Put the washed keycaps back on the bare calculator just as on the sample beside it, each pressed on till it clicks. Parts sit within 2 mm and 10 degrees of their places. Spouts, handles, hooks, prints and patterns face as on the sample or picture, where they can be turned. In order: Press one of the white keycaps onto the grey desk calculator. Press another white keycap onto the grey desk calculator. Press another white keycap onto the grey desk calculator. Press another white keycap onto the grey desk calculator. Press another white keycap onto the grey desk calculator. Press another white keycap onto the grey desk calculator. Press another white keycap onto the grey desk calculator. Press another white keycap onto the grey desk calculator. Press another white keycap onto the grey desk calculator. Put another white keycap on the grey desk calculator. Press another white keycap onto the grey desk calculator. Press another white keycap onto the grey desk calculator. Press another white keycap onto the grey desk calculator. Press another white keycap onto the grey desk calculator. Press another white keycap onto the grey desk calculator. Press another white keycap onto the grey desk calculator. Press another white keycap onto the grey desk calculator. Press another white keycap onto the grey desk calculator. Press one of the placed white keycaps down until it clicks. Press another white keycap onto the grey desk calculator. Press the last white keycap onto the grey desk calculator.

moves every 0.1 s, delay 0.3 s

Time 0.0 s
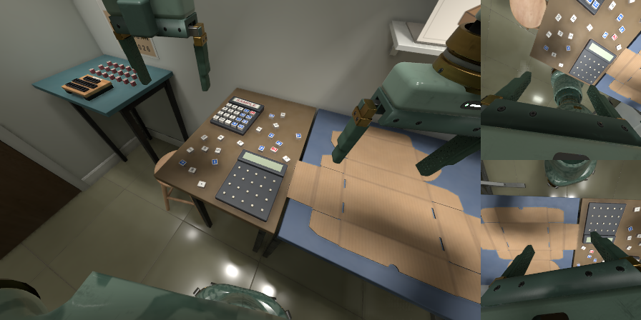C552 R551551285500600499402500518110e616508258 L467540325499600500598501481110e403501297 E511552

hold
R500500499 L492507500498498500500
L480519501494494501500
L470529502490490501500
R499499500 L464535503488488501500
L467531502490490501500
L477522501493493501500
L488512500
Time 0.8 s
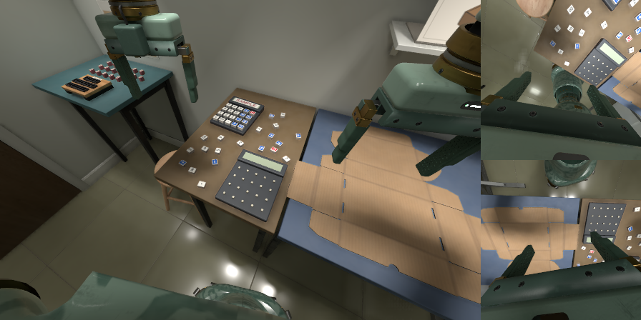C552 R551551285500600499402500518110e616508257 L458549326499599489600500491110e398506296 E511552

L496504500499499500500
L499500499
hold
hold
hold
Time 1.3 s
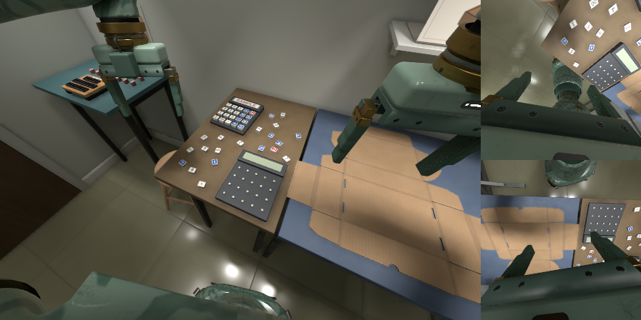C552 R551551285500600499402500518110e616508258 L449558326500598480600500500110e392512294 E511552

hold
L500498499
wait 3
B500499504
B500495514
B500490527
B501485540
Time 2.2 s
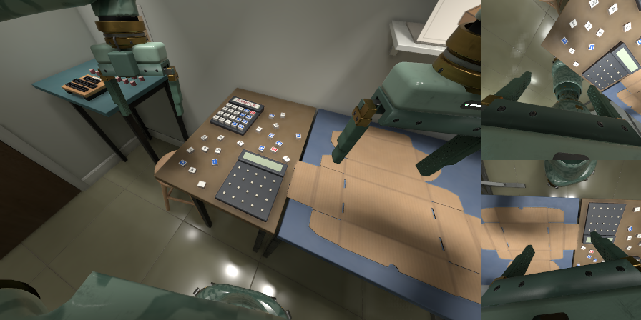C552 R551551285500600499402500518110e616508258 L449558326500598480600500500110e392512294 E511552

B502480551
B502477561
L501500500 B502475568
B502473572
B502472575
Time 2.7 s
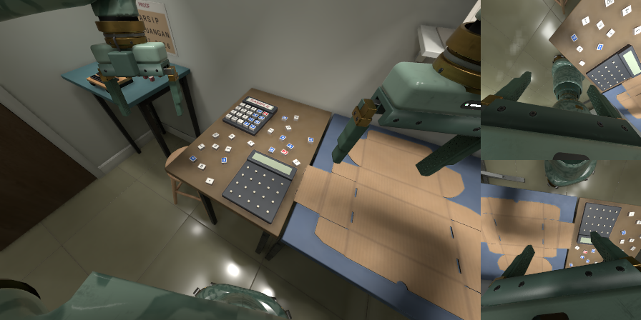C552 R551551285500600499402500518110e616508258 L449558326500598480600500500110e392512294 E511552

B503473574
B503474571
B502476565
B501479557
B501483546
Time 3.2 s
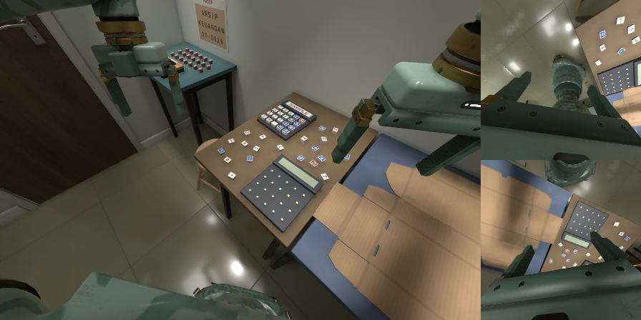C552 R551551285500600499402500518110e616508258 L449558326500598480600500500110e392512295 E511552

B501487534
B500492521
hold
hold
hold
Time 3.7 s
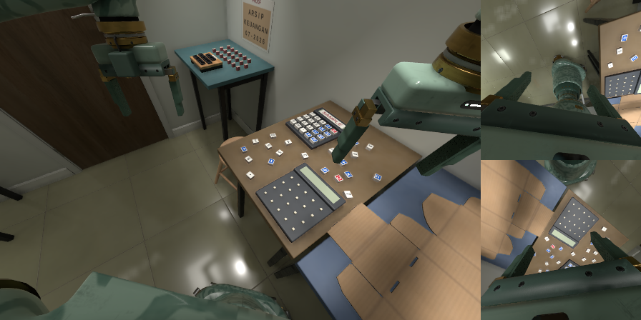C552 R551551285500600499402500518110e616508258 L449558326500598480600500500110e392512294 E511552

hold
hold
hold
R500500499 L500500499
R500506500e501506502 L500506500e500503501
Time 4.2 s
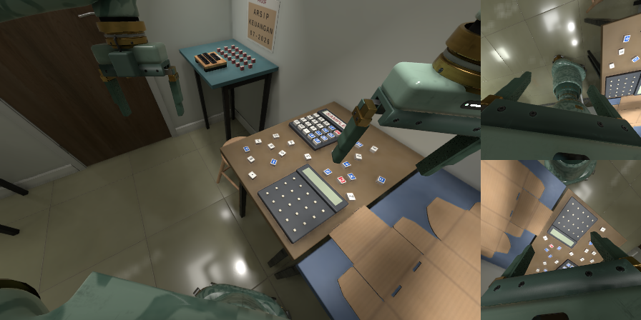C552 R551551285500600499402500518110e616508258 L449558326500598480600500500110e392512294 E511552

R500514501e501514505 L500515501e500508502
R500522502499500500500e502522508 L500522502499500500500e499515504
R500526502e503526509 L500526501e498520505
R500525500e503526509 L500525500e497520504
R500522498e503526509 L500522499e497521504
R500521498e503525509 L500521499e497521504
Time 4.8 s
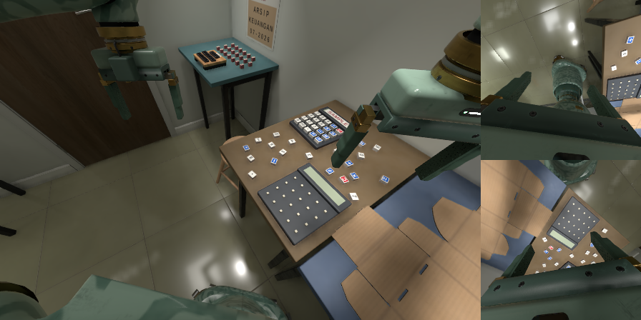C552 R550552283500600499402500518110e616509257 L449559324500598479600500500110e391511293 E511552

R500519499e503524509 L499519499e496520503
R500513498e502519508 L499512498e497516502
R499504497501500500500e502510504 L500503497501500500500
hold
hold
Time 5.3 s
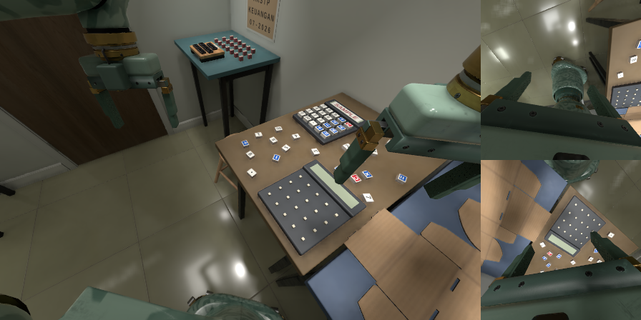C552 R549551276500600499402500518110e617510255 L447559317500598479600500500110e388509288 E511552

hold
hold
R496506509500501500460
R491512519500503499460
R486519530500504499460
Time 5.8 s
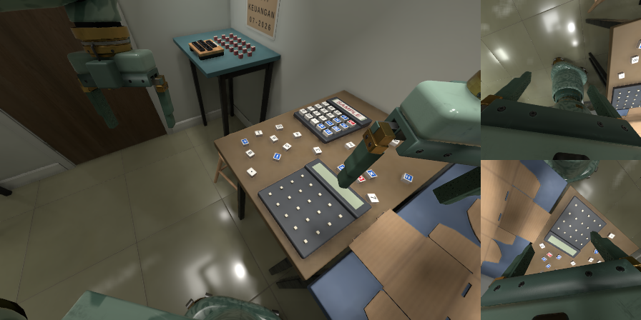C552 R548550274500600500402500518110e617510255 L447557315500598480600500500110e387508287 E511552

R482524538500505500460
R480527542500506500500
R480527543501507500500
R480527544501507500500
R480528544501506501500
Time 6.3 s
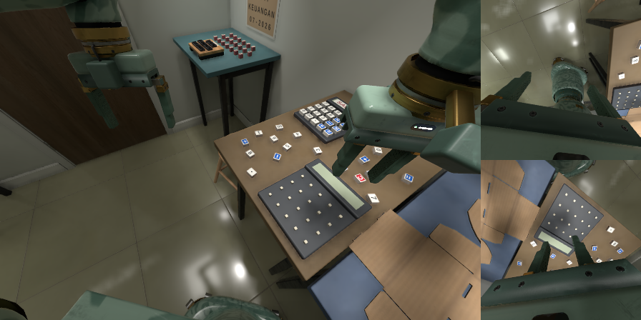C552 R543558286500600499403501523030e610512264 L447557315500598480600500500110e387508287 E511552

R479529544501506501500
R480529543502506500500
R482528538502505500500
R486524529501504501500
R492515519501503501500 L500499499
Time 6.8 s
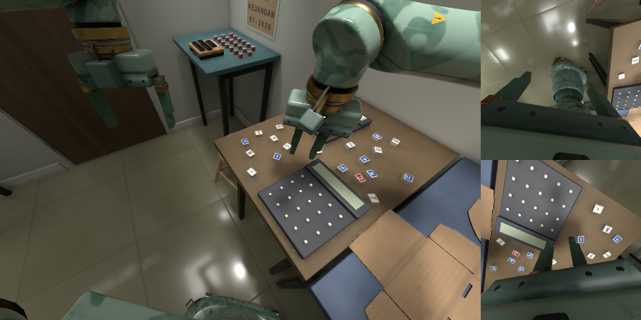C552 R532573310500600498406501535030e596520277 L447557315500598480600500500110e387508287 E511552

R496507510
R498503503
R499501501
hold
hold
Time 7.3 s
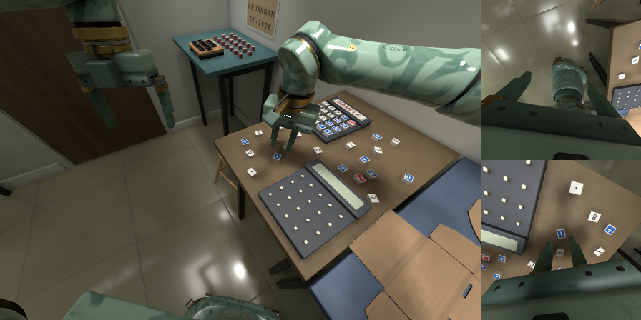C552 R526584323500600499409500541030e586526283 L447557315500598480600500500110e387508286 E511552

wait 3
R500499499
hold
hold
R500507497
R500516496
R500519497
R500517498
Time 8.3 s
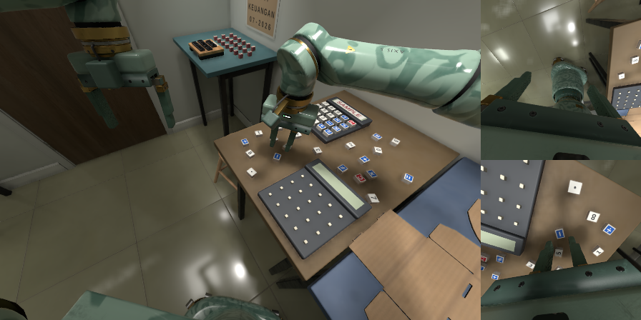C552 R525584324500600499409500541030e586526284 L447557315500598480600500500110e387508287 E511552

R500514499
R500512499500500500470
R500507499
hold
hold
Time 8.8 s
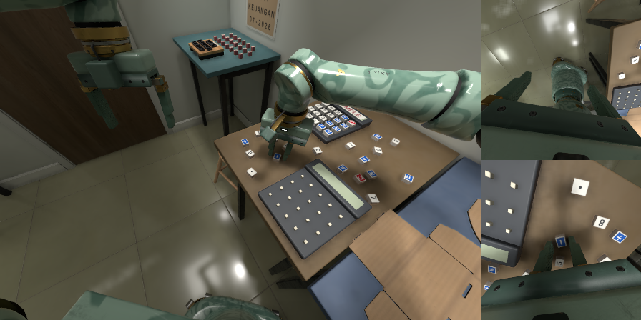C552 R525593323500600499409500541030e586532284 L447557315500598480600500500110e387508286 E511552

R500499500
R500491500
R500481498500502500500e502492499
R502475490500511500500e506491497
R504477482500523500500e511493495
R506483472500537500500e516499493
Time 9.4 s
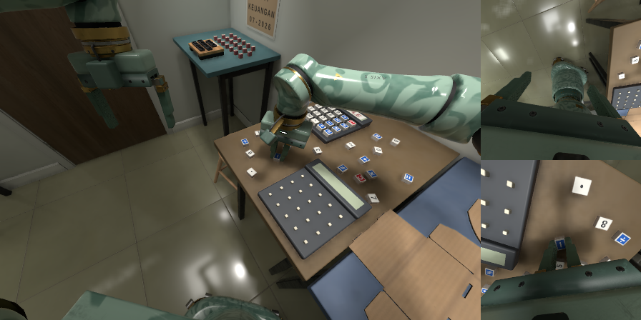C552 R525593323500600499409500541018e586532284 L447557315500598480600500500110e387508286 E511552

R507489464500548500500e519506491
R508494460500553500500e519511490
R509498458499555500500e519515490
R509501458499555500500e516518491
R508501459499555500500e514520491
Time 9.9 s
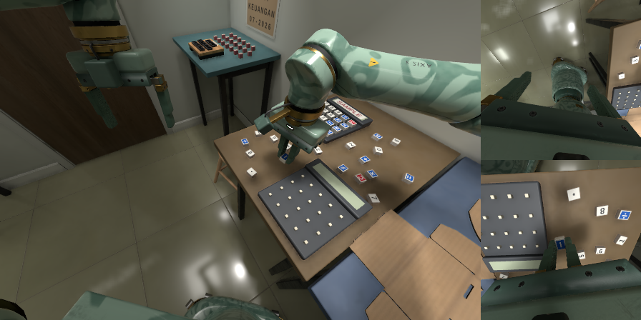C552 R528583311500600500442500581018e593530280 L447557315500598480600500500110e387508286 E511552

R508500458499556500500e511521492
R508500459499555500500e509521492
R508502465500547499500e506520493
R506502471500538499500e504517495
R503503480499525500500
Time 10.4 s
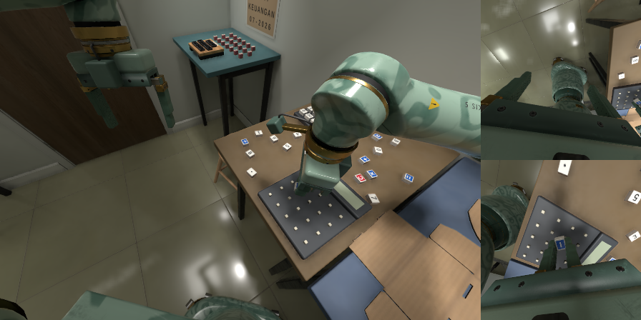C552 R532582289500600500541500591018e602540275 L447557315500598480600500500110e387508286 E511552

R502505489499514500500
R501505496
R500505498
R500504499500500500500
R500503500
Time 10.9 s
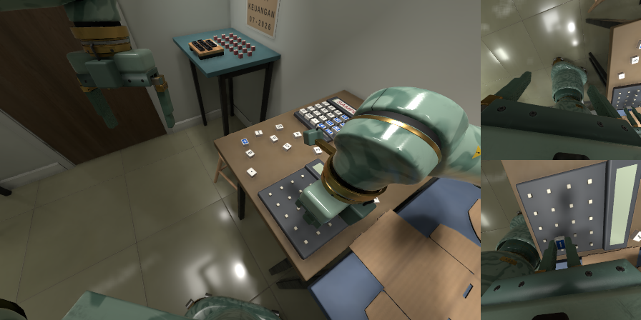C552 R535584276500600500586500552018e604548272 L447557315500598480600500500110e387508286 E511552

R500502500
hold
hold
hold
R499501499
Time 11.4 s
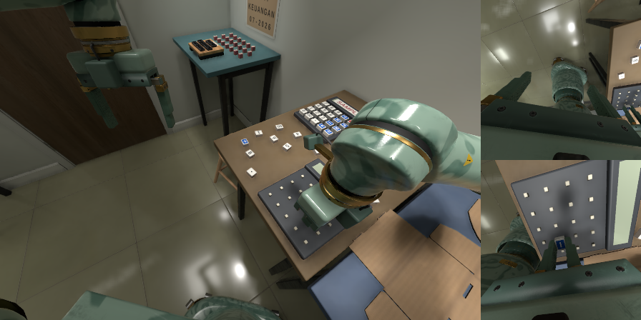C552 R535586276500600500586500550018e605549272 L447557315500598480600500500110e387508286 E511552

R498503498
R498506498
R499507499
R500508499
R500510499
R500512499
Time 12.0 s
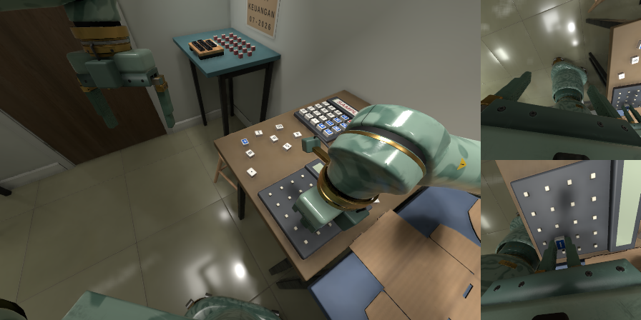C552 R535588276500600500586500551018e604550272 L447557315500598480600500500110e387508286 E511552

R500515499
R501516499
hold
hold
R500506499
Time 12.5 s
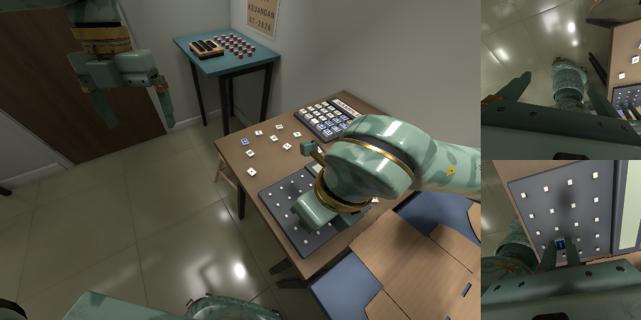C552 R535590276500600501586500551018e605552272 L447557315500598480600500500110e387508287 E511552

R500501499499500499510
R500500499500500500505
R500500499500500500500
hold
R500498499
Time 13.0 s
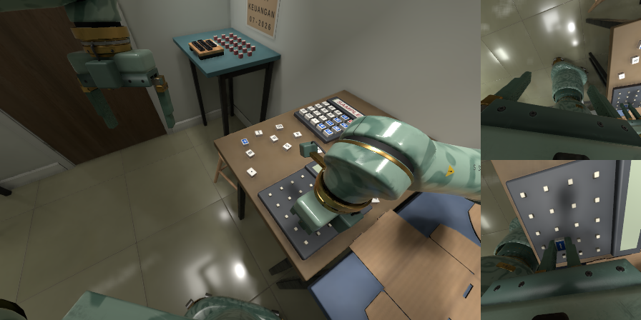C552 R534590276500600500586500551026e604552271 L447557315500598480600500500110e387508286 E511552

R500490499
R502481500500501500500
R510480503500504500500
R521485507500507500508
R533492510500510500500
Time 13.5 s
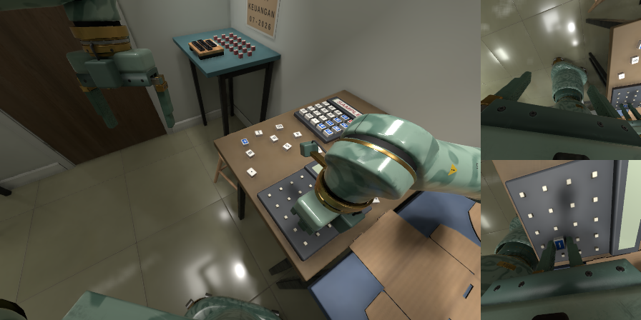C552 R534589276500600500586500551023e604551272 L447557315500598480600500500110e387508286 E511552

R541497513500513500500
R545499515500515500500
R547500515500516500500
R548502515500516499500
R547505514500516499500e519501467
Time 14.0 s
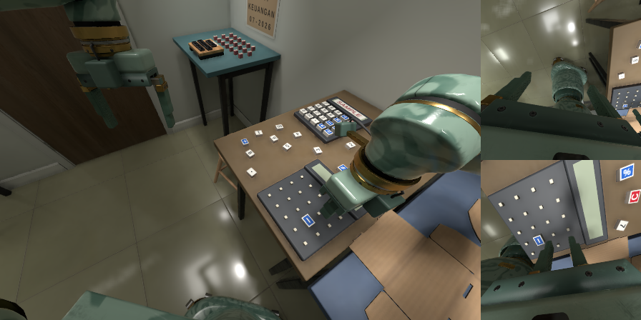C552 R548582280500600499593501537031e615545262 L447557315500598480600500500110e387508286 E511552

R540508512501513500500
R531510510501510500500
R520508507500507499500
R510504504500504499500
R503501501
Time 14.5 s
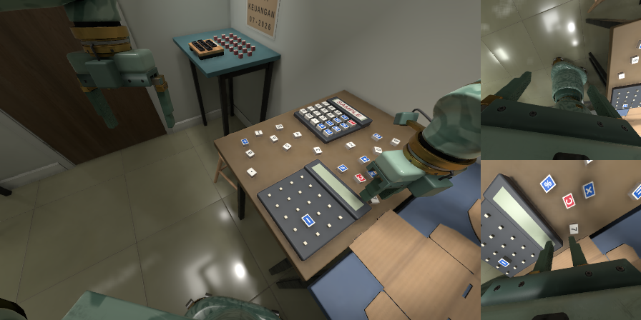C552 R573584288499600499600501509031e627545244 L447557315500598480600500500110e387508286 E511552

R501500500
hold
hold
hold
R499510499
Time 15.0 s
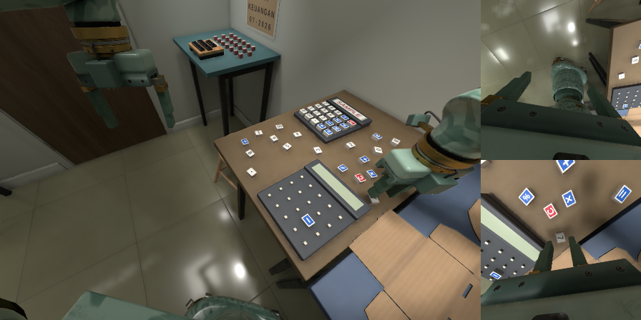C552 R579587290500600499600500503031e629546241 L447557315500598480600500500110e387508286 E511552

R499519499
R500519499
R500513499500500500469
R499507499
hold
hold
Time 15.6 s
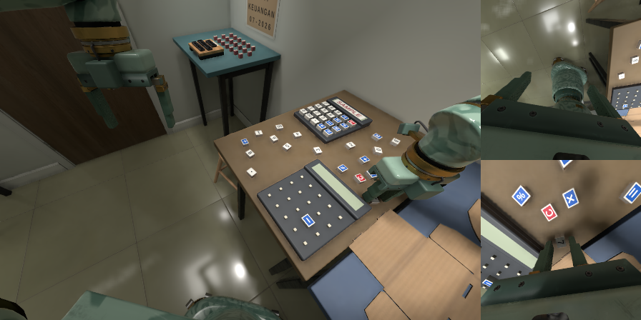C552 R578593290500600499600500503031e629548240 L447557315500598480600500500110e387508286 E511552

hold
hold
hold
hold
R500498499
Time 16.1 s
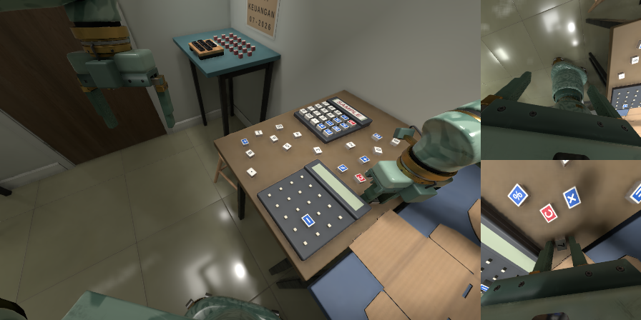C552 R578595290500600499600500503028e629549240 L447557315500598480600500500110e387508286 E511552

R500489499
R498480500500499500500
R488476503500496500500
R475477508500491500500
R461482512500486500500
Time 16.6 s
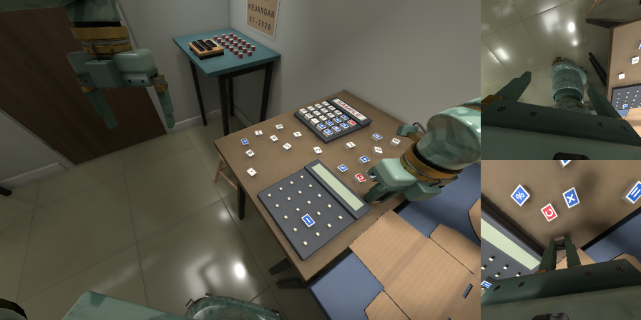C552 R578592290500600499600500503018e629548240 L447557315500598480600500500110e387508286 E511552

R450488515500482500500
R444494517500480500500
R444498517500480500500
R450500515501483501500
R460501512501486501500
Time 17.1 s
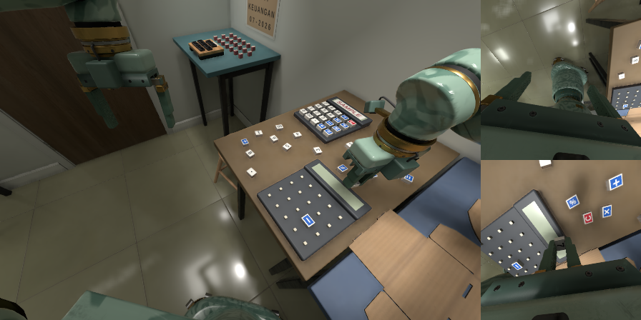C552 R559583296501600499596500526018e620544256 L447557315500598480600500500110e387508286 E511552

R474503508501491501500
R486504504500495501500
R495505501
R499505500
R500504500
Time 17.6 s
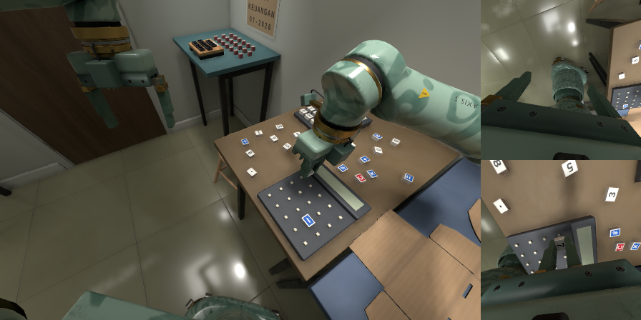C552 R538583303500600500587500550018e603542274 L447557315500598480600500500110e387508286 E511552

R500503499
R501502499
hold
hold
hold
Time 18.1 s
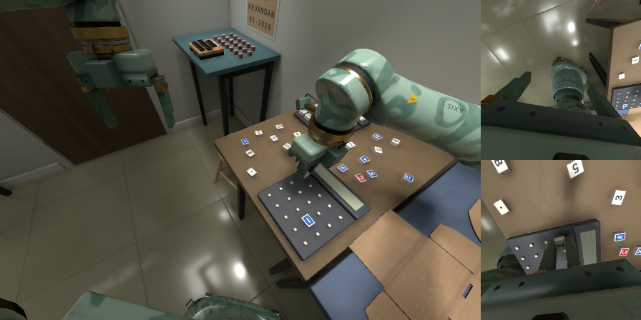C552 R537586303500600499586501551018e602544275 L447557315500598480600500500110e387508286 E511552

R500503500e499506500
R501507500
R501508500
R500507500
R500508499
R500509499
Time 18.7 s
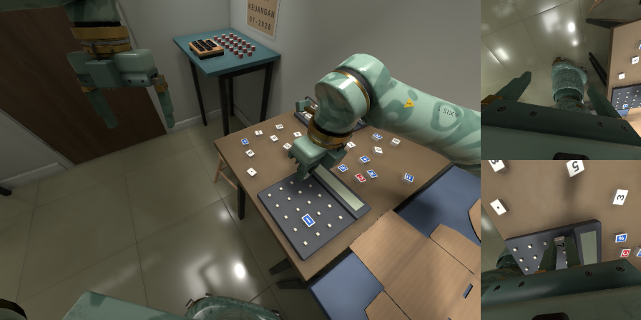C552 R538588303500600499586501551018e602546274 L447557315500598480600500500110e387508286 E511552

R500511499
R500516499
R500516499
hold
R500515499
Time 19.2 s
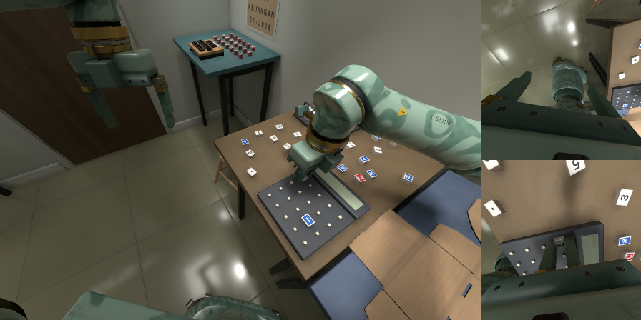C552 R538590303500600500586500551018e603548274 L447557315500598480600500500110e387508287 E511552

hold
R500514499
R500508499
R500502499500500499510
R500500499500500500505
R500499499
R500490500
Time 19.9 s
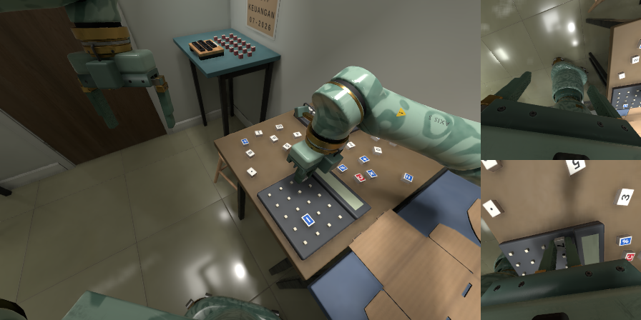C552 R538591303500600500586500551018e603548274 L447557315500598480600500500110e387508287 E511552

R498480500
R486479502500497499500
R472485505500495499507
R455495508500492500500
R445503509500490500500e451502524
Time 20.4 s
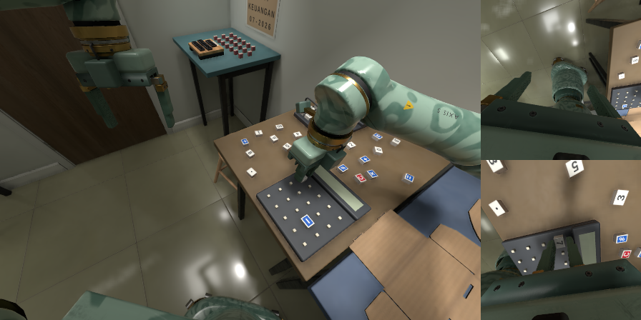C552 R537586303500600500586500551023e602545274 L447557315500598480600500500110e387508286 E511552

R447508509500491500500
R457510507500493501500
R473508505501495501500
R486505502
R494502501
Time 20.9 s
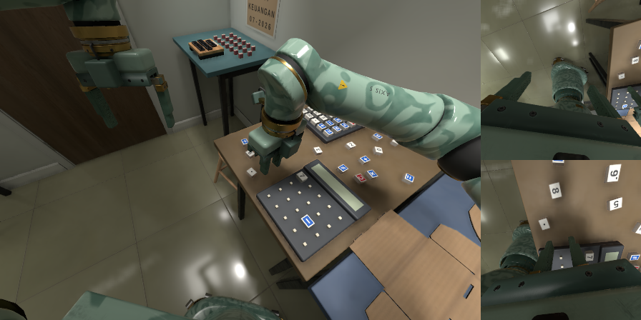C552 R514584307501600499578500562030e581542285 L447557315500598480600500500110e387508286 E511552

hold
R499500500500499500500
hold
R500500499
hold
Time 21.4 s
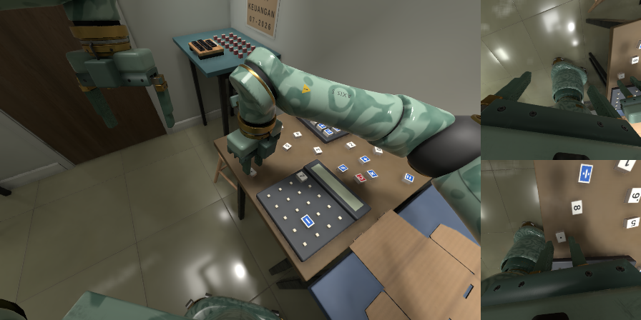C552 R506587309500600500575500566030e574543287 L447557315500598480600500500110e387508286 E511552

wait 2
R501508499
R501517499
R501518500
R500513500
R500507499
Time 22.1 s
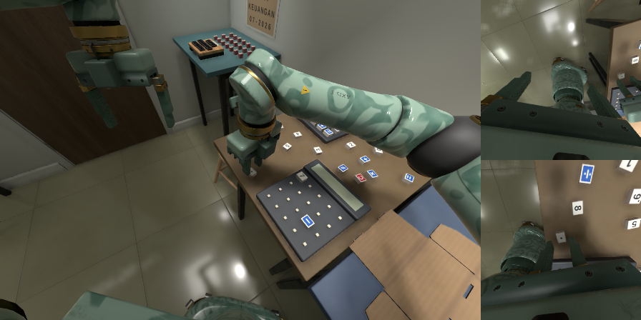C552 R506588309500600500575500566030e574544287 L447557315500598480600500500110e387508286 E511552

hold
hold
R500499500500500500470
hold
hold
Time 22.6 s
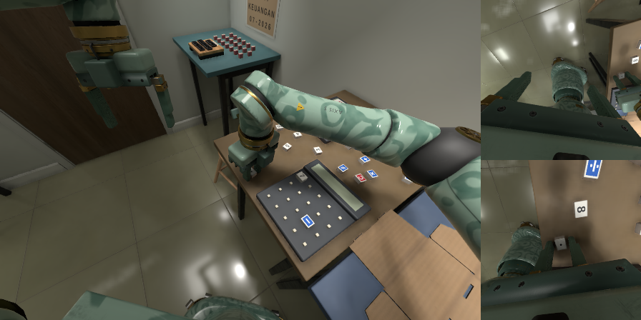C552 R507595308500600499575500566030e574548286 L447557315500598480600500500110e387508286 E511552

hold
R500498499
R500489499
R501480498500501500500
R505476490500502500500
R510477480500503500500e512493497
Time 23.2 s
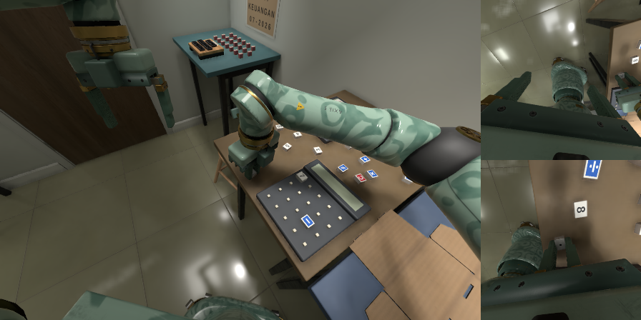C552 R507594309500600499575500566018e574548287 L447557315500598480600500500110e387508286 E511552

R516483469500505500500
R520490460499507500500
R523495456499507500500e526500491
R523499456499507499500e524500491
R520501460499507499500
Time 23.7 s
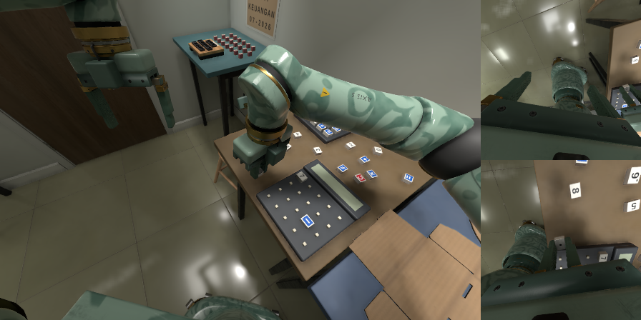C552 R511584301500600500578500563018e580544286 L447557315500598480600500500110e387508286 E511552

R516502468499506500500
R511503479
R506504488499502499500
R502505495
R500505498500500500500
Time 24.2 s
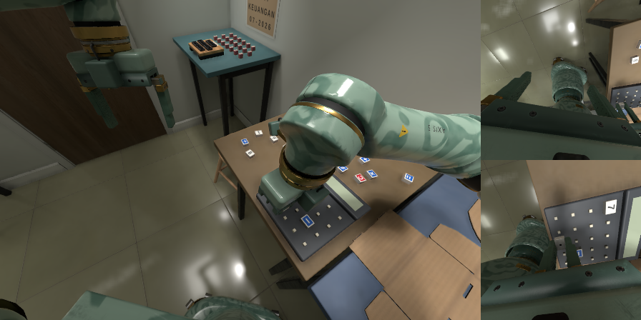C552 R521583280500600500585500552018e591546281 L447557315500598480600500500110e387508286 E511552

R500504499
R500503500
hold
hold
hold
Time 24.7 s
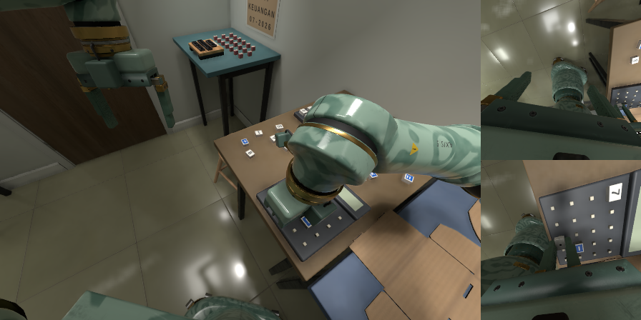C552 R523585277500600500586500551018e593548280 L447557315500598480600500500110e387508286 E511552

R500504499
R499508499
R499510500
R500511500
R500514499
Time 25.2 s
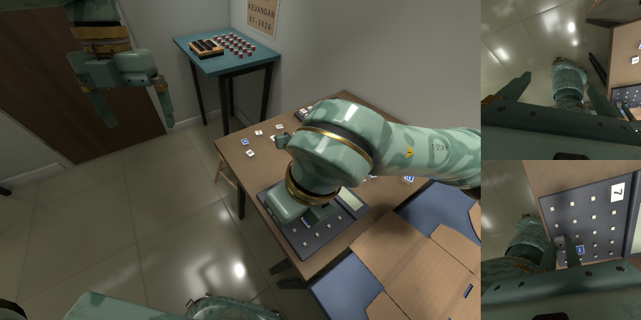C552 R523587277500600499586500551018e593548280 L447557315500598480600500500110e387508286 E511552

R500516499
R501517499
R500515500
hold
hold
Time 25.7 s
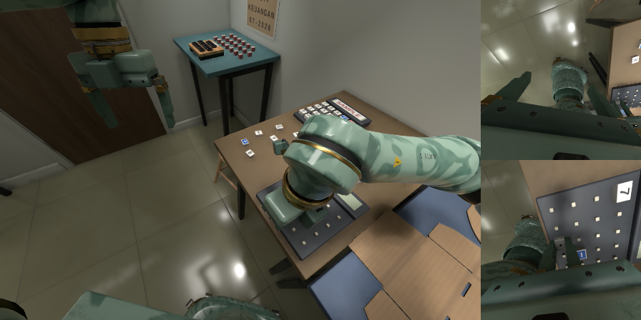C552 R523591278500600501586500551018e593551280 L447557315500598480600500500110e387508287 E511552

R500508499
R500502499500500499510
R500501499500499499505
R500501499
R500501499500500500500
R500499499
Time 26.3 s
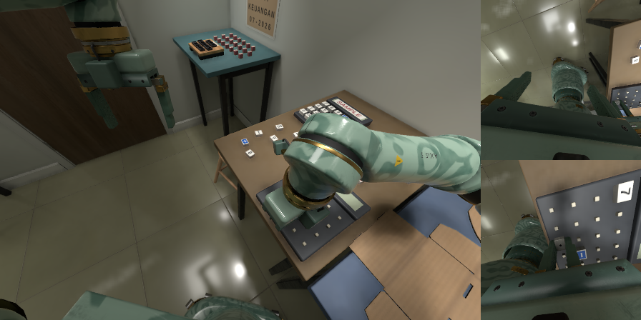C552 R523590277500600500586500551025e593550279 L447557315500598480600500500110e387508286 E511552

R500490499
R502481501500498500500
R510481507500490500500
R522486516500479500507e521483490
R534492526500467500500e532482481
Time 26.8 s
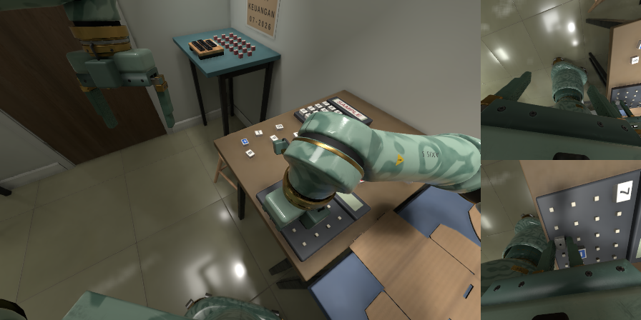C552 R523589277500600500586500551023e593549279 L447557315500598480600500500110e387508286 E511552

R543496533500458500500e537479475
R548498536500453500500
R549500537500452500500
R549502538500451500500
R548504537500452500500
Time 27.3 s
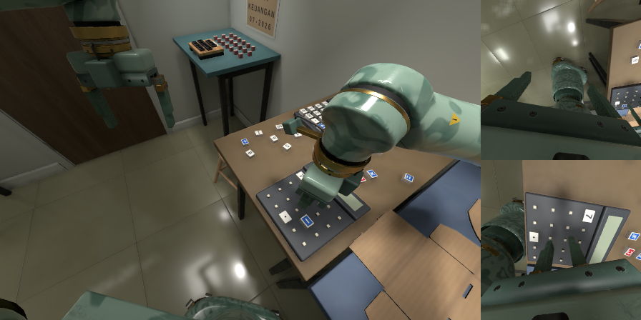C552 R537582288500600500554500584030e606539272 L447557315500598480600500500110e387508286 E511552

R542508532501459499500
R533510525501467499500
R521508516500478499500
R510504508501489500500
R504501503501496500500
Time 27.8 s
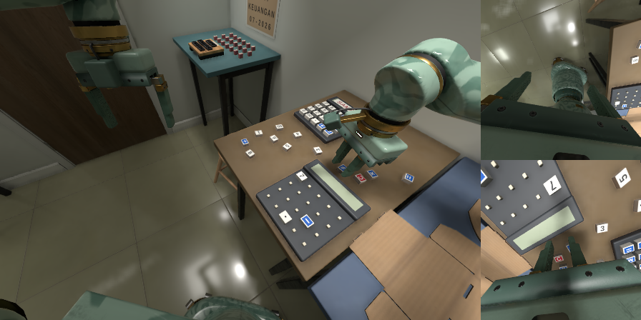C552 R562585307500600499471501596030e617531261 L447557315500598480600500500110e387508286 E511552

hold
R500500500500499499500
R499500499
hold
hold
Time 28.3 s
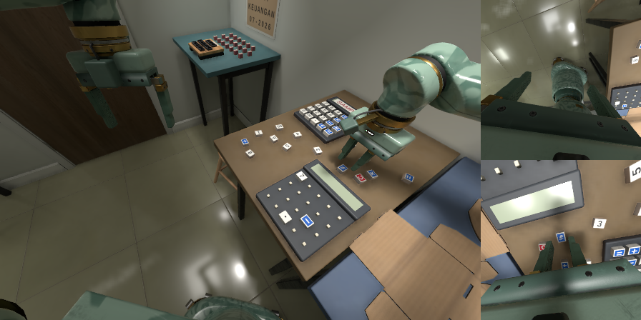C552 R569587312500600500451500587030e618531260 L447557315500598480600500500110e387508286 E511552

R500509500
R500517500
R500518499
R500513499500501500470
R500507499
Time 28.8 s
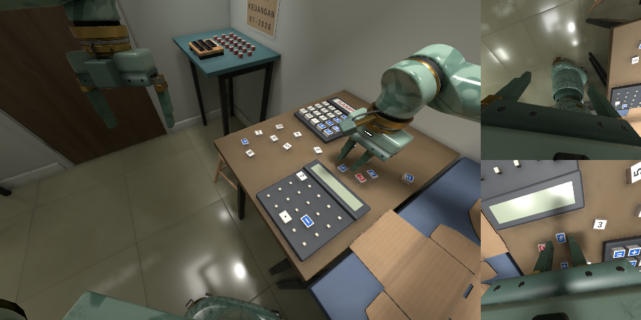C552 R568589312500600500451501587030e618531260 L447557315500598480600500500110e387508286 E511552

hold
hold
R500502499
R500493499
R499483498500501500500
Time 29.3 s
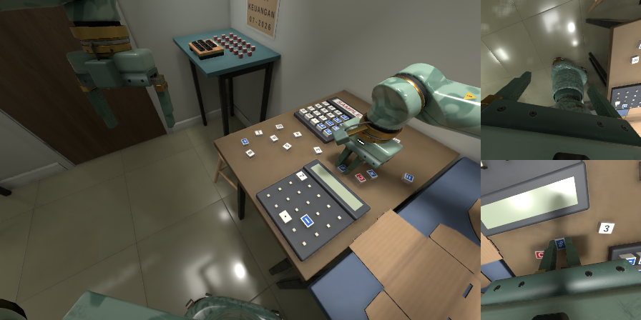C552 R568594312500600500451501587018e618534260 L447557315500598480600500500110e387508286 E511552

R494476490500510500500
R488476481500521500500
R482483471500532500500
R477489463500541500500
R475495458500546500500
R475499457500548501500e498517502
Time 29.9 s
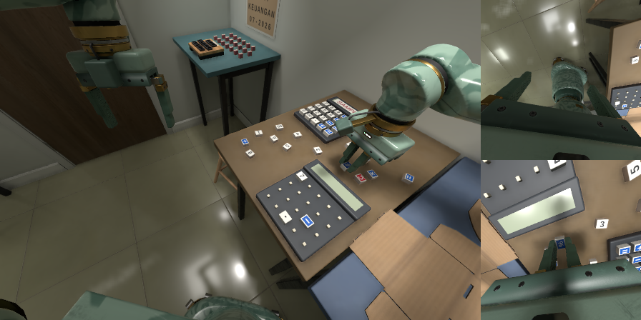C552 R566585308500600500466500594018e619531259 L447557315500598480600500500110e387508286 E511552

R474500457499548501500e497520505
R475501457499547501500e492519509
R478501463500541500500
R482502470500534500500
R487503480499522500500
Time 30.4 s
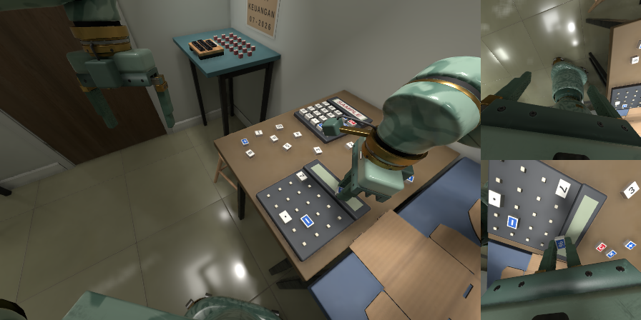C552 R553582287500600500547500588018e619537259 L447557315500598480600500500110e387508286 E511552

R493504489499512500500
R497505495
R499506498
R500505500
R500503500
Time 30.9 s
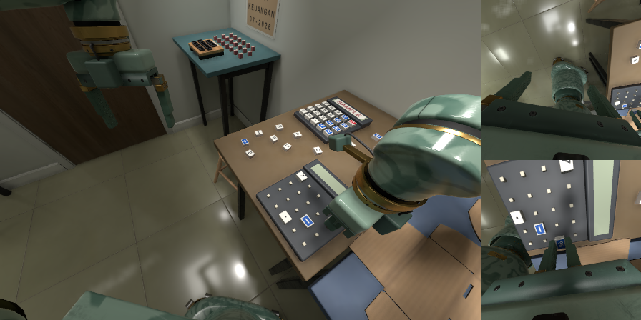C552 R545583273501600500585500552018e614543264 L447557315500598480600500500110e387508286 E511552

hold
hold
hold
R501502499500501500500
R501504499
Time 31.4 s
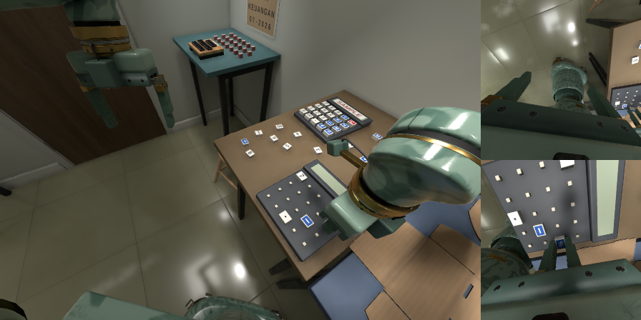C552 R544586273500600499586500551018e614545264 L447557315500598480600500500110e387508286 E511552

R500508499
R500511500
R500516499
R500516500
R501517499
hold
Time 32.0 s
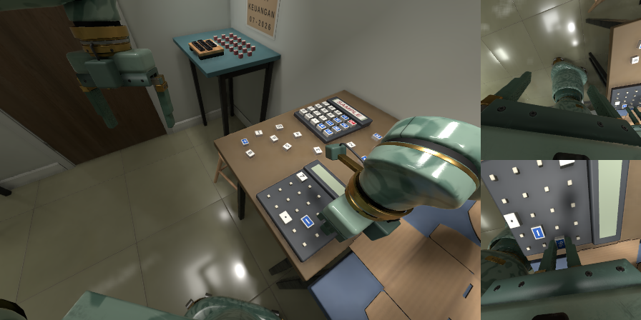C552 R544589273500600500586500551018e615546263 L447557315500598480600500500110e387508286 E511552

hold
hold
R501506499
R501502499500500500510
R500501499500500500505
R500499499
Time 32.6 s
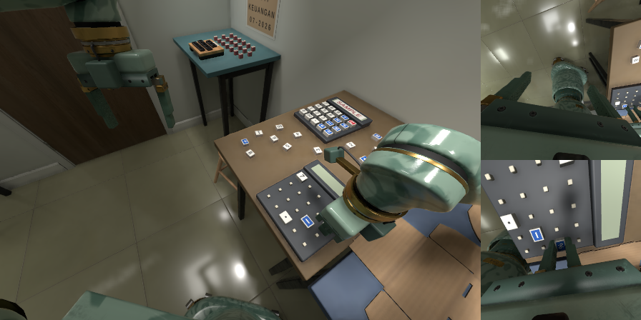C552 R545590273500600500586500550018e615548263 L447557315500598480600500500110e387508287 E511552

R500490500
R501481500500502499500
R504480503500511500500
R508485507500523500507
R512492512500536500500
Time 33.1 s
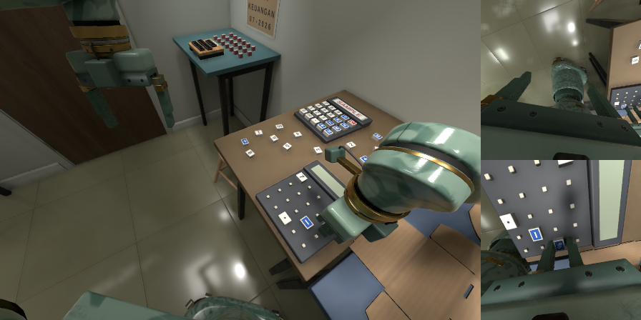C552 R544589273500600500586500551023e615546263 L447556315500598480600500500110e387508286 E511552

R515497515500546500500
R517499517500551500500e506512490
R518500517501553500500e507506489
R518500517501554499500e507501490
R518499517500554499500e507498491
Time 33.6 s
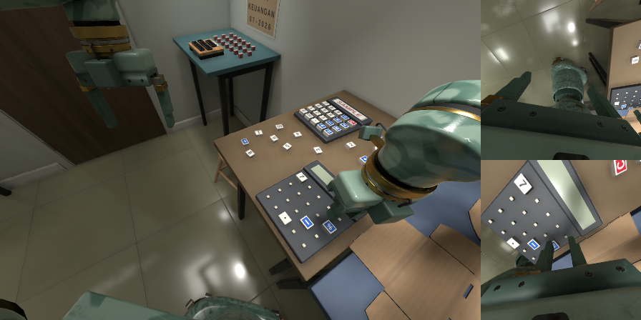C552 R549582278500600499600500502030e617545260 L447557315500598480600500500110e387508286 E511552

R518500517500554500500e506500492
R518500518501554500500e505499493
R517499518501554500500e504497494
R518499517500554500500e503498495
R518500517500554500500e503498496
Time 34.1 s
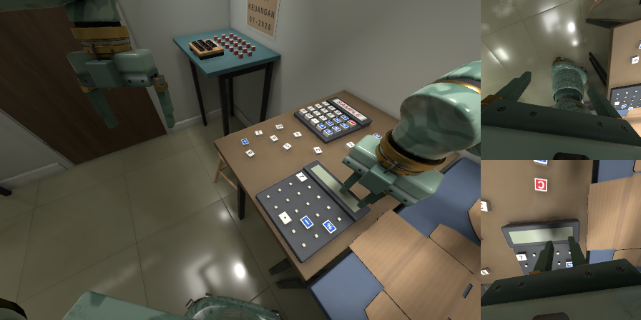C552 R559582287500600499554499416030e621547255 L447557315500598480600500500110e387508286 E511552

R518500517500554499500e503498497
R517502517500553499500e502499498
R517505516501552500500e500505498
R515508515501545500500
R512510511500536500500
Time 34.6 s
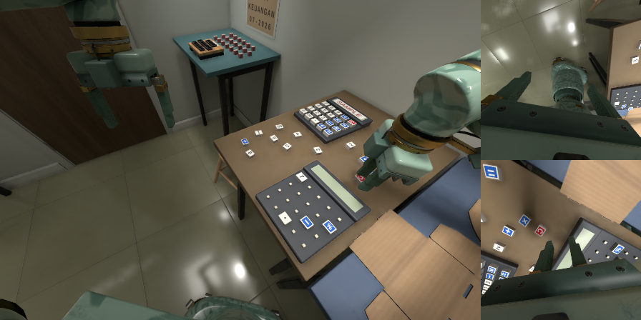C552 R569582297500600499457499410030e623546253 L447557315500598480600500500110e387508286 E511552

R507508507500523500500
R504504503501512500500
R501501501
R500500500500501500500
hold
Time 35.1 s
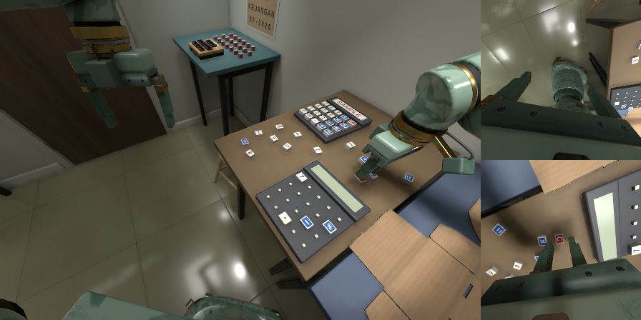C552 R576587304500600499407499463030e622550252 L447557315500598480600500500110e387508286 E511552

hold
hold
R500509499
R500518500
R501518500
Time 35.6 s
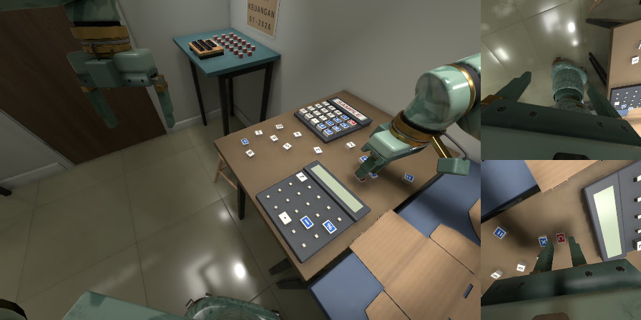C552 R577587305500600499406500467030e622550252 L447557315500598480600500500110e387508286 E511552

R500513500500501500470
R500507499
hold
hold
R500501499
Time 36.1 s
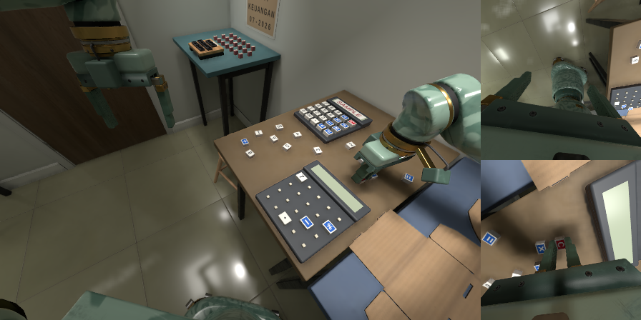C552 R577594305500600499405500468017e622554251 L447557315500598480600500500110e387508287 E511552

R500492499
R499482499500498500500
R496476496500488500500
R493477492500477499500
R491482489500464500500
R488487486500454500500
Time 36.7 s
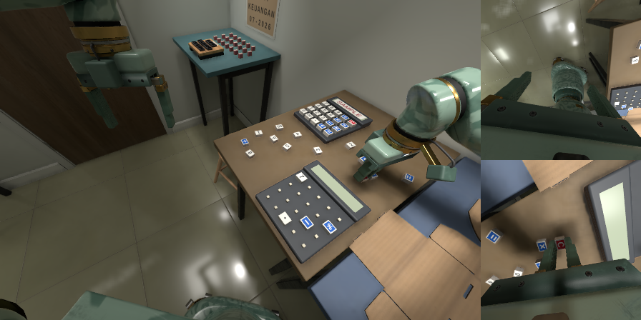C552 R577591305500600499406500467018e622552251 L447557315500598480600500500110e387508286 E511552

R486493484500449500500
R486498484500447500500
R486500484500446500500
R486499484500447500500
R486499484499447500500
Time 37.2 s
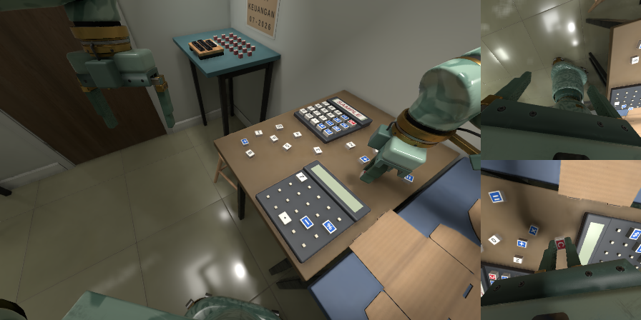C552 R571582299500600500450500414018e623544252 L447557315500598480600500500110e387508286 E511552

R486500484499446500500
R486500484500446500500
R486499484500447500500
R486499483500447500500
R485500484499446500500
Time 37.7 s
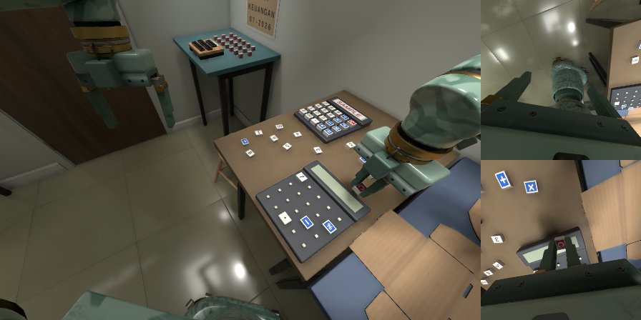C552 R564582290500600499547499412018e624539252 L447557315500598480600500500110e387508286 E511552

R485500484499446500500
R486500484499448501500
R488500486500455501500
R491501489500463500500
R494502493500476500500
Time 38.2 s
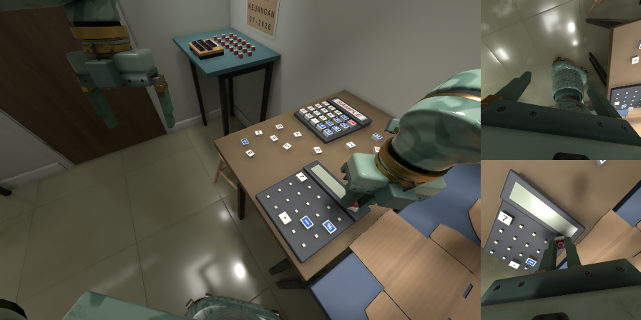C552 R556582281501600500600499493018e622535255 L447557315500598480600500500110e387508286 E511552

R497503496500488500500
R499505498500495500500
R500505499
R500504499
R500503500
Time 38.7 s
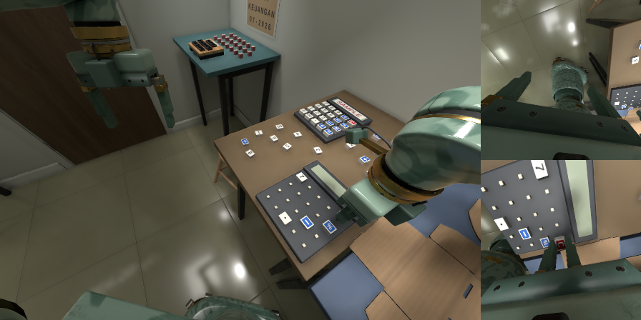C552 R551583277500600500587500549018e621533257 L447557315500598480600500500110e387508286 E511552

hold
hold
hold
R500503499
R500507499
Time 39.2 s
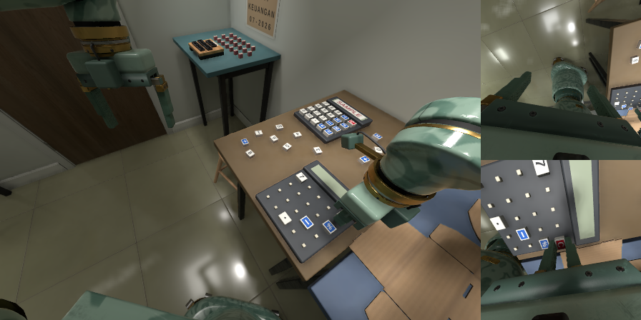C552 R551586276500600500586500550018e621534257 L447557315500598480600500500110e387508286 E511552

R500510499
R500511499
R500513500
R500517500
R501518500
hold
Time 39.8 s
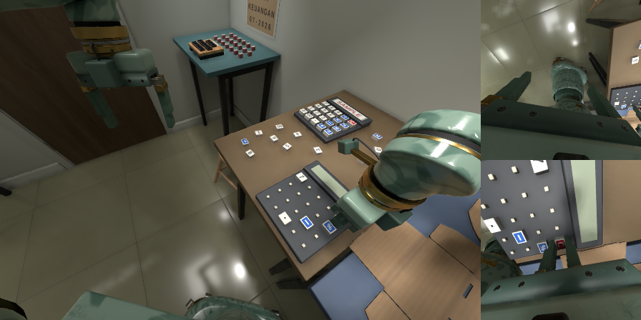C552 R551589276500600500586500550018e621536257 L447557315500598480600500500110e387508286 E511552

hold
hold
R500507499
R500502499499499500510
R500501499499499500505
R500499499
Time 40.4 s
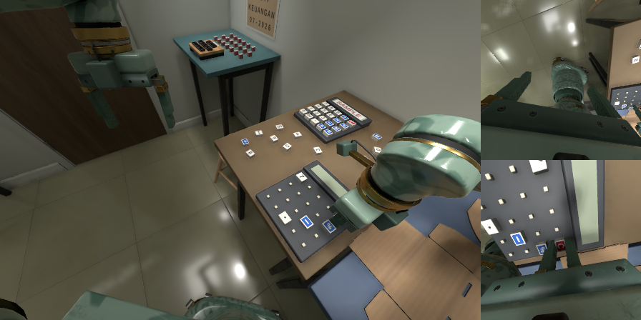C552 R552591277500600500586500550018e621537257 L447557315500598480600500500110e387508287 E511552

R500490499
R500480502501502500500
R496480512501509500500
R491485526500518500507
R487492542500529500500
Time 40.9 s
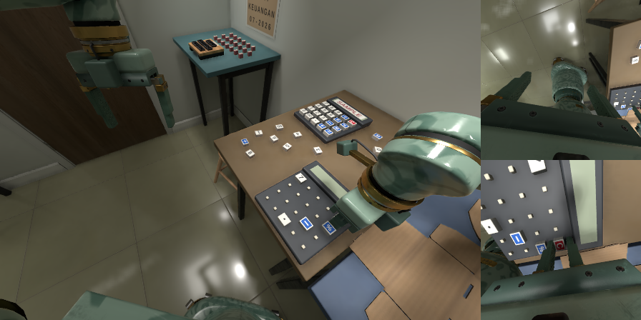C552 R551589276500600499586501551023e621536257 L447557315500598480600500500110e387508286 E511552

R483497553500538500500
R481499558500542500500
R481500560501543500500
R481503560501543500500
R481506559501542500500
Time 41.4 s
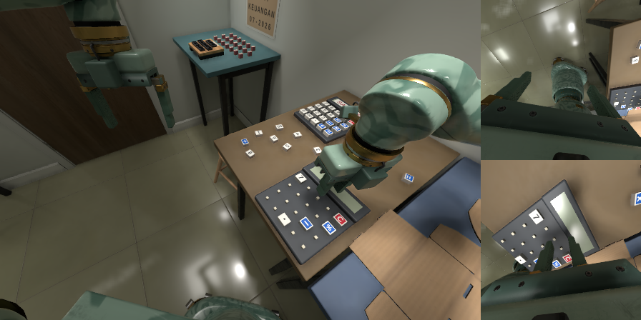C552 R546582293500600499599500512030e613534266 L447557315500598480600500500110e387508286 E511552

R483509552501537500500
R487510541502529500500
R492508525502518500500
R496505513502509500500
R499502506501504500500
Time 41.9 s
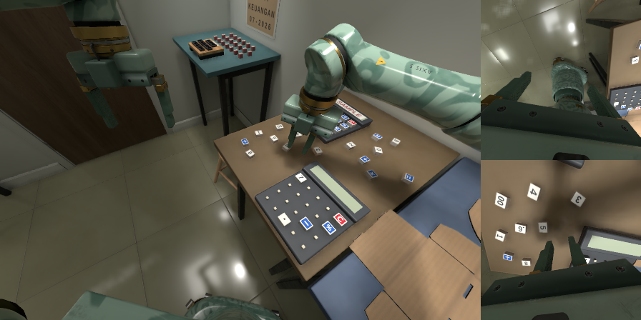C552 R536585324500600498580499440030e593537281 L447557315500598480600500500110e387508286 E511552

R500500502
hold
hold
hold
R500509500
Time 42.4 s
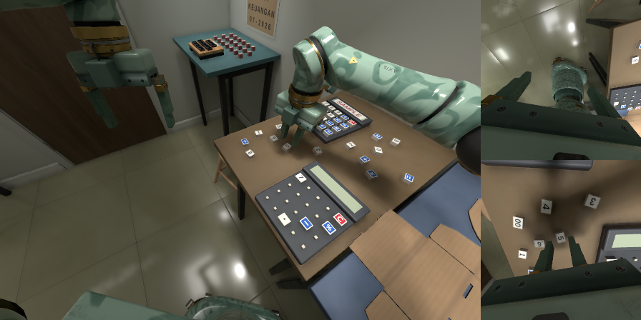C552 R534587332500600499567499426030e587538284 L447557315500598480600500500110e387508286 E511552

R500518500
R500518500
R500513500500500500470
R500507499
hold
hold
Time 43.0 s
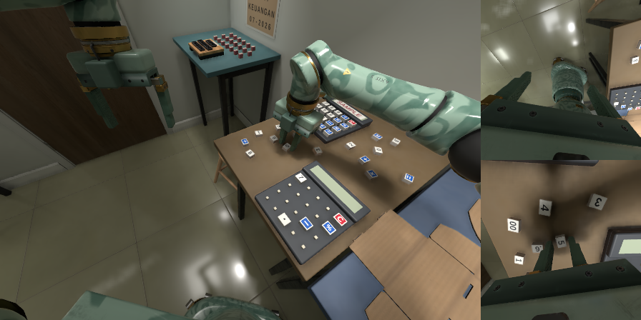C552 R534593332500600499567500426030e587542283 L447557315500598480600500500110e387508286 E511552

R500499499
R500490499
R500480498501498500500
R500476490500491500500
R499477480500482500500
R499482469500471500500
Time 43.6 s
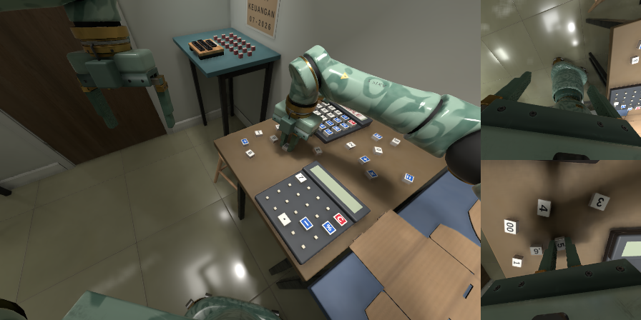C552 R534593332500600499567499426018e587542283 L447557315500598480600500500110e387508286 E511552

R499488460499463499500
R499494455499459499500
R499498454499458500500
R499500454499457500500
R499500455499458500500
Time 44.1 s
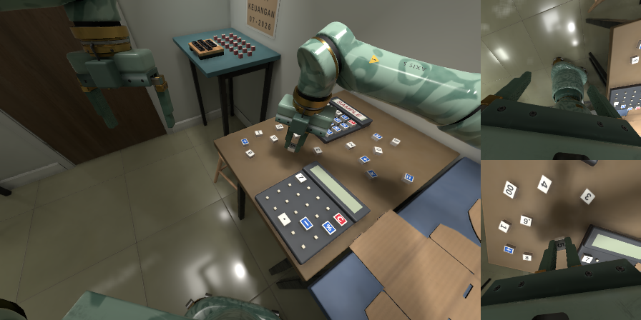C552 R533583320500600500591500459018e593534280 L447557315500598480600500500110e387508286 E511552

R498501460499463500500
R499502468499470500500
R499503480499480500500
R500504489499490500500
R500505495499496500500e500506500
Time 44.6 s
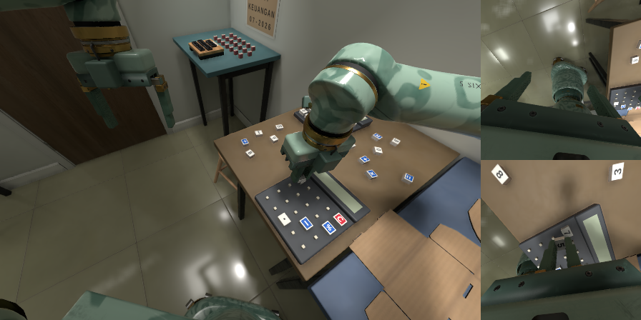C552 R533583297500600500594500533018e602531275 L447557315500598480600500500110e387508286 E511552

R500505498e501507500
R499504499
R500503500
R500501500
hold
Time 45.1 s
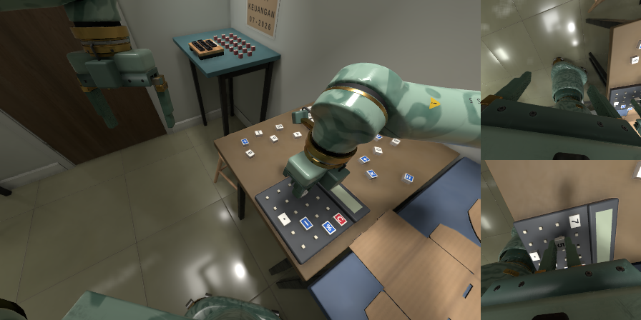C552 R533585291500600499586500551018e603532275 L447557315500598480600500500110e387508286 E511552

hold
R500503500
R500507500
R500509500
R500511499
R500513499
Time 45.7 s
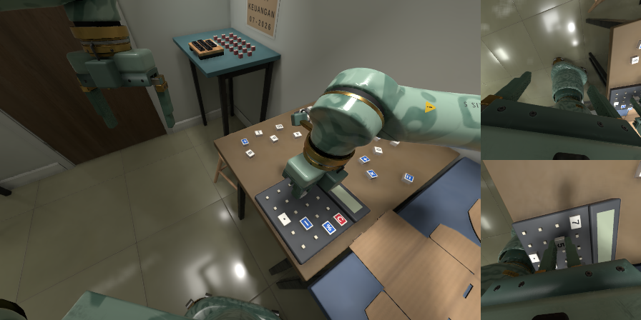C552 R533586291500600499586500551018e603533275 L447557315500598480600500500110e387508286 E511552

R500515499
R500516499
hold
hold
hold
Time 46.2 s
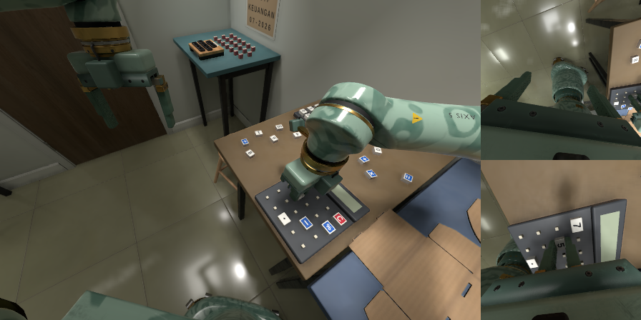C552 R533590292500600500586500551018e603536275 L447557315500598480600500500110e387508287 E511552

R501507499
R501502499499500499510
R500501499500500500505
R500501499500500500500
hold
R500499499
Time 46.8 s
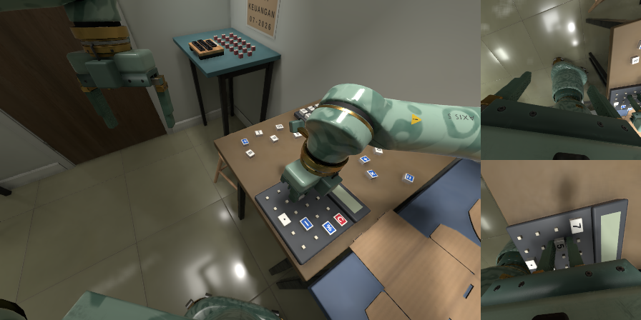C552 R533590291500600499586500551026e603536275 L447557315500598480600500500110e387508286 E511552

R500490499
R499480501
R492479509500499500500
R483484520500498500507
R474492533500496500500
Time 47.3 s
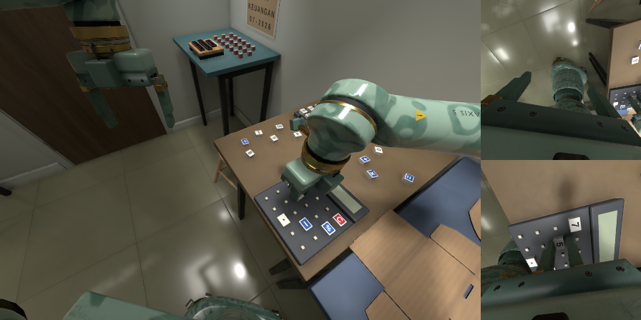C552 R532588291500600499586500551023e603535275 L447557315500598480600500500110e387508286 E511552

R467498542500495500500
R463502547500495500500
R463505547501496500500
R468508541502496500500
R475510532501497501500
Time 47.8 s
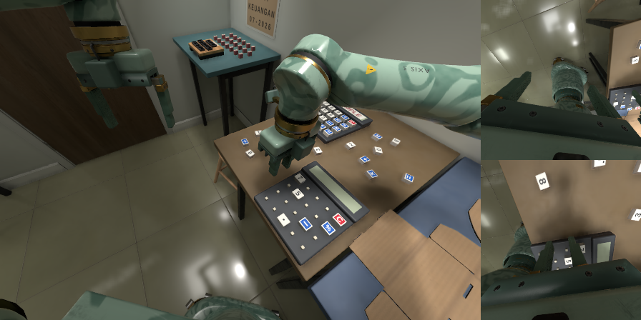C552 R520583307500600498583501556030e590529282 L447557315500598480600500500110e387508286 E511552

R484508521501498501500
R491505511
hold
R499501501
hold
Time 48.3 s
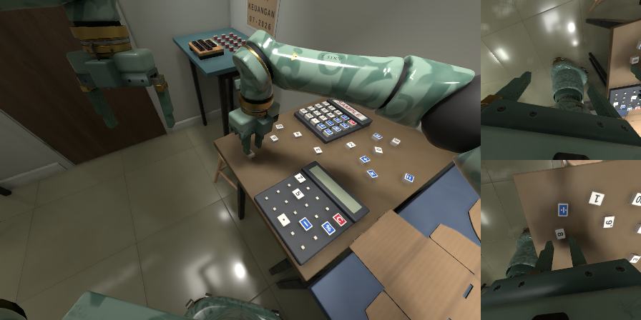C552 R507587324500600499580501561030e569530288 L447557315500598480600500500110e387508286 E511552

hold
R500499499
hold
R500501500
R500509500500499500500
R500516500
R500517500
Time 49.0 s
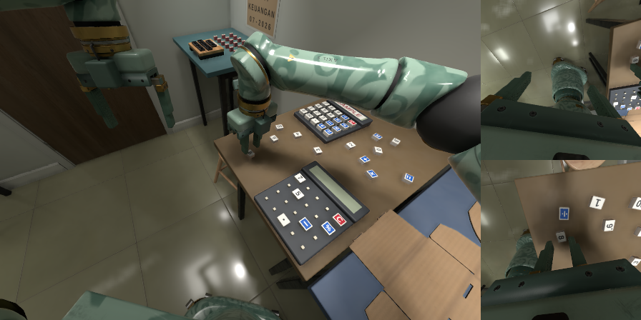C552 R506587325500600499580500561030e568530289 L447557315500598480600500500110e387508286 E511552

R500513500500500500470
R500507500
hold
hold
R501501500
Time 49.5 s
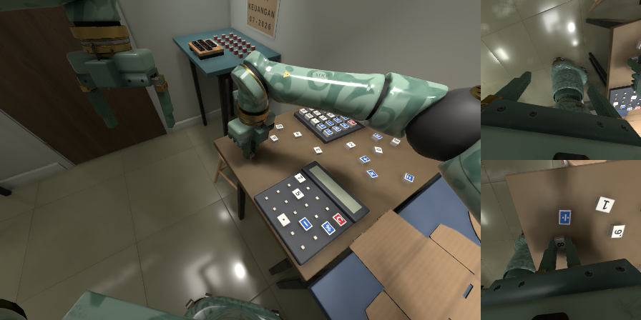C552 R506594325500600499579500561017e568534289 L447557315500598480600500500110e387508286 E511552

R501492500
R502482498
R510475490501501500500
R520476480500502500500e527490494
R532482470499503500500
R541489462499504500500
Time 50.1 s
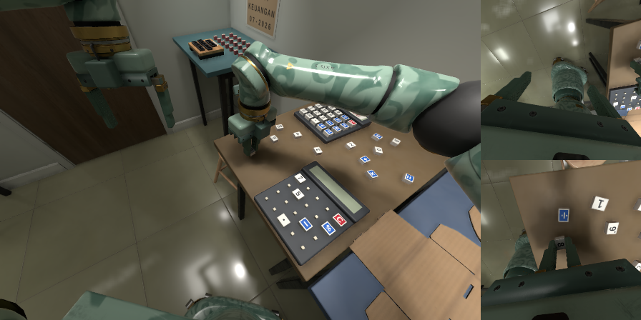C552 R507589325500600500579500561018e569532288 L447557315500598480600500500110e387508286 E511552

R546495457499505499500
R547498456499505499500
R541500462499504500500
R533502469499503500500
R522503479499502499500
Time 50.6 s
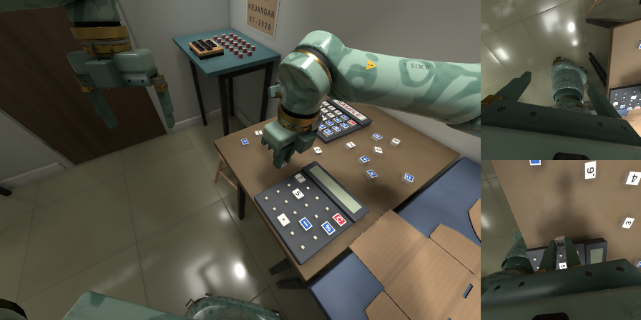C552 R526582307500600500583500555018e591529282 L447557315500598480600500500110e387508286 E511552

R512504488
R505505495
R501506499
R500505500
R500503499
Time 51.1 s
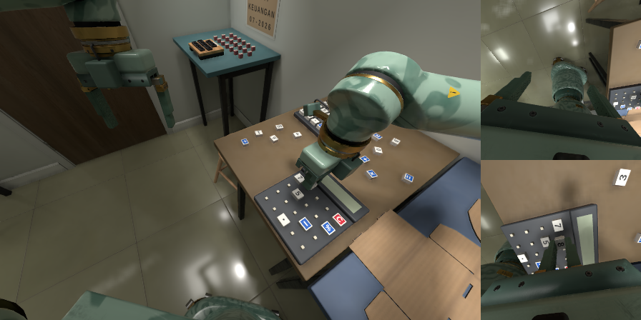C552 R539584295500600500585500552018e607530271 L447557315500598480600500500110e387508286 E511552

R500501499
hold
hold
R500502499
R500505499500501500500
R500509499
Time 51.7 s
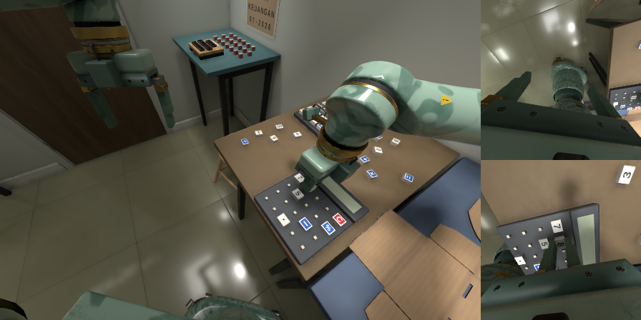C552 R539586295500600499585500552018e607532271 L447557315500598480600500500110e387508286 E511552

R500511499
R501514499
R501516499
R501518499
hold
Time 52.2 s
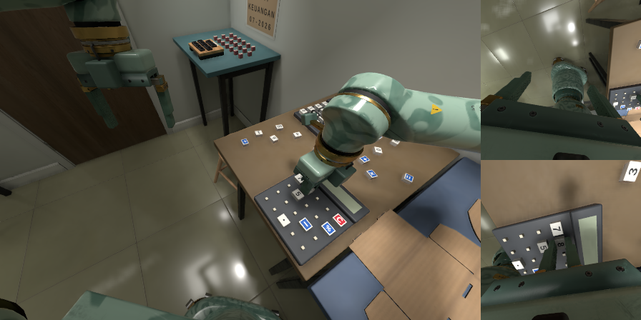C552 R539589295500600500586500551018e607534271 L447557315500598480600500500110e387508287 E511552

hold
R501506499
R500502499499500500510
R500501499500500500505
hold
hold
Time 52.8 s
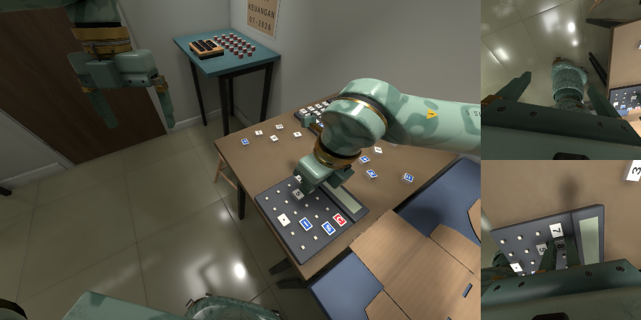C552 R539591295500600500586500551018e608535271 L447557315500598480600500500110e387508287 E511552

R501499499
R500490499
R501480501
R505479509500503500500
R510484520500506500507
R516492532500509500500
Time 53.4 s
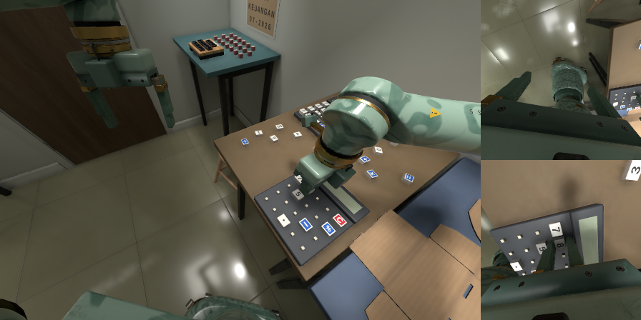C552 R539589295500600500586500551023e608534271 L447557315500598480600500500110e387508286 E511552

R520497541500511500500
R522502546500512500500
R522505547501513500500
R520508541501511500500
R516510532501509499500
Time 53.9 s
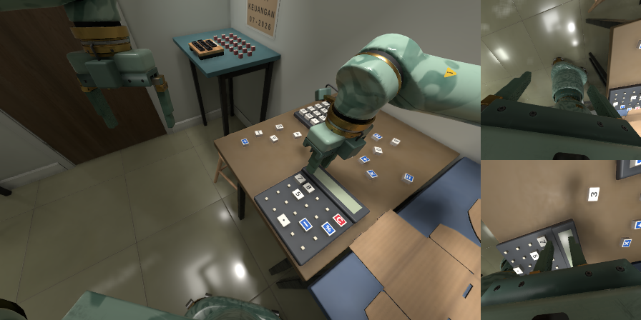C552 R546582308500600499592501540030e608529270 L447557315500598480600500500110e387508286 E511552

R510508520501506499500
R504505510
R502502504501501500500
hold
hold
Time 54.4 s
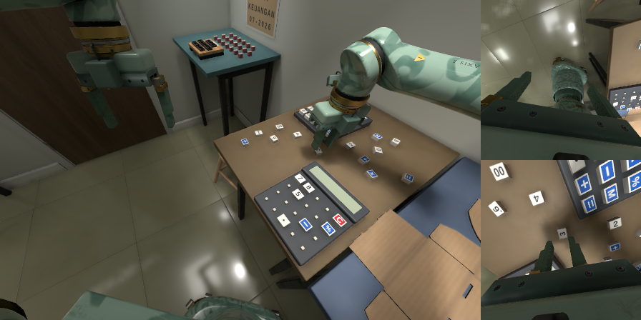C552 R555587327500600499597500523030e604531274 L447557315500598480600500500110e387508286 E511552

hold
R500509500
R500519501
R500519501
R500514500500500500470
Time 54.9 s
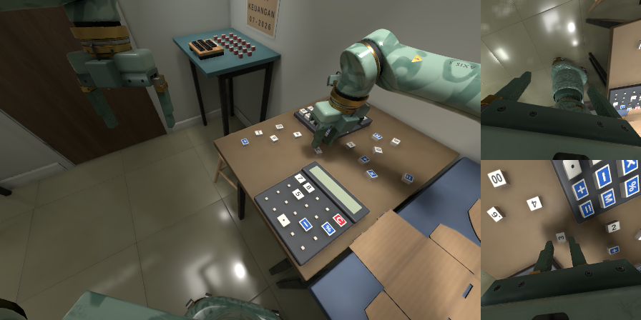C552 R556588328500600500598500522030e604531274 L447557315500598480600500500110e387508286 E511552

R500506499
R500502499
hold
R500500499
R500491499
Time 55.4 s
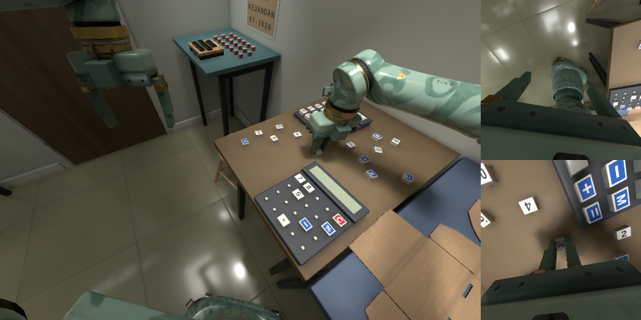C552 R556595329500600500598500522018e603536274 L447557315500598480600500500110e387508287 E511552

R500481499500499500500
R497475494500489500500
R493476487500476500500
R490482481500462500500
R487488476499452500500
R485493473499447500500
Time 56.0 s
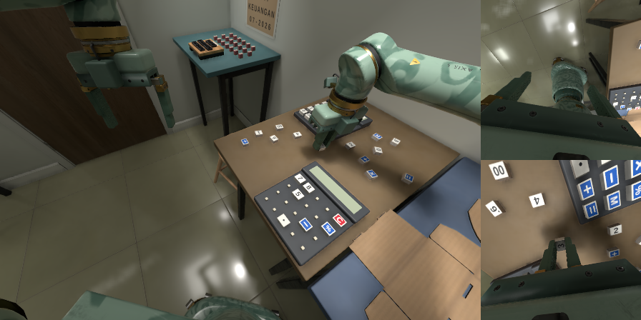C552 R555587327500600500594500533018e604531274 L447557315500598480600500500110e387508286 E511552

R485497472499445500500e504494496
R485499472500445500500
R485500473500445500500
R485500473499445500500
R484500472499444500500
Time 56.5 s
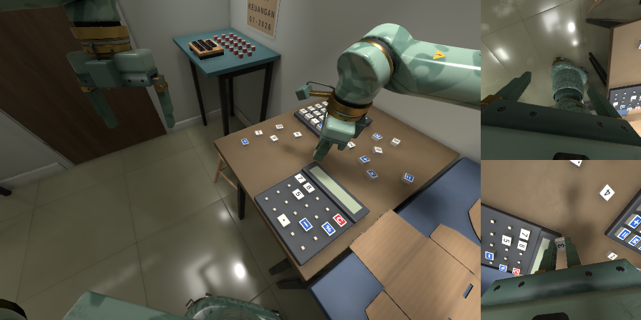C552 R548582314500600500529500596018e606525271 L447557315500598480600500500110e387508286 E511552

R485500472499444500500
R485500472499445500500
R485500473499445500500
R485499473500444500500
R485500473500444500500
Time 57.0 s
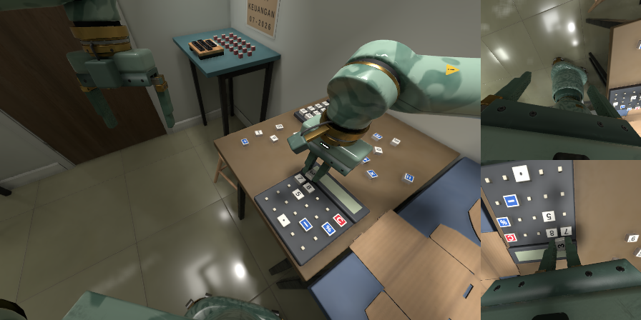C552 R539582299500600500432500573018e606520271 L447557315500598480600500500110e387508286 E511552

R485500473499446500500
R487500476499453500500
R489501481499462500500
R493503488500475500500
R497504493500487500500
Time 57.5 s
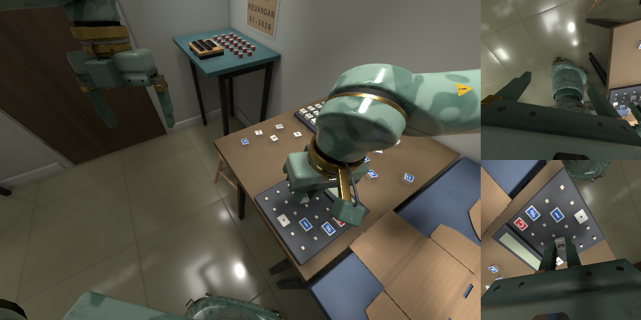C552 R531583284500600500402500479018e602516272 L447557315500598480600500500110e387508286 E511552

R499505497500495500500
R500505499
R500504500
R500503500
hold
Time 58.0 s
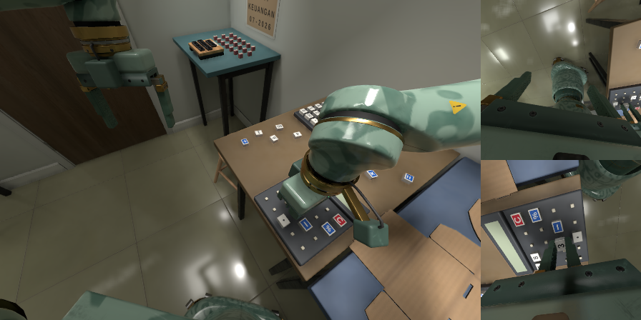C552 R529585280500600500414500448018e599515274 L447557315500598480600500500110e387508286 E511552

hold
hold
R500503499
R500507499
R499510500
R499511500
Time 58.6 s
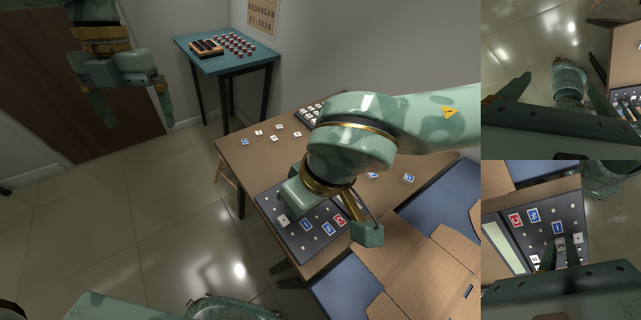C552 R529586280500600500414500449018e599515274 L447557315500598480600500500110e387508286 E511552

R500513499
R500517500500499500500
R500518500
hold
hold
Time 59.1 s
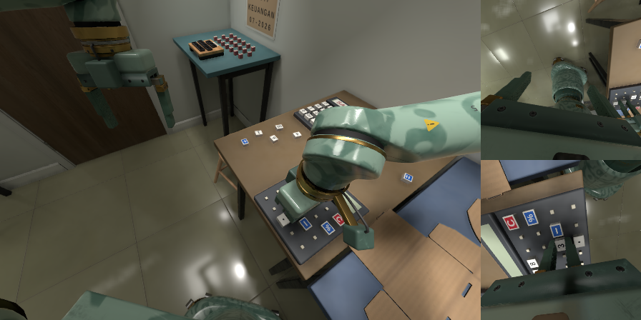C552 R528590280500600501414500449018e599518276 L447557315500598480600500500110e387508287 E511552

R500508499
R500502499500500500510
R500501499500500500505
R500499499
R500490499
R500480501500501499500
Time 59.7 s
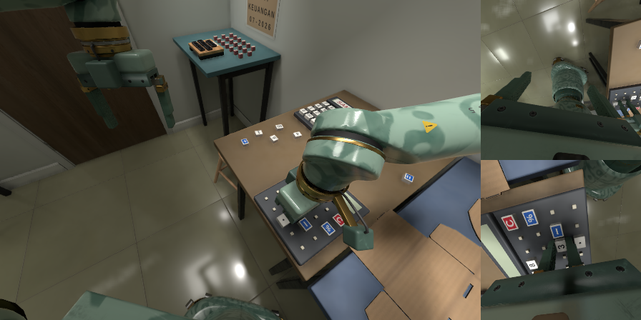C552 R528590280500600500414499449027e599518275 L447557315500598480600500500110e387508286 E511552

R500480507500510499500
R499485514500522500507
R499492523500535501500
R498497529501544500500
R498499532501549500500
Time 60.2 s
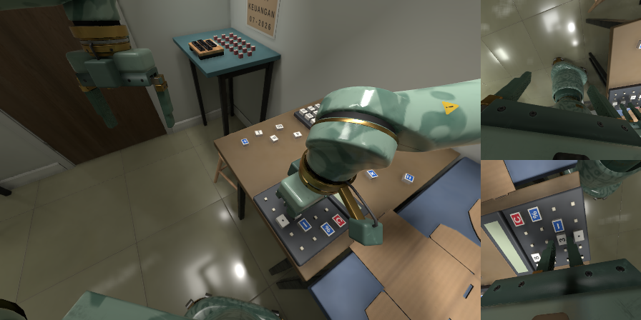C552 R528584281500600500411500454023e599515274 L447557315500598480600500500110e387508286 E511552

R498500533500551500500
R498500533500551500500
R498500533501551500500
R498499533502551500500
R498499533501551500500
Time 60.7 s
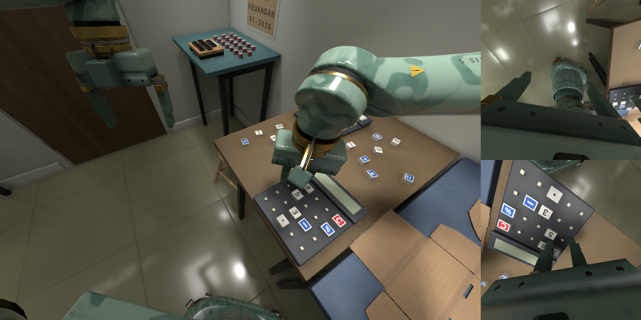C552 R528582297500600499406501533030e596517276 L447557315500598480600500500110e387508286 E511552

R498499534501551500500e487512509
R498500534501551500500
R498500533501551500500
R498500533501551500500
R498502534501551500500
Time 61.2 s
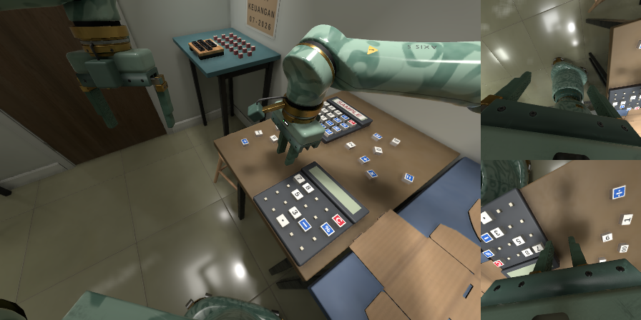C552 R527582315500600499473501596030e590522281 L447557315500598480600500500110e387508286 E511552

R498505533501549500500
R498508528501543500500
R499509522502534500500
R500508514502522500500
R499505507501511500500
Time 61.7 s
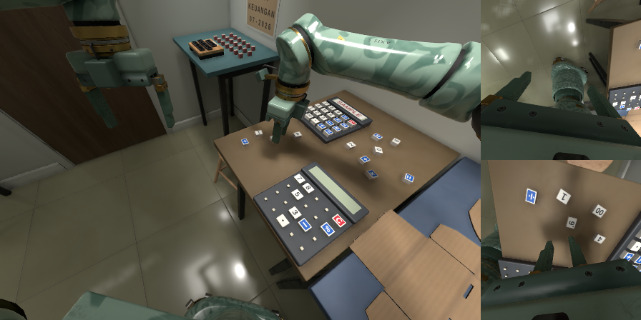C552 R526584333500600498564501577030e579527286 L447557315500598480600500500110e387508286 E511552

hold
hold
R500499500500500500500
hold
hold
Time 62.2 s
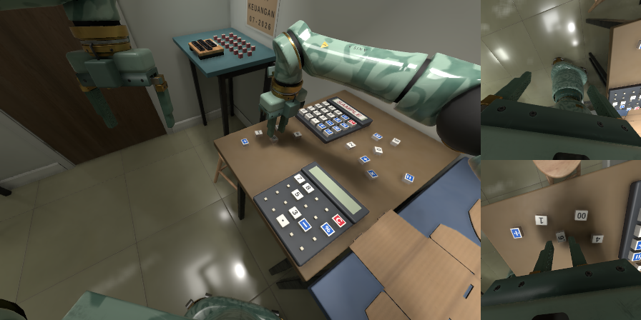C552 R525587340500600499587500549030e574530287 L447557315500598480600500500110e387508286 E511552

hold
R500509500
R500517500
R501518500
R501513500501501500470
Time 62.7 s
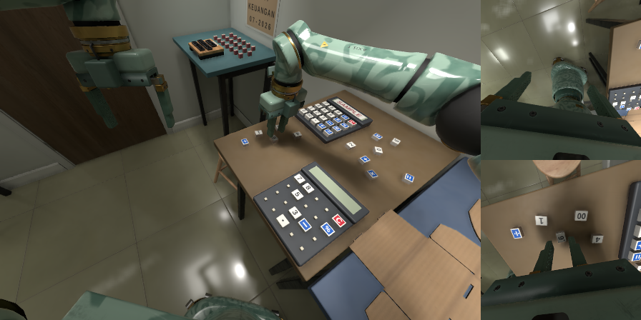C552 R525588341500600499587500549030e574530287 L447557315500598480600500500110e387508286 E511552

R500507499
R499501499500500500500
hold
R500499499
R500490499
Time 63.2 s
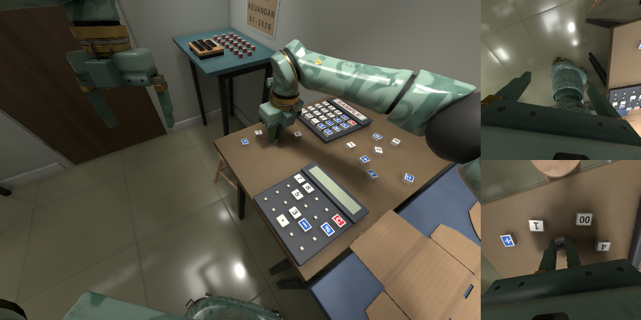C552 R525595341500600500588500548018e574535288 L447557315500598480600500500110e387508286 E511552

R500480499500498500500
R501475493500489500500
R503477485500478500500
R504482478500466500500
R505488472499456500500e521490492
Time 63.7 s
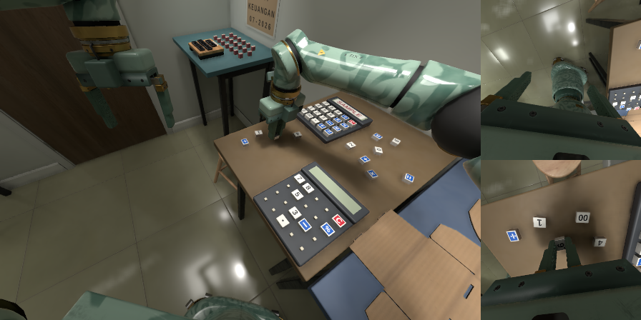C552 R525589340500600499586500551018e574532287 L447557315500598480600500500110e387508286 E511552

R505494469499451500500
R505498468499450500500
R506500467499449499500
R506500467499449500500
R506500468499449500500
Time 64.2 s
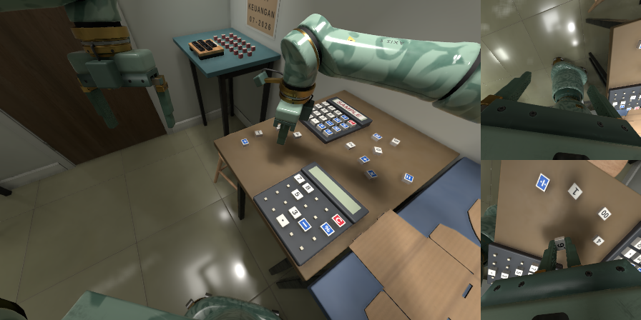C552 R528583327500600500529500596018e584525284 L447557315500598480600500500110e387508286 E511552

R505500468499449500500
R505500468499449500500
R506499468499449500500
R506499468500449500500
R505500468500449500500
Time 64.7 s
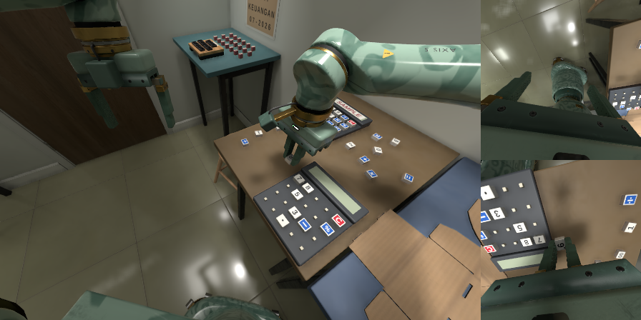C552 R531583310500600500438500578018e594521278 L447557315500598480600500500110e387508286 E511552

R505500468499449499500
R505500469499450499500
R505501472499457500500
R504501478499465500500
R502502486500477500500
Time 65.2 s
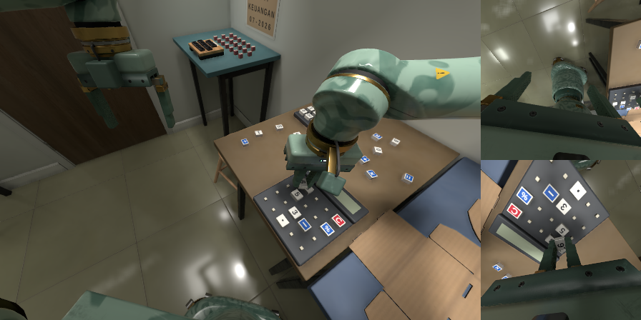C552 R534583293500600500400500494018e601516273 L447557315500598480600500500110e387508286 E511552

R501504492500488500500
R501505497500495500500
R500505499
R500504500
R500503499
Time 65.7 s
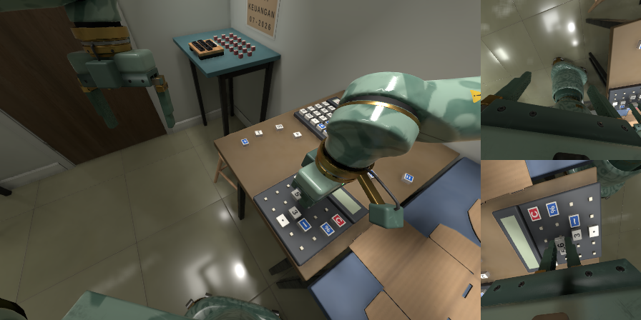C552 R535584284500600500414500449018e605514270 L447557315500598480600500500110e387508286 E511552

hold
hold
hold
R500503500
R500507500
R500509499
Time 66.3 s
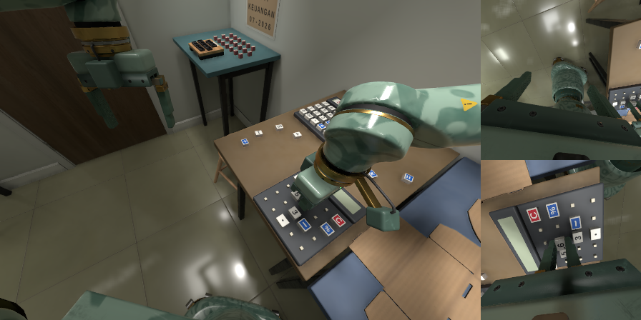C552 R535586284500600500414500448018e605515270 L447557315500598480600500500110e387508286 E511552

R500511499
R500513499
R500516500
R500516500
hold
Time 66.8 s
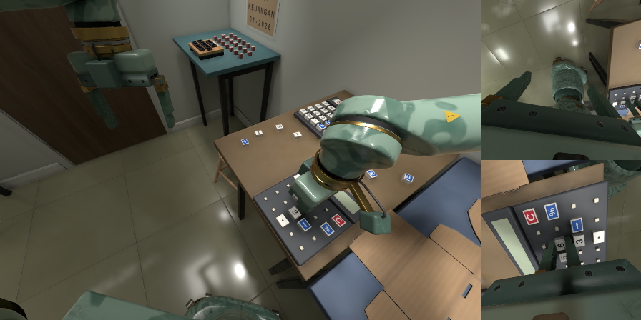C552 R535590284500600500414500449018e604517271 L447557315500598480600500500110e387508287 E511552

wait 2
R500507499
R500502499499500499510
R500501499499500499505
R500499500
R501490500
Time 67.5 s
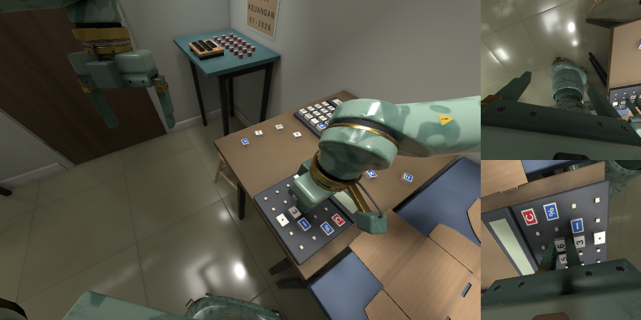C552 R535591285500600500414500449018e604518271 L447557315500598480600500500110e387508287 E511552

R501480500501502500500
R506479502501512500500
R512484505500524500507
R519492508500537500500
R525498511500547500500
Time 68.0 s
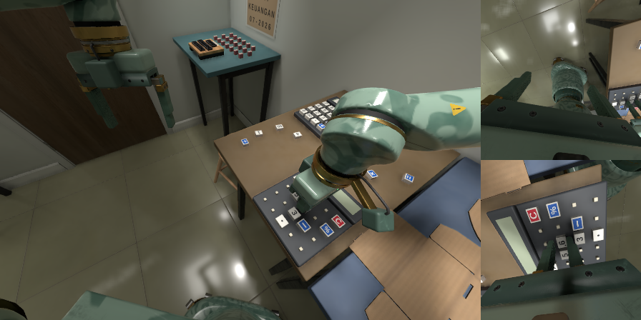C552 R535586284500600499414500450023e604515270 L447557315500598480600500500110e387508286 E511552

R528500512500553500500
R528500512501555500500
R528499513501555500500
R528499513500555500500
R528499513500555500500
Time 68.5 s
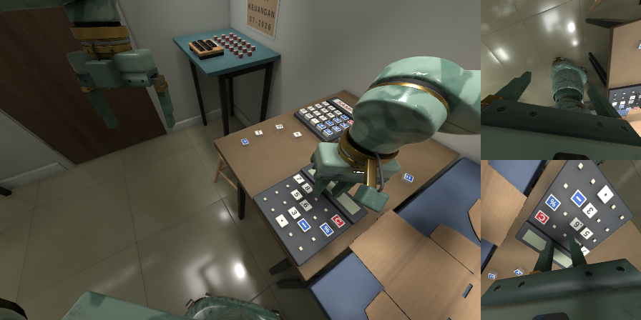C552 R546582289500600499402500520030e613517263 L447557315500598480600500500110e387508286 E511552

R528500512500555500500
R528500512501555499500
R528500513501555499500
R528499513500555500500
R528500513500555500500
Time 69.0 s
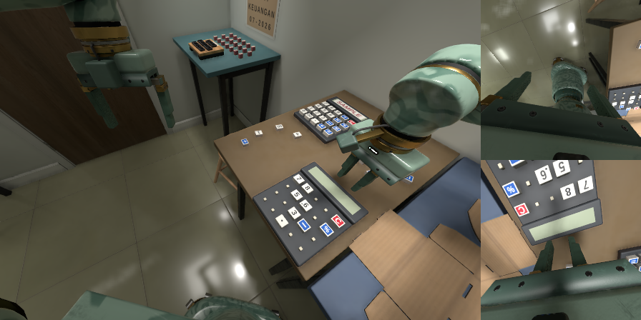C552 R562582296500600499467501595030e621522255 L447557315500598480600500500110e387508286 E511552

R528502512501554500500
R527505512501553500500
R523509510500546499500
R518510509500536499500
R512507505500523500500
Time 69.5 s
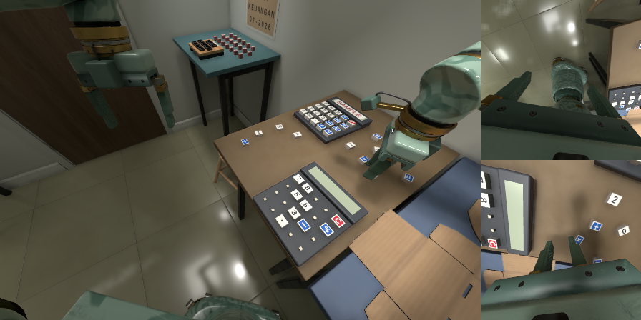C552 R577583304500600500565501576030e625527249 L447557315500598480600500500110e387508286 E511552

R506504502500512500500
R502501501501505500500
R500500500
hold
hold
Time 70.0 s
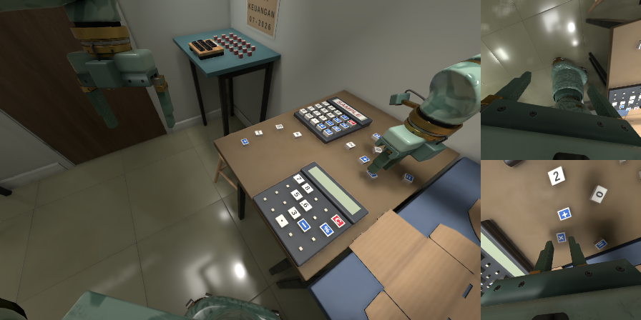C552 R586587308500600499596500527030e626531248 L447557315500598480600500500110e387508286 E511552

R500509499
R500518499
R500518499
R500513499500500500470
R500507499
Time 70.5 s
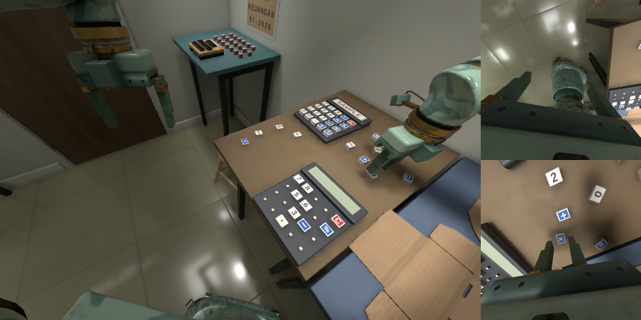C552 R586589308500600500596500526030e626531248 L447557315500598480600500500110e387508287 E511552

hold
hold
R500500499
R500492499
R499481499500498500500
R494475496500488500500
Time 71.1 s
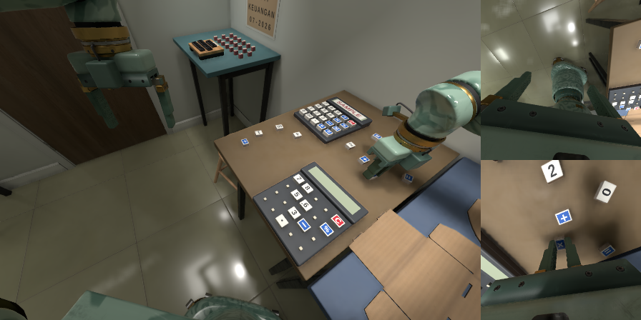C552 R586594308500600500597500526018e626534248 L447557315500598480600500500110e387508287 E511552

R488477492500477499500
R481482488500463499500
R477487485499453500500
R475494483499448500500
R474498483500446500500
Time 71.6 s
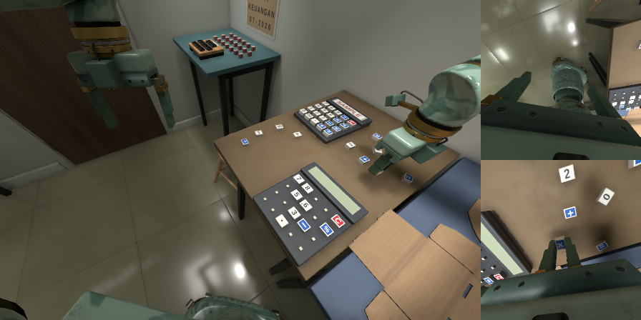C552 R583586306500600500590500543018e626530248 L447557315500598480600500500110e387508286 E511552

R473500483500445500500
R474500483499445500500
R474500483499446500500
R473499483499446501500
R473499483499445500500
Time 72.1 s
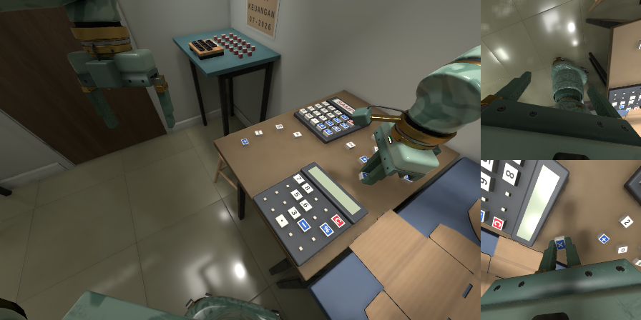C552 R570582298501600500516499599018e624525250 L447557315500598480600500500110e387508286 E511552

R474500483500445500500e489488512
R474500483499446500500
R474499483499446500500
R474499483499445500500
R475500484500446501500
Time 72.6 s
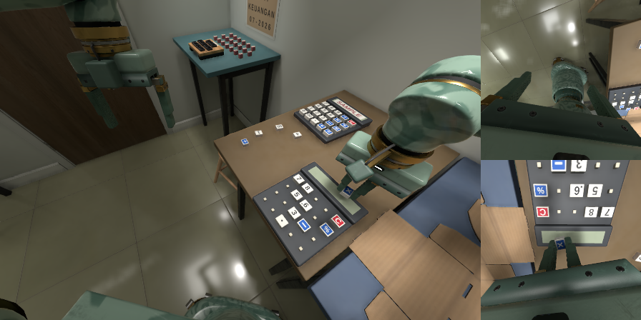C552 R555582288501600500423500564018e619520256 L447557315500598480600500500110e387508286 E511552

R478501486500454501500
R482502488499463500500
R488503492499475500500
R493503496500487500500
R498504498500495500500
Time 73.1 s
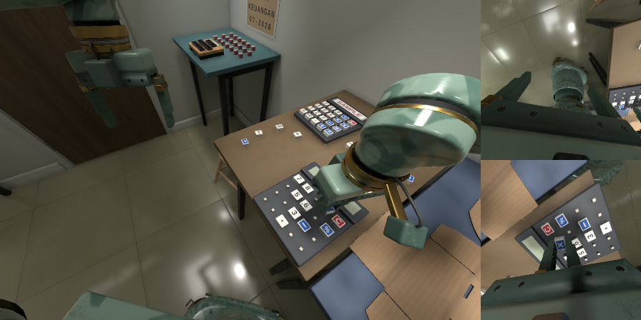C552 R542582280500600500404500472018e611515264 L447557315500598480600500500110e387508286 E511552

R500505499
R500505500
R500503500
hold
R500500499
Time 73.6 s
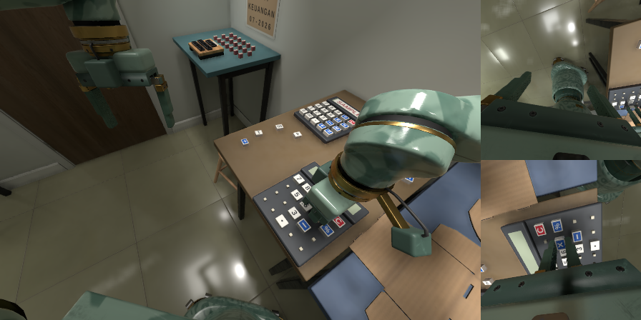C552 R538584278500600499414500449018e608515267 L447557315500598480600500500110e387508286 E511552

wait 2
R500502500
R500505500
R500509500
R500511499
R500513499
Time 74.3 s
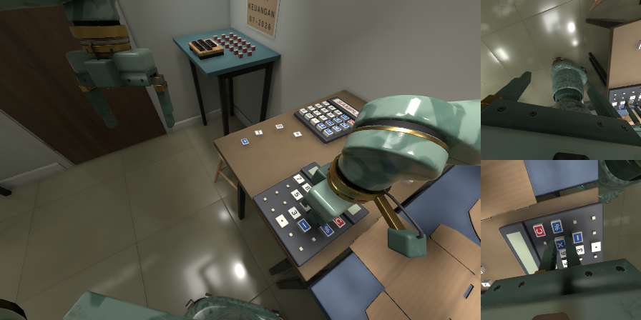C552 R538586278500600499414500449018e608516267 L447557315500598480600500500110e387508286 E511552

R500516500
R500517500
hold
R501501501
hold
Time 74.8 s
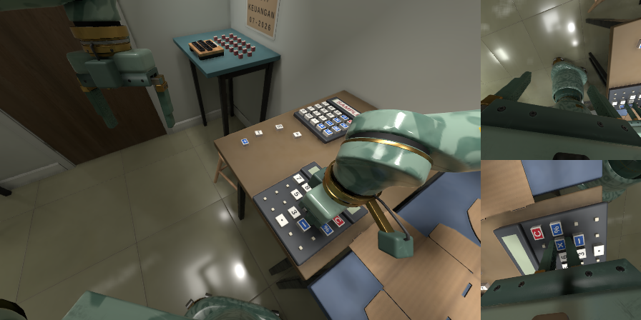C552 R538590278501600500414501449018e608519269 L447557315500598480600500500110e387508287 E511552

hold
hold
hold
R500501500501500500510 L500500500
R500499500501500500505
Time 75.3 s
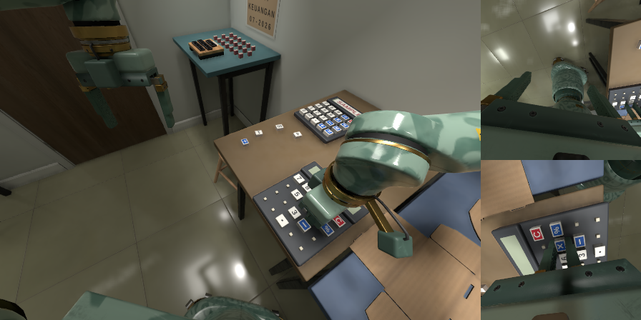C552 R538590278500600499414500449018e608519268 L447557315500598480600500500110e387508286 E511552

R500490499
R499480500500502500500
R495479506500511500500
R491485514500523500507
R486492522501536500500
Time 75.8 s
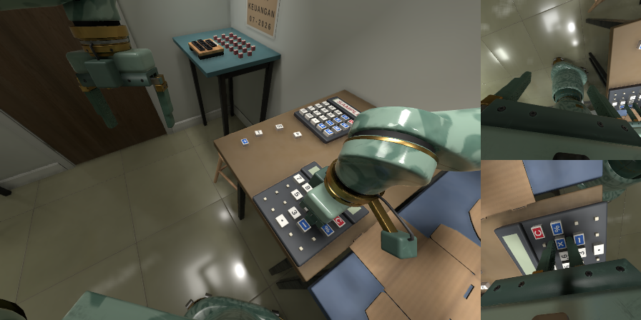C552 R538587278500600500414500449023e608518267 L447557315500598480600500500110e387508286 E511552

R482497528501545500500
R480499531501550501500
R479500532501552501500
R479499532501553501500
R479499533501553501500
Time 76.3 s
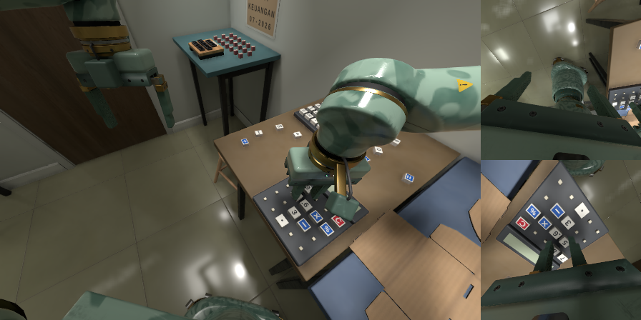C552 R531582289501600500400501507030e602516272 L447557315500598480600500500110e387508286 E511552

R480499533501553501500
R480500533501553501500
R479500533501553500500
R479499533501553500500
R479499533502553501500
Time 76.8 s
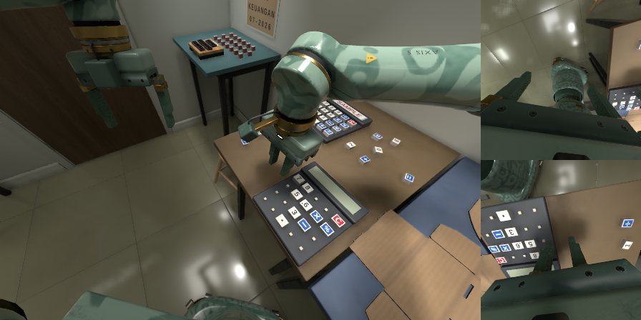C552 R520582307500600500452500588030e589520281 L447557315500598480600500500110e387508286 E511552

R479500533502553501500e470512509
R479502533501553501500e467513508
R480504532501551500500e464513507
R483508528501545500500
R487510522502535500500
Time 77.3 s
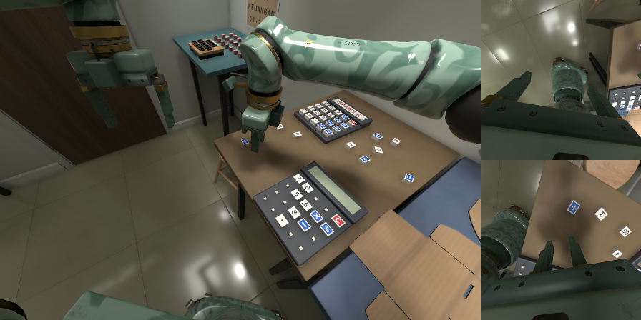C552 R509582325500600499548500588030e573525287 L447557315500598480600500500110e387508286 E511552

R492507514502522500500
R495504507501512500500
hold
R500500501501501500500
hold
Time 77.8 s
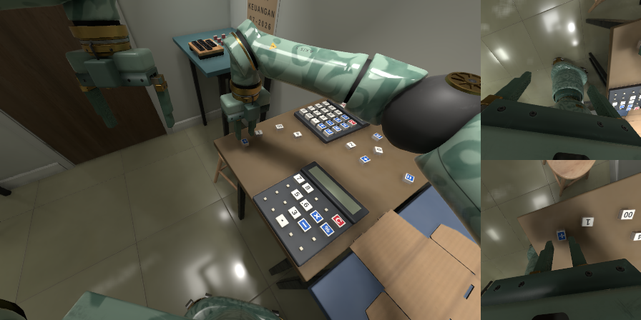C552 R502586336500600500591500541030e557531289 L447556315500598480600500500110e387508286 E511552

hold
hold
R502510500
R503520500
R502520500
R501513499500500500470
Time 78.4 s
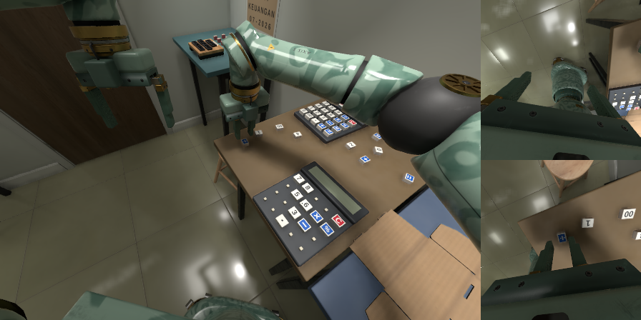C552 R502586337500600500592499539030e556531289 L447557315500598480600500500110e387508286 E511552

R500506499
R500503499
hold
R500501499
R500493499
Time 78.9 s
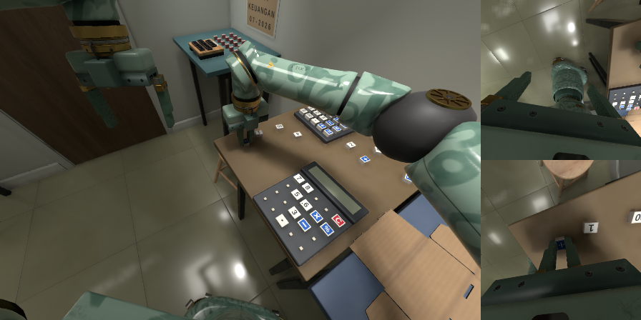C552 R503594337500600500592499539018e557536290 L447556315500598480600500500110e387508286 E511552

R501483497
R508476489500499500500
R516476478500498500500
R527481466500498500500
R534487457499497500500
R538494452499497500500
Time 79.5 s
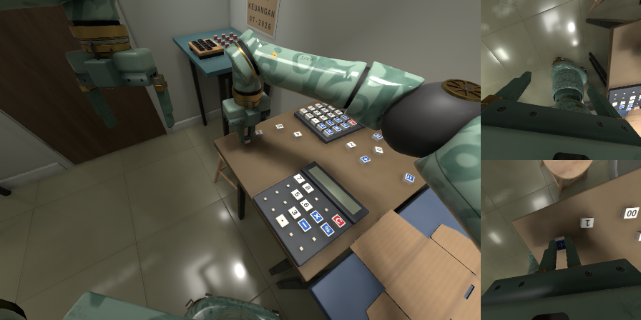C552 R504588335501600501592499539018e560532289 L447556315500598480600500500110e387508286 E511552

R539498451499497499500e550504483
R539500451498496499500
R539500450498496500500
R539501450499497500500
R538501451499497499500
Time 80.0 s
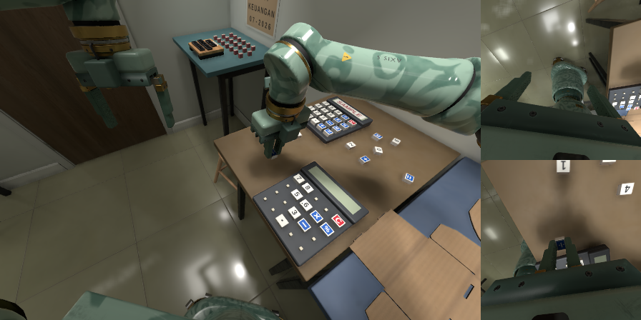C552 R521582314500600502590499544018e587530283 L447557315500598480600500500110e387508286 E511552

R533501457499497499500
R527501465499497499500
R518503477
R510505488
R504506495499500500500
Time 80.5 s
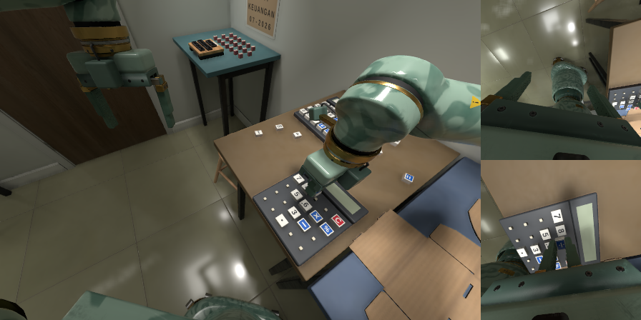C552 R541582289500600502587499550018e610532268 L447557315500598480600500500110e387508286 E511552

R501506498
R500504499
R500503500
hold
hold
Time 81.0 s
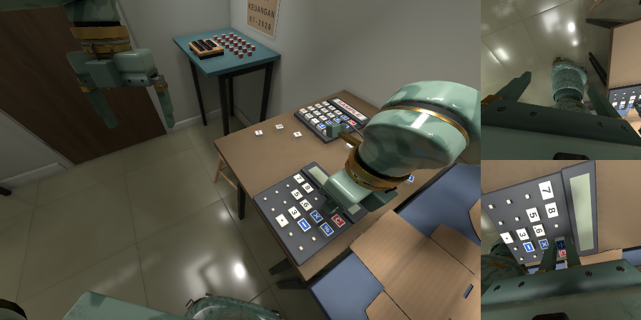C552 R546585282500600500586500551018e616533263 L447557315500598480600500500110e387508286 E511552

hold
R499501499
R499503499
R499505499
R500507499
R500509499
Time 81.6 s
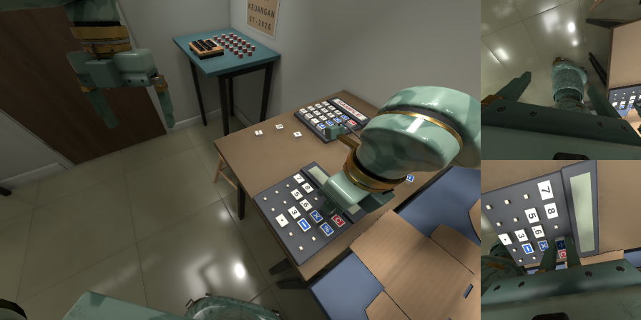C552 R546586282500600500586500551018e616534263 L447557315500598480600500500110e387508286 E511552

R500510499
R500514499
R500518499
R501517499
hold
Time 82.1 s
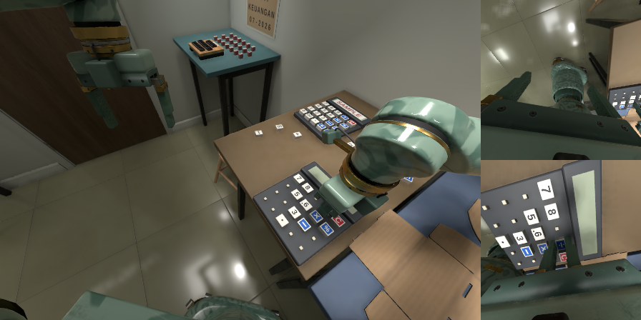C552 R546589282500600501586499551018e616536264 L447557315500598480600500500110e387508287 E511552

hold
hold
R501507499
R501502499500499499510
R501501499500499499505
R500501498500500500500
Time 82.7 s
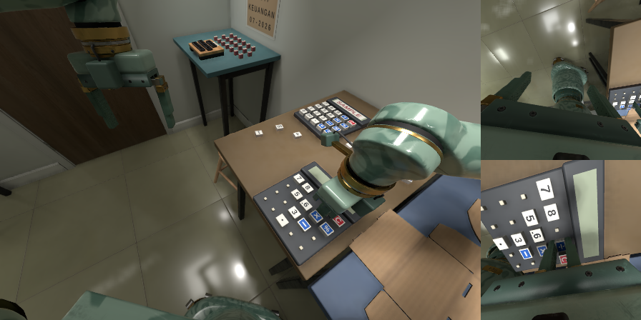C552 R546590282500600501586500551018e616537263 L447557315500598480600500500110e387508287 E511552

hold
R500499499
R500490499
R500480501500501500500
R500479511500509500500
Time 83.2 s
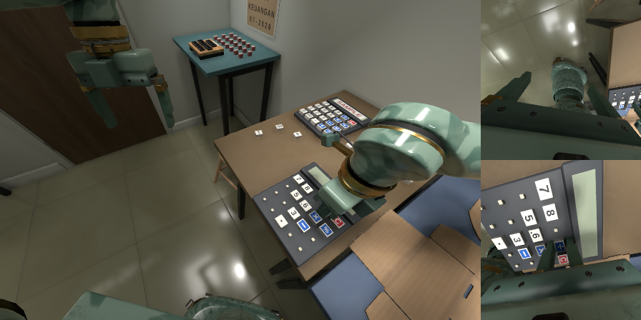C552 R546590282500600501586500551023e616537263 L447557315500598480600500500110e387508286 E511552

R499485524500520500507
R499492538500531500500
R498496548500539500500
R498498553501544500500
R498499556501546500500
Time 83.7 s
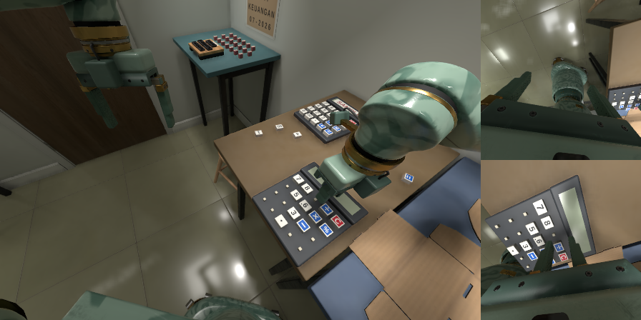C552 R546582289500600500595500532030e614533265 L447557315500598480600500500110e387508286 E511552

R499499556501546500500
R499500556501546500500
R498502556502546500500
R498505555502545500500
R499508548502539500500
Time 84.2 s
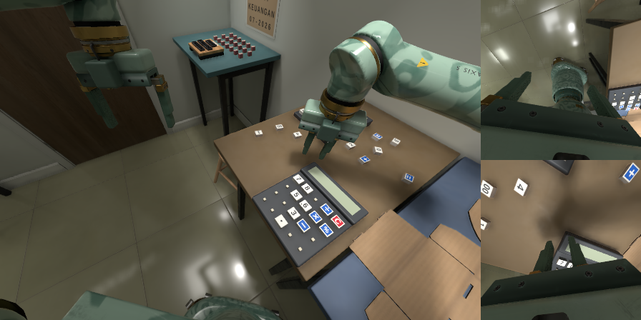C552 R545582319501600499588499452030e603534274 L447557315500598480600500500110e387508286 E511552

R499510538501531500500
R499508524501520500500
R500505512502510500500
R501502505502504500500
hold
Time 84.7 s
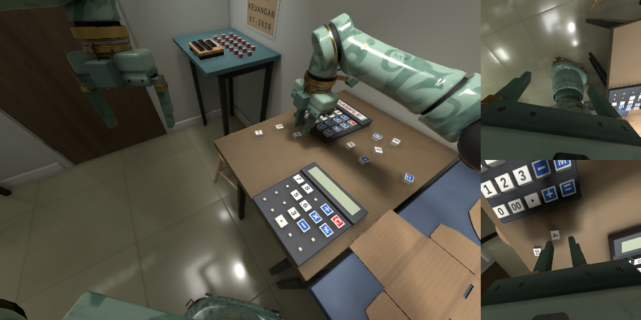C552 R544586343500600499536499407030e586537284 L447557315500598480600500500110e387508286 E511552

hold
R499499499500500500500
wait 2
R500510500
R501520499
R501521499
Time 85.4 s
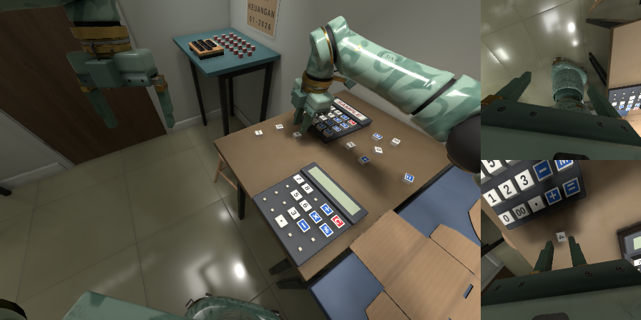C552 R544587345500600500530500405030e583538285 L447557315500598480600500500110e387508286 E511552

R500514500500500500470
hold
R500501499
hold
R500499500
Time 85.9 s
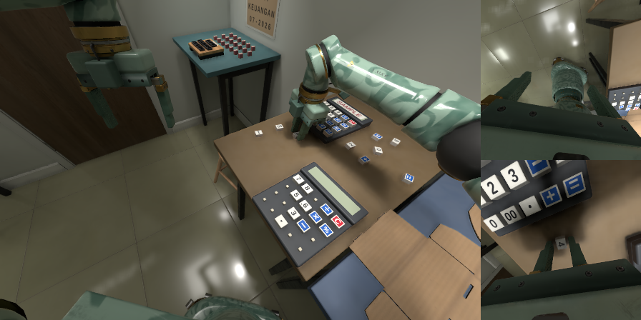C552 R544595345500600500530500405024e583542285 L447557315500598480600500500110e387508286 E511552

R500490500
R500480498501499500500
R497475489501491500500
R493477480500480500500e511490496
R490482470499469499500
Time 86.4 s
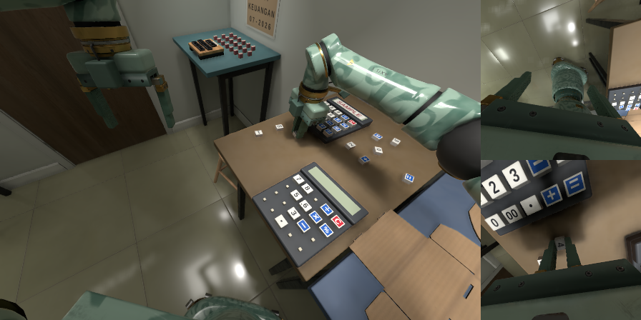C552 R544592345500600500530500405018e583542285 L447557315500598480600500500110e387508286 E511552

R487487462499461499500
R486492458499457500500
R486498456498455500500
R486500456499454499500
R485500456499454499500
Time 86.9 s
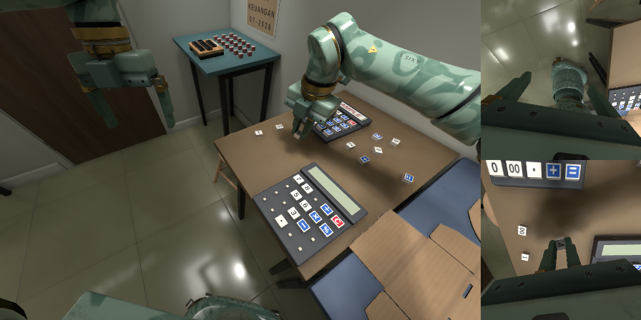C552 R539582331501600501573501432018e590536282 L447557315500598480600500500110e387508286 E511552

R485501456499454500500
R486501457499456500500
R487501462499461499500
R489502470499468499500
R493503480499479500500
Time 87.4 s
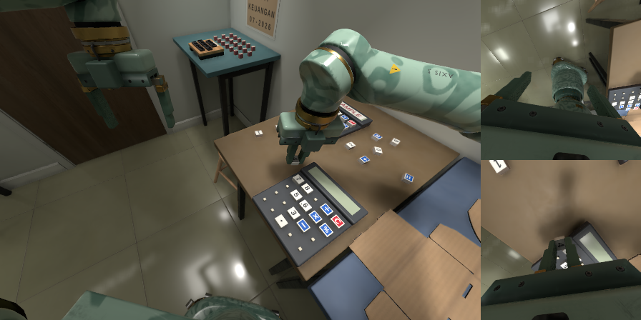C552 R531582308500600501599500510018e597533279 L447557315500598480600500500110e387508286 E511552

R497504489499489501500
R499505495
R499506498500499500500
R500505500
R500503500
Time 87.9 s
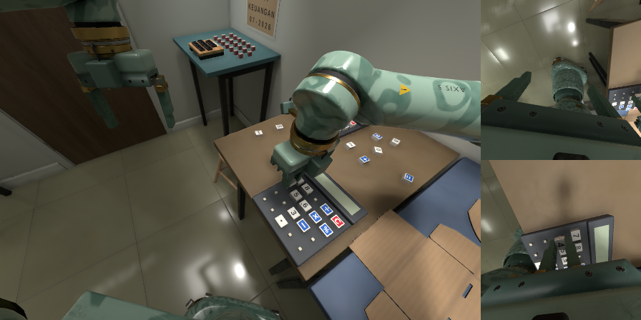C552 R527584297500600500586500551018e597531278 L447557315500598480600500500110e387508286 E511552

hold
hold
hold
R500503499
R499506499e499508501
R499509500
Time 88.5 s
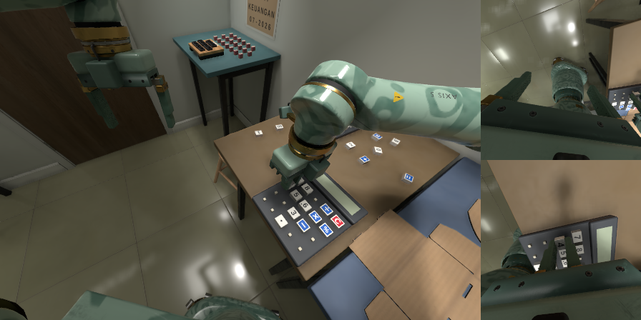C552 R527586296500600501586500551018e597533278 L447557315500598480600500500110e387508286 E511552

R500511500
R500513499
R500515499
R501516499
hold
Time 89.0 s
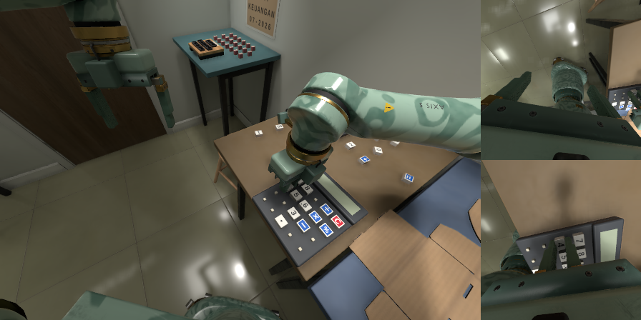C552 R527589296500600501586500551018e597536279 L447557315500598480600500500110e387508287 E511552

R500513499
hold
R500512499
R500507499
R500502499499500499510
R500501499499500500505
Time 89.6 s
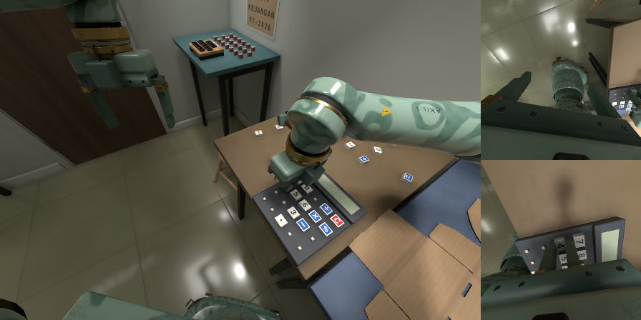C552 R527591297500600501586499551018e597537279 L447557315500598480600500500110e387508287 E511552

R500499499
R501489500
R502479500500501499500
R510479503500509500500
R522485508500518500507
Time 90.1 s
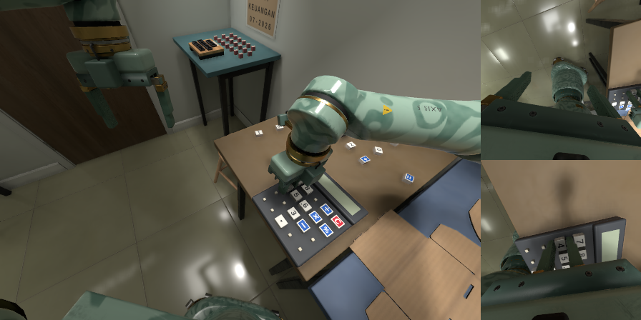C552 R527590296500600500586500551023e597536278 L447557315500598480600500500110e387508286 E511552

R536492514500529500500
R545497518500537500500
R550499520501541500500
R552499520501543500500
R552499520500543500500
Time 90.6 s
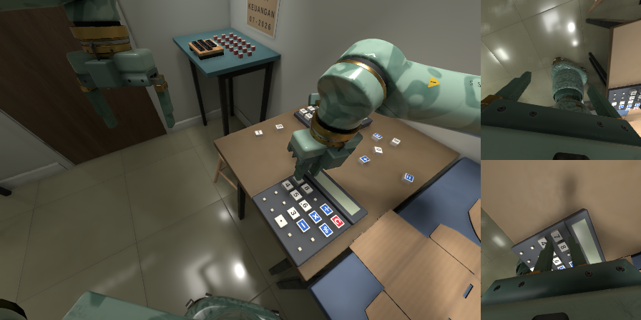C552 R539582301500600500598500519030e604532274 L447557315500598480600500500110e387508286 E511552

R552500521500543500500
R551503521500542500500
R550505520501541500500
R544508517501536500500
R535511514500529499500
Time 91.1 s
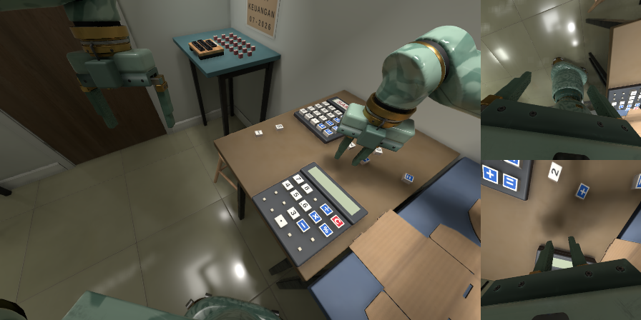C552 R567582312500600500582500443030e617535262 L447557315500598480600500500110e387508286 E511552

R522509509500518499500
R510505504501509499500
R503501502
R501499501500501500500
hold
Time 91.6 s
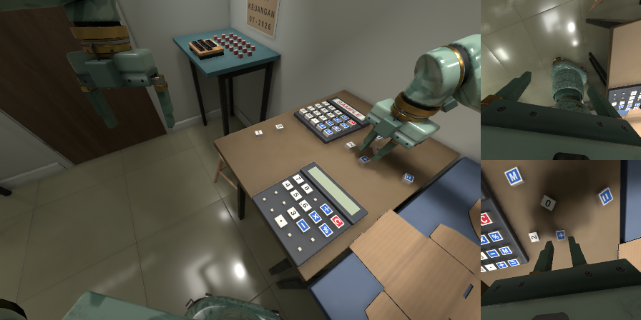C552 R586587320500600500542500409030e620538257 L447557315500598480600500500110e387508286 E511552

hold
hold
R500510499
R500519499
R501519499
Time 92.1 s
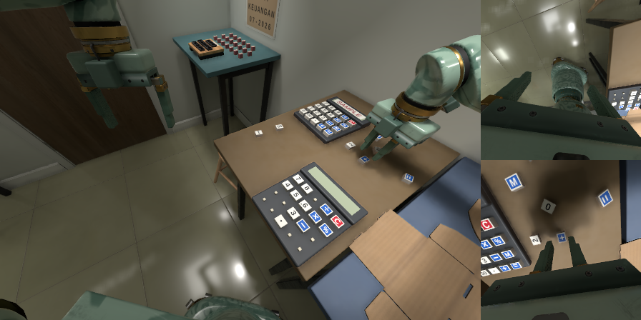C552 R586587320500600500540500408030e621539257 L447557315500598480600500500110e387508286 E511552

R500513499501500500470
R500507499
R500502499500500500500
hold
R500499499
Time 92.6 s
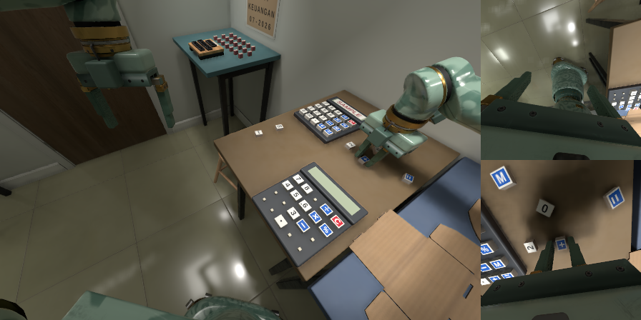C552 R586595320500600501540500408018e621542256 L447557315500598480600500500110e387508286 E511552

R500490499
R499480498500499500500
R490476491500492500500
R480477483500485500500
R469481474500476500500
R460486467499469500500
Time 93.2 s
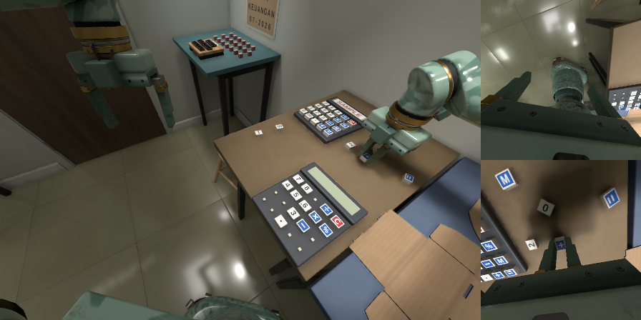C552 R586591320500600501541500409018e621540256 L447557315500598480600500500110e387508286 E511552

R455493463499466499500
R453498462499464499500
R453501461499464500500
R453501461499464500500
R453501461499464500500
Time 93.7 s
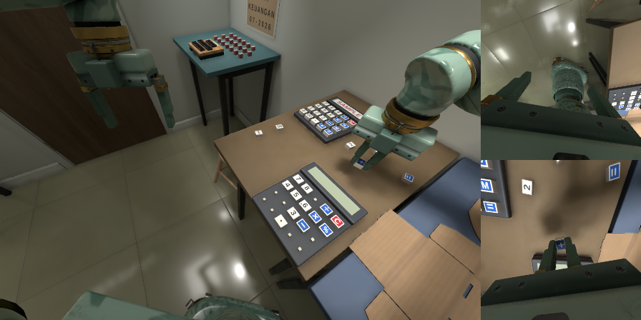C552 R569582306501600501577500437018e621535256 L447557315500598480600500500110e387508286 E511552

R453501462499464500500
R453500462499464500500
R454500462499464500500
R460502467499469501500
R468503473499475501500
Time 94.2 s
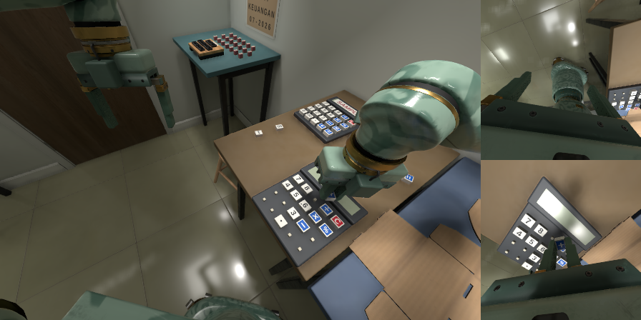C552 R544582285501600501600499499018e612534266 L447557315500598480600500500110e387508286 E511552

R479503482499484501500
R487504490499491500500
R494505496
R498505499
R500504500500500501500
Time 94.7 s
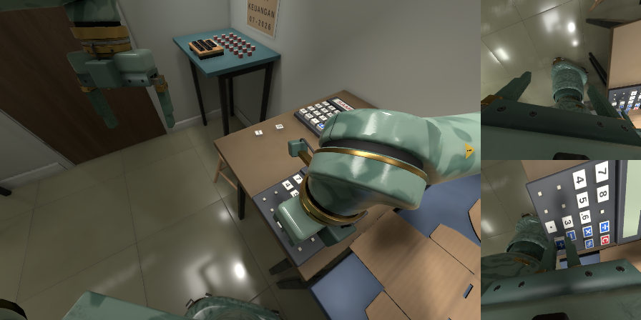C552 R525583270501600501588499548018e596534279 L447557315500598480600500500110e387508286 E511552

R501503500
hold
hold
hold
R499503499
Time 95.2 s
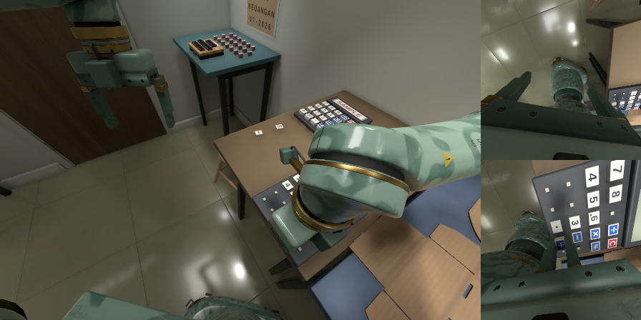C552 R524586269500600500586500551018e595536280 L447557315500598480600500500110e387508286 E511552

R499506499
R499509499e498509501
R500511499e499510500
R500513500e500510499
R501515500
R501516500
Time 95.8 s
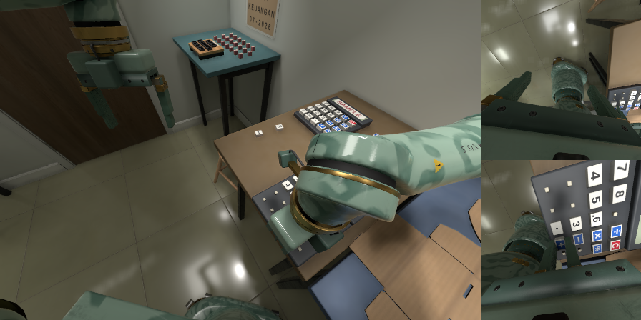C552 R523588269500600500586500551018e595537280 L447557315500598480600500500110e387508286 E511552

hold
R500513499500500499500
hold
hold
R500507499
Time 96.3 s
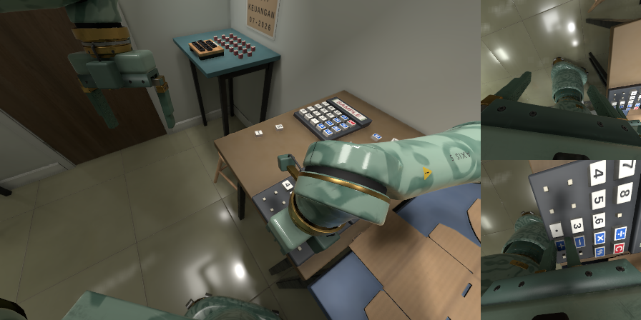C552 R523590269499600500586500551018e595540280 L447557315500598480600500500110e387508287 E511552

R500502499500500499510
R500501499500500499505
R500501499
hold
R500499500
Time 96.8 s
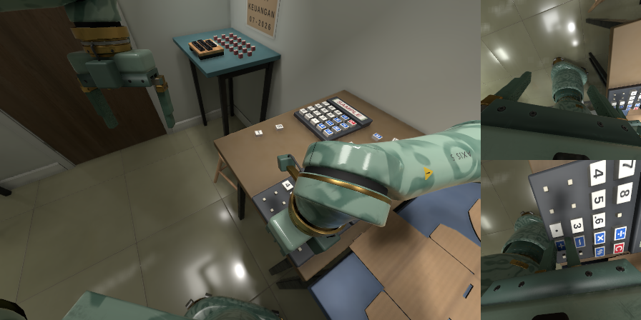C552 R523590269500600500586500551026e595539280 L447557315500598480600500500110e387508286 E511552

R500490499
R500481501500501500500
R499480511500508500500
R497485525500517500507
R494492539500527500500
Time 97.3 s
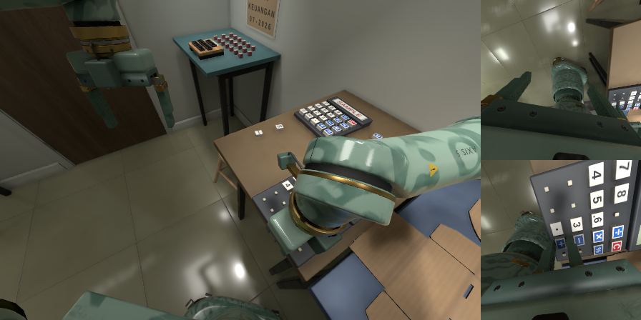C552 R523587269500600500586499551023e594538280 L447557315500598480600500500110e387508286 E511552

R493497550501535501500
R493499556501539501500
R493499557501540500500
R492499558501540500500
R492499558501540500500
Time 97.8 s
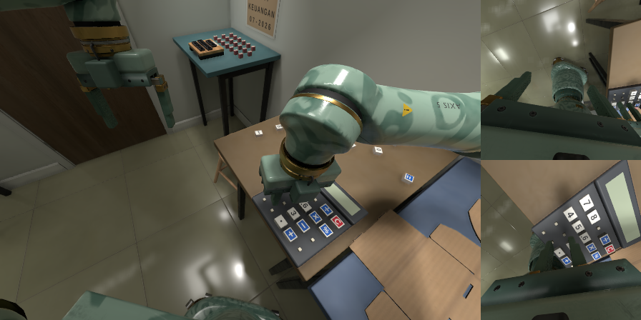C552 R521582288500600500600500507030e593535281 L447557315500598480600500500110e387508286 E511552

R492499558502541501500
R492500558502541501500
R492502558501540500500
R492505557501539500500
R493509550502534500500
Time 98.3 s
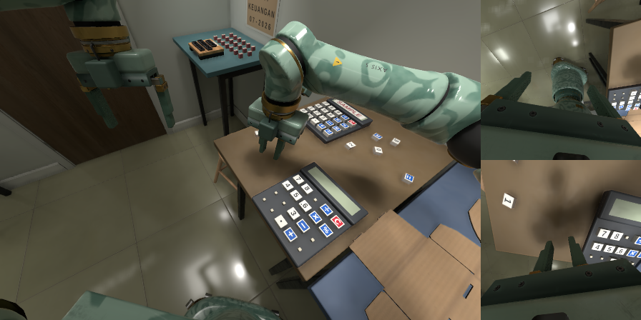C552 R517582319500600500578500437030e582536285 L447557315500598480600500500110e387508286 E511552

R495512539502527500500
R497509524502518500500
R498505512502509500500
R499502505501504500500
hold
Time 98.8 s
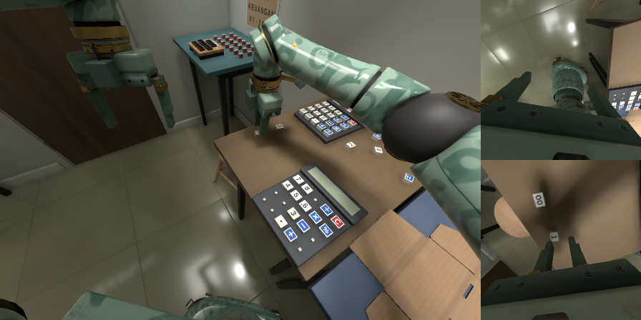C552 R514586345500600499527499404030e561537289 L447557315500598480600500500110e387508286 E511552

R499500501
hold
hold
hold
R501508500
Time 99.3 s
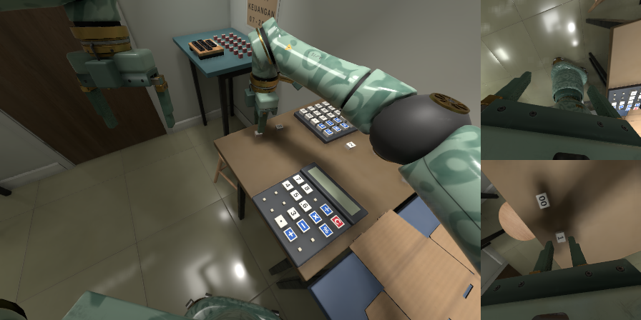C552 R513588347500600500522500402030e557537289 L447557315500598480600500500110e387508286 E511552

R501516500
R501517500
R501513500500500500470e500512499
R500507500
hold
hold
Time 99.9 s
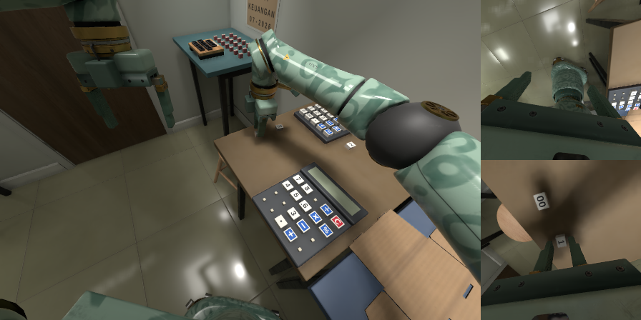C552 R514593347500600500522500402030e557540289 L447557315500598480600500500110e387508286 E511552

R500501499
R500492499
R500482498500498500500
R501476489501490500500
R502477478500480500500
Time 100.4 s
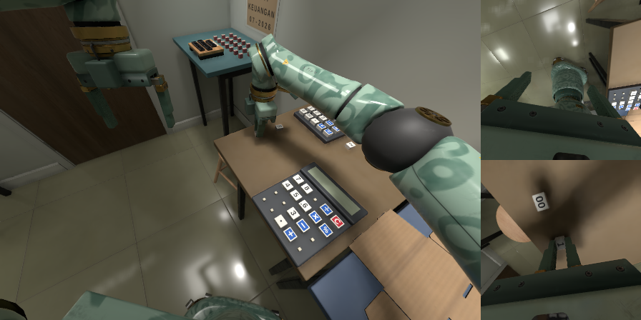C552 R514594347500600500522500402018e557542289 L447557315500598480600500500110e387508286 E511552

R504482466499468500500
R505487457499459499500
R506493451499454499500
R506498449499452499500
R506500450498452499500
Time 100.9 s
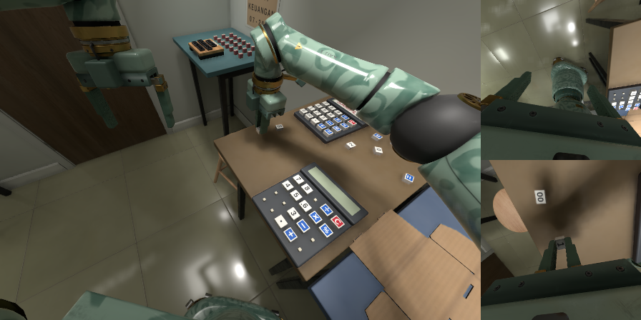C552 R514584339500600501549501413018e566536289 L447557315500598480600500500110e387508286 E511552

R506500450498452499500e524498492
R506501450499452499500
R506501451499453499500
R505501457498459499500
R504502465498467500500
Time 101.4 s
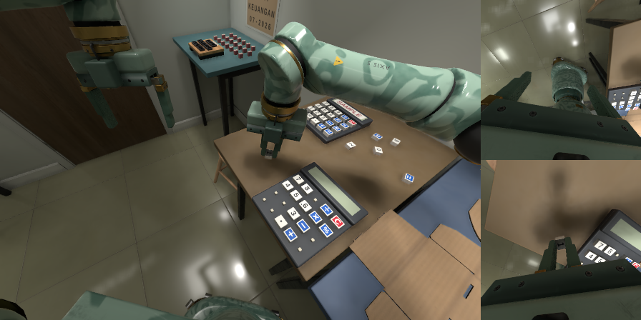C552 R517582313501600501598500482018e583534285 L447557315500598480600500500110e387508286 E511552

R502503477499478500500
R501504488499488500500
R500505495499495500500
R500505498
R500504499
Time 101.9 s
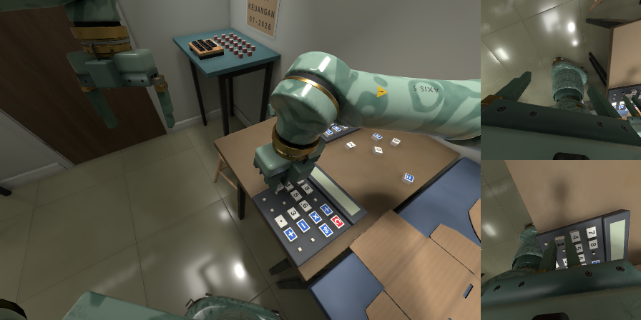C552 R520583293500600501588499547018e591532282 L447557315500598480600500500110e387508286 E511552

R500503500
hold
hold
hold
R501503499
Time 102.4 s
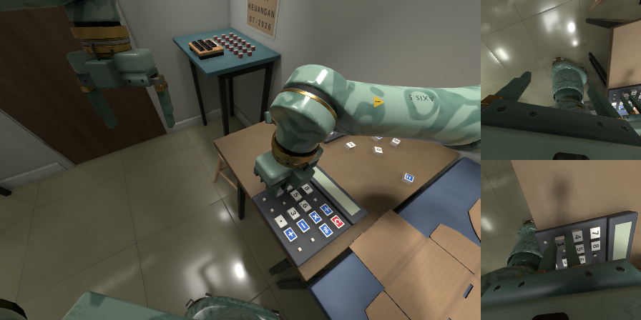C552 R520585292500600500586500551018e591533282 L447557315500598480600500500110e387508286 E511552

R501506499
R500509499
R500511499
R500514499
R501518499
R501518499
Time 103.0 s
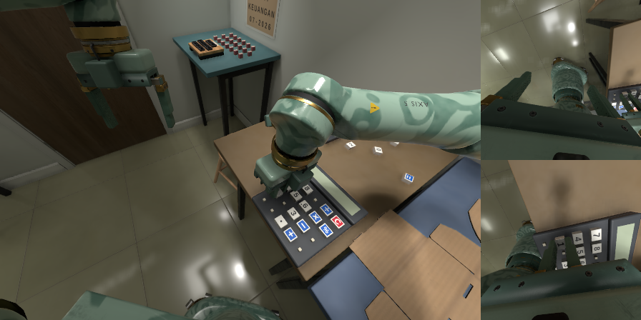C552 R520588292500600500586500551018e591535282 L447557315500598480600500500110e387508286 E511552

hold
hold
R501506499
R501502499500499499510
R501501499500499499505
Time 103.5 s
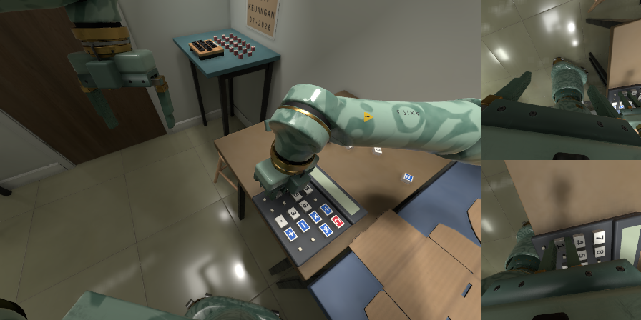C552 R520591292499600501587500550018e592537282 L447557315500598480600500500110e387508287 E511552

R500501499
hold
R500499500
R500490499
R500480501500502500500
R502479511500510500500
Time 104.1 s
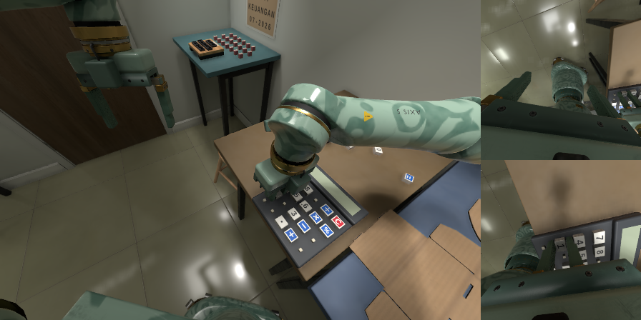C552 R520590292500600500586500551023e591536282 L447557315500598480600500500110e387508286 E511552

R504484523500520500507
R507491537500532500500
R508496547501540500500
R509499553501545500500
R510499555501547501500e487508506
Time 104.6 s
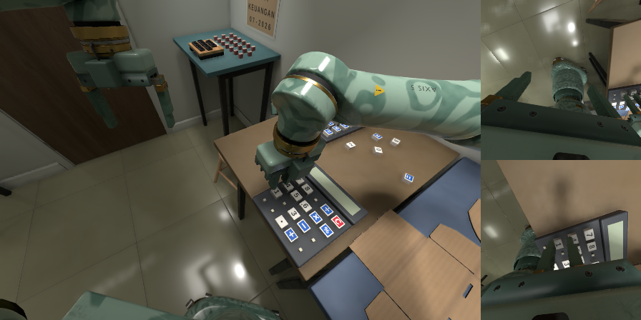C552 R521583297500600500593500537029e591532282 L447557315500598480600500500110e387508286 E511552

R510499556501547501500e483508507
R510500555501547500500e477505509
R509502555501548500500
R509505554502547500500
R508509547502540500500
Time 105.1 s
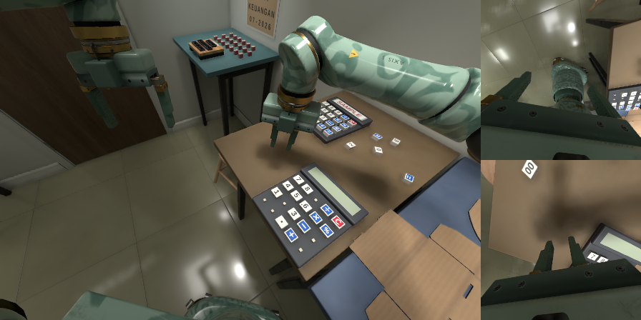C552 R526582325500600499590500457030e585534284 L447557315500598480600500500110e387508286 E511552

R507511537501531500500
R504509523501520500500
R502505512502511499500
R501502505
R500500502501501500500
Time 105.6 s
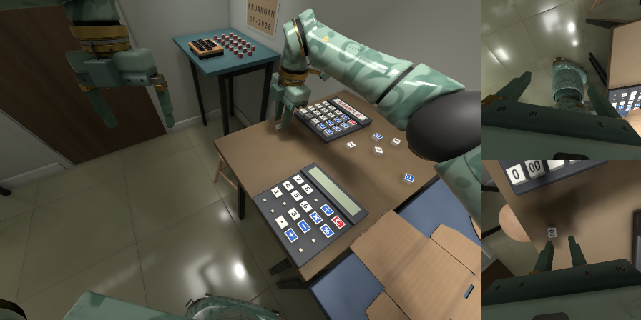C552 R531585351500600499534499406030e567536289 L447557315500598480600500500110e387508286 E511552

hold
hold
hold
R500510500
R501519500
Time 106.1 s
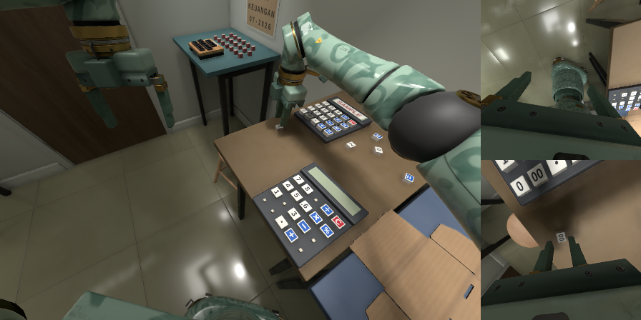C552 R531587354500600500525500403030e563536289 L447557315500598480600500500110e387508286 E511552

R501519500
R500513500500500500470
R500506500
R500501499
R500501499
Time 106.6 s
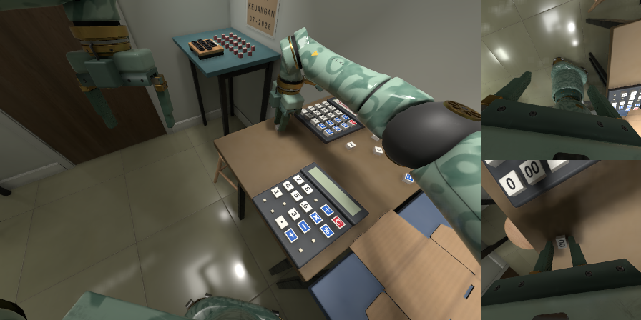C552 R531594354500600500525500403030e563539289 L447557315500598480600500500110e387508286 E511552

R500499499
R500491499
R500481498500498500500
R497475488500492500500
R495476475500483500500
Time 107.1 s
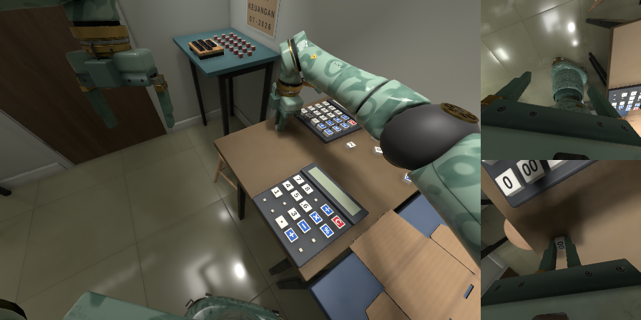C552 R531594354500600500525500403018e563540289 L447557315500598480600500500110e387508286 E511552

R493481462500473500500
R491486452499466499500
R490492446498462499500e531499491
R489498444498461499500
R489501444499461500500
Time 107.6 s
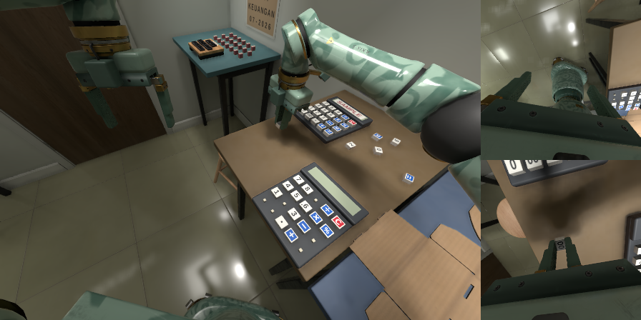C552 R529583343500600502553501415018e574535288 L447557315500598480600500500110e387508286 E511552

R489501444499460500500
R489500444498460499500
R489500444498460499500
R489501444499460500500
R489501446499461500500
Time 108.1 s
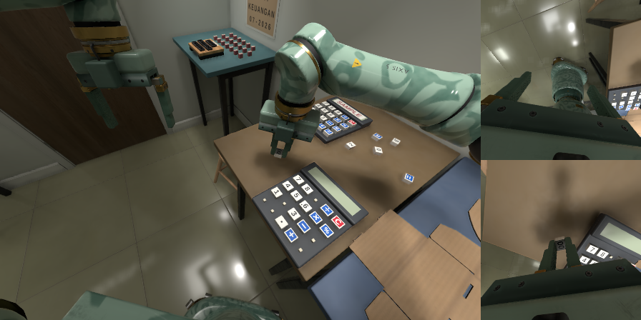C552 R523582314500600501596500472018e587535283 L447557315500598480600500500110e387508286 E511552

R490501452499466499500
R492502461499472499500
R495503474499482500500
R497504486499490500500
R499505494
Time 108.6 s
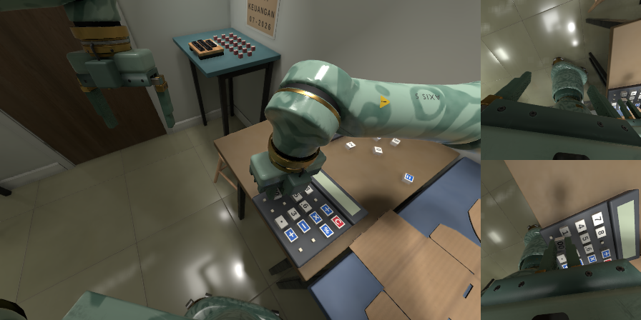C552 R517582286501600501592499539018e589533283 L447557315500598480600500500110e387508286 E511552

R499505498
R500504500
R500503500
hold
hold
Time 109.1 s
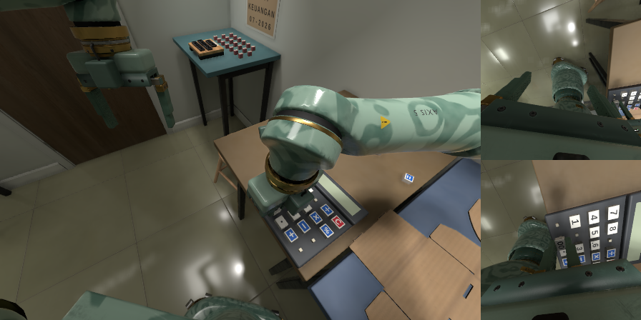C552 R516585281501600500586499551018e588533283 L447557315500598480600500500110e387508286 E511552

hold
R500503499500499500500
R500507499
R500509500e500510500
R500511500
R500513500
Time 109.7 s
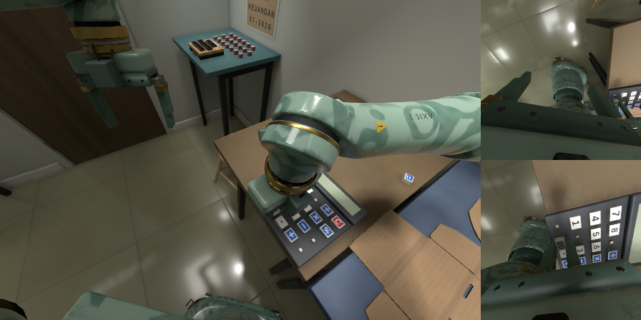C552 R516587281501600500586499552018e588534283 L447557315500598480600500500110e387508286 E511552

R500516499
R500517499
hold
hold
hold
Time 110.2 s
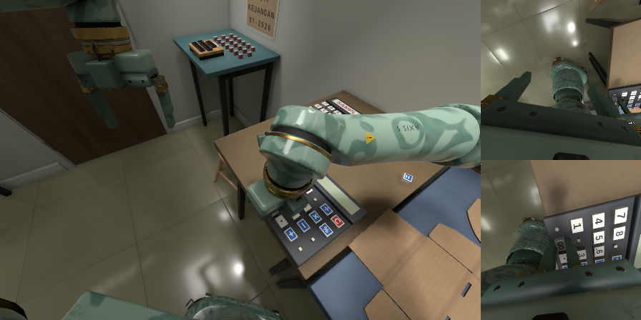C552 R516591282501600501586499552018e588538284 L447557315500598480600500500110e387508287 E511552

R500507499
R500502499500500500510
R500501499500500500505
R500499499
R500490499
R502481501500499500500
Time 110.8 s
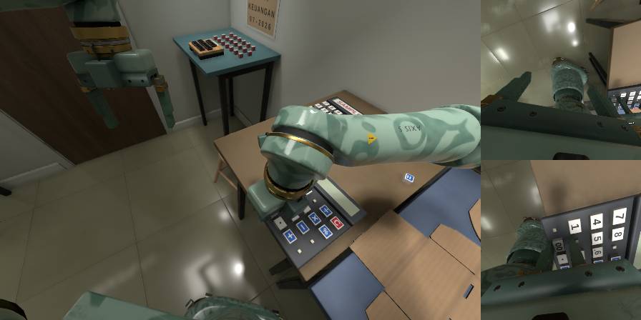C552 R516590281500600500586500552026e588538283 L447557315500598480600500500110e387508286 E511552

R510480507500493500500
R521484516500487500507
R533491526500480500500
R542497534500474499500
R547499537500470499500
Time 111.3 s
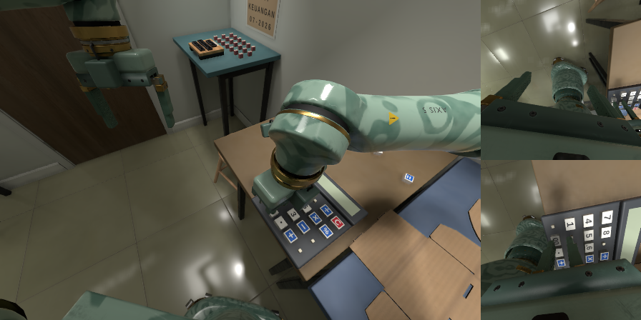C552 R519583283500600501582500558023e590534282 L447557315500598480600500500110e387508286 E511552

R548498538500469500500
R548498539500469500500
R549499539500469500500
R549499539500469499500
R548499539501469499500
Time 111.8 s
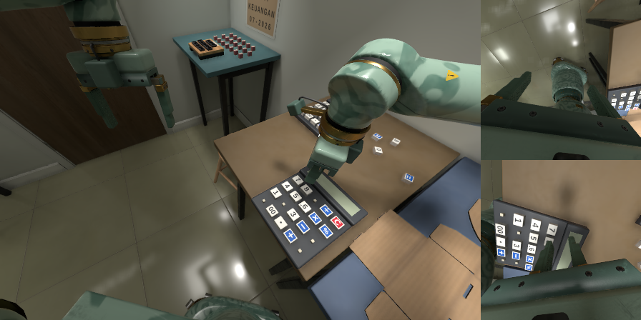C552 R543582302500600500543500590030e606526271 L447557315500598480600500500110e387508286 E511552

R548501539501469499500
R547504539501469499500
R541508533501473499500
R532509526501479499500
R520508516500487499500
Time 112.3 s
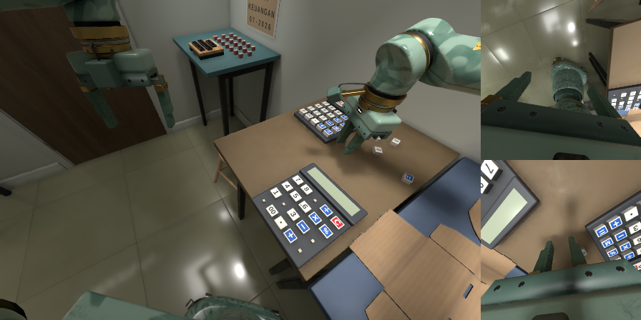C552 R570583324500600500487500599030e612522265 L447557315500598480600500500110e387508286 E511552

R510505509500493499500
hold
R500500501501499500500
hold
hold
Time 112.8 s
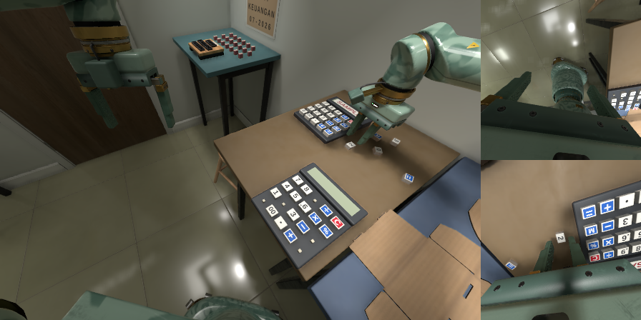C552 R582587334500600500460500592030e610524267 L447557315500598480600500500110e387508286 E511552

hold
R501510499
R502521499
R502521499
R500514499500500500470
R499506499
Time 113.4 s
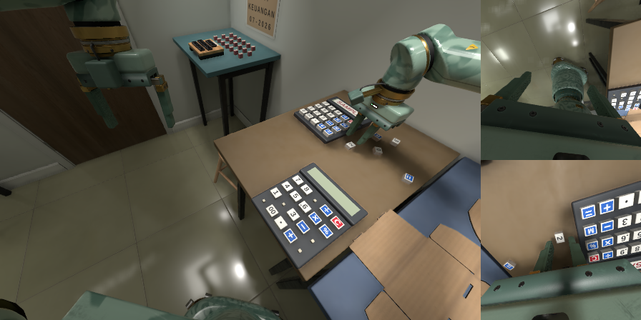C552 R583588334500600501460500592030e611525267 L447557315500598480600500500110e387508286 E511552

hold
hold
R500500500
R500492499
R498481498500501500500
R490475491500506500500
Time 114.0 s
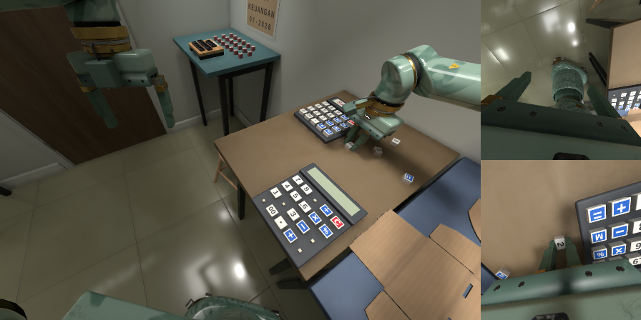C552 R583595334500600500460500591018e611528268 L447557315500598480600500500110e387508286 E511552

R481477483500513500500
R471481475500521500500
R462486468499527501500
R457492465499529501500
R456498463500530500500
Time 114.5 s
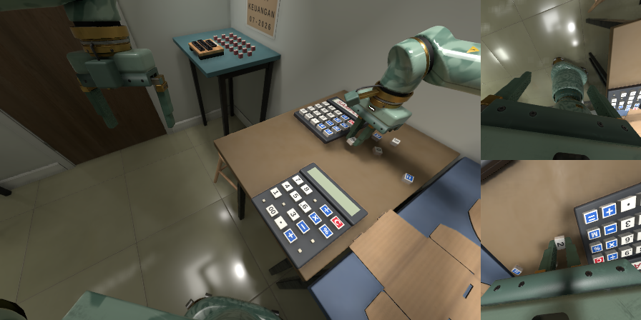C552 R579586330501600501469499595018e612523266 L447557315500598480600500500110e387508286 E511552

R456501462500531500500
R456501463500531501500
R456501464499530501500
R456501463499530501500
R455501463500531501500e480514519
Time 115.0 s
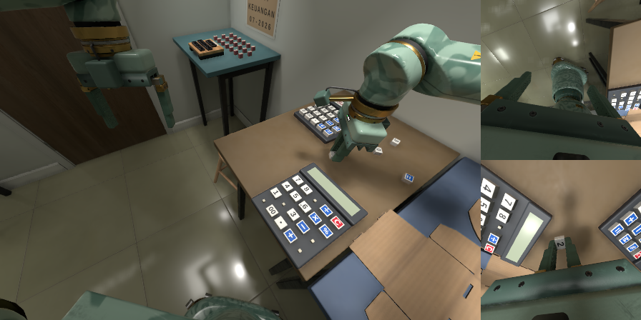C552 R557582312501600501522499598018e612523266 L447557315500598480600500500110e387508286 E511552

R456501464500530501500
R462501469500526501500
R470502474500521500500
R480503483499514500500
R489504491499508501500
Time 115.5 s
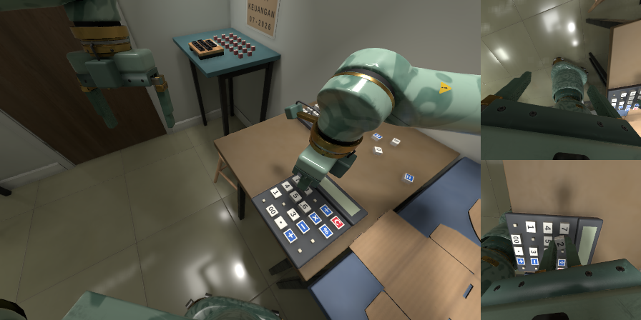C552 R533582293501600501571499570018e602529275 L447557315500598480600500500110e387508286 E511552

R496505497
R499505499
R500504499
R500503499
hold
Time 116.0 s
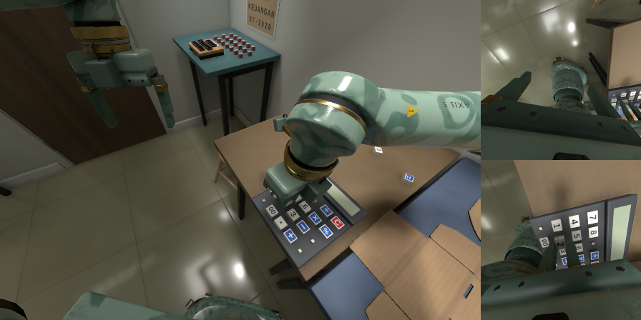C552 R523584285500600500586500552018e595532280 L447557315500598480600500500110e387508286 E511552

hold
hold
R500502499
R500506499
R500509499
R500511499
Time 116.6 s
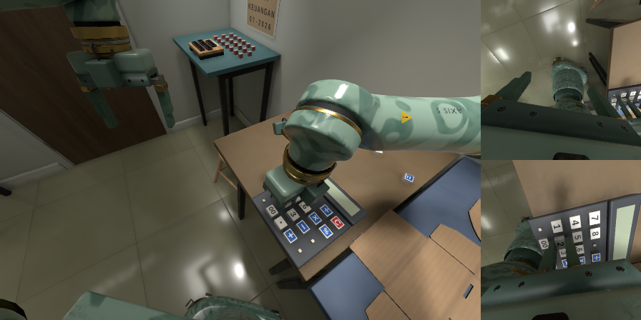C552 R523586285500600500586500552018e595533280 L447557315500598480600500500110e387508286 E511552

R500513500
R500515500500501500500
R500516499
hold
hold
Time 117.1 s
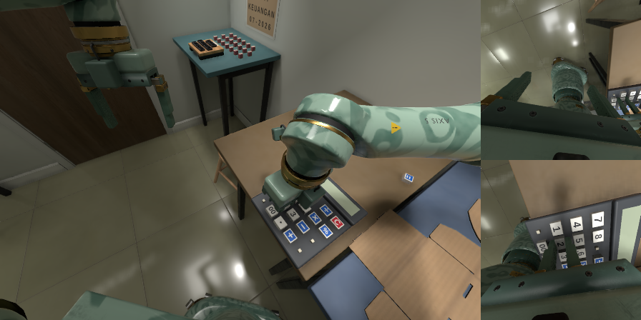C552 R523589285500600500585500552018e595536280 L447557315500598480600500500110e387508287 E511552

R501512499500500499500
hold
R500511499
R500506499
R500502499500500499510
R500500499500500500505
R500500499500500500500
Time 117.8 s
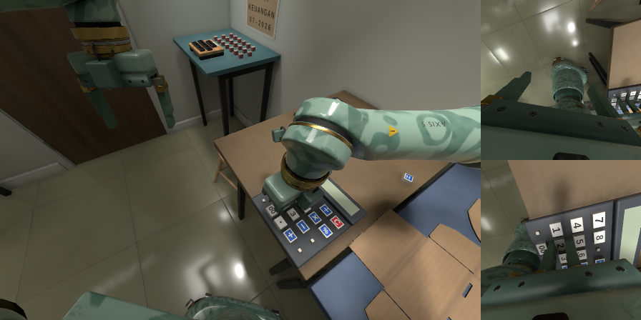C552 R523590285500600501586500551018e595537280 L447557315500598480600500500110e387508287 E511552

hold
R501499500
R500490500
R502481500
R510480505500503500500
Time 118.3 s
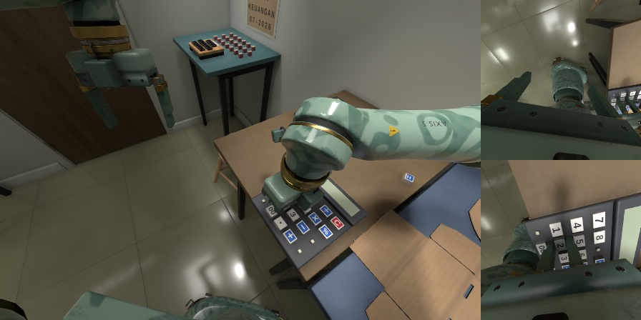C552 R523590285500600500586500551023e595536280 L447557315500598480600500500110e387508286 E511552

R521485511500507500507
R534491518500510500500
R543496524500513500500
R547499527500515500500
R549500527500515500500
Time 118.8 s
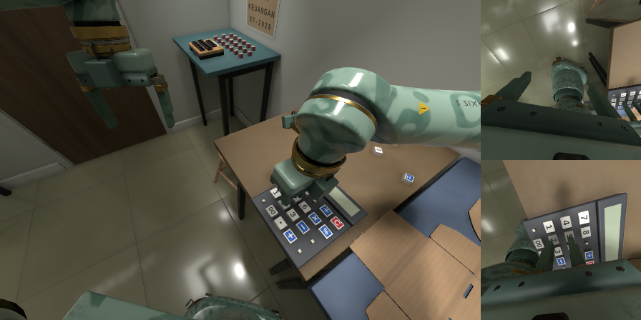C552 R528583287500600500588500547030e599531277 L447557315500598480600500500110e387508286 E511552

R549499527500515500500
R549499528501515500500
R549499528501515499500
R549499527500515499500
R550499528500515500500
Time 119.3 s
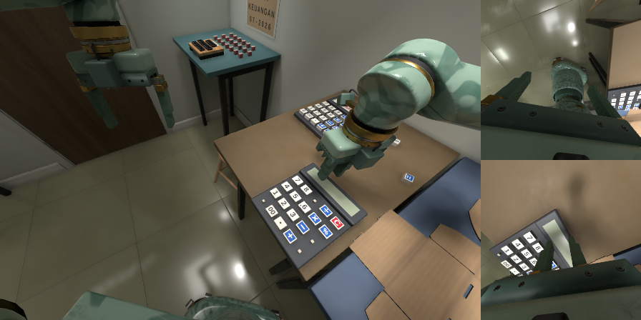C552 R553582301500600500598500522030e615531264 L447557315500598480600500500110e387508286 E511552

R549500528501515500500
R549502528501516499500
R548505528501515499500
R542509524501513499500
R533511519501510499500
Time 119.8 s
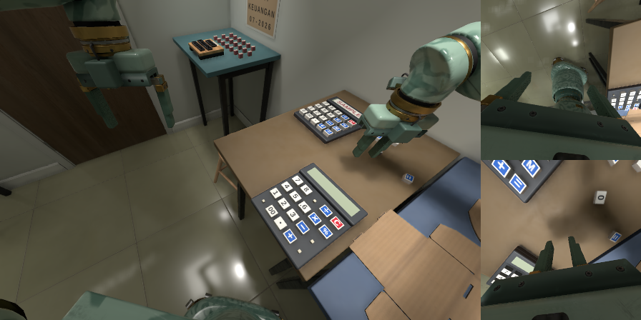C552 R580582317499600500600501494030e620530257 L447557315500598480600500500110e387508286 E511552

R520509512501506499500
R510505506500503500500
R504502503
hold
hold
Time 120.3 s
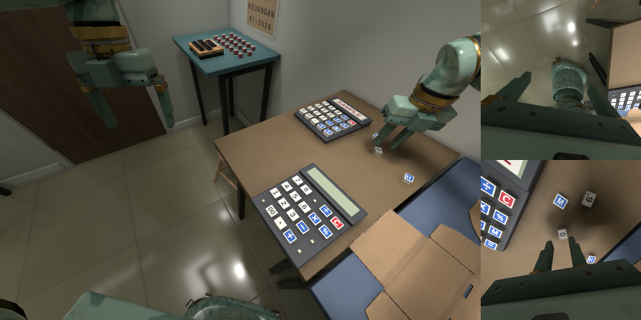C552 R600587328500600500596500473030e620532258 L447557315500598480600500500110e387508286 E511552

hold
R499510500500501499500
R499519500
R500520500
R500514500501500501470
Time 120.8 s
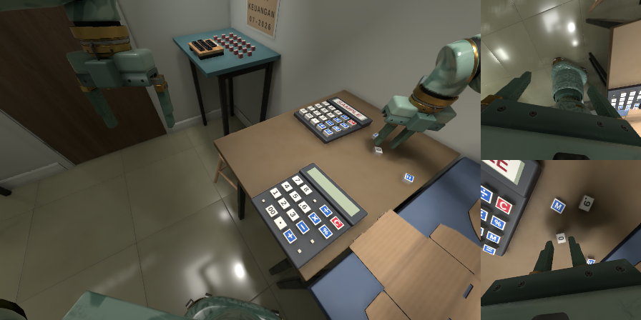C552 R601588329500600500596500472030e619532258 L447557315500598480600500500110e387508286 E511552

hold
R500501499
hold
R500498499
R500490499
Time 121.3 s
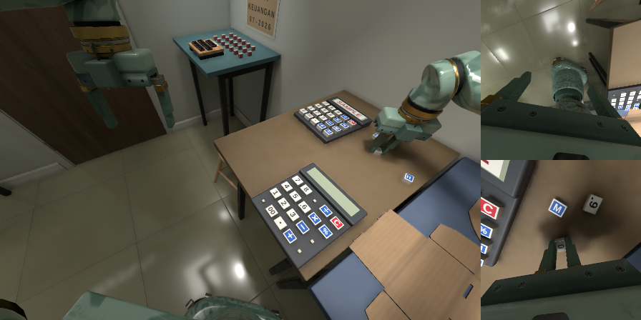C552 R601595329500600501596500471018e619537258 L447557315500598480600500500110e387508286 E511552

R498480499
R488476494500497499500
R475477487500493499500
R461481481499490500500
R451485476499487500500
R446492474499485500500
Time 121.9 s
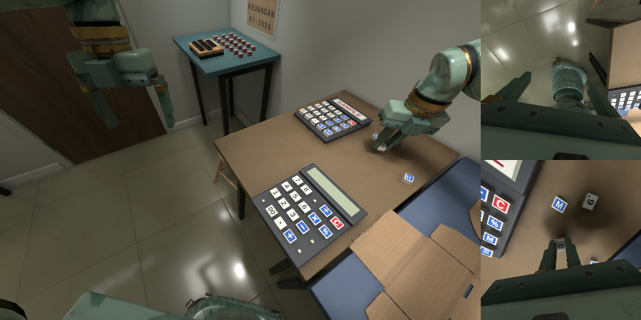C552 R599589328501600501596500473018e620533258 L447557315500598480600500500110e387508286 E511552

R444497473499485501500
R443500472499485501500
R442500472500485500500
R442500473500485500500
R443501473499484500500
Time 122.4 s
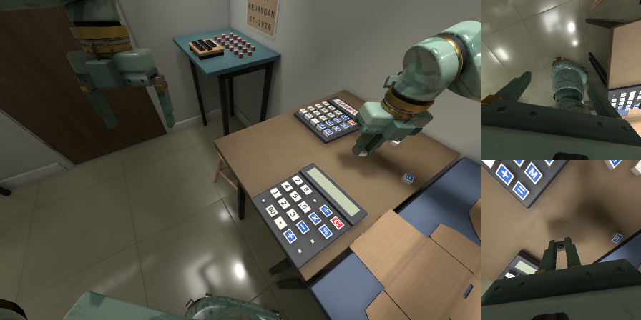C552 R573582316501600501600499497018e618530259 L447557315500598480600500500110e387508286 E511552

R443501473499484501500
R443500472500485501500
R443500472500485500500
R444501473499485500500
R451502477499487501500
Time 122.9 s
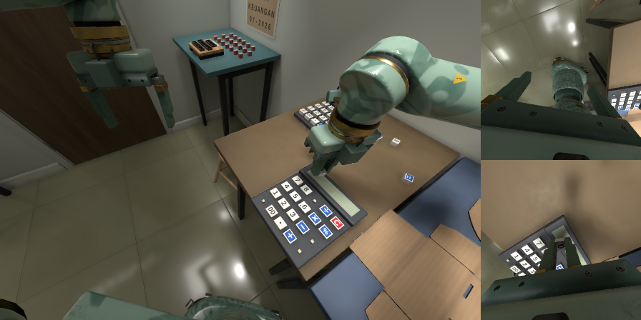C552 R542582301501600501597499525018e607530271 L447557315500598480600500500110e387508286 E511552

R460502481500489501500
R474503487500493501500
R486504493500496500500e487507506
R494504498
R498505499
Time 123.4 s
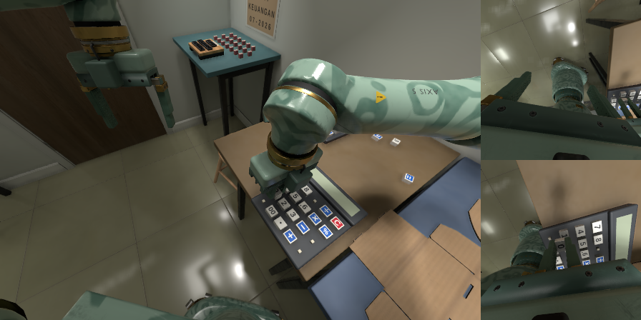C552 R516583288501600501587499549018e587531283 L447557315500598480600500500110e387508286 E511552

R500504499
R500503500
R500501500
hold
hold
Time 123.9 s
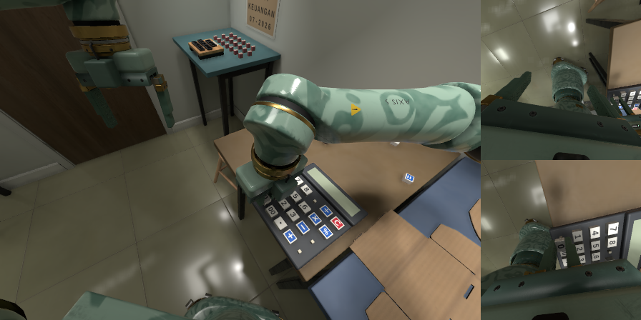C552 R512585287501600501586499552018e583533285 L447556315500598480600500500110e387508286 E511552

hold
R500502500
R500505501
R500507501
R500508500
R500508500
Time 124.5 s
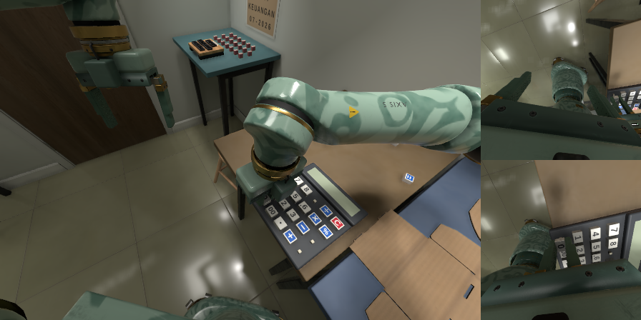C552 R512586287501600501586499552018e583534285 L447557315500598480600500500110e387508286 E511552

R500509499
R500510499
R500515499
R500515499499500500500
hold
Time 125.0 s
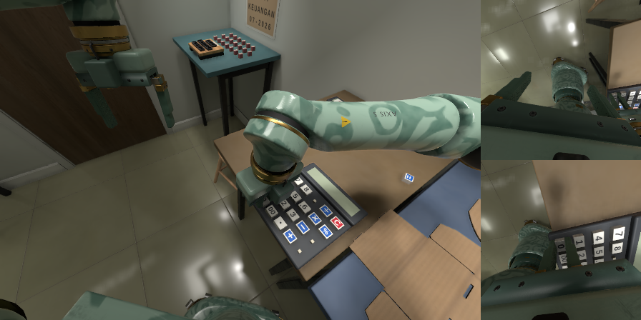C552 R512590287501600501586499552018e584536285 L447556315500598480600500500110e387508287 E511552

hold
hold
R500507499
R500502499499500500510
R500500499500500500505
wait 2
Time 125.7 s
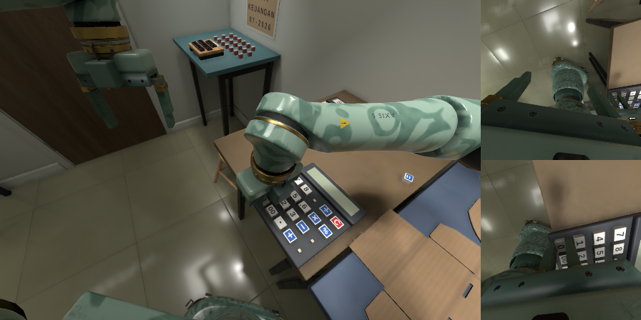C552 R512590288500600501586499551018e584536285 L447557315500598480600500500110e387508287 E511552

R501499499
R500490499
R502480500
R511480505500504500500
R523485510500509500507
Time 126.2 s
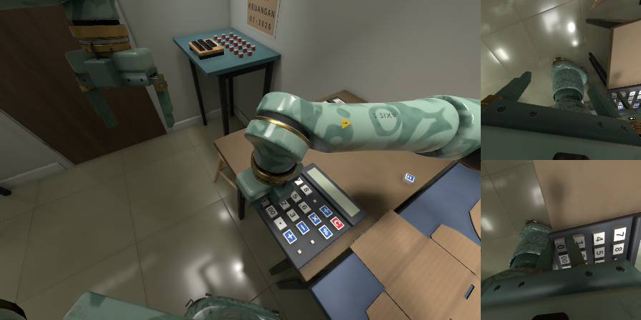C552 R512590287500600500586500551027e584536285 L447556315500598480600500500110e387508286 E511552

R536492517500514500500
R546497521500517500500
R552499524500519500500
R553499524500519500500
R553499524500519500500
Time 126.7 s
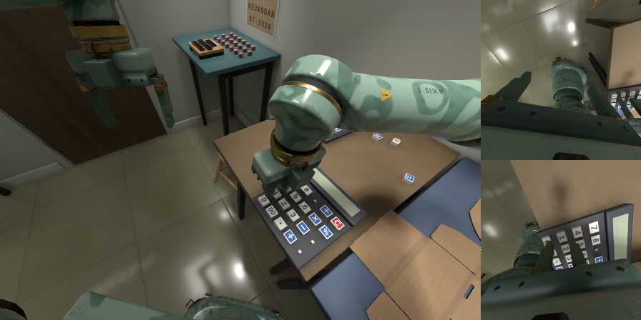C552 R521582292500600501591500540030e592531281 L447556315500598480600500500110e387508286 E511552

R553499525500520500500
R554499525500520500500
R554499525501520499500
R553499525501520499500
R553498525500520500500
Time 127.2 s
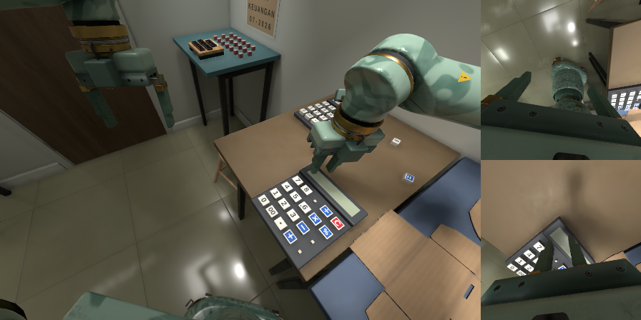C552 R549582305500600500600500505030e611531267 L447556315500598480600500500110e387508286 E511552

R553499525500519500500
R553499525501519499500
R553499526501520499500
R553499526501520500500
R553502526500520500500
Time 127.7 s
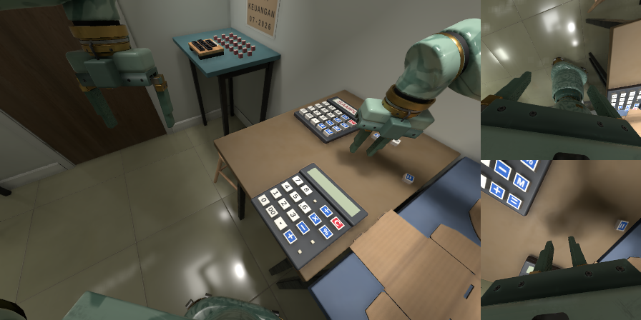C552 R579582319499600500595500469030e619531259 L447556315500598480600500500110e387508286 E511552

R552506525500519499500
R544510522501516499500
R535511517501513499500
R522509511501508499500
R511505506501504499500
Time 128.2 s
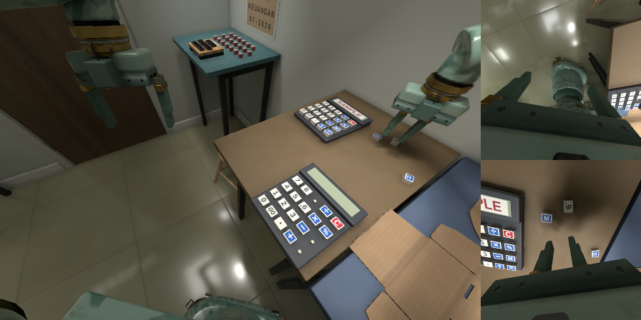C552 R608583332499600499577500436030e617531261 L447556315500598480600500500110e387508286 E511552

R504502503
hold
hold
hold
hold
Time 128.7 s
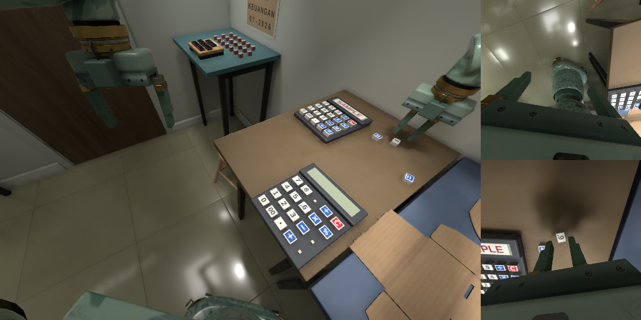C552 R619587337500600500567500426030e614533265 L447556315500598480600500500110e387508286 E511552

R499510500
R499520500
R500520500
R500513500500500500470
R500505500
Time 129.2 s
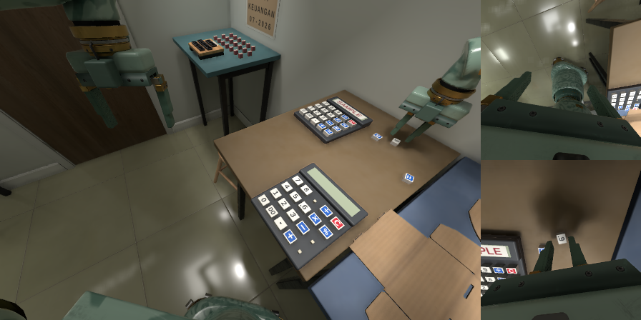C552 R619590338500600500567500426030e614534265 L447557315500598480600500500110e387508286 E511552

R500502499
hold
R500500499
R500492499
R498482498
R489475492500495500500
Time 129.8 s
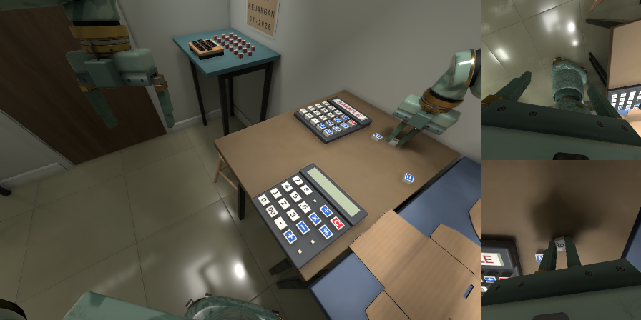C552 R619595338500600500568500426018e614537265 L447557315500598480600500500110e387508286 E511552

R478476485500489500500
R467480477500483500500
R458485470499478500500
R452491467499476500500
R450497466499475500500
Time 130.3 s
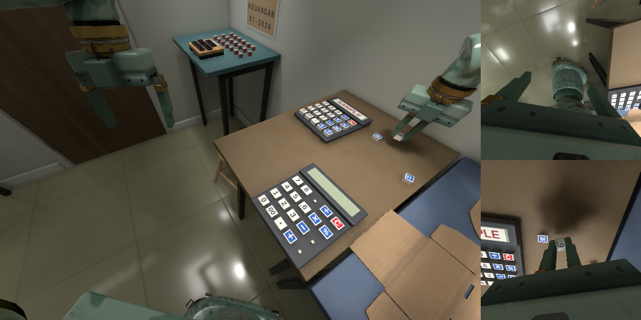C552 R612585334501600501575500434018e617533262 L447556315500598480600500500110e387508286 E511552

R450500467499475500500
R450500466499474500500
R450500466499474501500
R450500466499475501500
R450501467499475500500
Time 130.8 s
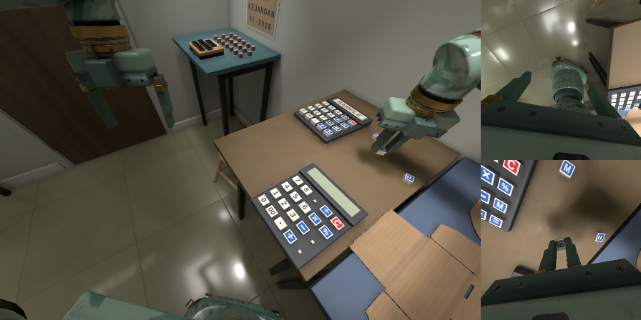C552 R586582317501600501596499474018e622531254 L447557315500598480600500500110e387508286 E511552

R450501467499474500500
R450500467499474500500
R451500467499475500500
R457501471499478501500
R465502477499482501500
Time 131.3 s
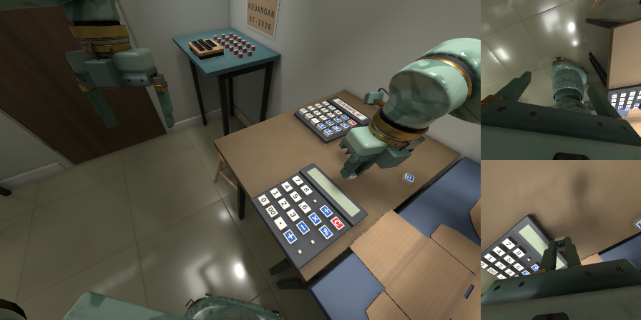C552 R560582299501600501598499521018e620530257 L447557315500598480600500500110e387508286 E511552

R477503485499489501500
R487504491500494500500
R495505496
R499505499
R500504500
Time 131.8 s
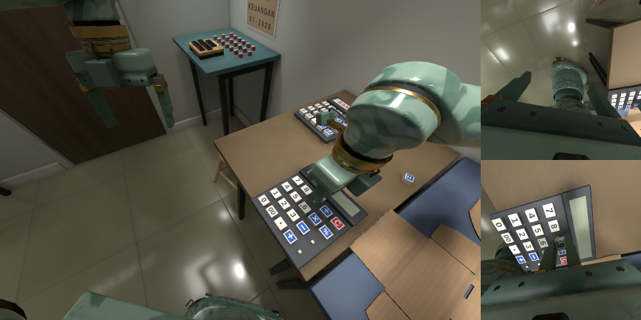C552 R542583287501600500587499550018e611530267 L447557315500598480600500500110e387508286 E511552

R500503499
hold
hold
hold
R500503500
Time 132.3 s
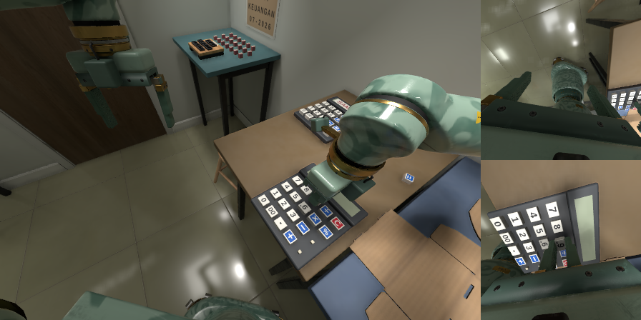C552 R541585287501600500586499551018e611532268 L447557315500598480600500500110e387508286 E511552

R499507500500499500500
R499510500
R500511500
R500513499
R500516500
R501517499
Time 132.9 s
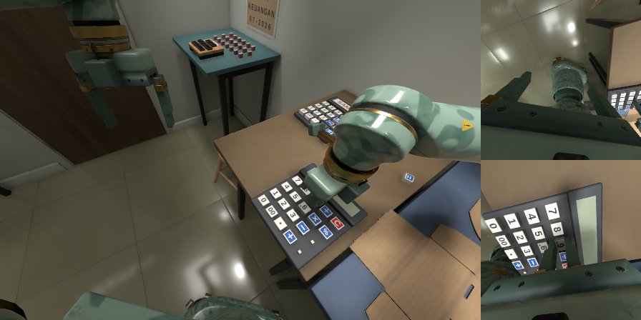C552 R541589287501600500585499552018e610533268 L447557315500598480600500500110e387508286 E511552

hold
hold
hold
R500507499
R500502499499500500510
R500500499500500500505
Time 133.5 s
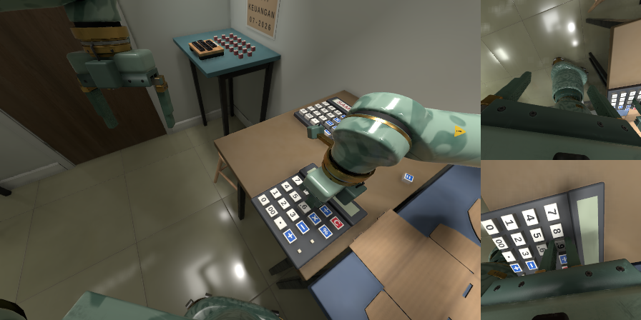C552 R541590287500600501585499552018e611535269 L447557315500598480600500500110e387508287 E511552

hold
hold
R500498499
R500487499
R499477497
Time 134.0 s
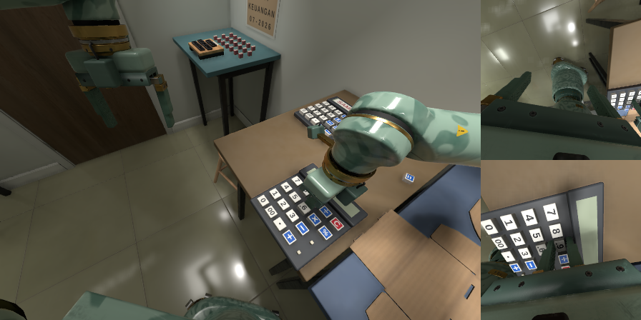C552 R541590287500600501585499552022e611534268 L447556315500598480600500500110e387508286 E511552

R495483484
R492495472
R492501473
R495501482
R498500492499501500500
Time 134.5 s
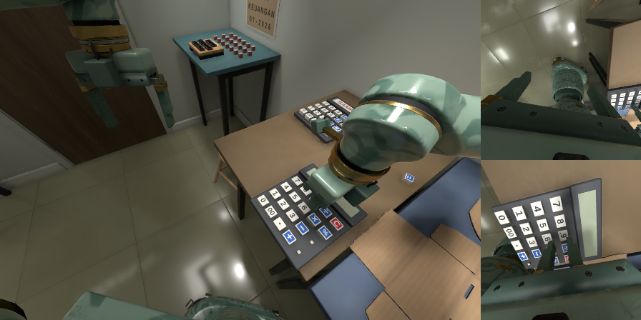C552 R539584282500600501585499552023e610531268 L447556315500598480600500500110e387508286 E511552

hold
hold
R499500499500500500477
hold
hold
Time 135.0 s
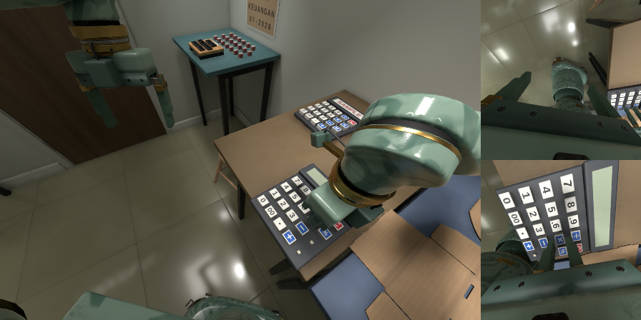C552 R538584276500600500586500551023e609532269 L447556315500598480600500500110e387508286 E511552

hold
R500501500
R500507500
R500514500
R500516500
R501516500
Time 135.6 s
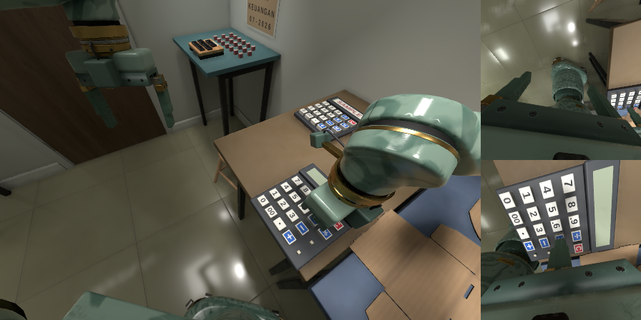C552 R537584276500600500586499551000e609532270 L447556315500598480600500500110e387508286 E511552

R501517500
hold
hold
R501515500
R501508500
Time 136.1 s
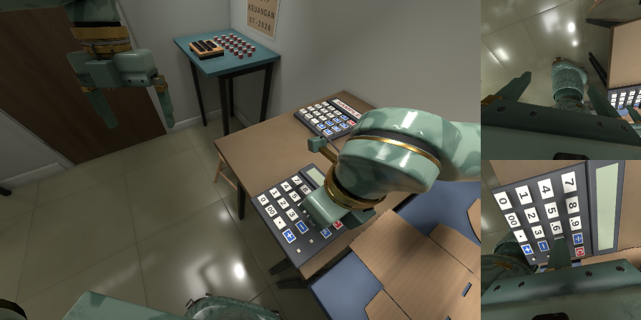C552 R538587277500600501586499551000e610534270 L447557315500598480600500500110e387508287 E511552

R501500500
R501494499
R500489499
R500491499
hold
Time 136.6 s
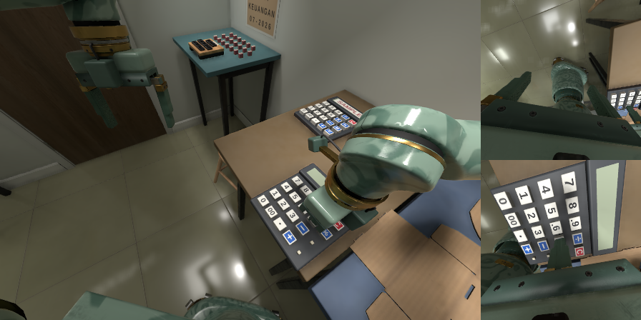C552 R537586276500600500586500551000e609534269 L447556315500598480600500500110e387508286 E511552

R500499500
hold
R499498499
R500491499
R500485500
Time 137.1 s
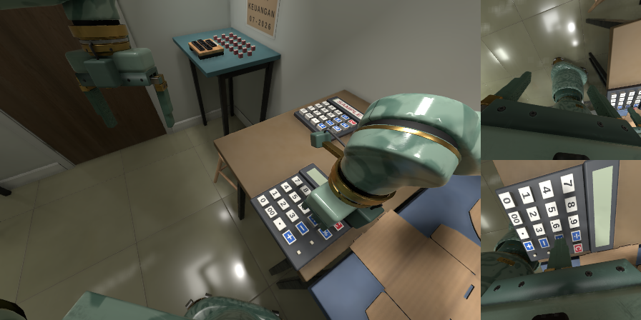C552 R537584276500600500586500551000e609532269 L447556315500598480600500500110e387508286 E511552

R500485500
R500489499
hold
hold
hold
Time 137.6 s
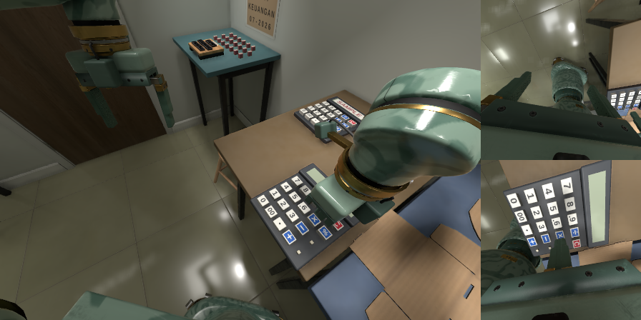C552 R537578276500600501586499551000e609529269 L447556315500598480600500500110e387508286 E511552

hold
B499499501
B495493509
B487483524
B480473537
B476468544
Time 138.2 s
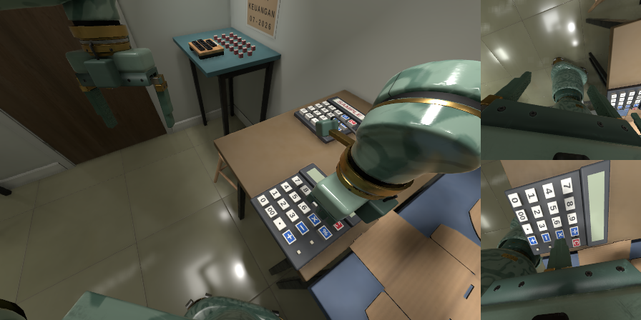C552 R537578276500600500586499551000e609528269 L447557315500598480600500500110e387508287 E511552

B478471541
B484479530
R499500501 B492490514
hold
hold
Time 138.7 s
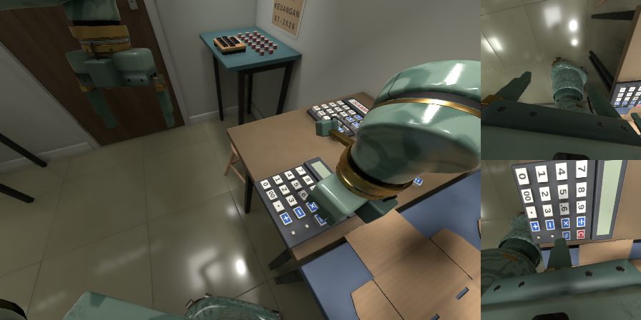C552 R537578276500600501586499551000e609528270 L447556315500598480600500500110e387508289 E511552

hold
hold
E499500
E489499
E473498
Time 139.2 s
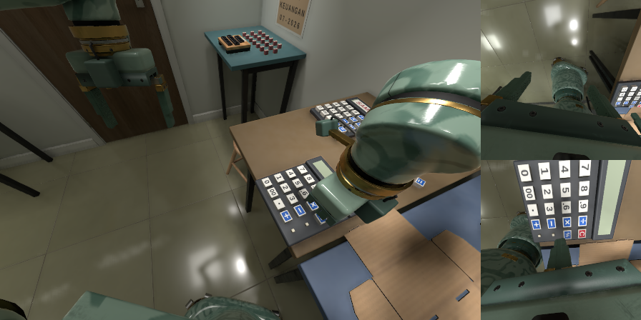C552 R537578276500600500586499551000e609528269 L447556315500598480600500500110e387508286 E511552

E465498
E472498
hold
hold
hold
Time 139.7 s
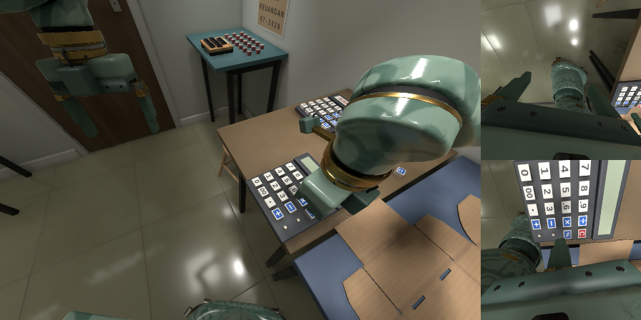C552 R532578279500600500580499560000e604528280 L438557309502598480599500510110e382508274 E505552

hold
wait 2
R511500505500492500530
R524501511500483500500
R537502517500475500500
R546502522500469500500
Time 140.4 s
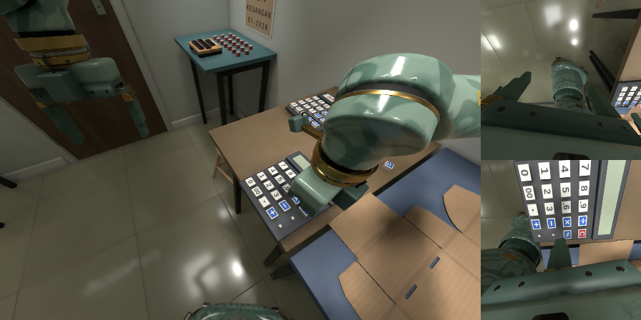C551 R531578281500600500577499564000e602528284 L435557307503598480599500514110e380508270 E503552

R551502525500465500500
R552502526500463500500
R553502526500463500500
R554502526500463499500
R554502527501463499500
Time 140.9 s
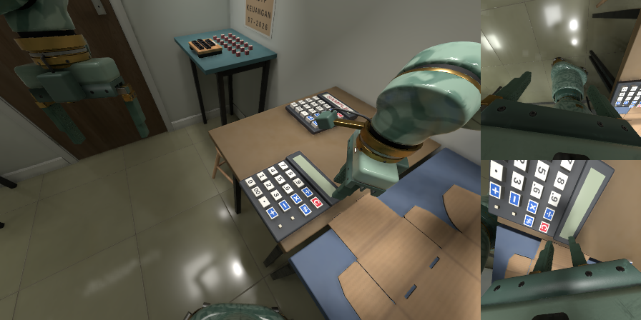C551 R554579292499600500533500594030e620526268 L435557307503598480599500514110e380508270 E503552

R553502527501463499500
R553505526501462499500
R552508526501463499500
R545510523500469499500
R536511518500475499500
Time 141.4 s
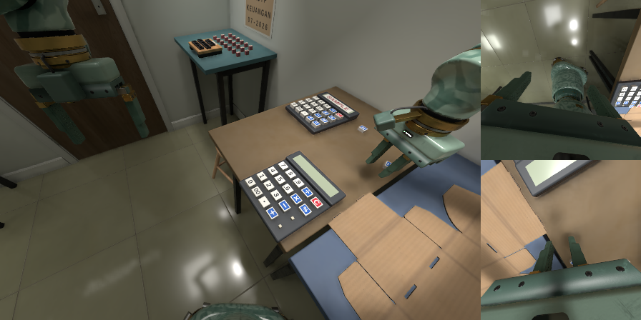C551 R583581306499600500465500593030e629527252 L435557307503598480599500514110e380508270 E503552

R523509511501484499500
R511505506501492499500
R504502502
R501500501
hold
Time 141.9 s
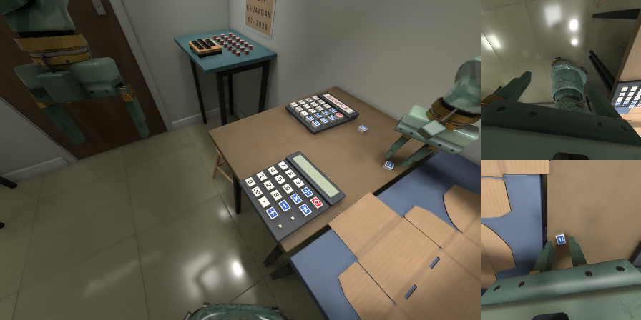C551 R602587316499600500427500568030e631528249 L435557307503598480599500514110e380508270 E503552

hold
R500509500500499500500
R500518500500498500500
R500519500
R500513500500500500470
R500506500
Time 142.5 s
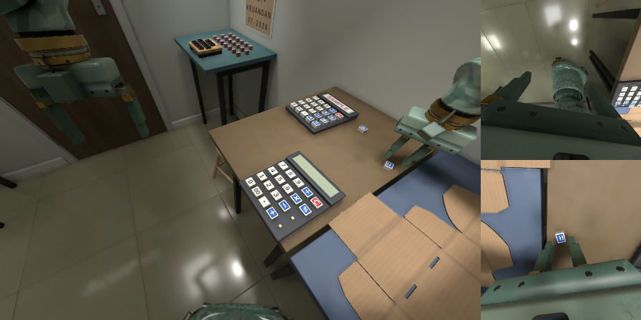C551 R602589316500600500425500567030e631529250 L435557307503598480599500514110e380508270 E503552

hold
R500501499
R500500499
R500491499
R498481498501501500500
R489476493501507500500
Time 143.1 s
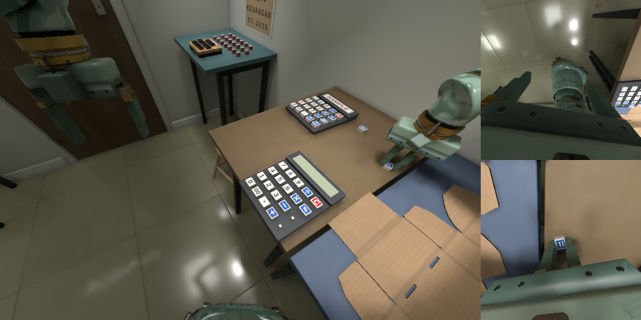C551 R602594317500600500425500566018e631531250 L435557307503598480599500514110e380508270 E503552

R478477487500515500500
R465482481499523500500
R455488477499530501500e497493505
R449494474499533501500e495495510
R447498472499534501500
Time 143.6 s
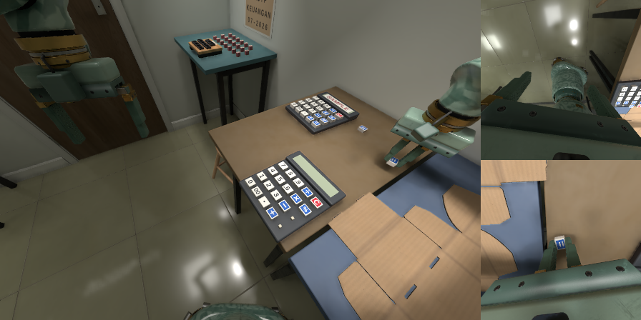C551 R598586314500600501433499574018e631528249 L435557307503598480599500514110e380508270 E503552

R448500472500535501500
R447500472500535501500
R447500472499534501500
R447501473499535501500
R447501473500535501500
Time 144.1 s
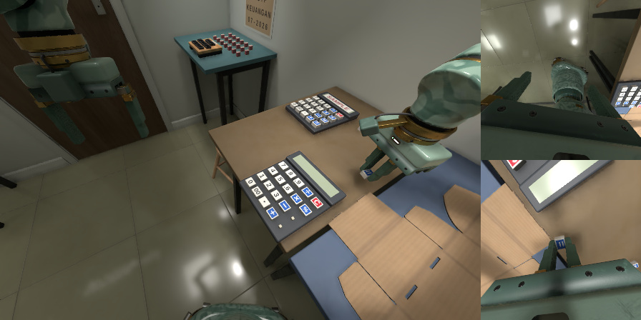C551 R571582300500600501487499599018e628526255 L435557307503598480599500514110e380508270 E503552

R447500472500535501500
R447500472500534501500
R449501473499533501500
R455501477500530501500
R463502480500524501500
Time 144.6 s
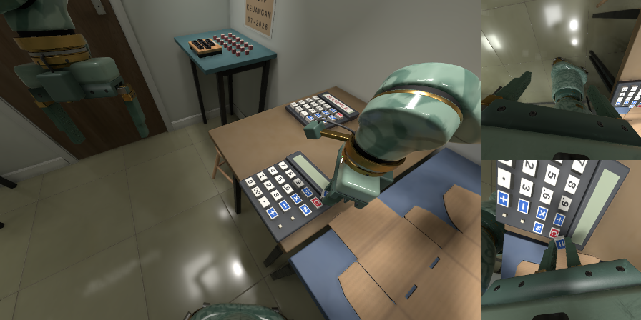C551 R543582286500600501550499587018e614528274 L435557307502598480599500514110e380508270 E503552

R475503487500516501500
R487504493499509500500
R495505497
R498506499
R500505500
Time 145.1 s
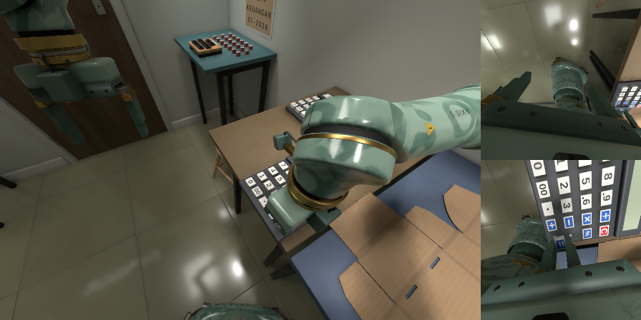C551 R522583275500600501585500553018e592534290 L435557307503598480599500514110e380508270 E503552

R500503500
R500501499
hold
hold
hold
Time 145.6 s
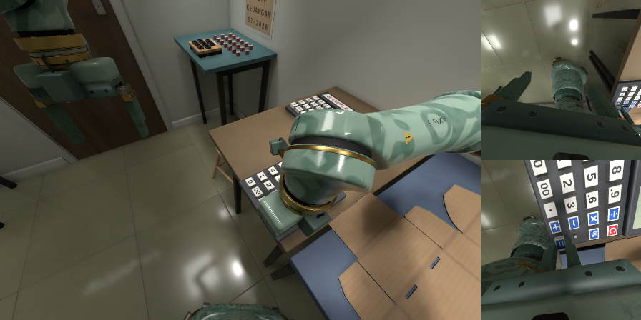C551 R520586274500600500586500551018e590536291 L435557307503598480599500514110e380508270 E503552

R499498499
R498497498
R498500498
R499503498
R500505499
R500507500
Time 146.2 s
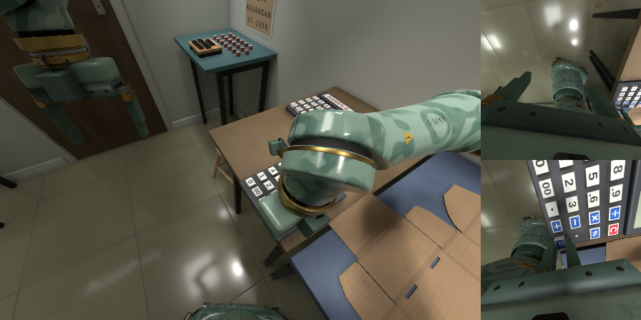C551 R520585274500600500586500550018e589536291 L435557307503598480599500514110e380508270 E503552

R500509500
R500509499
R500510499
R501515499
R501515499
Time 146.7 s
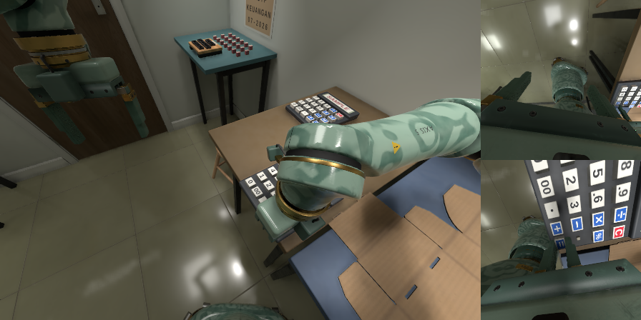C551 R519589274500600500586500551018e589538291 L435557307503598480599500514110e380508270 E503552

hold
hold
R500506499500500500500
R500502499500500500510
R500500499500500499505
R501499499
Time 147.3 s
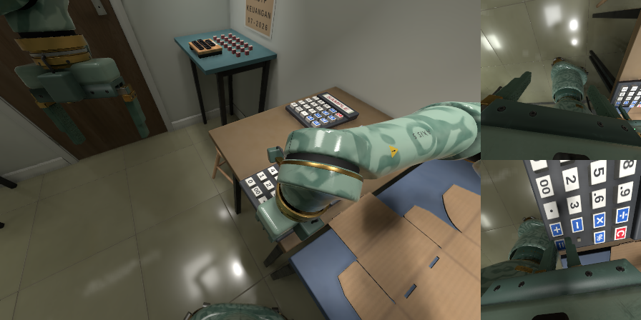C551 R519590274500600500586500550018e590539291 L435557307503598480599500514110e380508271 E503552

R501489499
R502480500
R508479508
R517485517500500500507
R528492527
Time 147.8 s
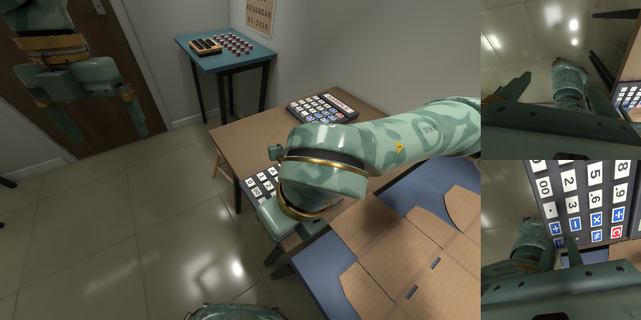C551 R520587273500600500586500550023e589537291 L435556307503598480599500514110e380508270 E503552

R536497534
R539499538
R540499540500500500500
R541499540
R541499540
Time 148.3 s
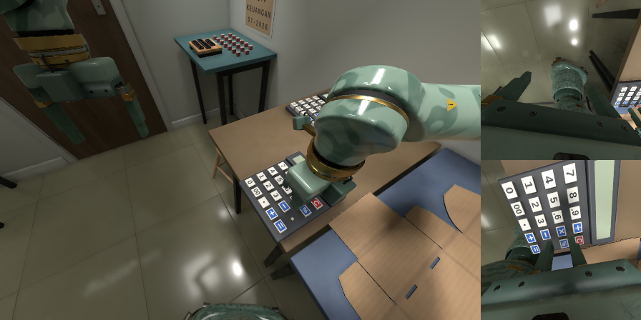C551 R533582287500600500586500550030e603531284 L435557307503598480599500514110e380508270 E503552

R541499541501500500500
R541499541
R540499541
R540499541
R541500540
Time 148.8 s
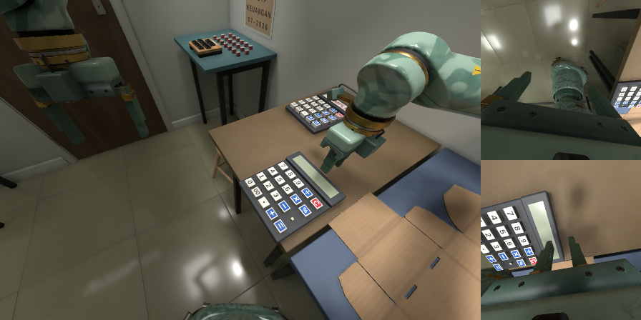C551 R555582309500600500586501550030e617529272 L435557307503598480599500514110e380508270 E503552

R541500540
R540499541
R540499542501501500500
R541502541
R540505540
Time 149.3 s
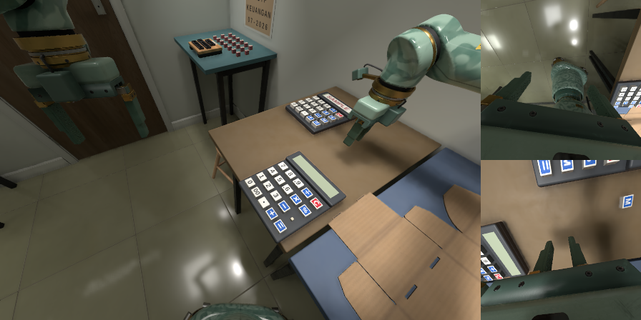C551 R577582331500600499586501550030e618528270 L435557307503598480599500514110e380508270 E503552

R534508535
R526509528
R516507517
R508504509
R503502504
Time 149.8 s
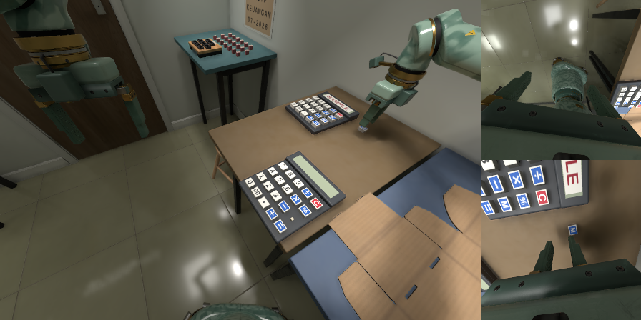C551 R598585351499600499587501550030e610528278 L435557307503598480599500514110e380508270 E503552

hold
R500500501
hold
hold
hold
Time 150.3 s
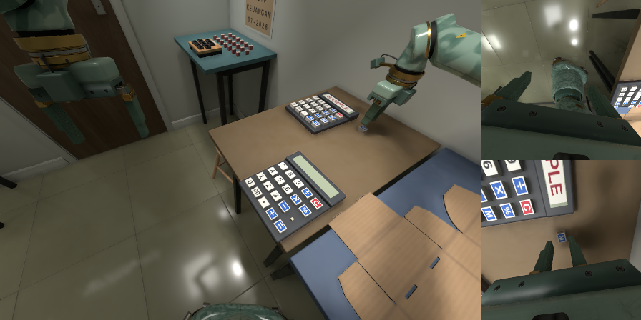C551 R602586355500600500587500550030e605530282 L435557307503598480599500514110e380508270 E503552

R500511499
R501521498
R501521499
R500514500500500500470
R499506500
R500502499
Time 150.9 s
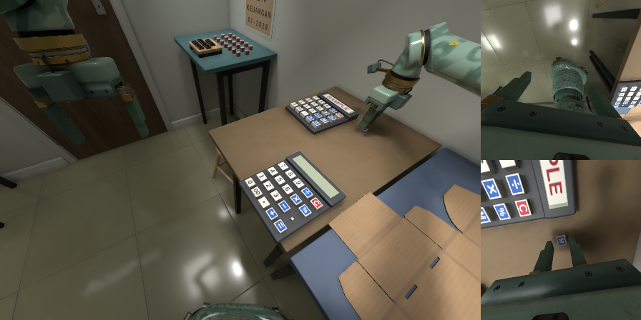C551 R602591354500600500587500550030e605532282 L435557307503598480599500514110e380508270 E503552

hold
R500501499
R500492499
R499482497
R492476490
R482476480
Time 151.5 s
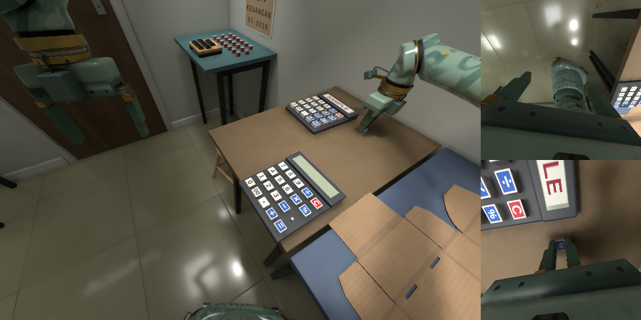C551 R602594355500600500587500550018e605534283 L435557307503598480599500514110e380508270 E503552

R471480470
R463485462
R460492457
R458497455
R458500455
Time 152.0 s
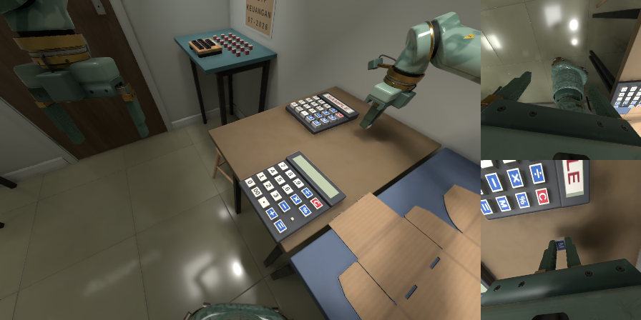C551 R594584347500600501587499550018e612528276 L435557307503598480599500514110e380508270 E503552

R457500456
R457500456
R458500456
R458500456499500500500
R457501456
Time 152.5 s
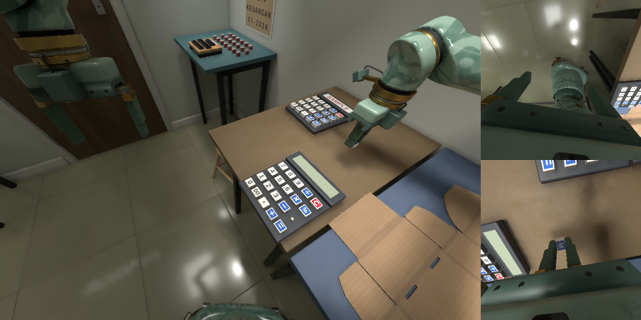C551 R572582324500600501587499550018e619528269 L435557307503598480599500514110e380508270 E503552

R457501456
R457500455
R457500456
R458501457
R464501462
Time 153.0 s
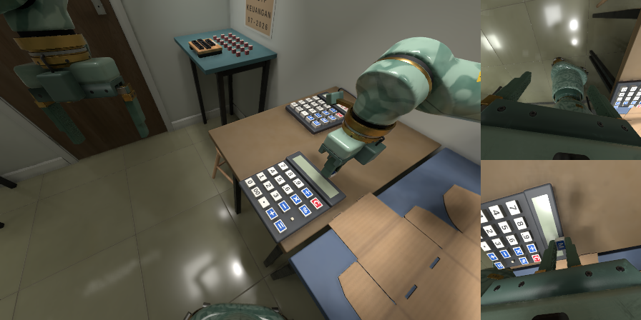C551 R549582301500600501587499550018e616530273 L435557307503598480599500514110e380508270 E503552

R471502469
R480503480
R489504489
R495505495
R499505498
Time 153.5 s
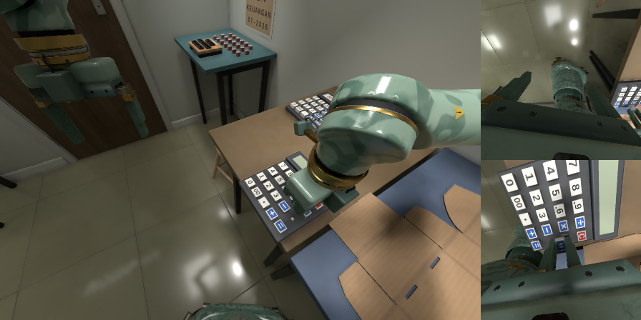C551 R529582280500600501587500550018e601532285 L435557307503598480599500514110e380508270 E503552

R500504499
R500502500
R500501500
hold
hold
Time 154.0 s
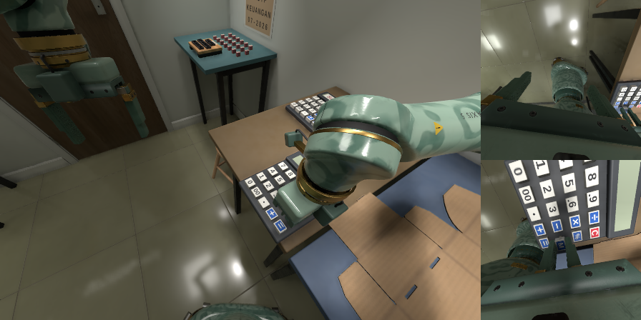C551 R526585277500600500587500550018e598534287 L435557307503598480599500514110e380508270 E503552

hold
R499503499
R499507500
R499510500
R500511500
R500513499
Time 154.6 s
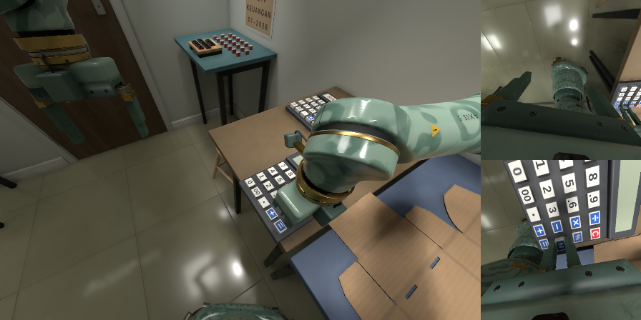C551 R526586278500600500587500550018e598535287 L435557307503598480599500514110e380508270 E503552

R500516499
R500517499
hold
R500500501501500500500
hold
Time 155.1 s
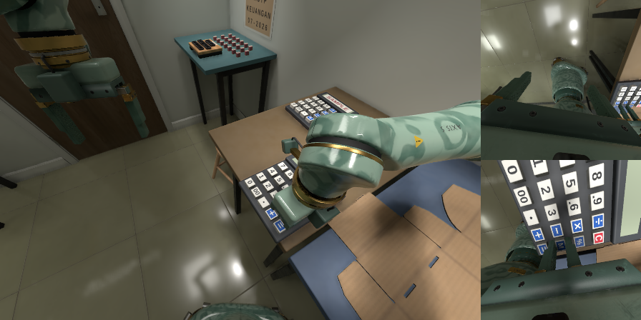C551 R526590278499600501587500550018e598537288 L435557307503598480599500514110e380508271 E503552

hold
hold
hold
R500500500499500500510
R500499500499500499505
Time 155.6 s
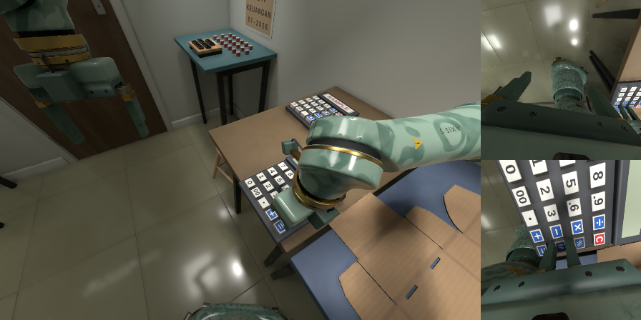C551 R526590278499600501587500550018e598537287 L435557307503598480599500514110e380508270 E503552

R500490499
R500479500500500500540
R497475507500500500540
R494475516500500500540
R491469525500500500540
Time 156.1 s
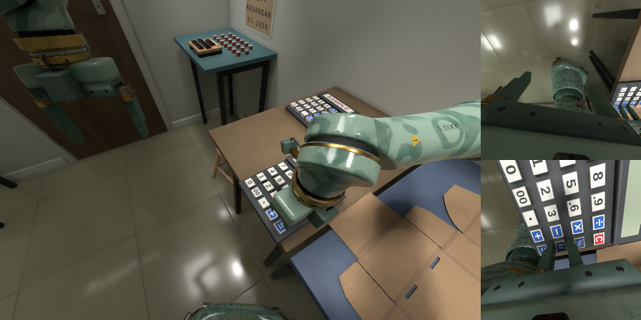C551 R526588278500600500587500550023e598536287 L435557307503598480599500514110e380508270 E503552

R489463531500500500529
R489463530
R491468527
R494477519
R496486512
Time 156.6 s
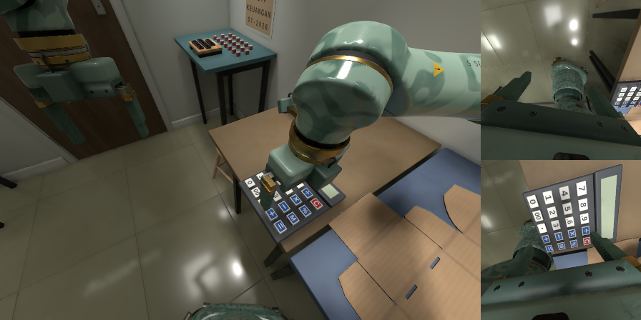C551 R523573288500600500587500550109e594525288 L435557307503598480599500514110e380508270 E503552

R498494505
R499498501
hold
hold
R503509491500500500460
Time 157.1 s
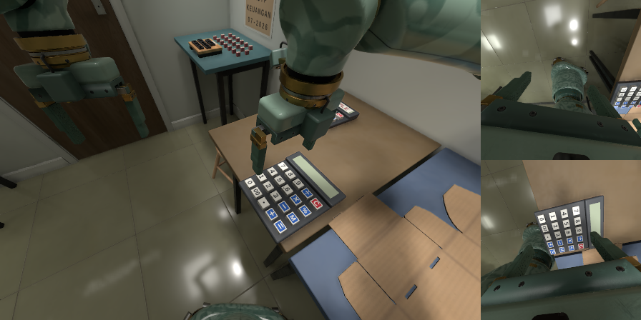C551 R519562298500600500587500550109e590517289 L435557307503598480599500514110e380508270 E503552

R506519482500500500460
R510529473500500500460
R511535467500500500460
R511535467500500500460
R509530471500500500481
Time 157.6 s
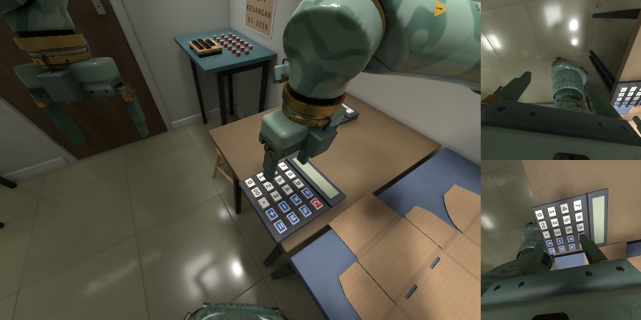C551 R521567293500600500587500550061e592520288 L435557307503598480599500514110e380508270 E503552

R507522479
R504513487
R502506494
hold
hold
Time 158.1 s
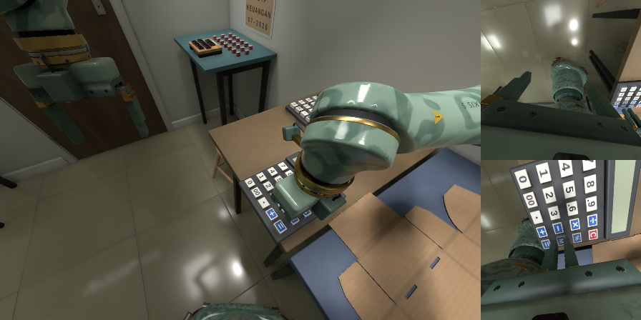C551 R526583278500600500587500550013e597532287 L435557307503598480599500514110e380508270 E503552

R500499500500500500487
hold
hold
hold
R500501499
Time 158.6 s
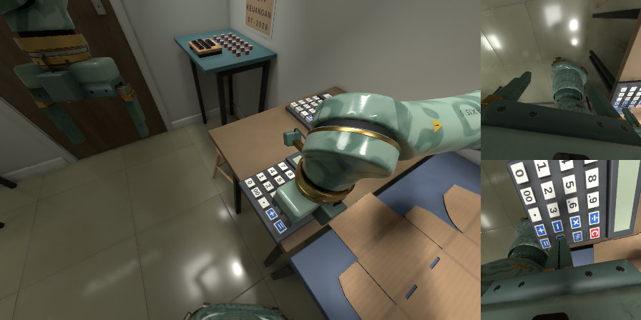C551 R526584278500600500587500550000e597533287 L435557307503598480599500514110e380508270 E503552

R500507499
R500514499
R500516500
R500515500
R500517500
hold
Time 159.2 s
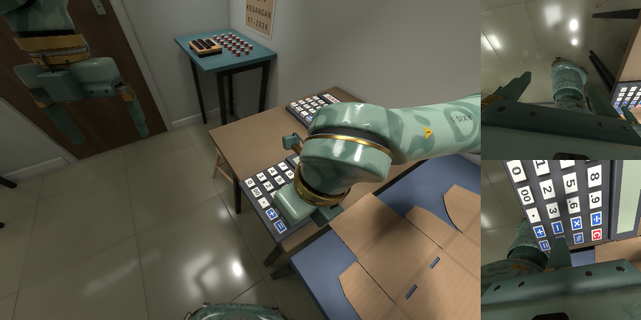C551 R526587278500600500587500550000e597535287 L435557307503598480599500514110e380508270 E503552

hold
R500515500
R500508500
R500500500
R500494500
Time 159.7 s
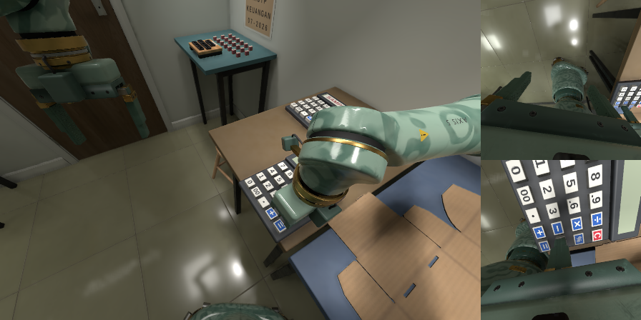C551 R526587278500600501587500550000e598535288 L435557307503598480599500514110e380508271 E503552

R499488501500500500540
R497482507500500500540
R495478516500500500540
R491470526500500500540
R489463532500500500540
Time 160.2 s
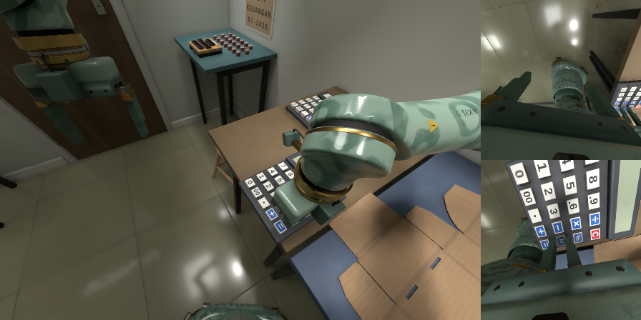C551 R526584278500600500587500550034e597533287 L435556307503598480599500514110e380508270 E503552

R489464531500500500530
R490469527
R493478519
R496486512
R499494505
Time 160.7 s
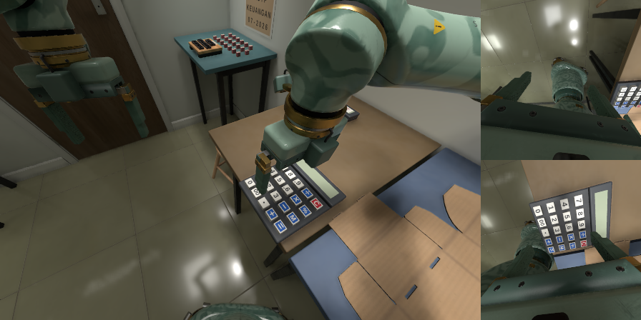C551 R521567293500600499587500550110e593521288 L435557307503598480599500514110e380508270 E503552

R500498501
hold
hold
R503509491500500500460
R506519482500500500460
R509529473500500500460
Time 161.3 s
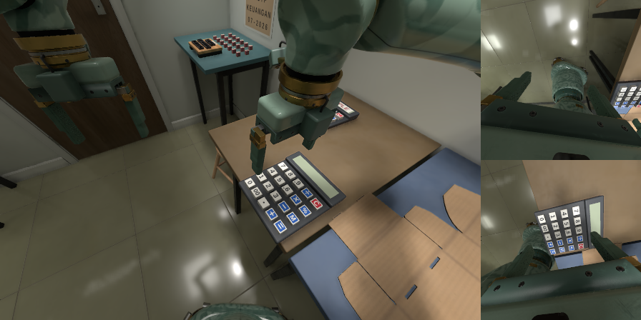C551 R519562298500600499587500550110e590517288 L435557307503598480599500514110e380508270 E503552

R511536467500500500460
R511535467500500500460
R510529472500500500484
R507521480e506519498
R504514487
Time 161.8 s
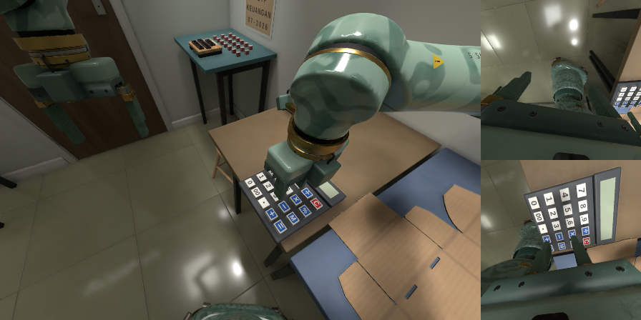C551 R523576285500600500587500550030e594525288 L435557307503598480599500514110e380508270 E503552

R502512493
R501513497
R500512500
R500510500
R500506500
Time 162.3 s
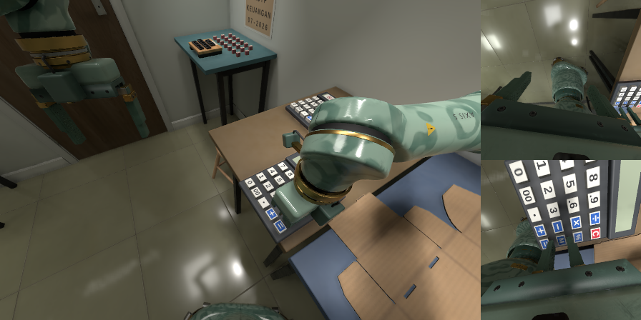C551 R526586278500600500587500550024e597534287 L435557307503598480599500514110e380508270 E503552

hold
hold
R500499499500500500476
hold
hold
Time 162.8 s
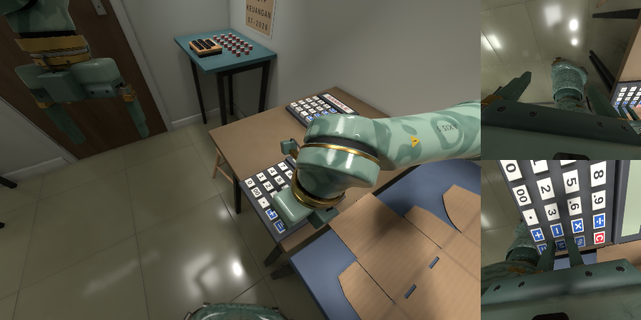C551 R526590278500600499587500550024e598537287 L435557307503598480599500514110e380508270 E503552

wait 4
R500498500
R500497500
R500496500
R500496499
hold
R500497500
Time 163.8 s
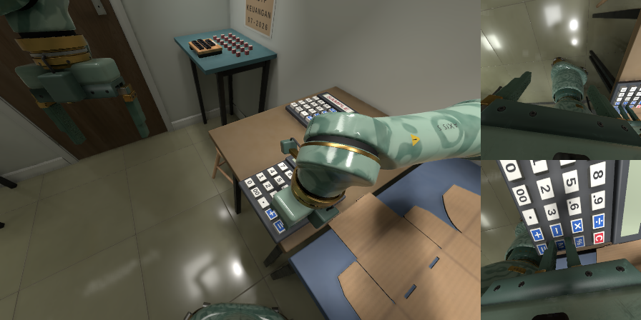C551 R526589278500600499587500550018e597537287 L435557307503598480599500514110e380508270 E503552

hold
hold
R500500500
R500502500
R500502499
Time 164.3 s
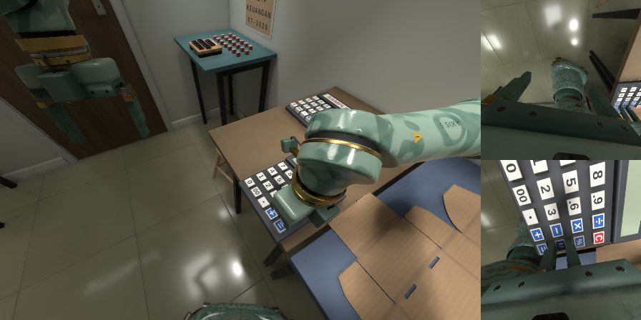C551 R526589278500600498587501550018e598536287 L435557307503598480599500514110e380508270 E503552

R500501499
hold
R500500499500500500510
R500500499500500500506
hold
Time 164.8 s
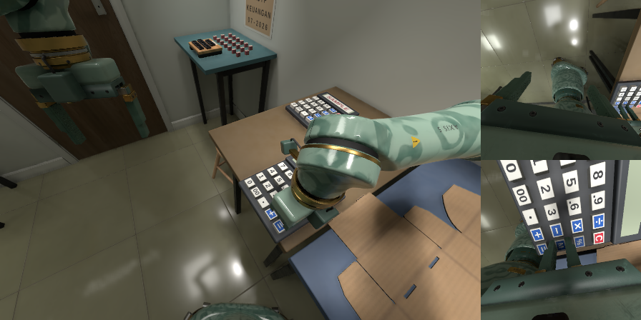C551 R526590278500600500587500550018e598537287 L435557307503598480599500514110e380508270 E503552

R500500499499500500500
R500498499
R500487499
R500477501
R497475508
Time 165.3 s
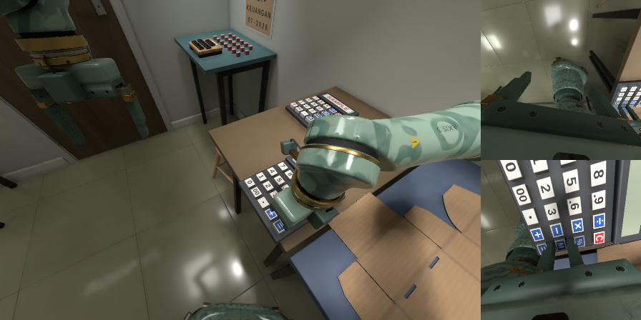C551 R526590278500600500587500550024e598537287 L435557307503598480599500514110e380508270 E503552

R494476516500500500540
R491471525500500500540
R489465532500500500540
R489465531500500500540
R490470527500500500540
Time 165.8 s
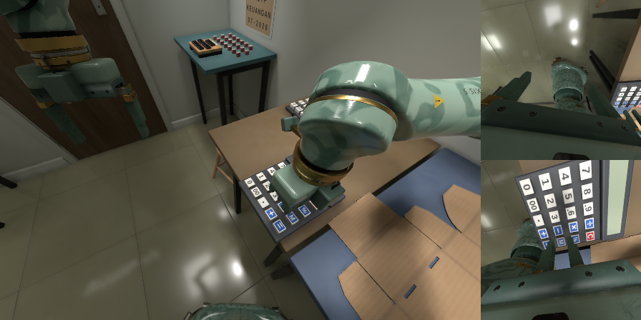C551 R524578283500600499587500550038e597530288 L435557307503598480599500514110e380508270 E503552

R493479519501500500517
R496487512
R498493505
hold
hold
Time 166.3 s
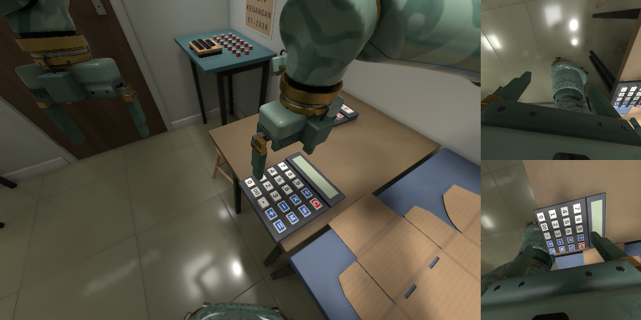C551 R519563297500600500587500550110e591518289 L435557307503598480599500514110e380508270 E503552

hold
hold
hold
hold
hold
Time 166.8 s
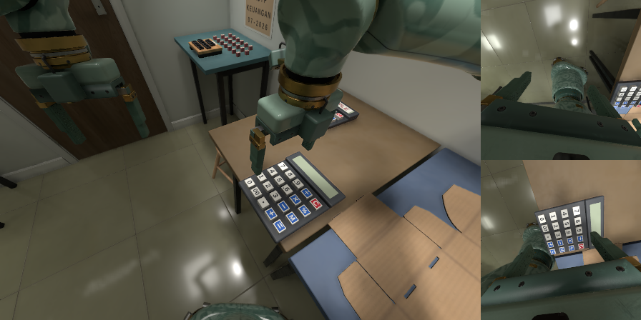C551 R519562298500600500587500550110e590517289 L435557307503598480599500514110e380508270 E503552

hold
hold
hold
hold
hold
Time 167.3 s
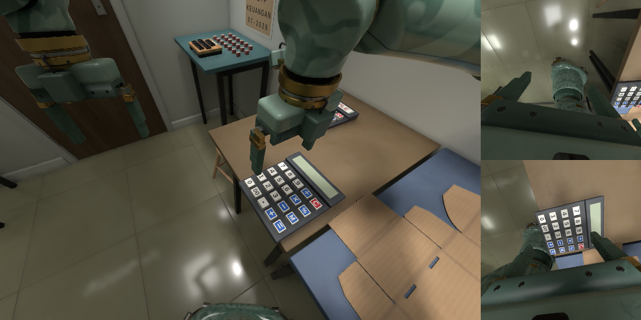C551 R519562298500600500587500550110e590517289 L435557307503598480599500514110e380508270 E503552

done
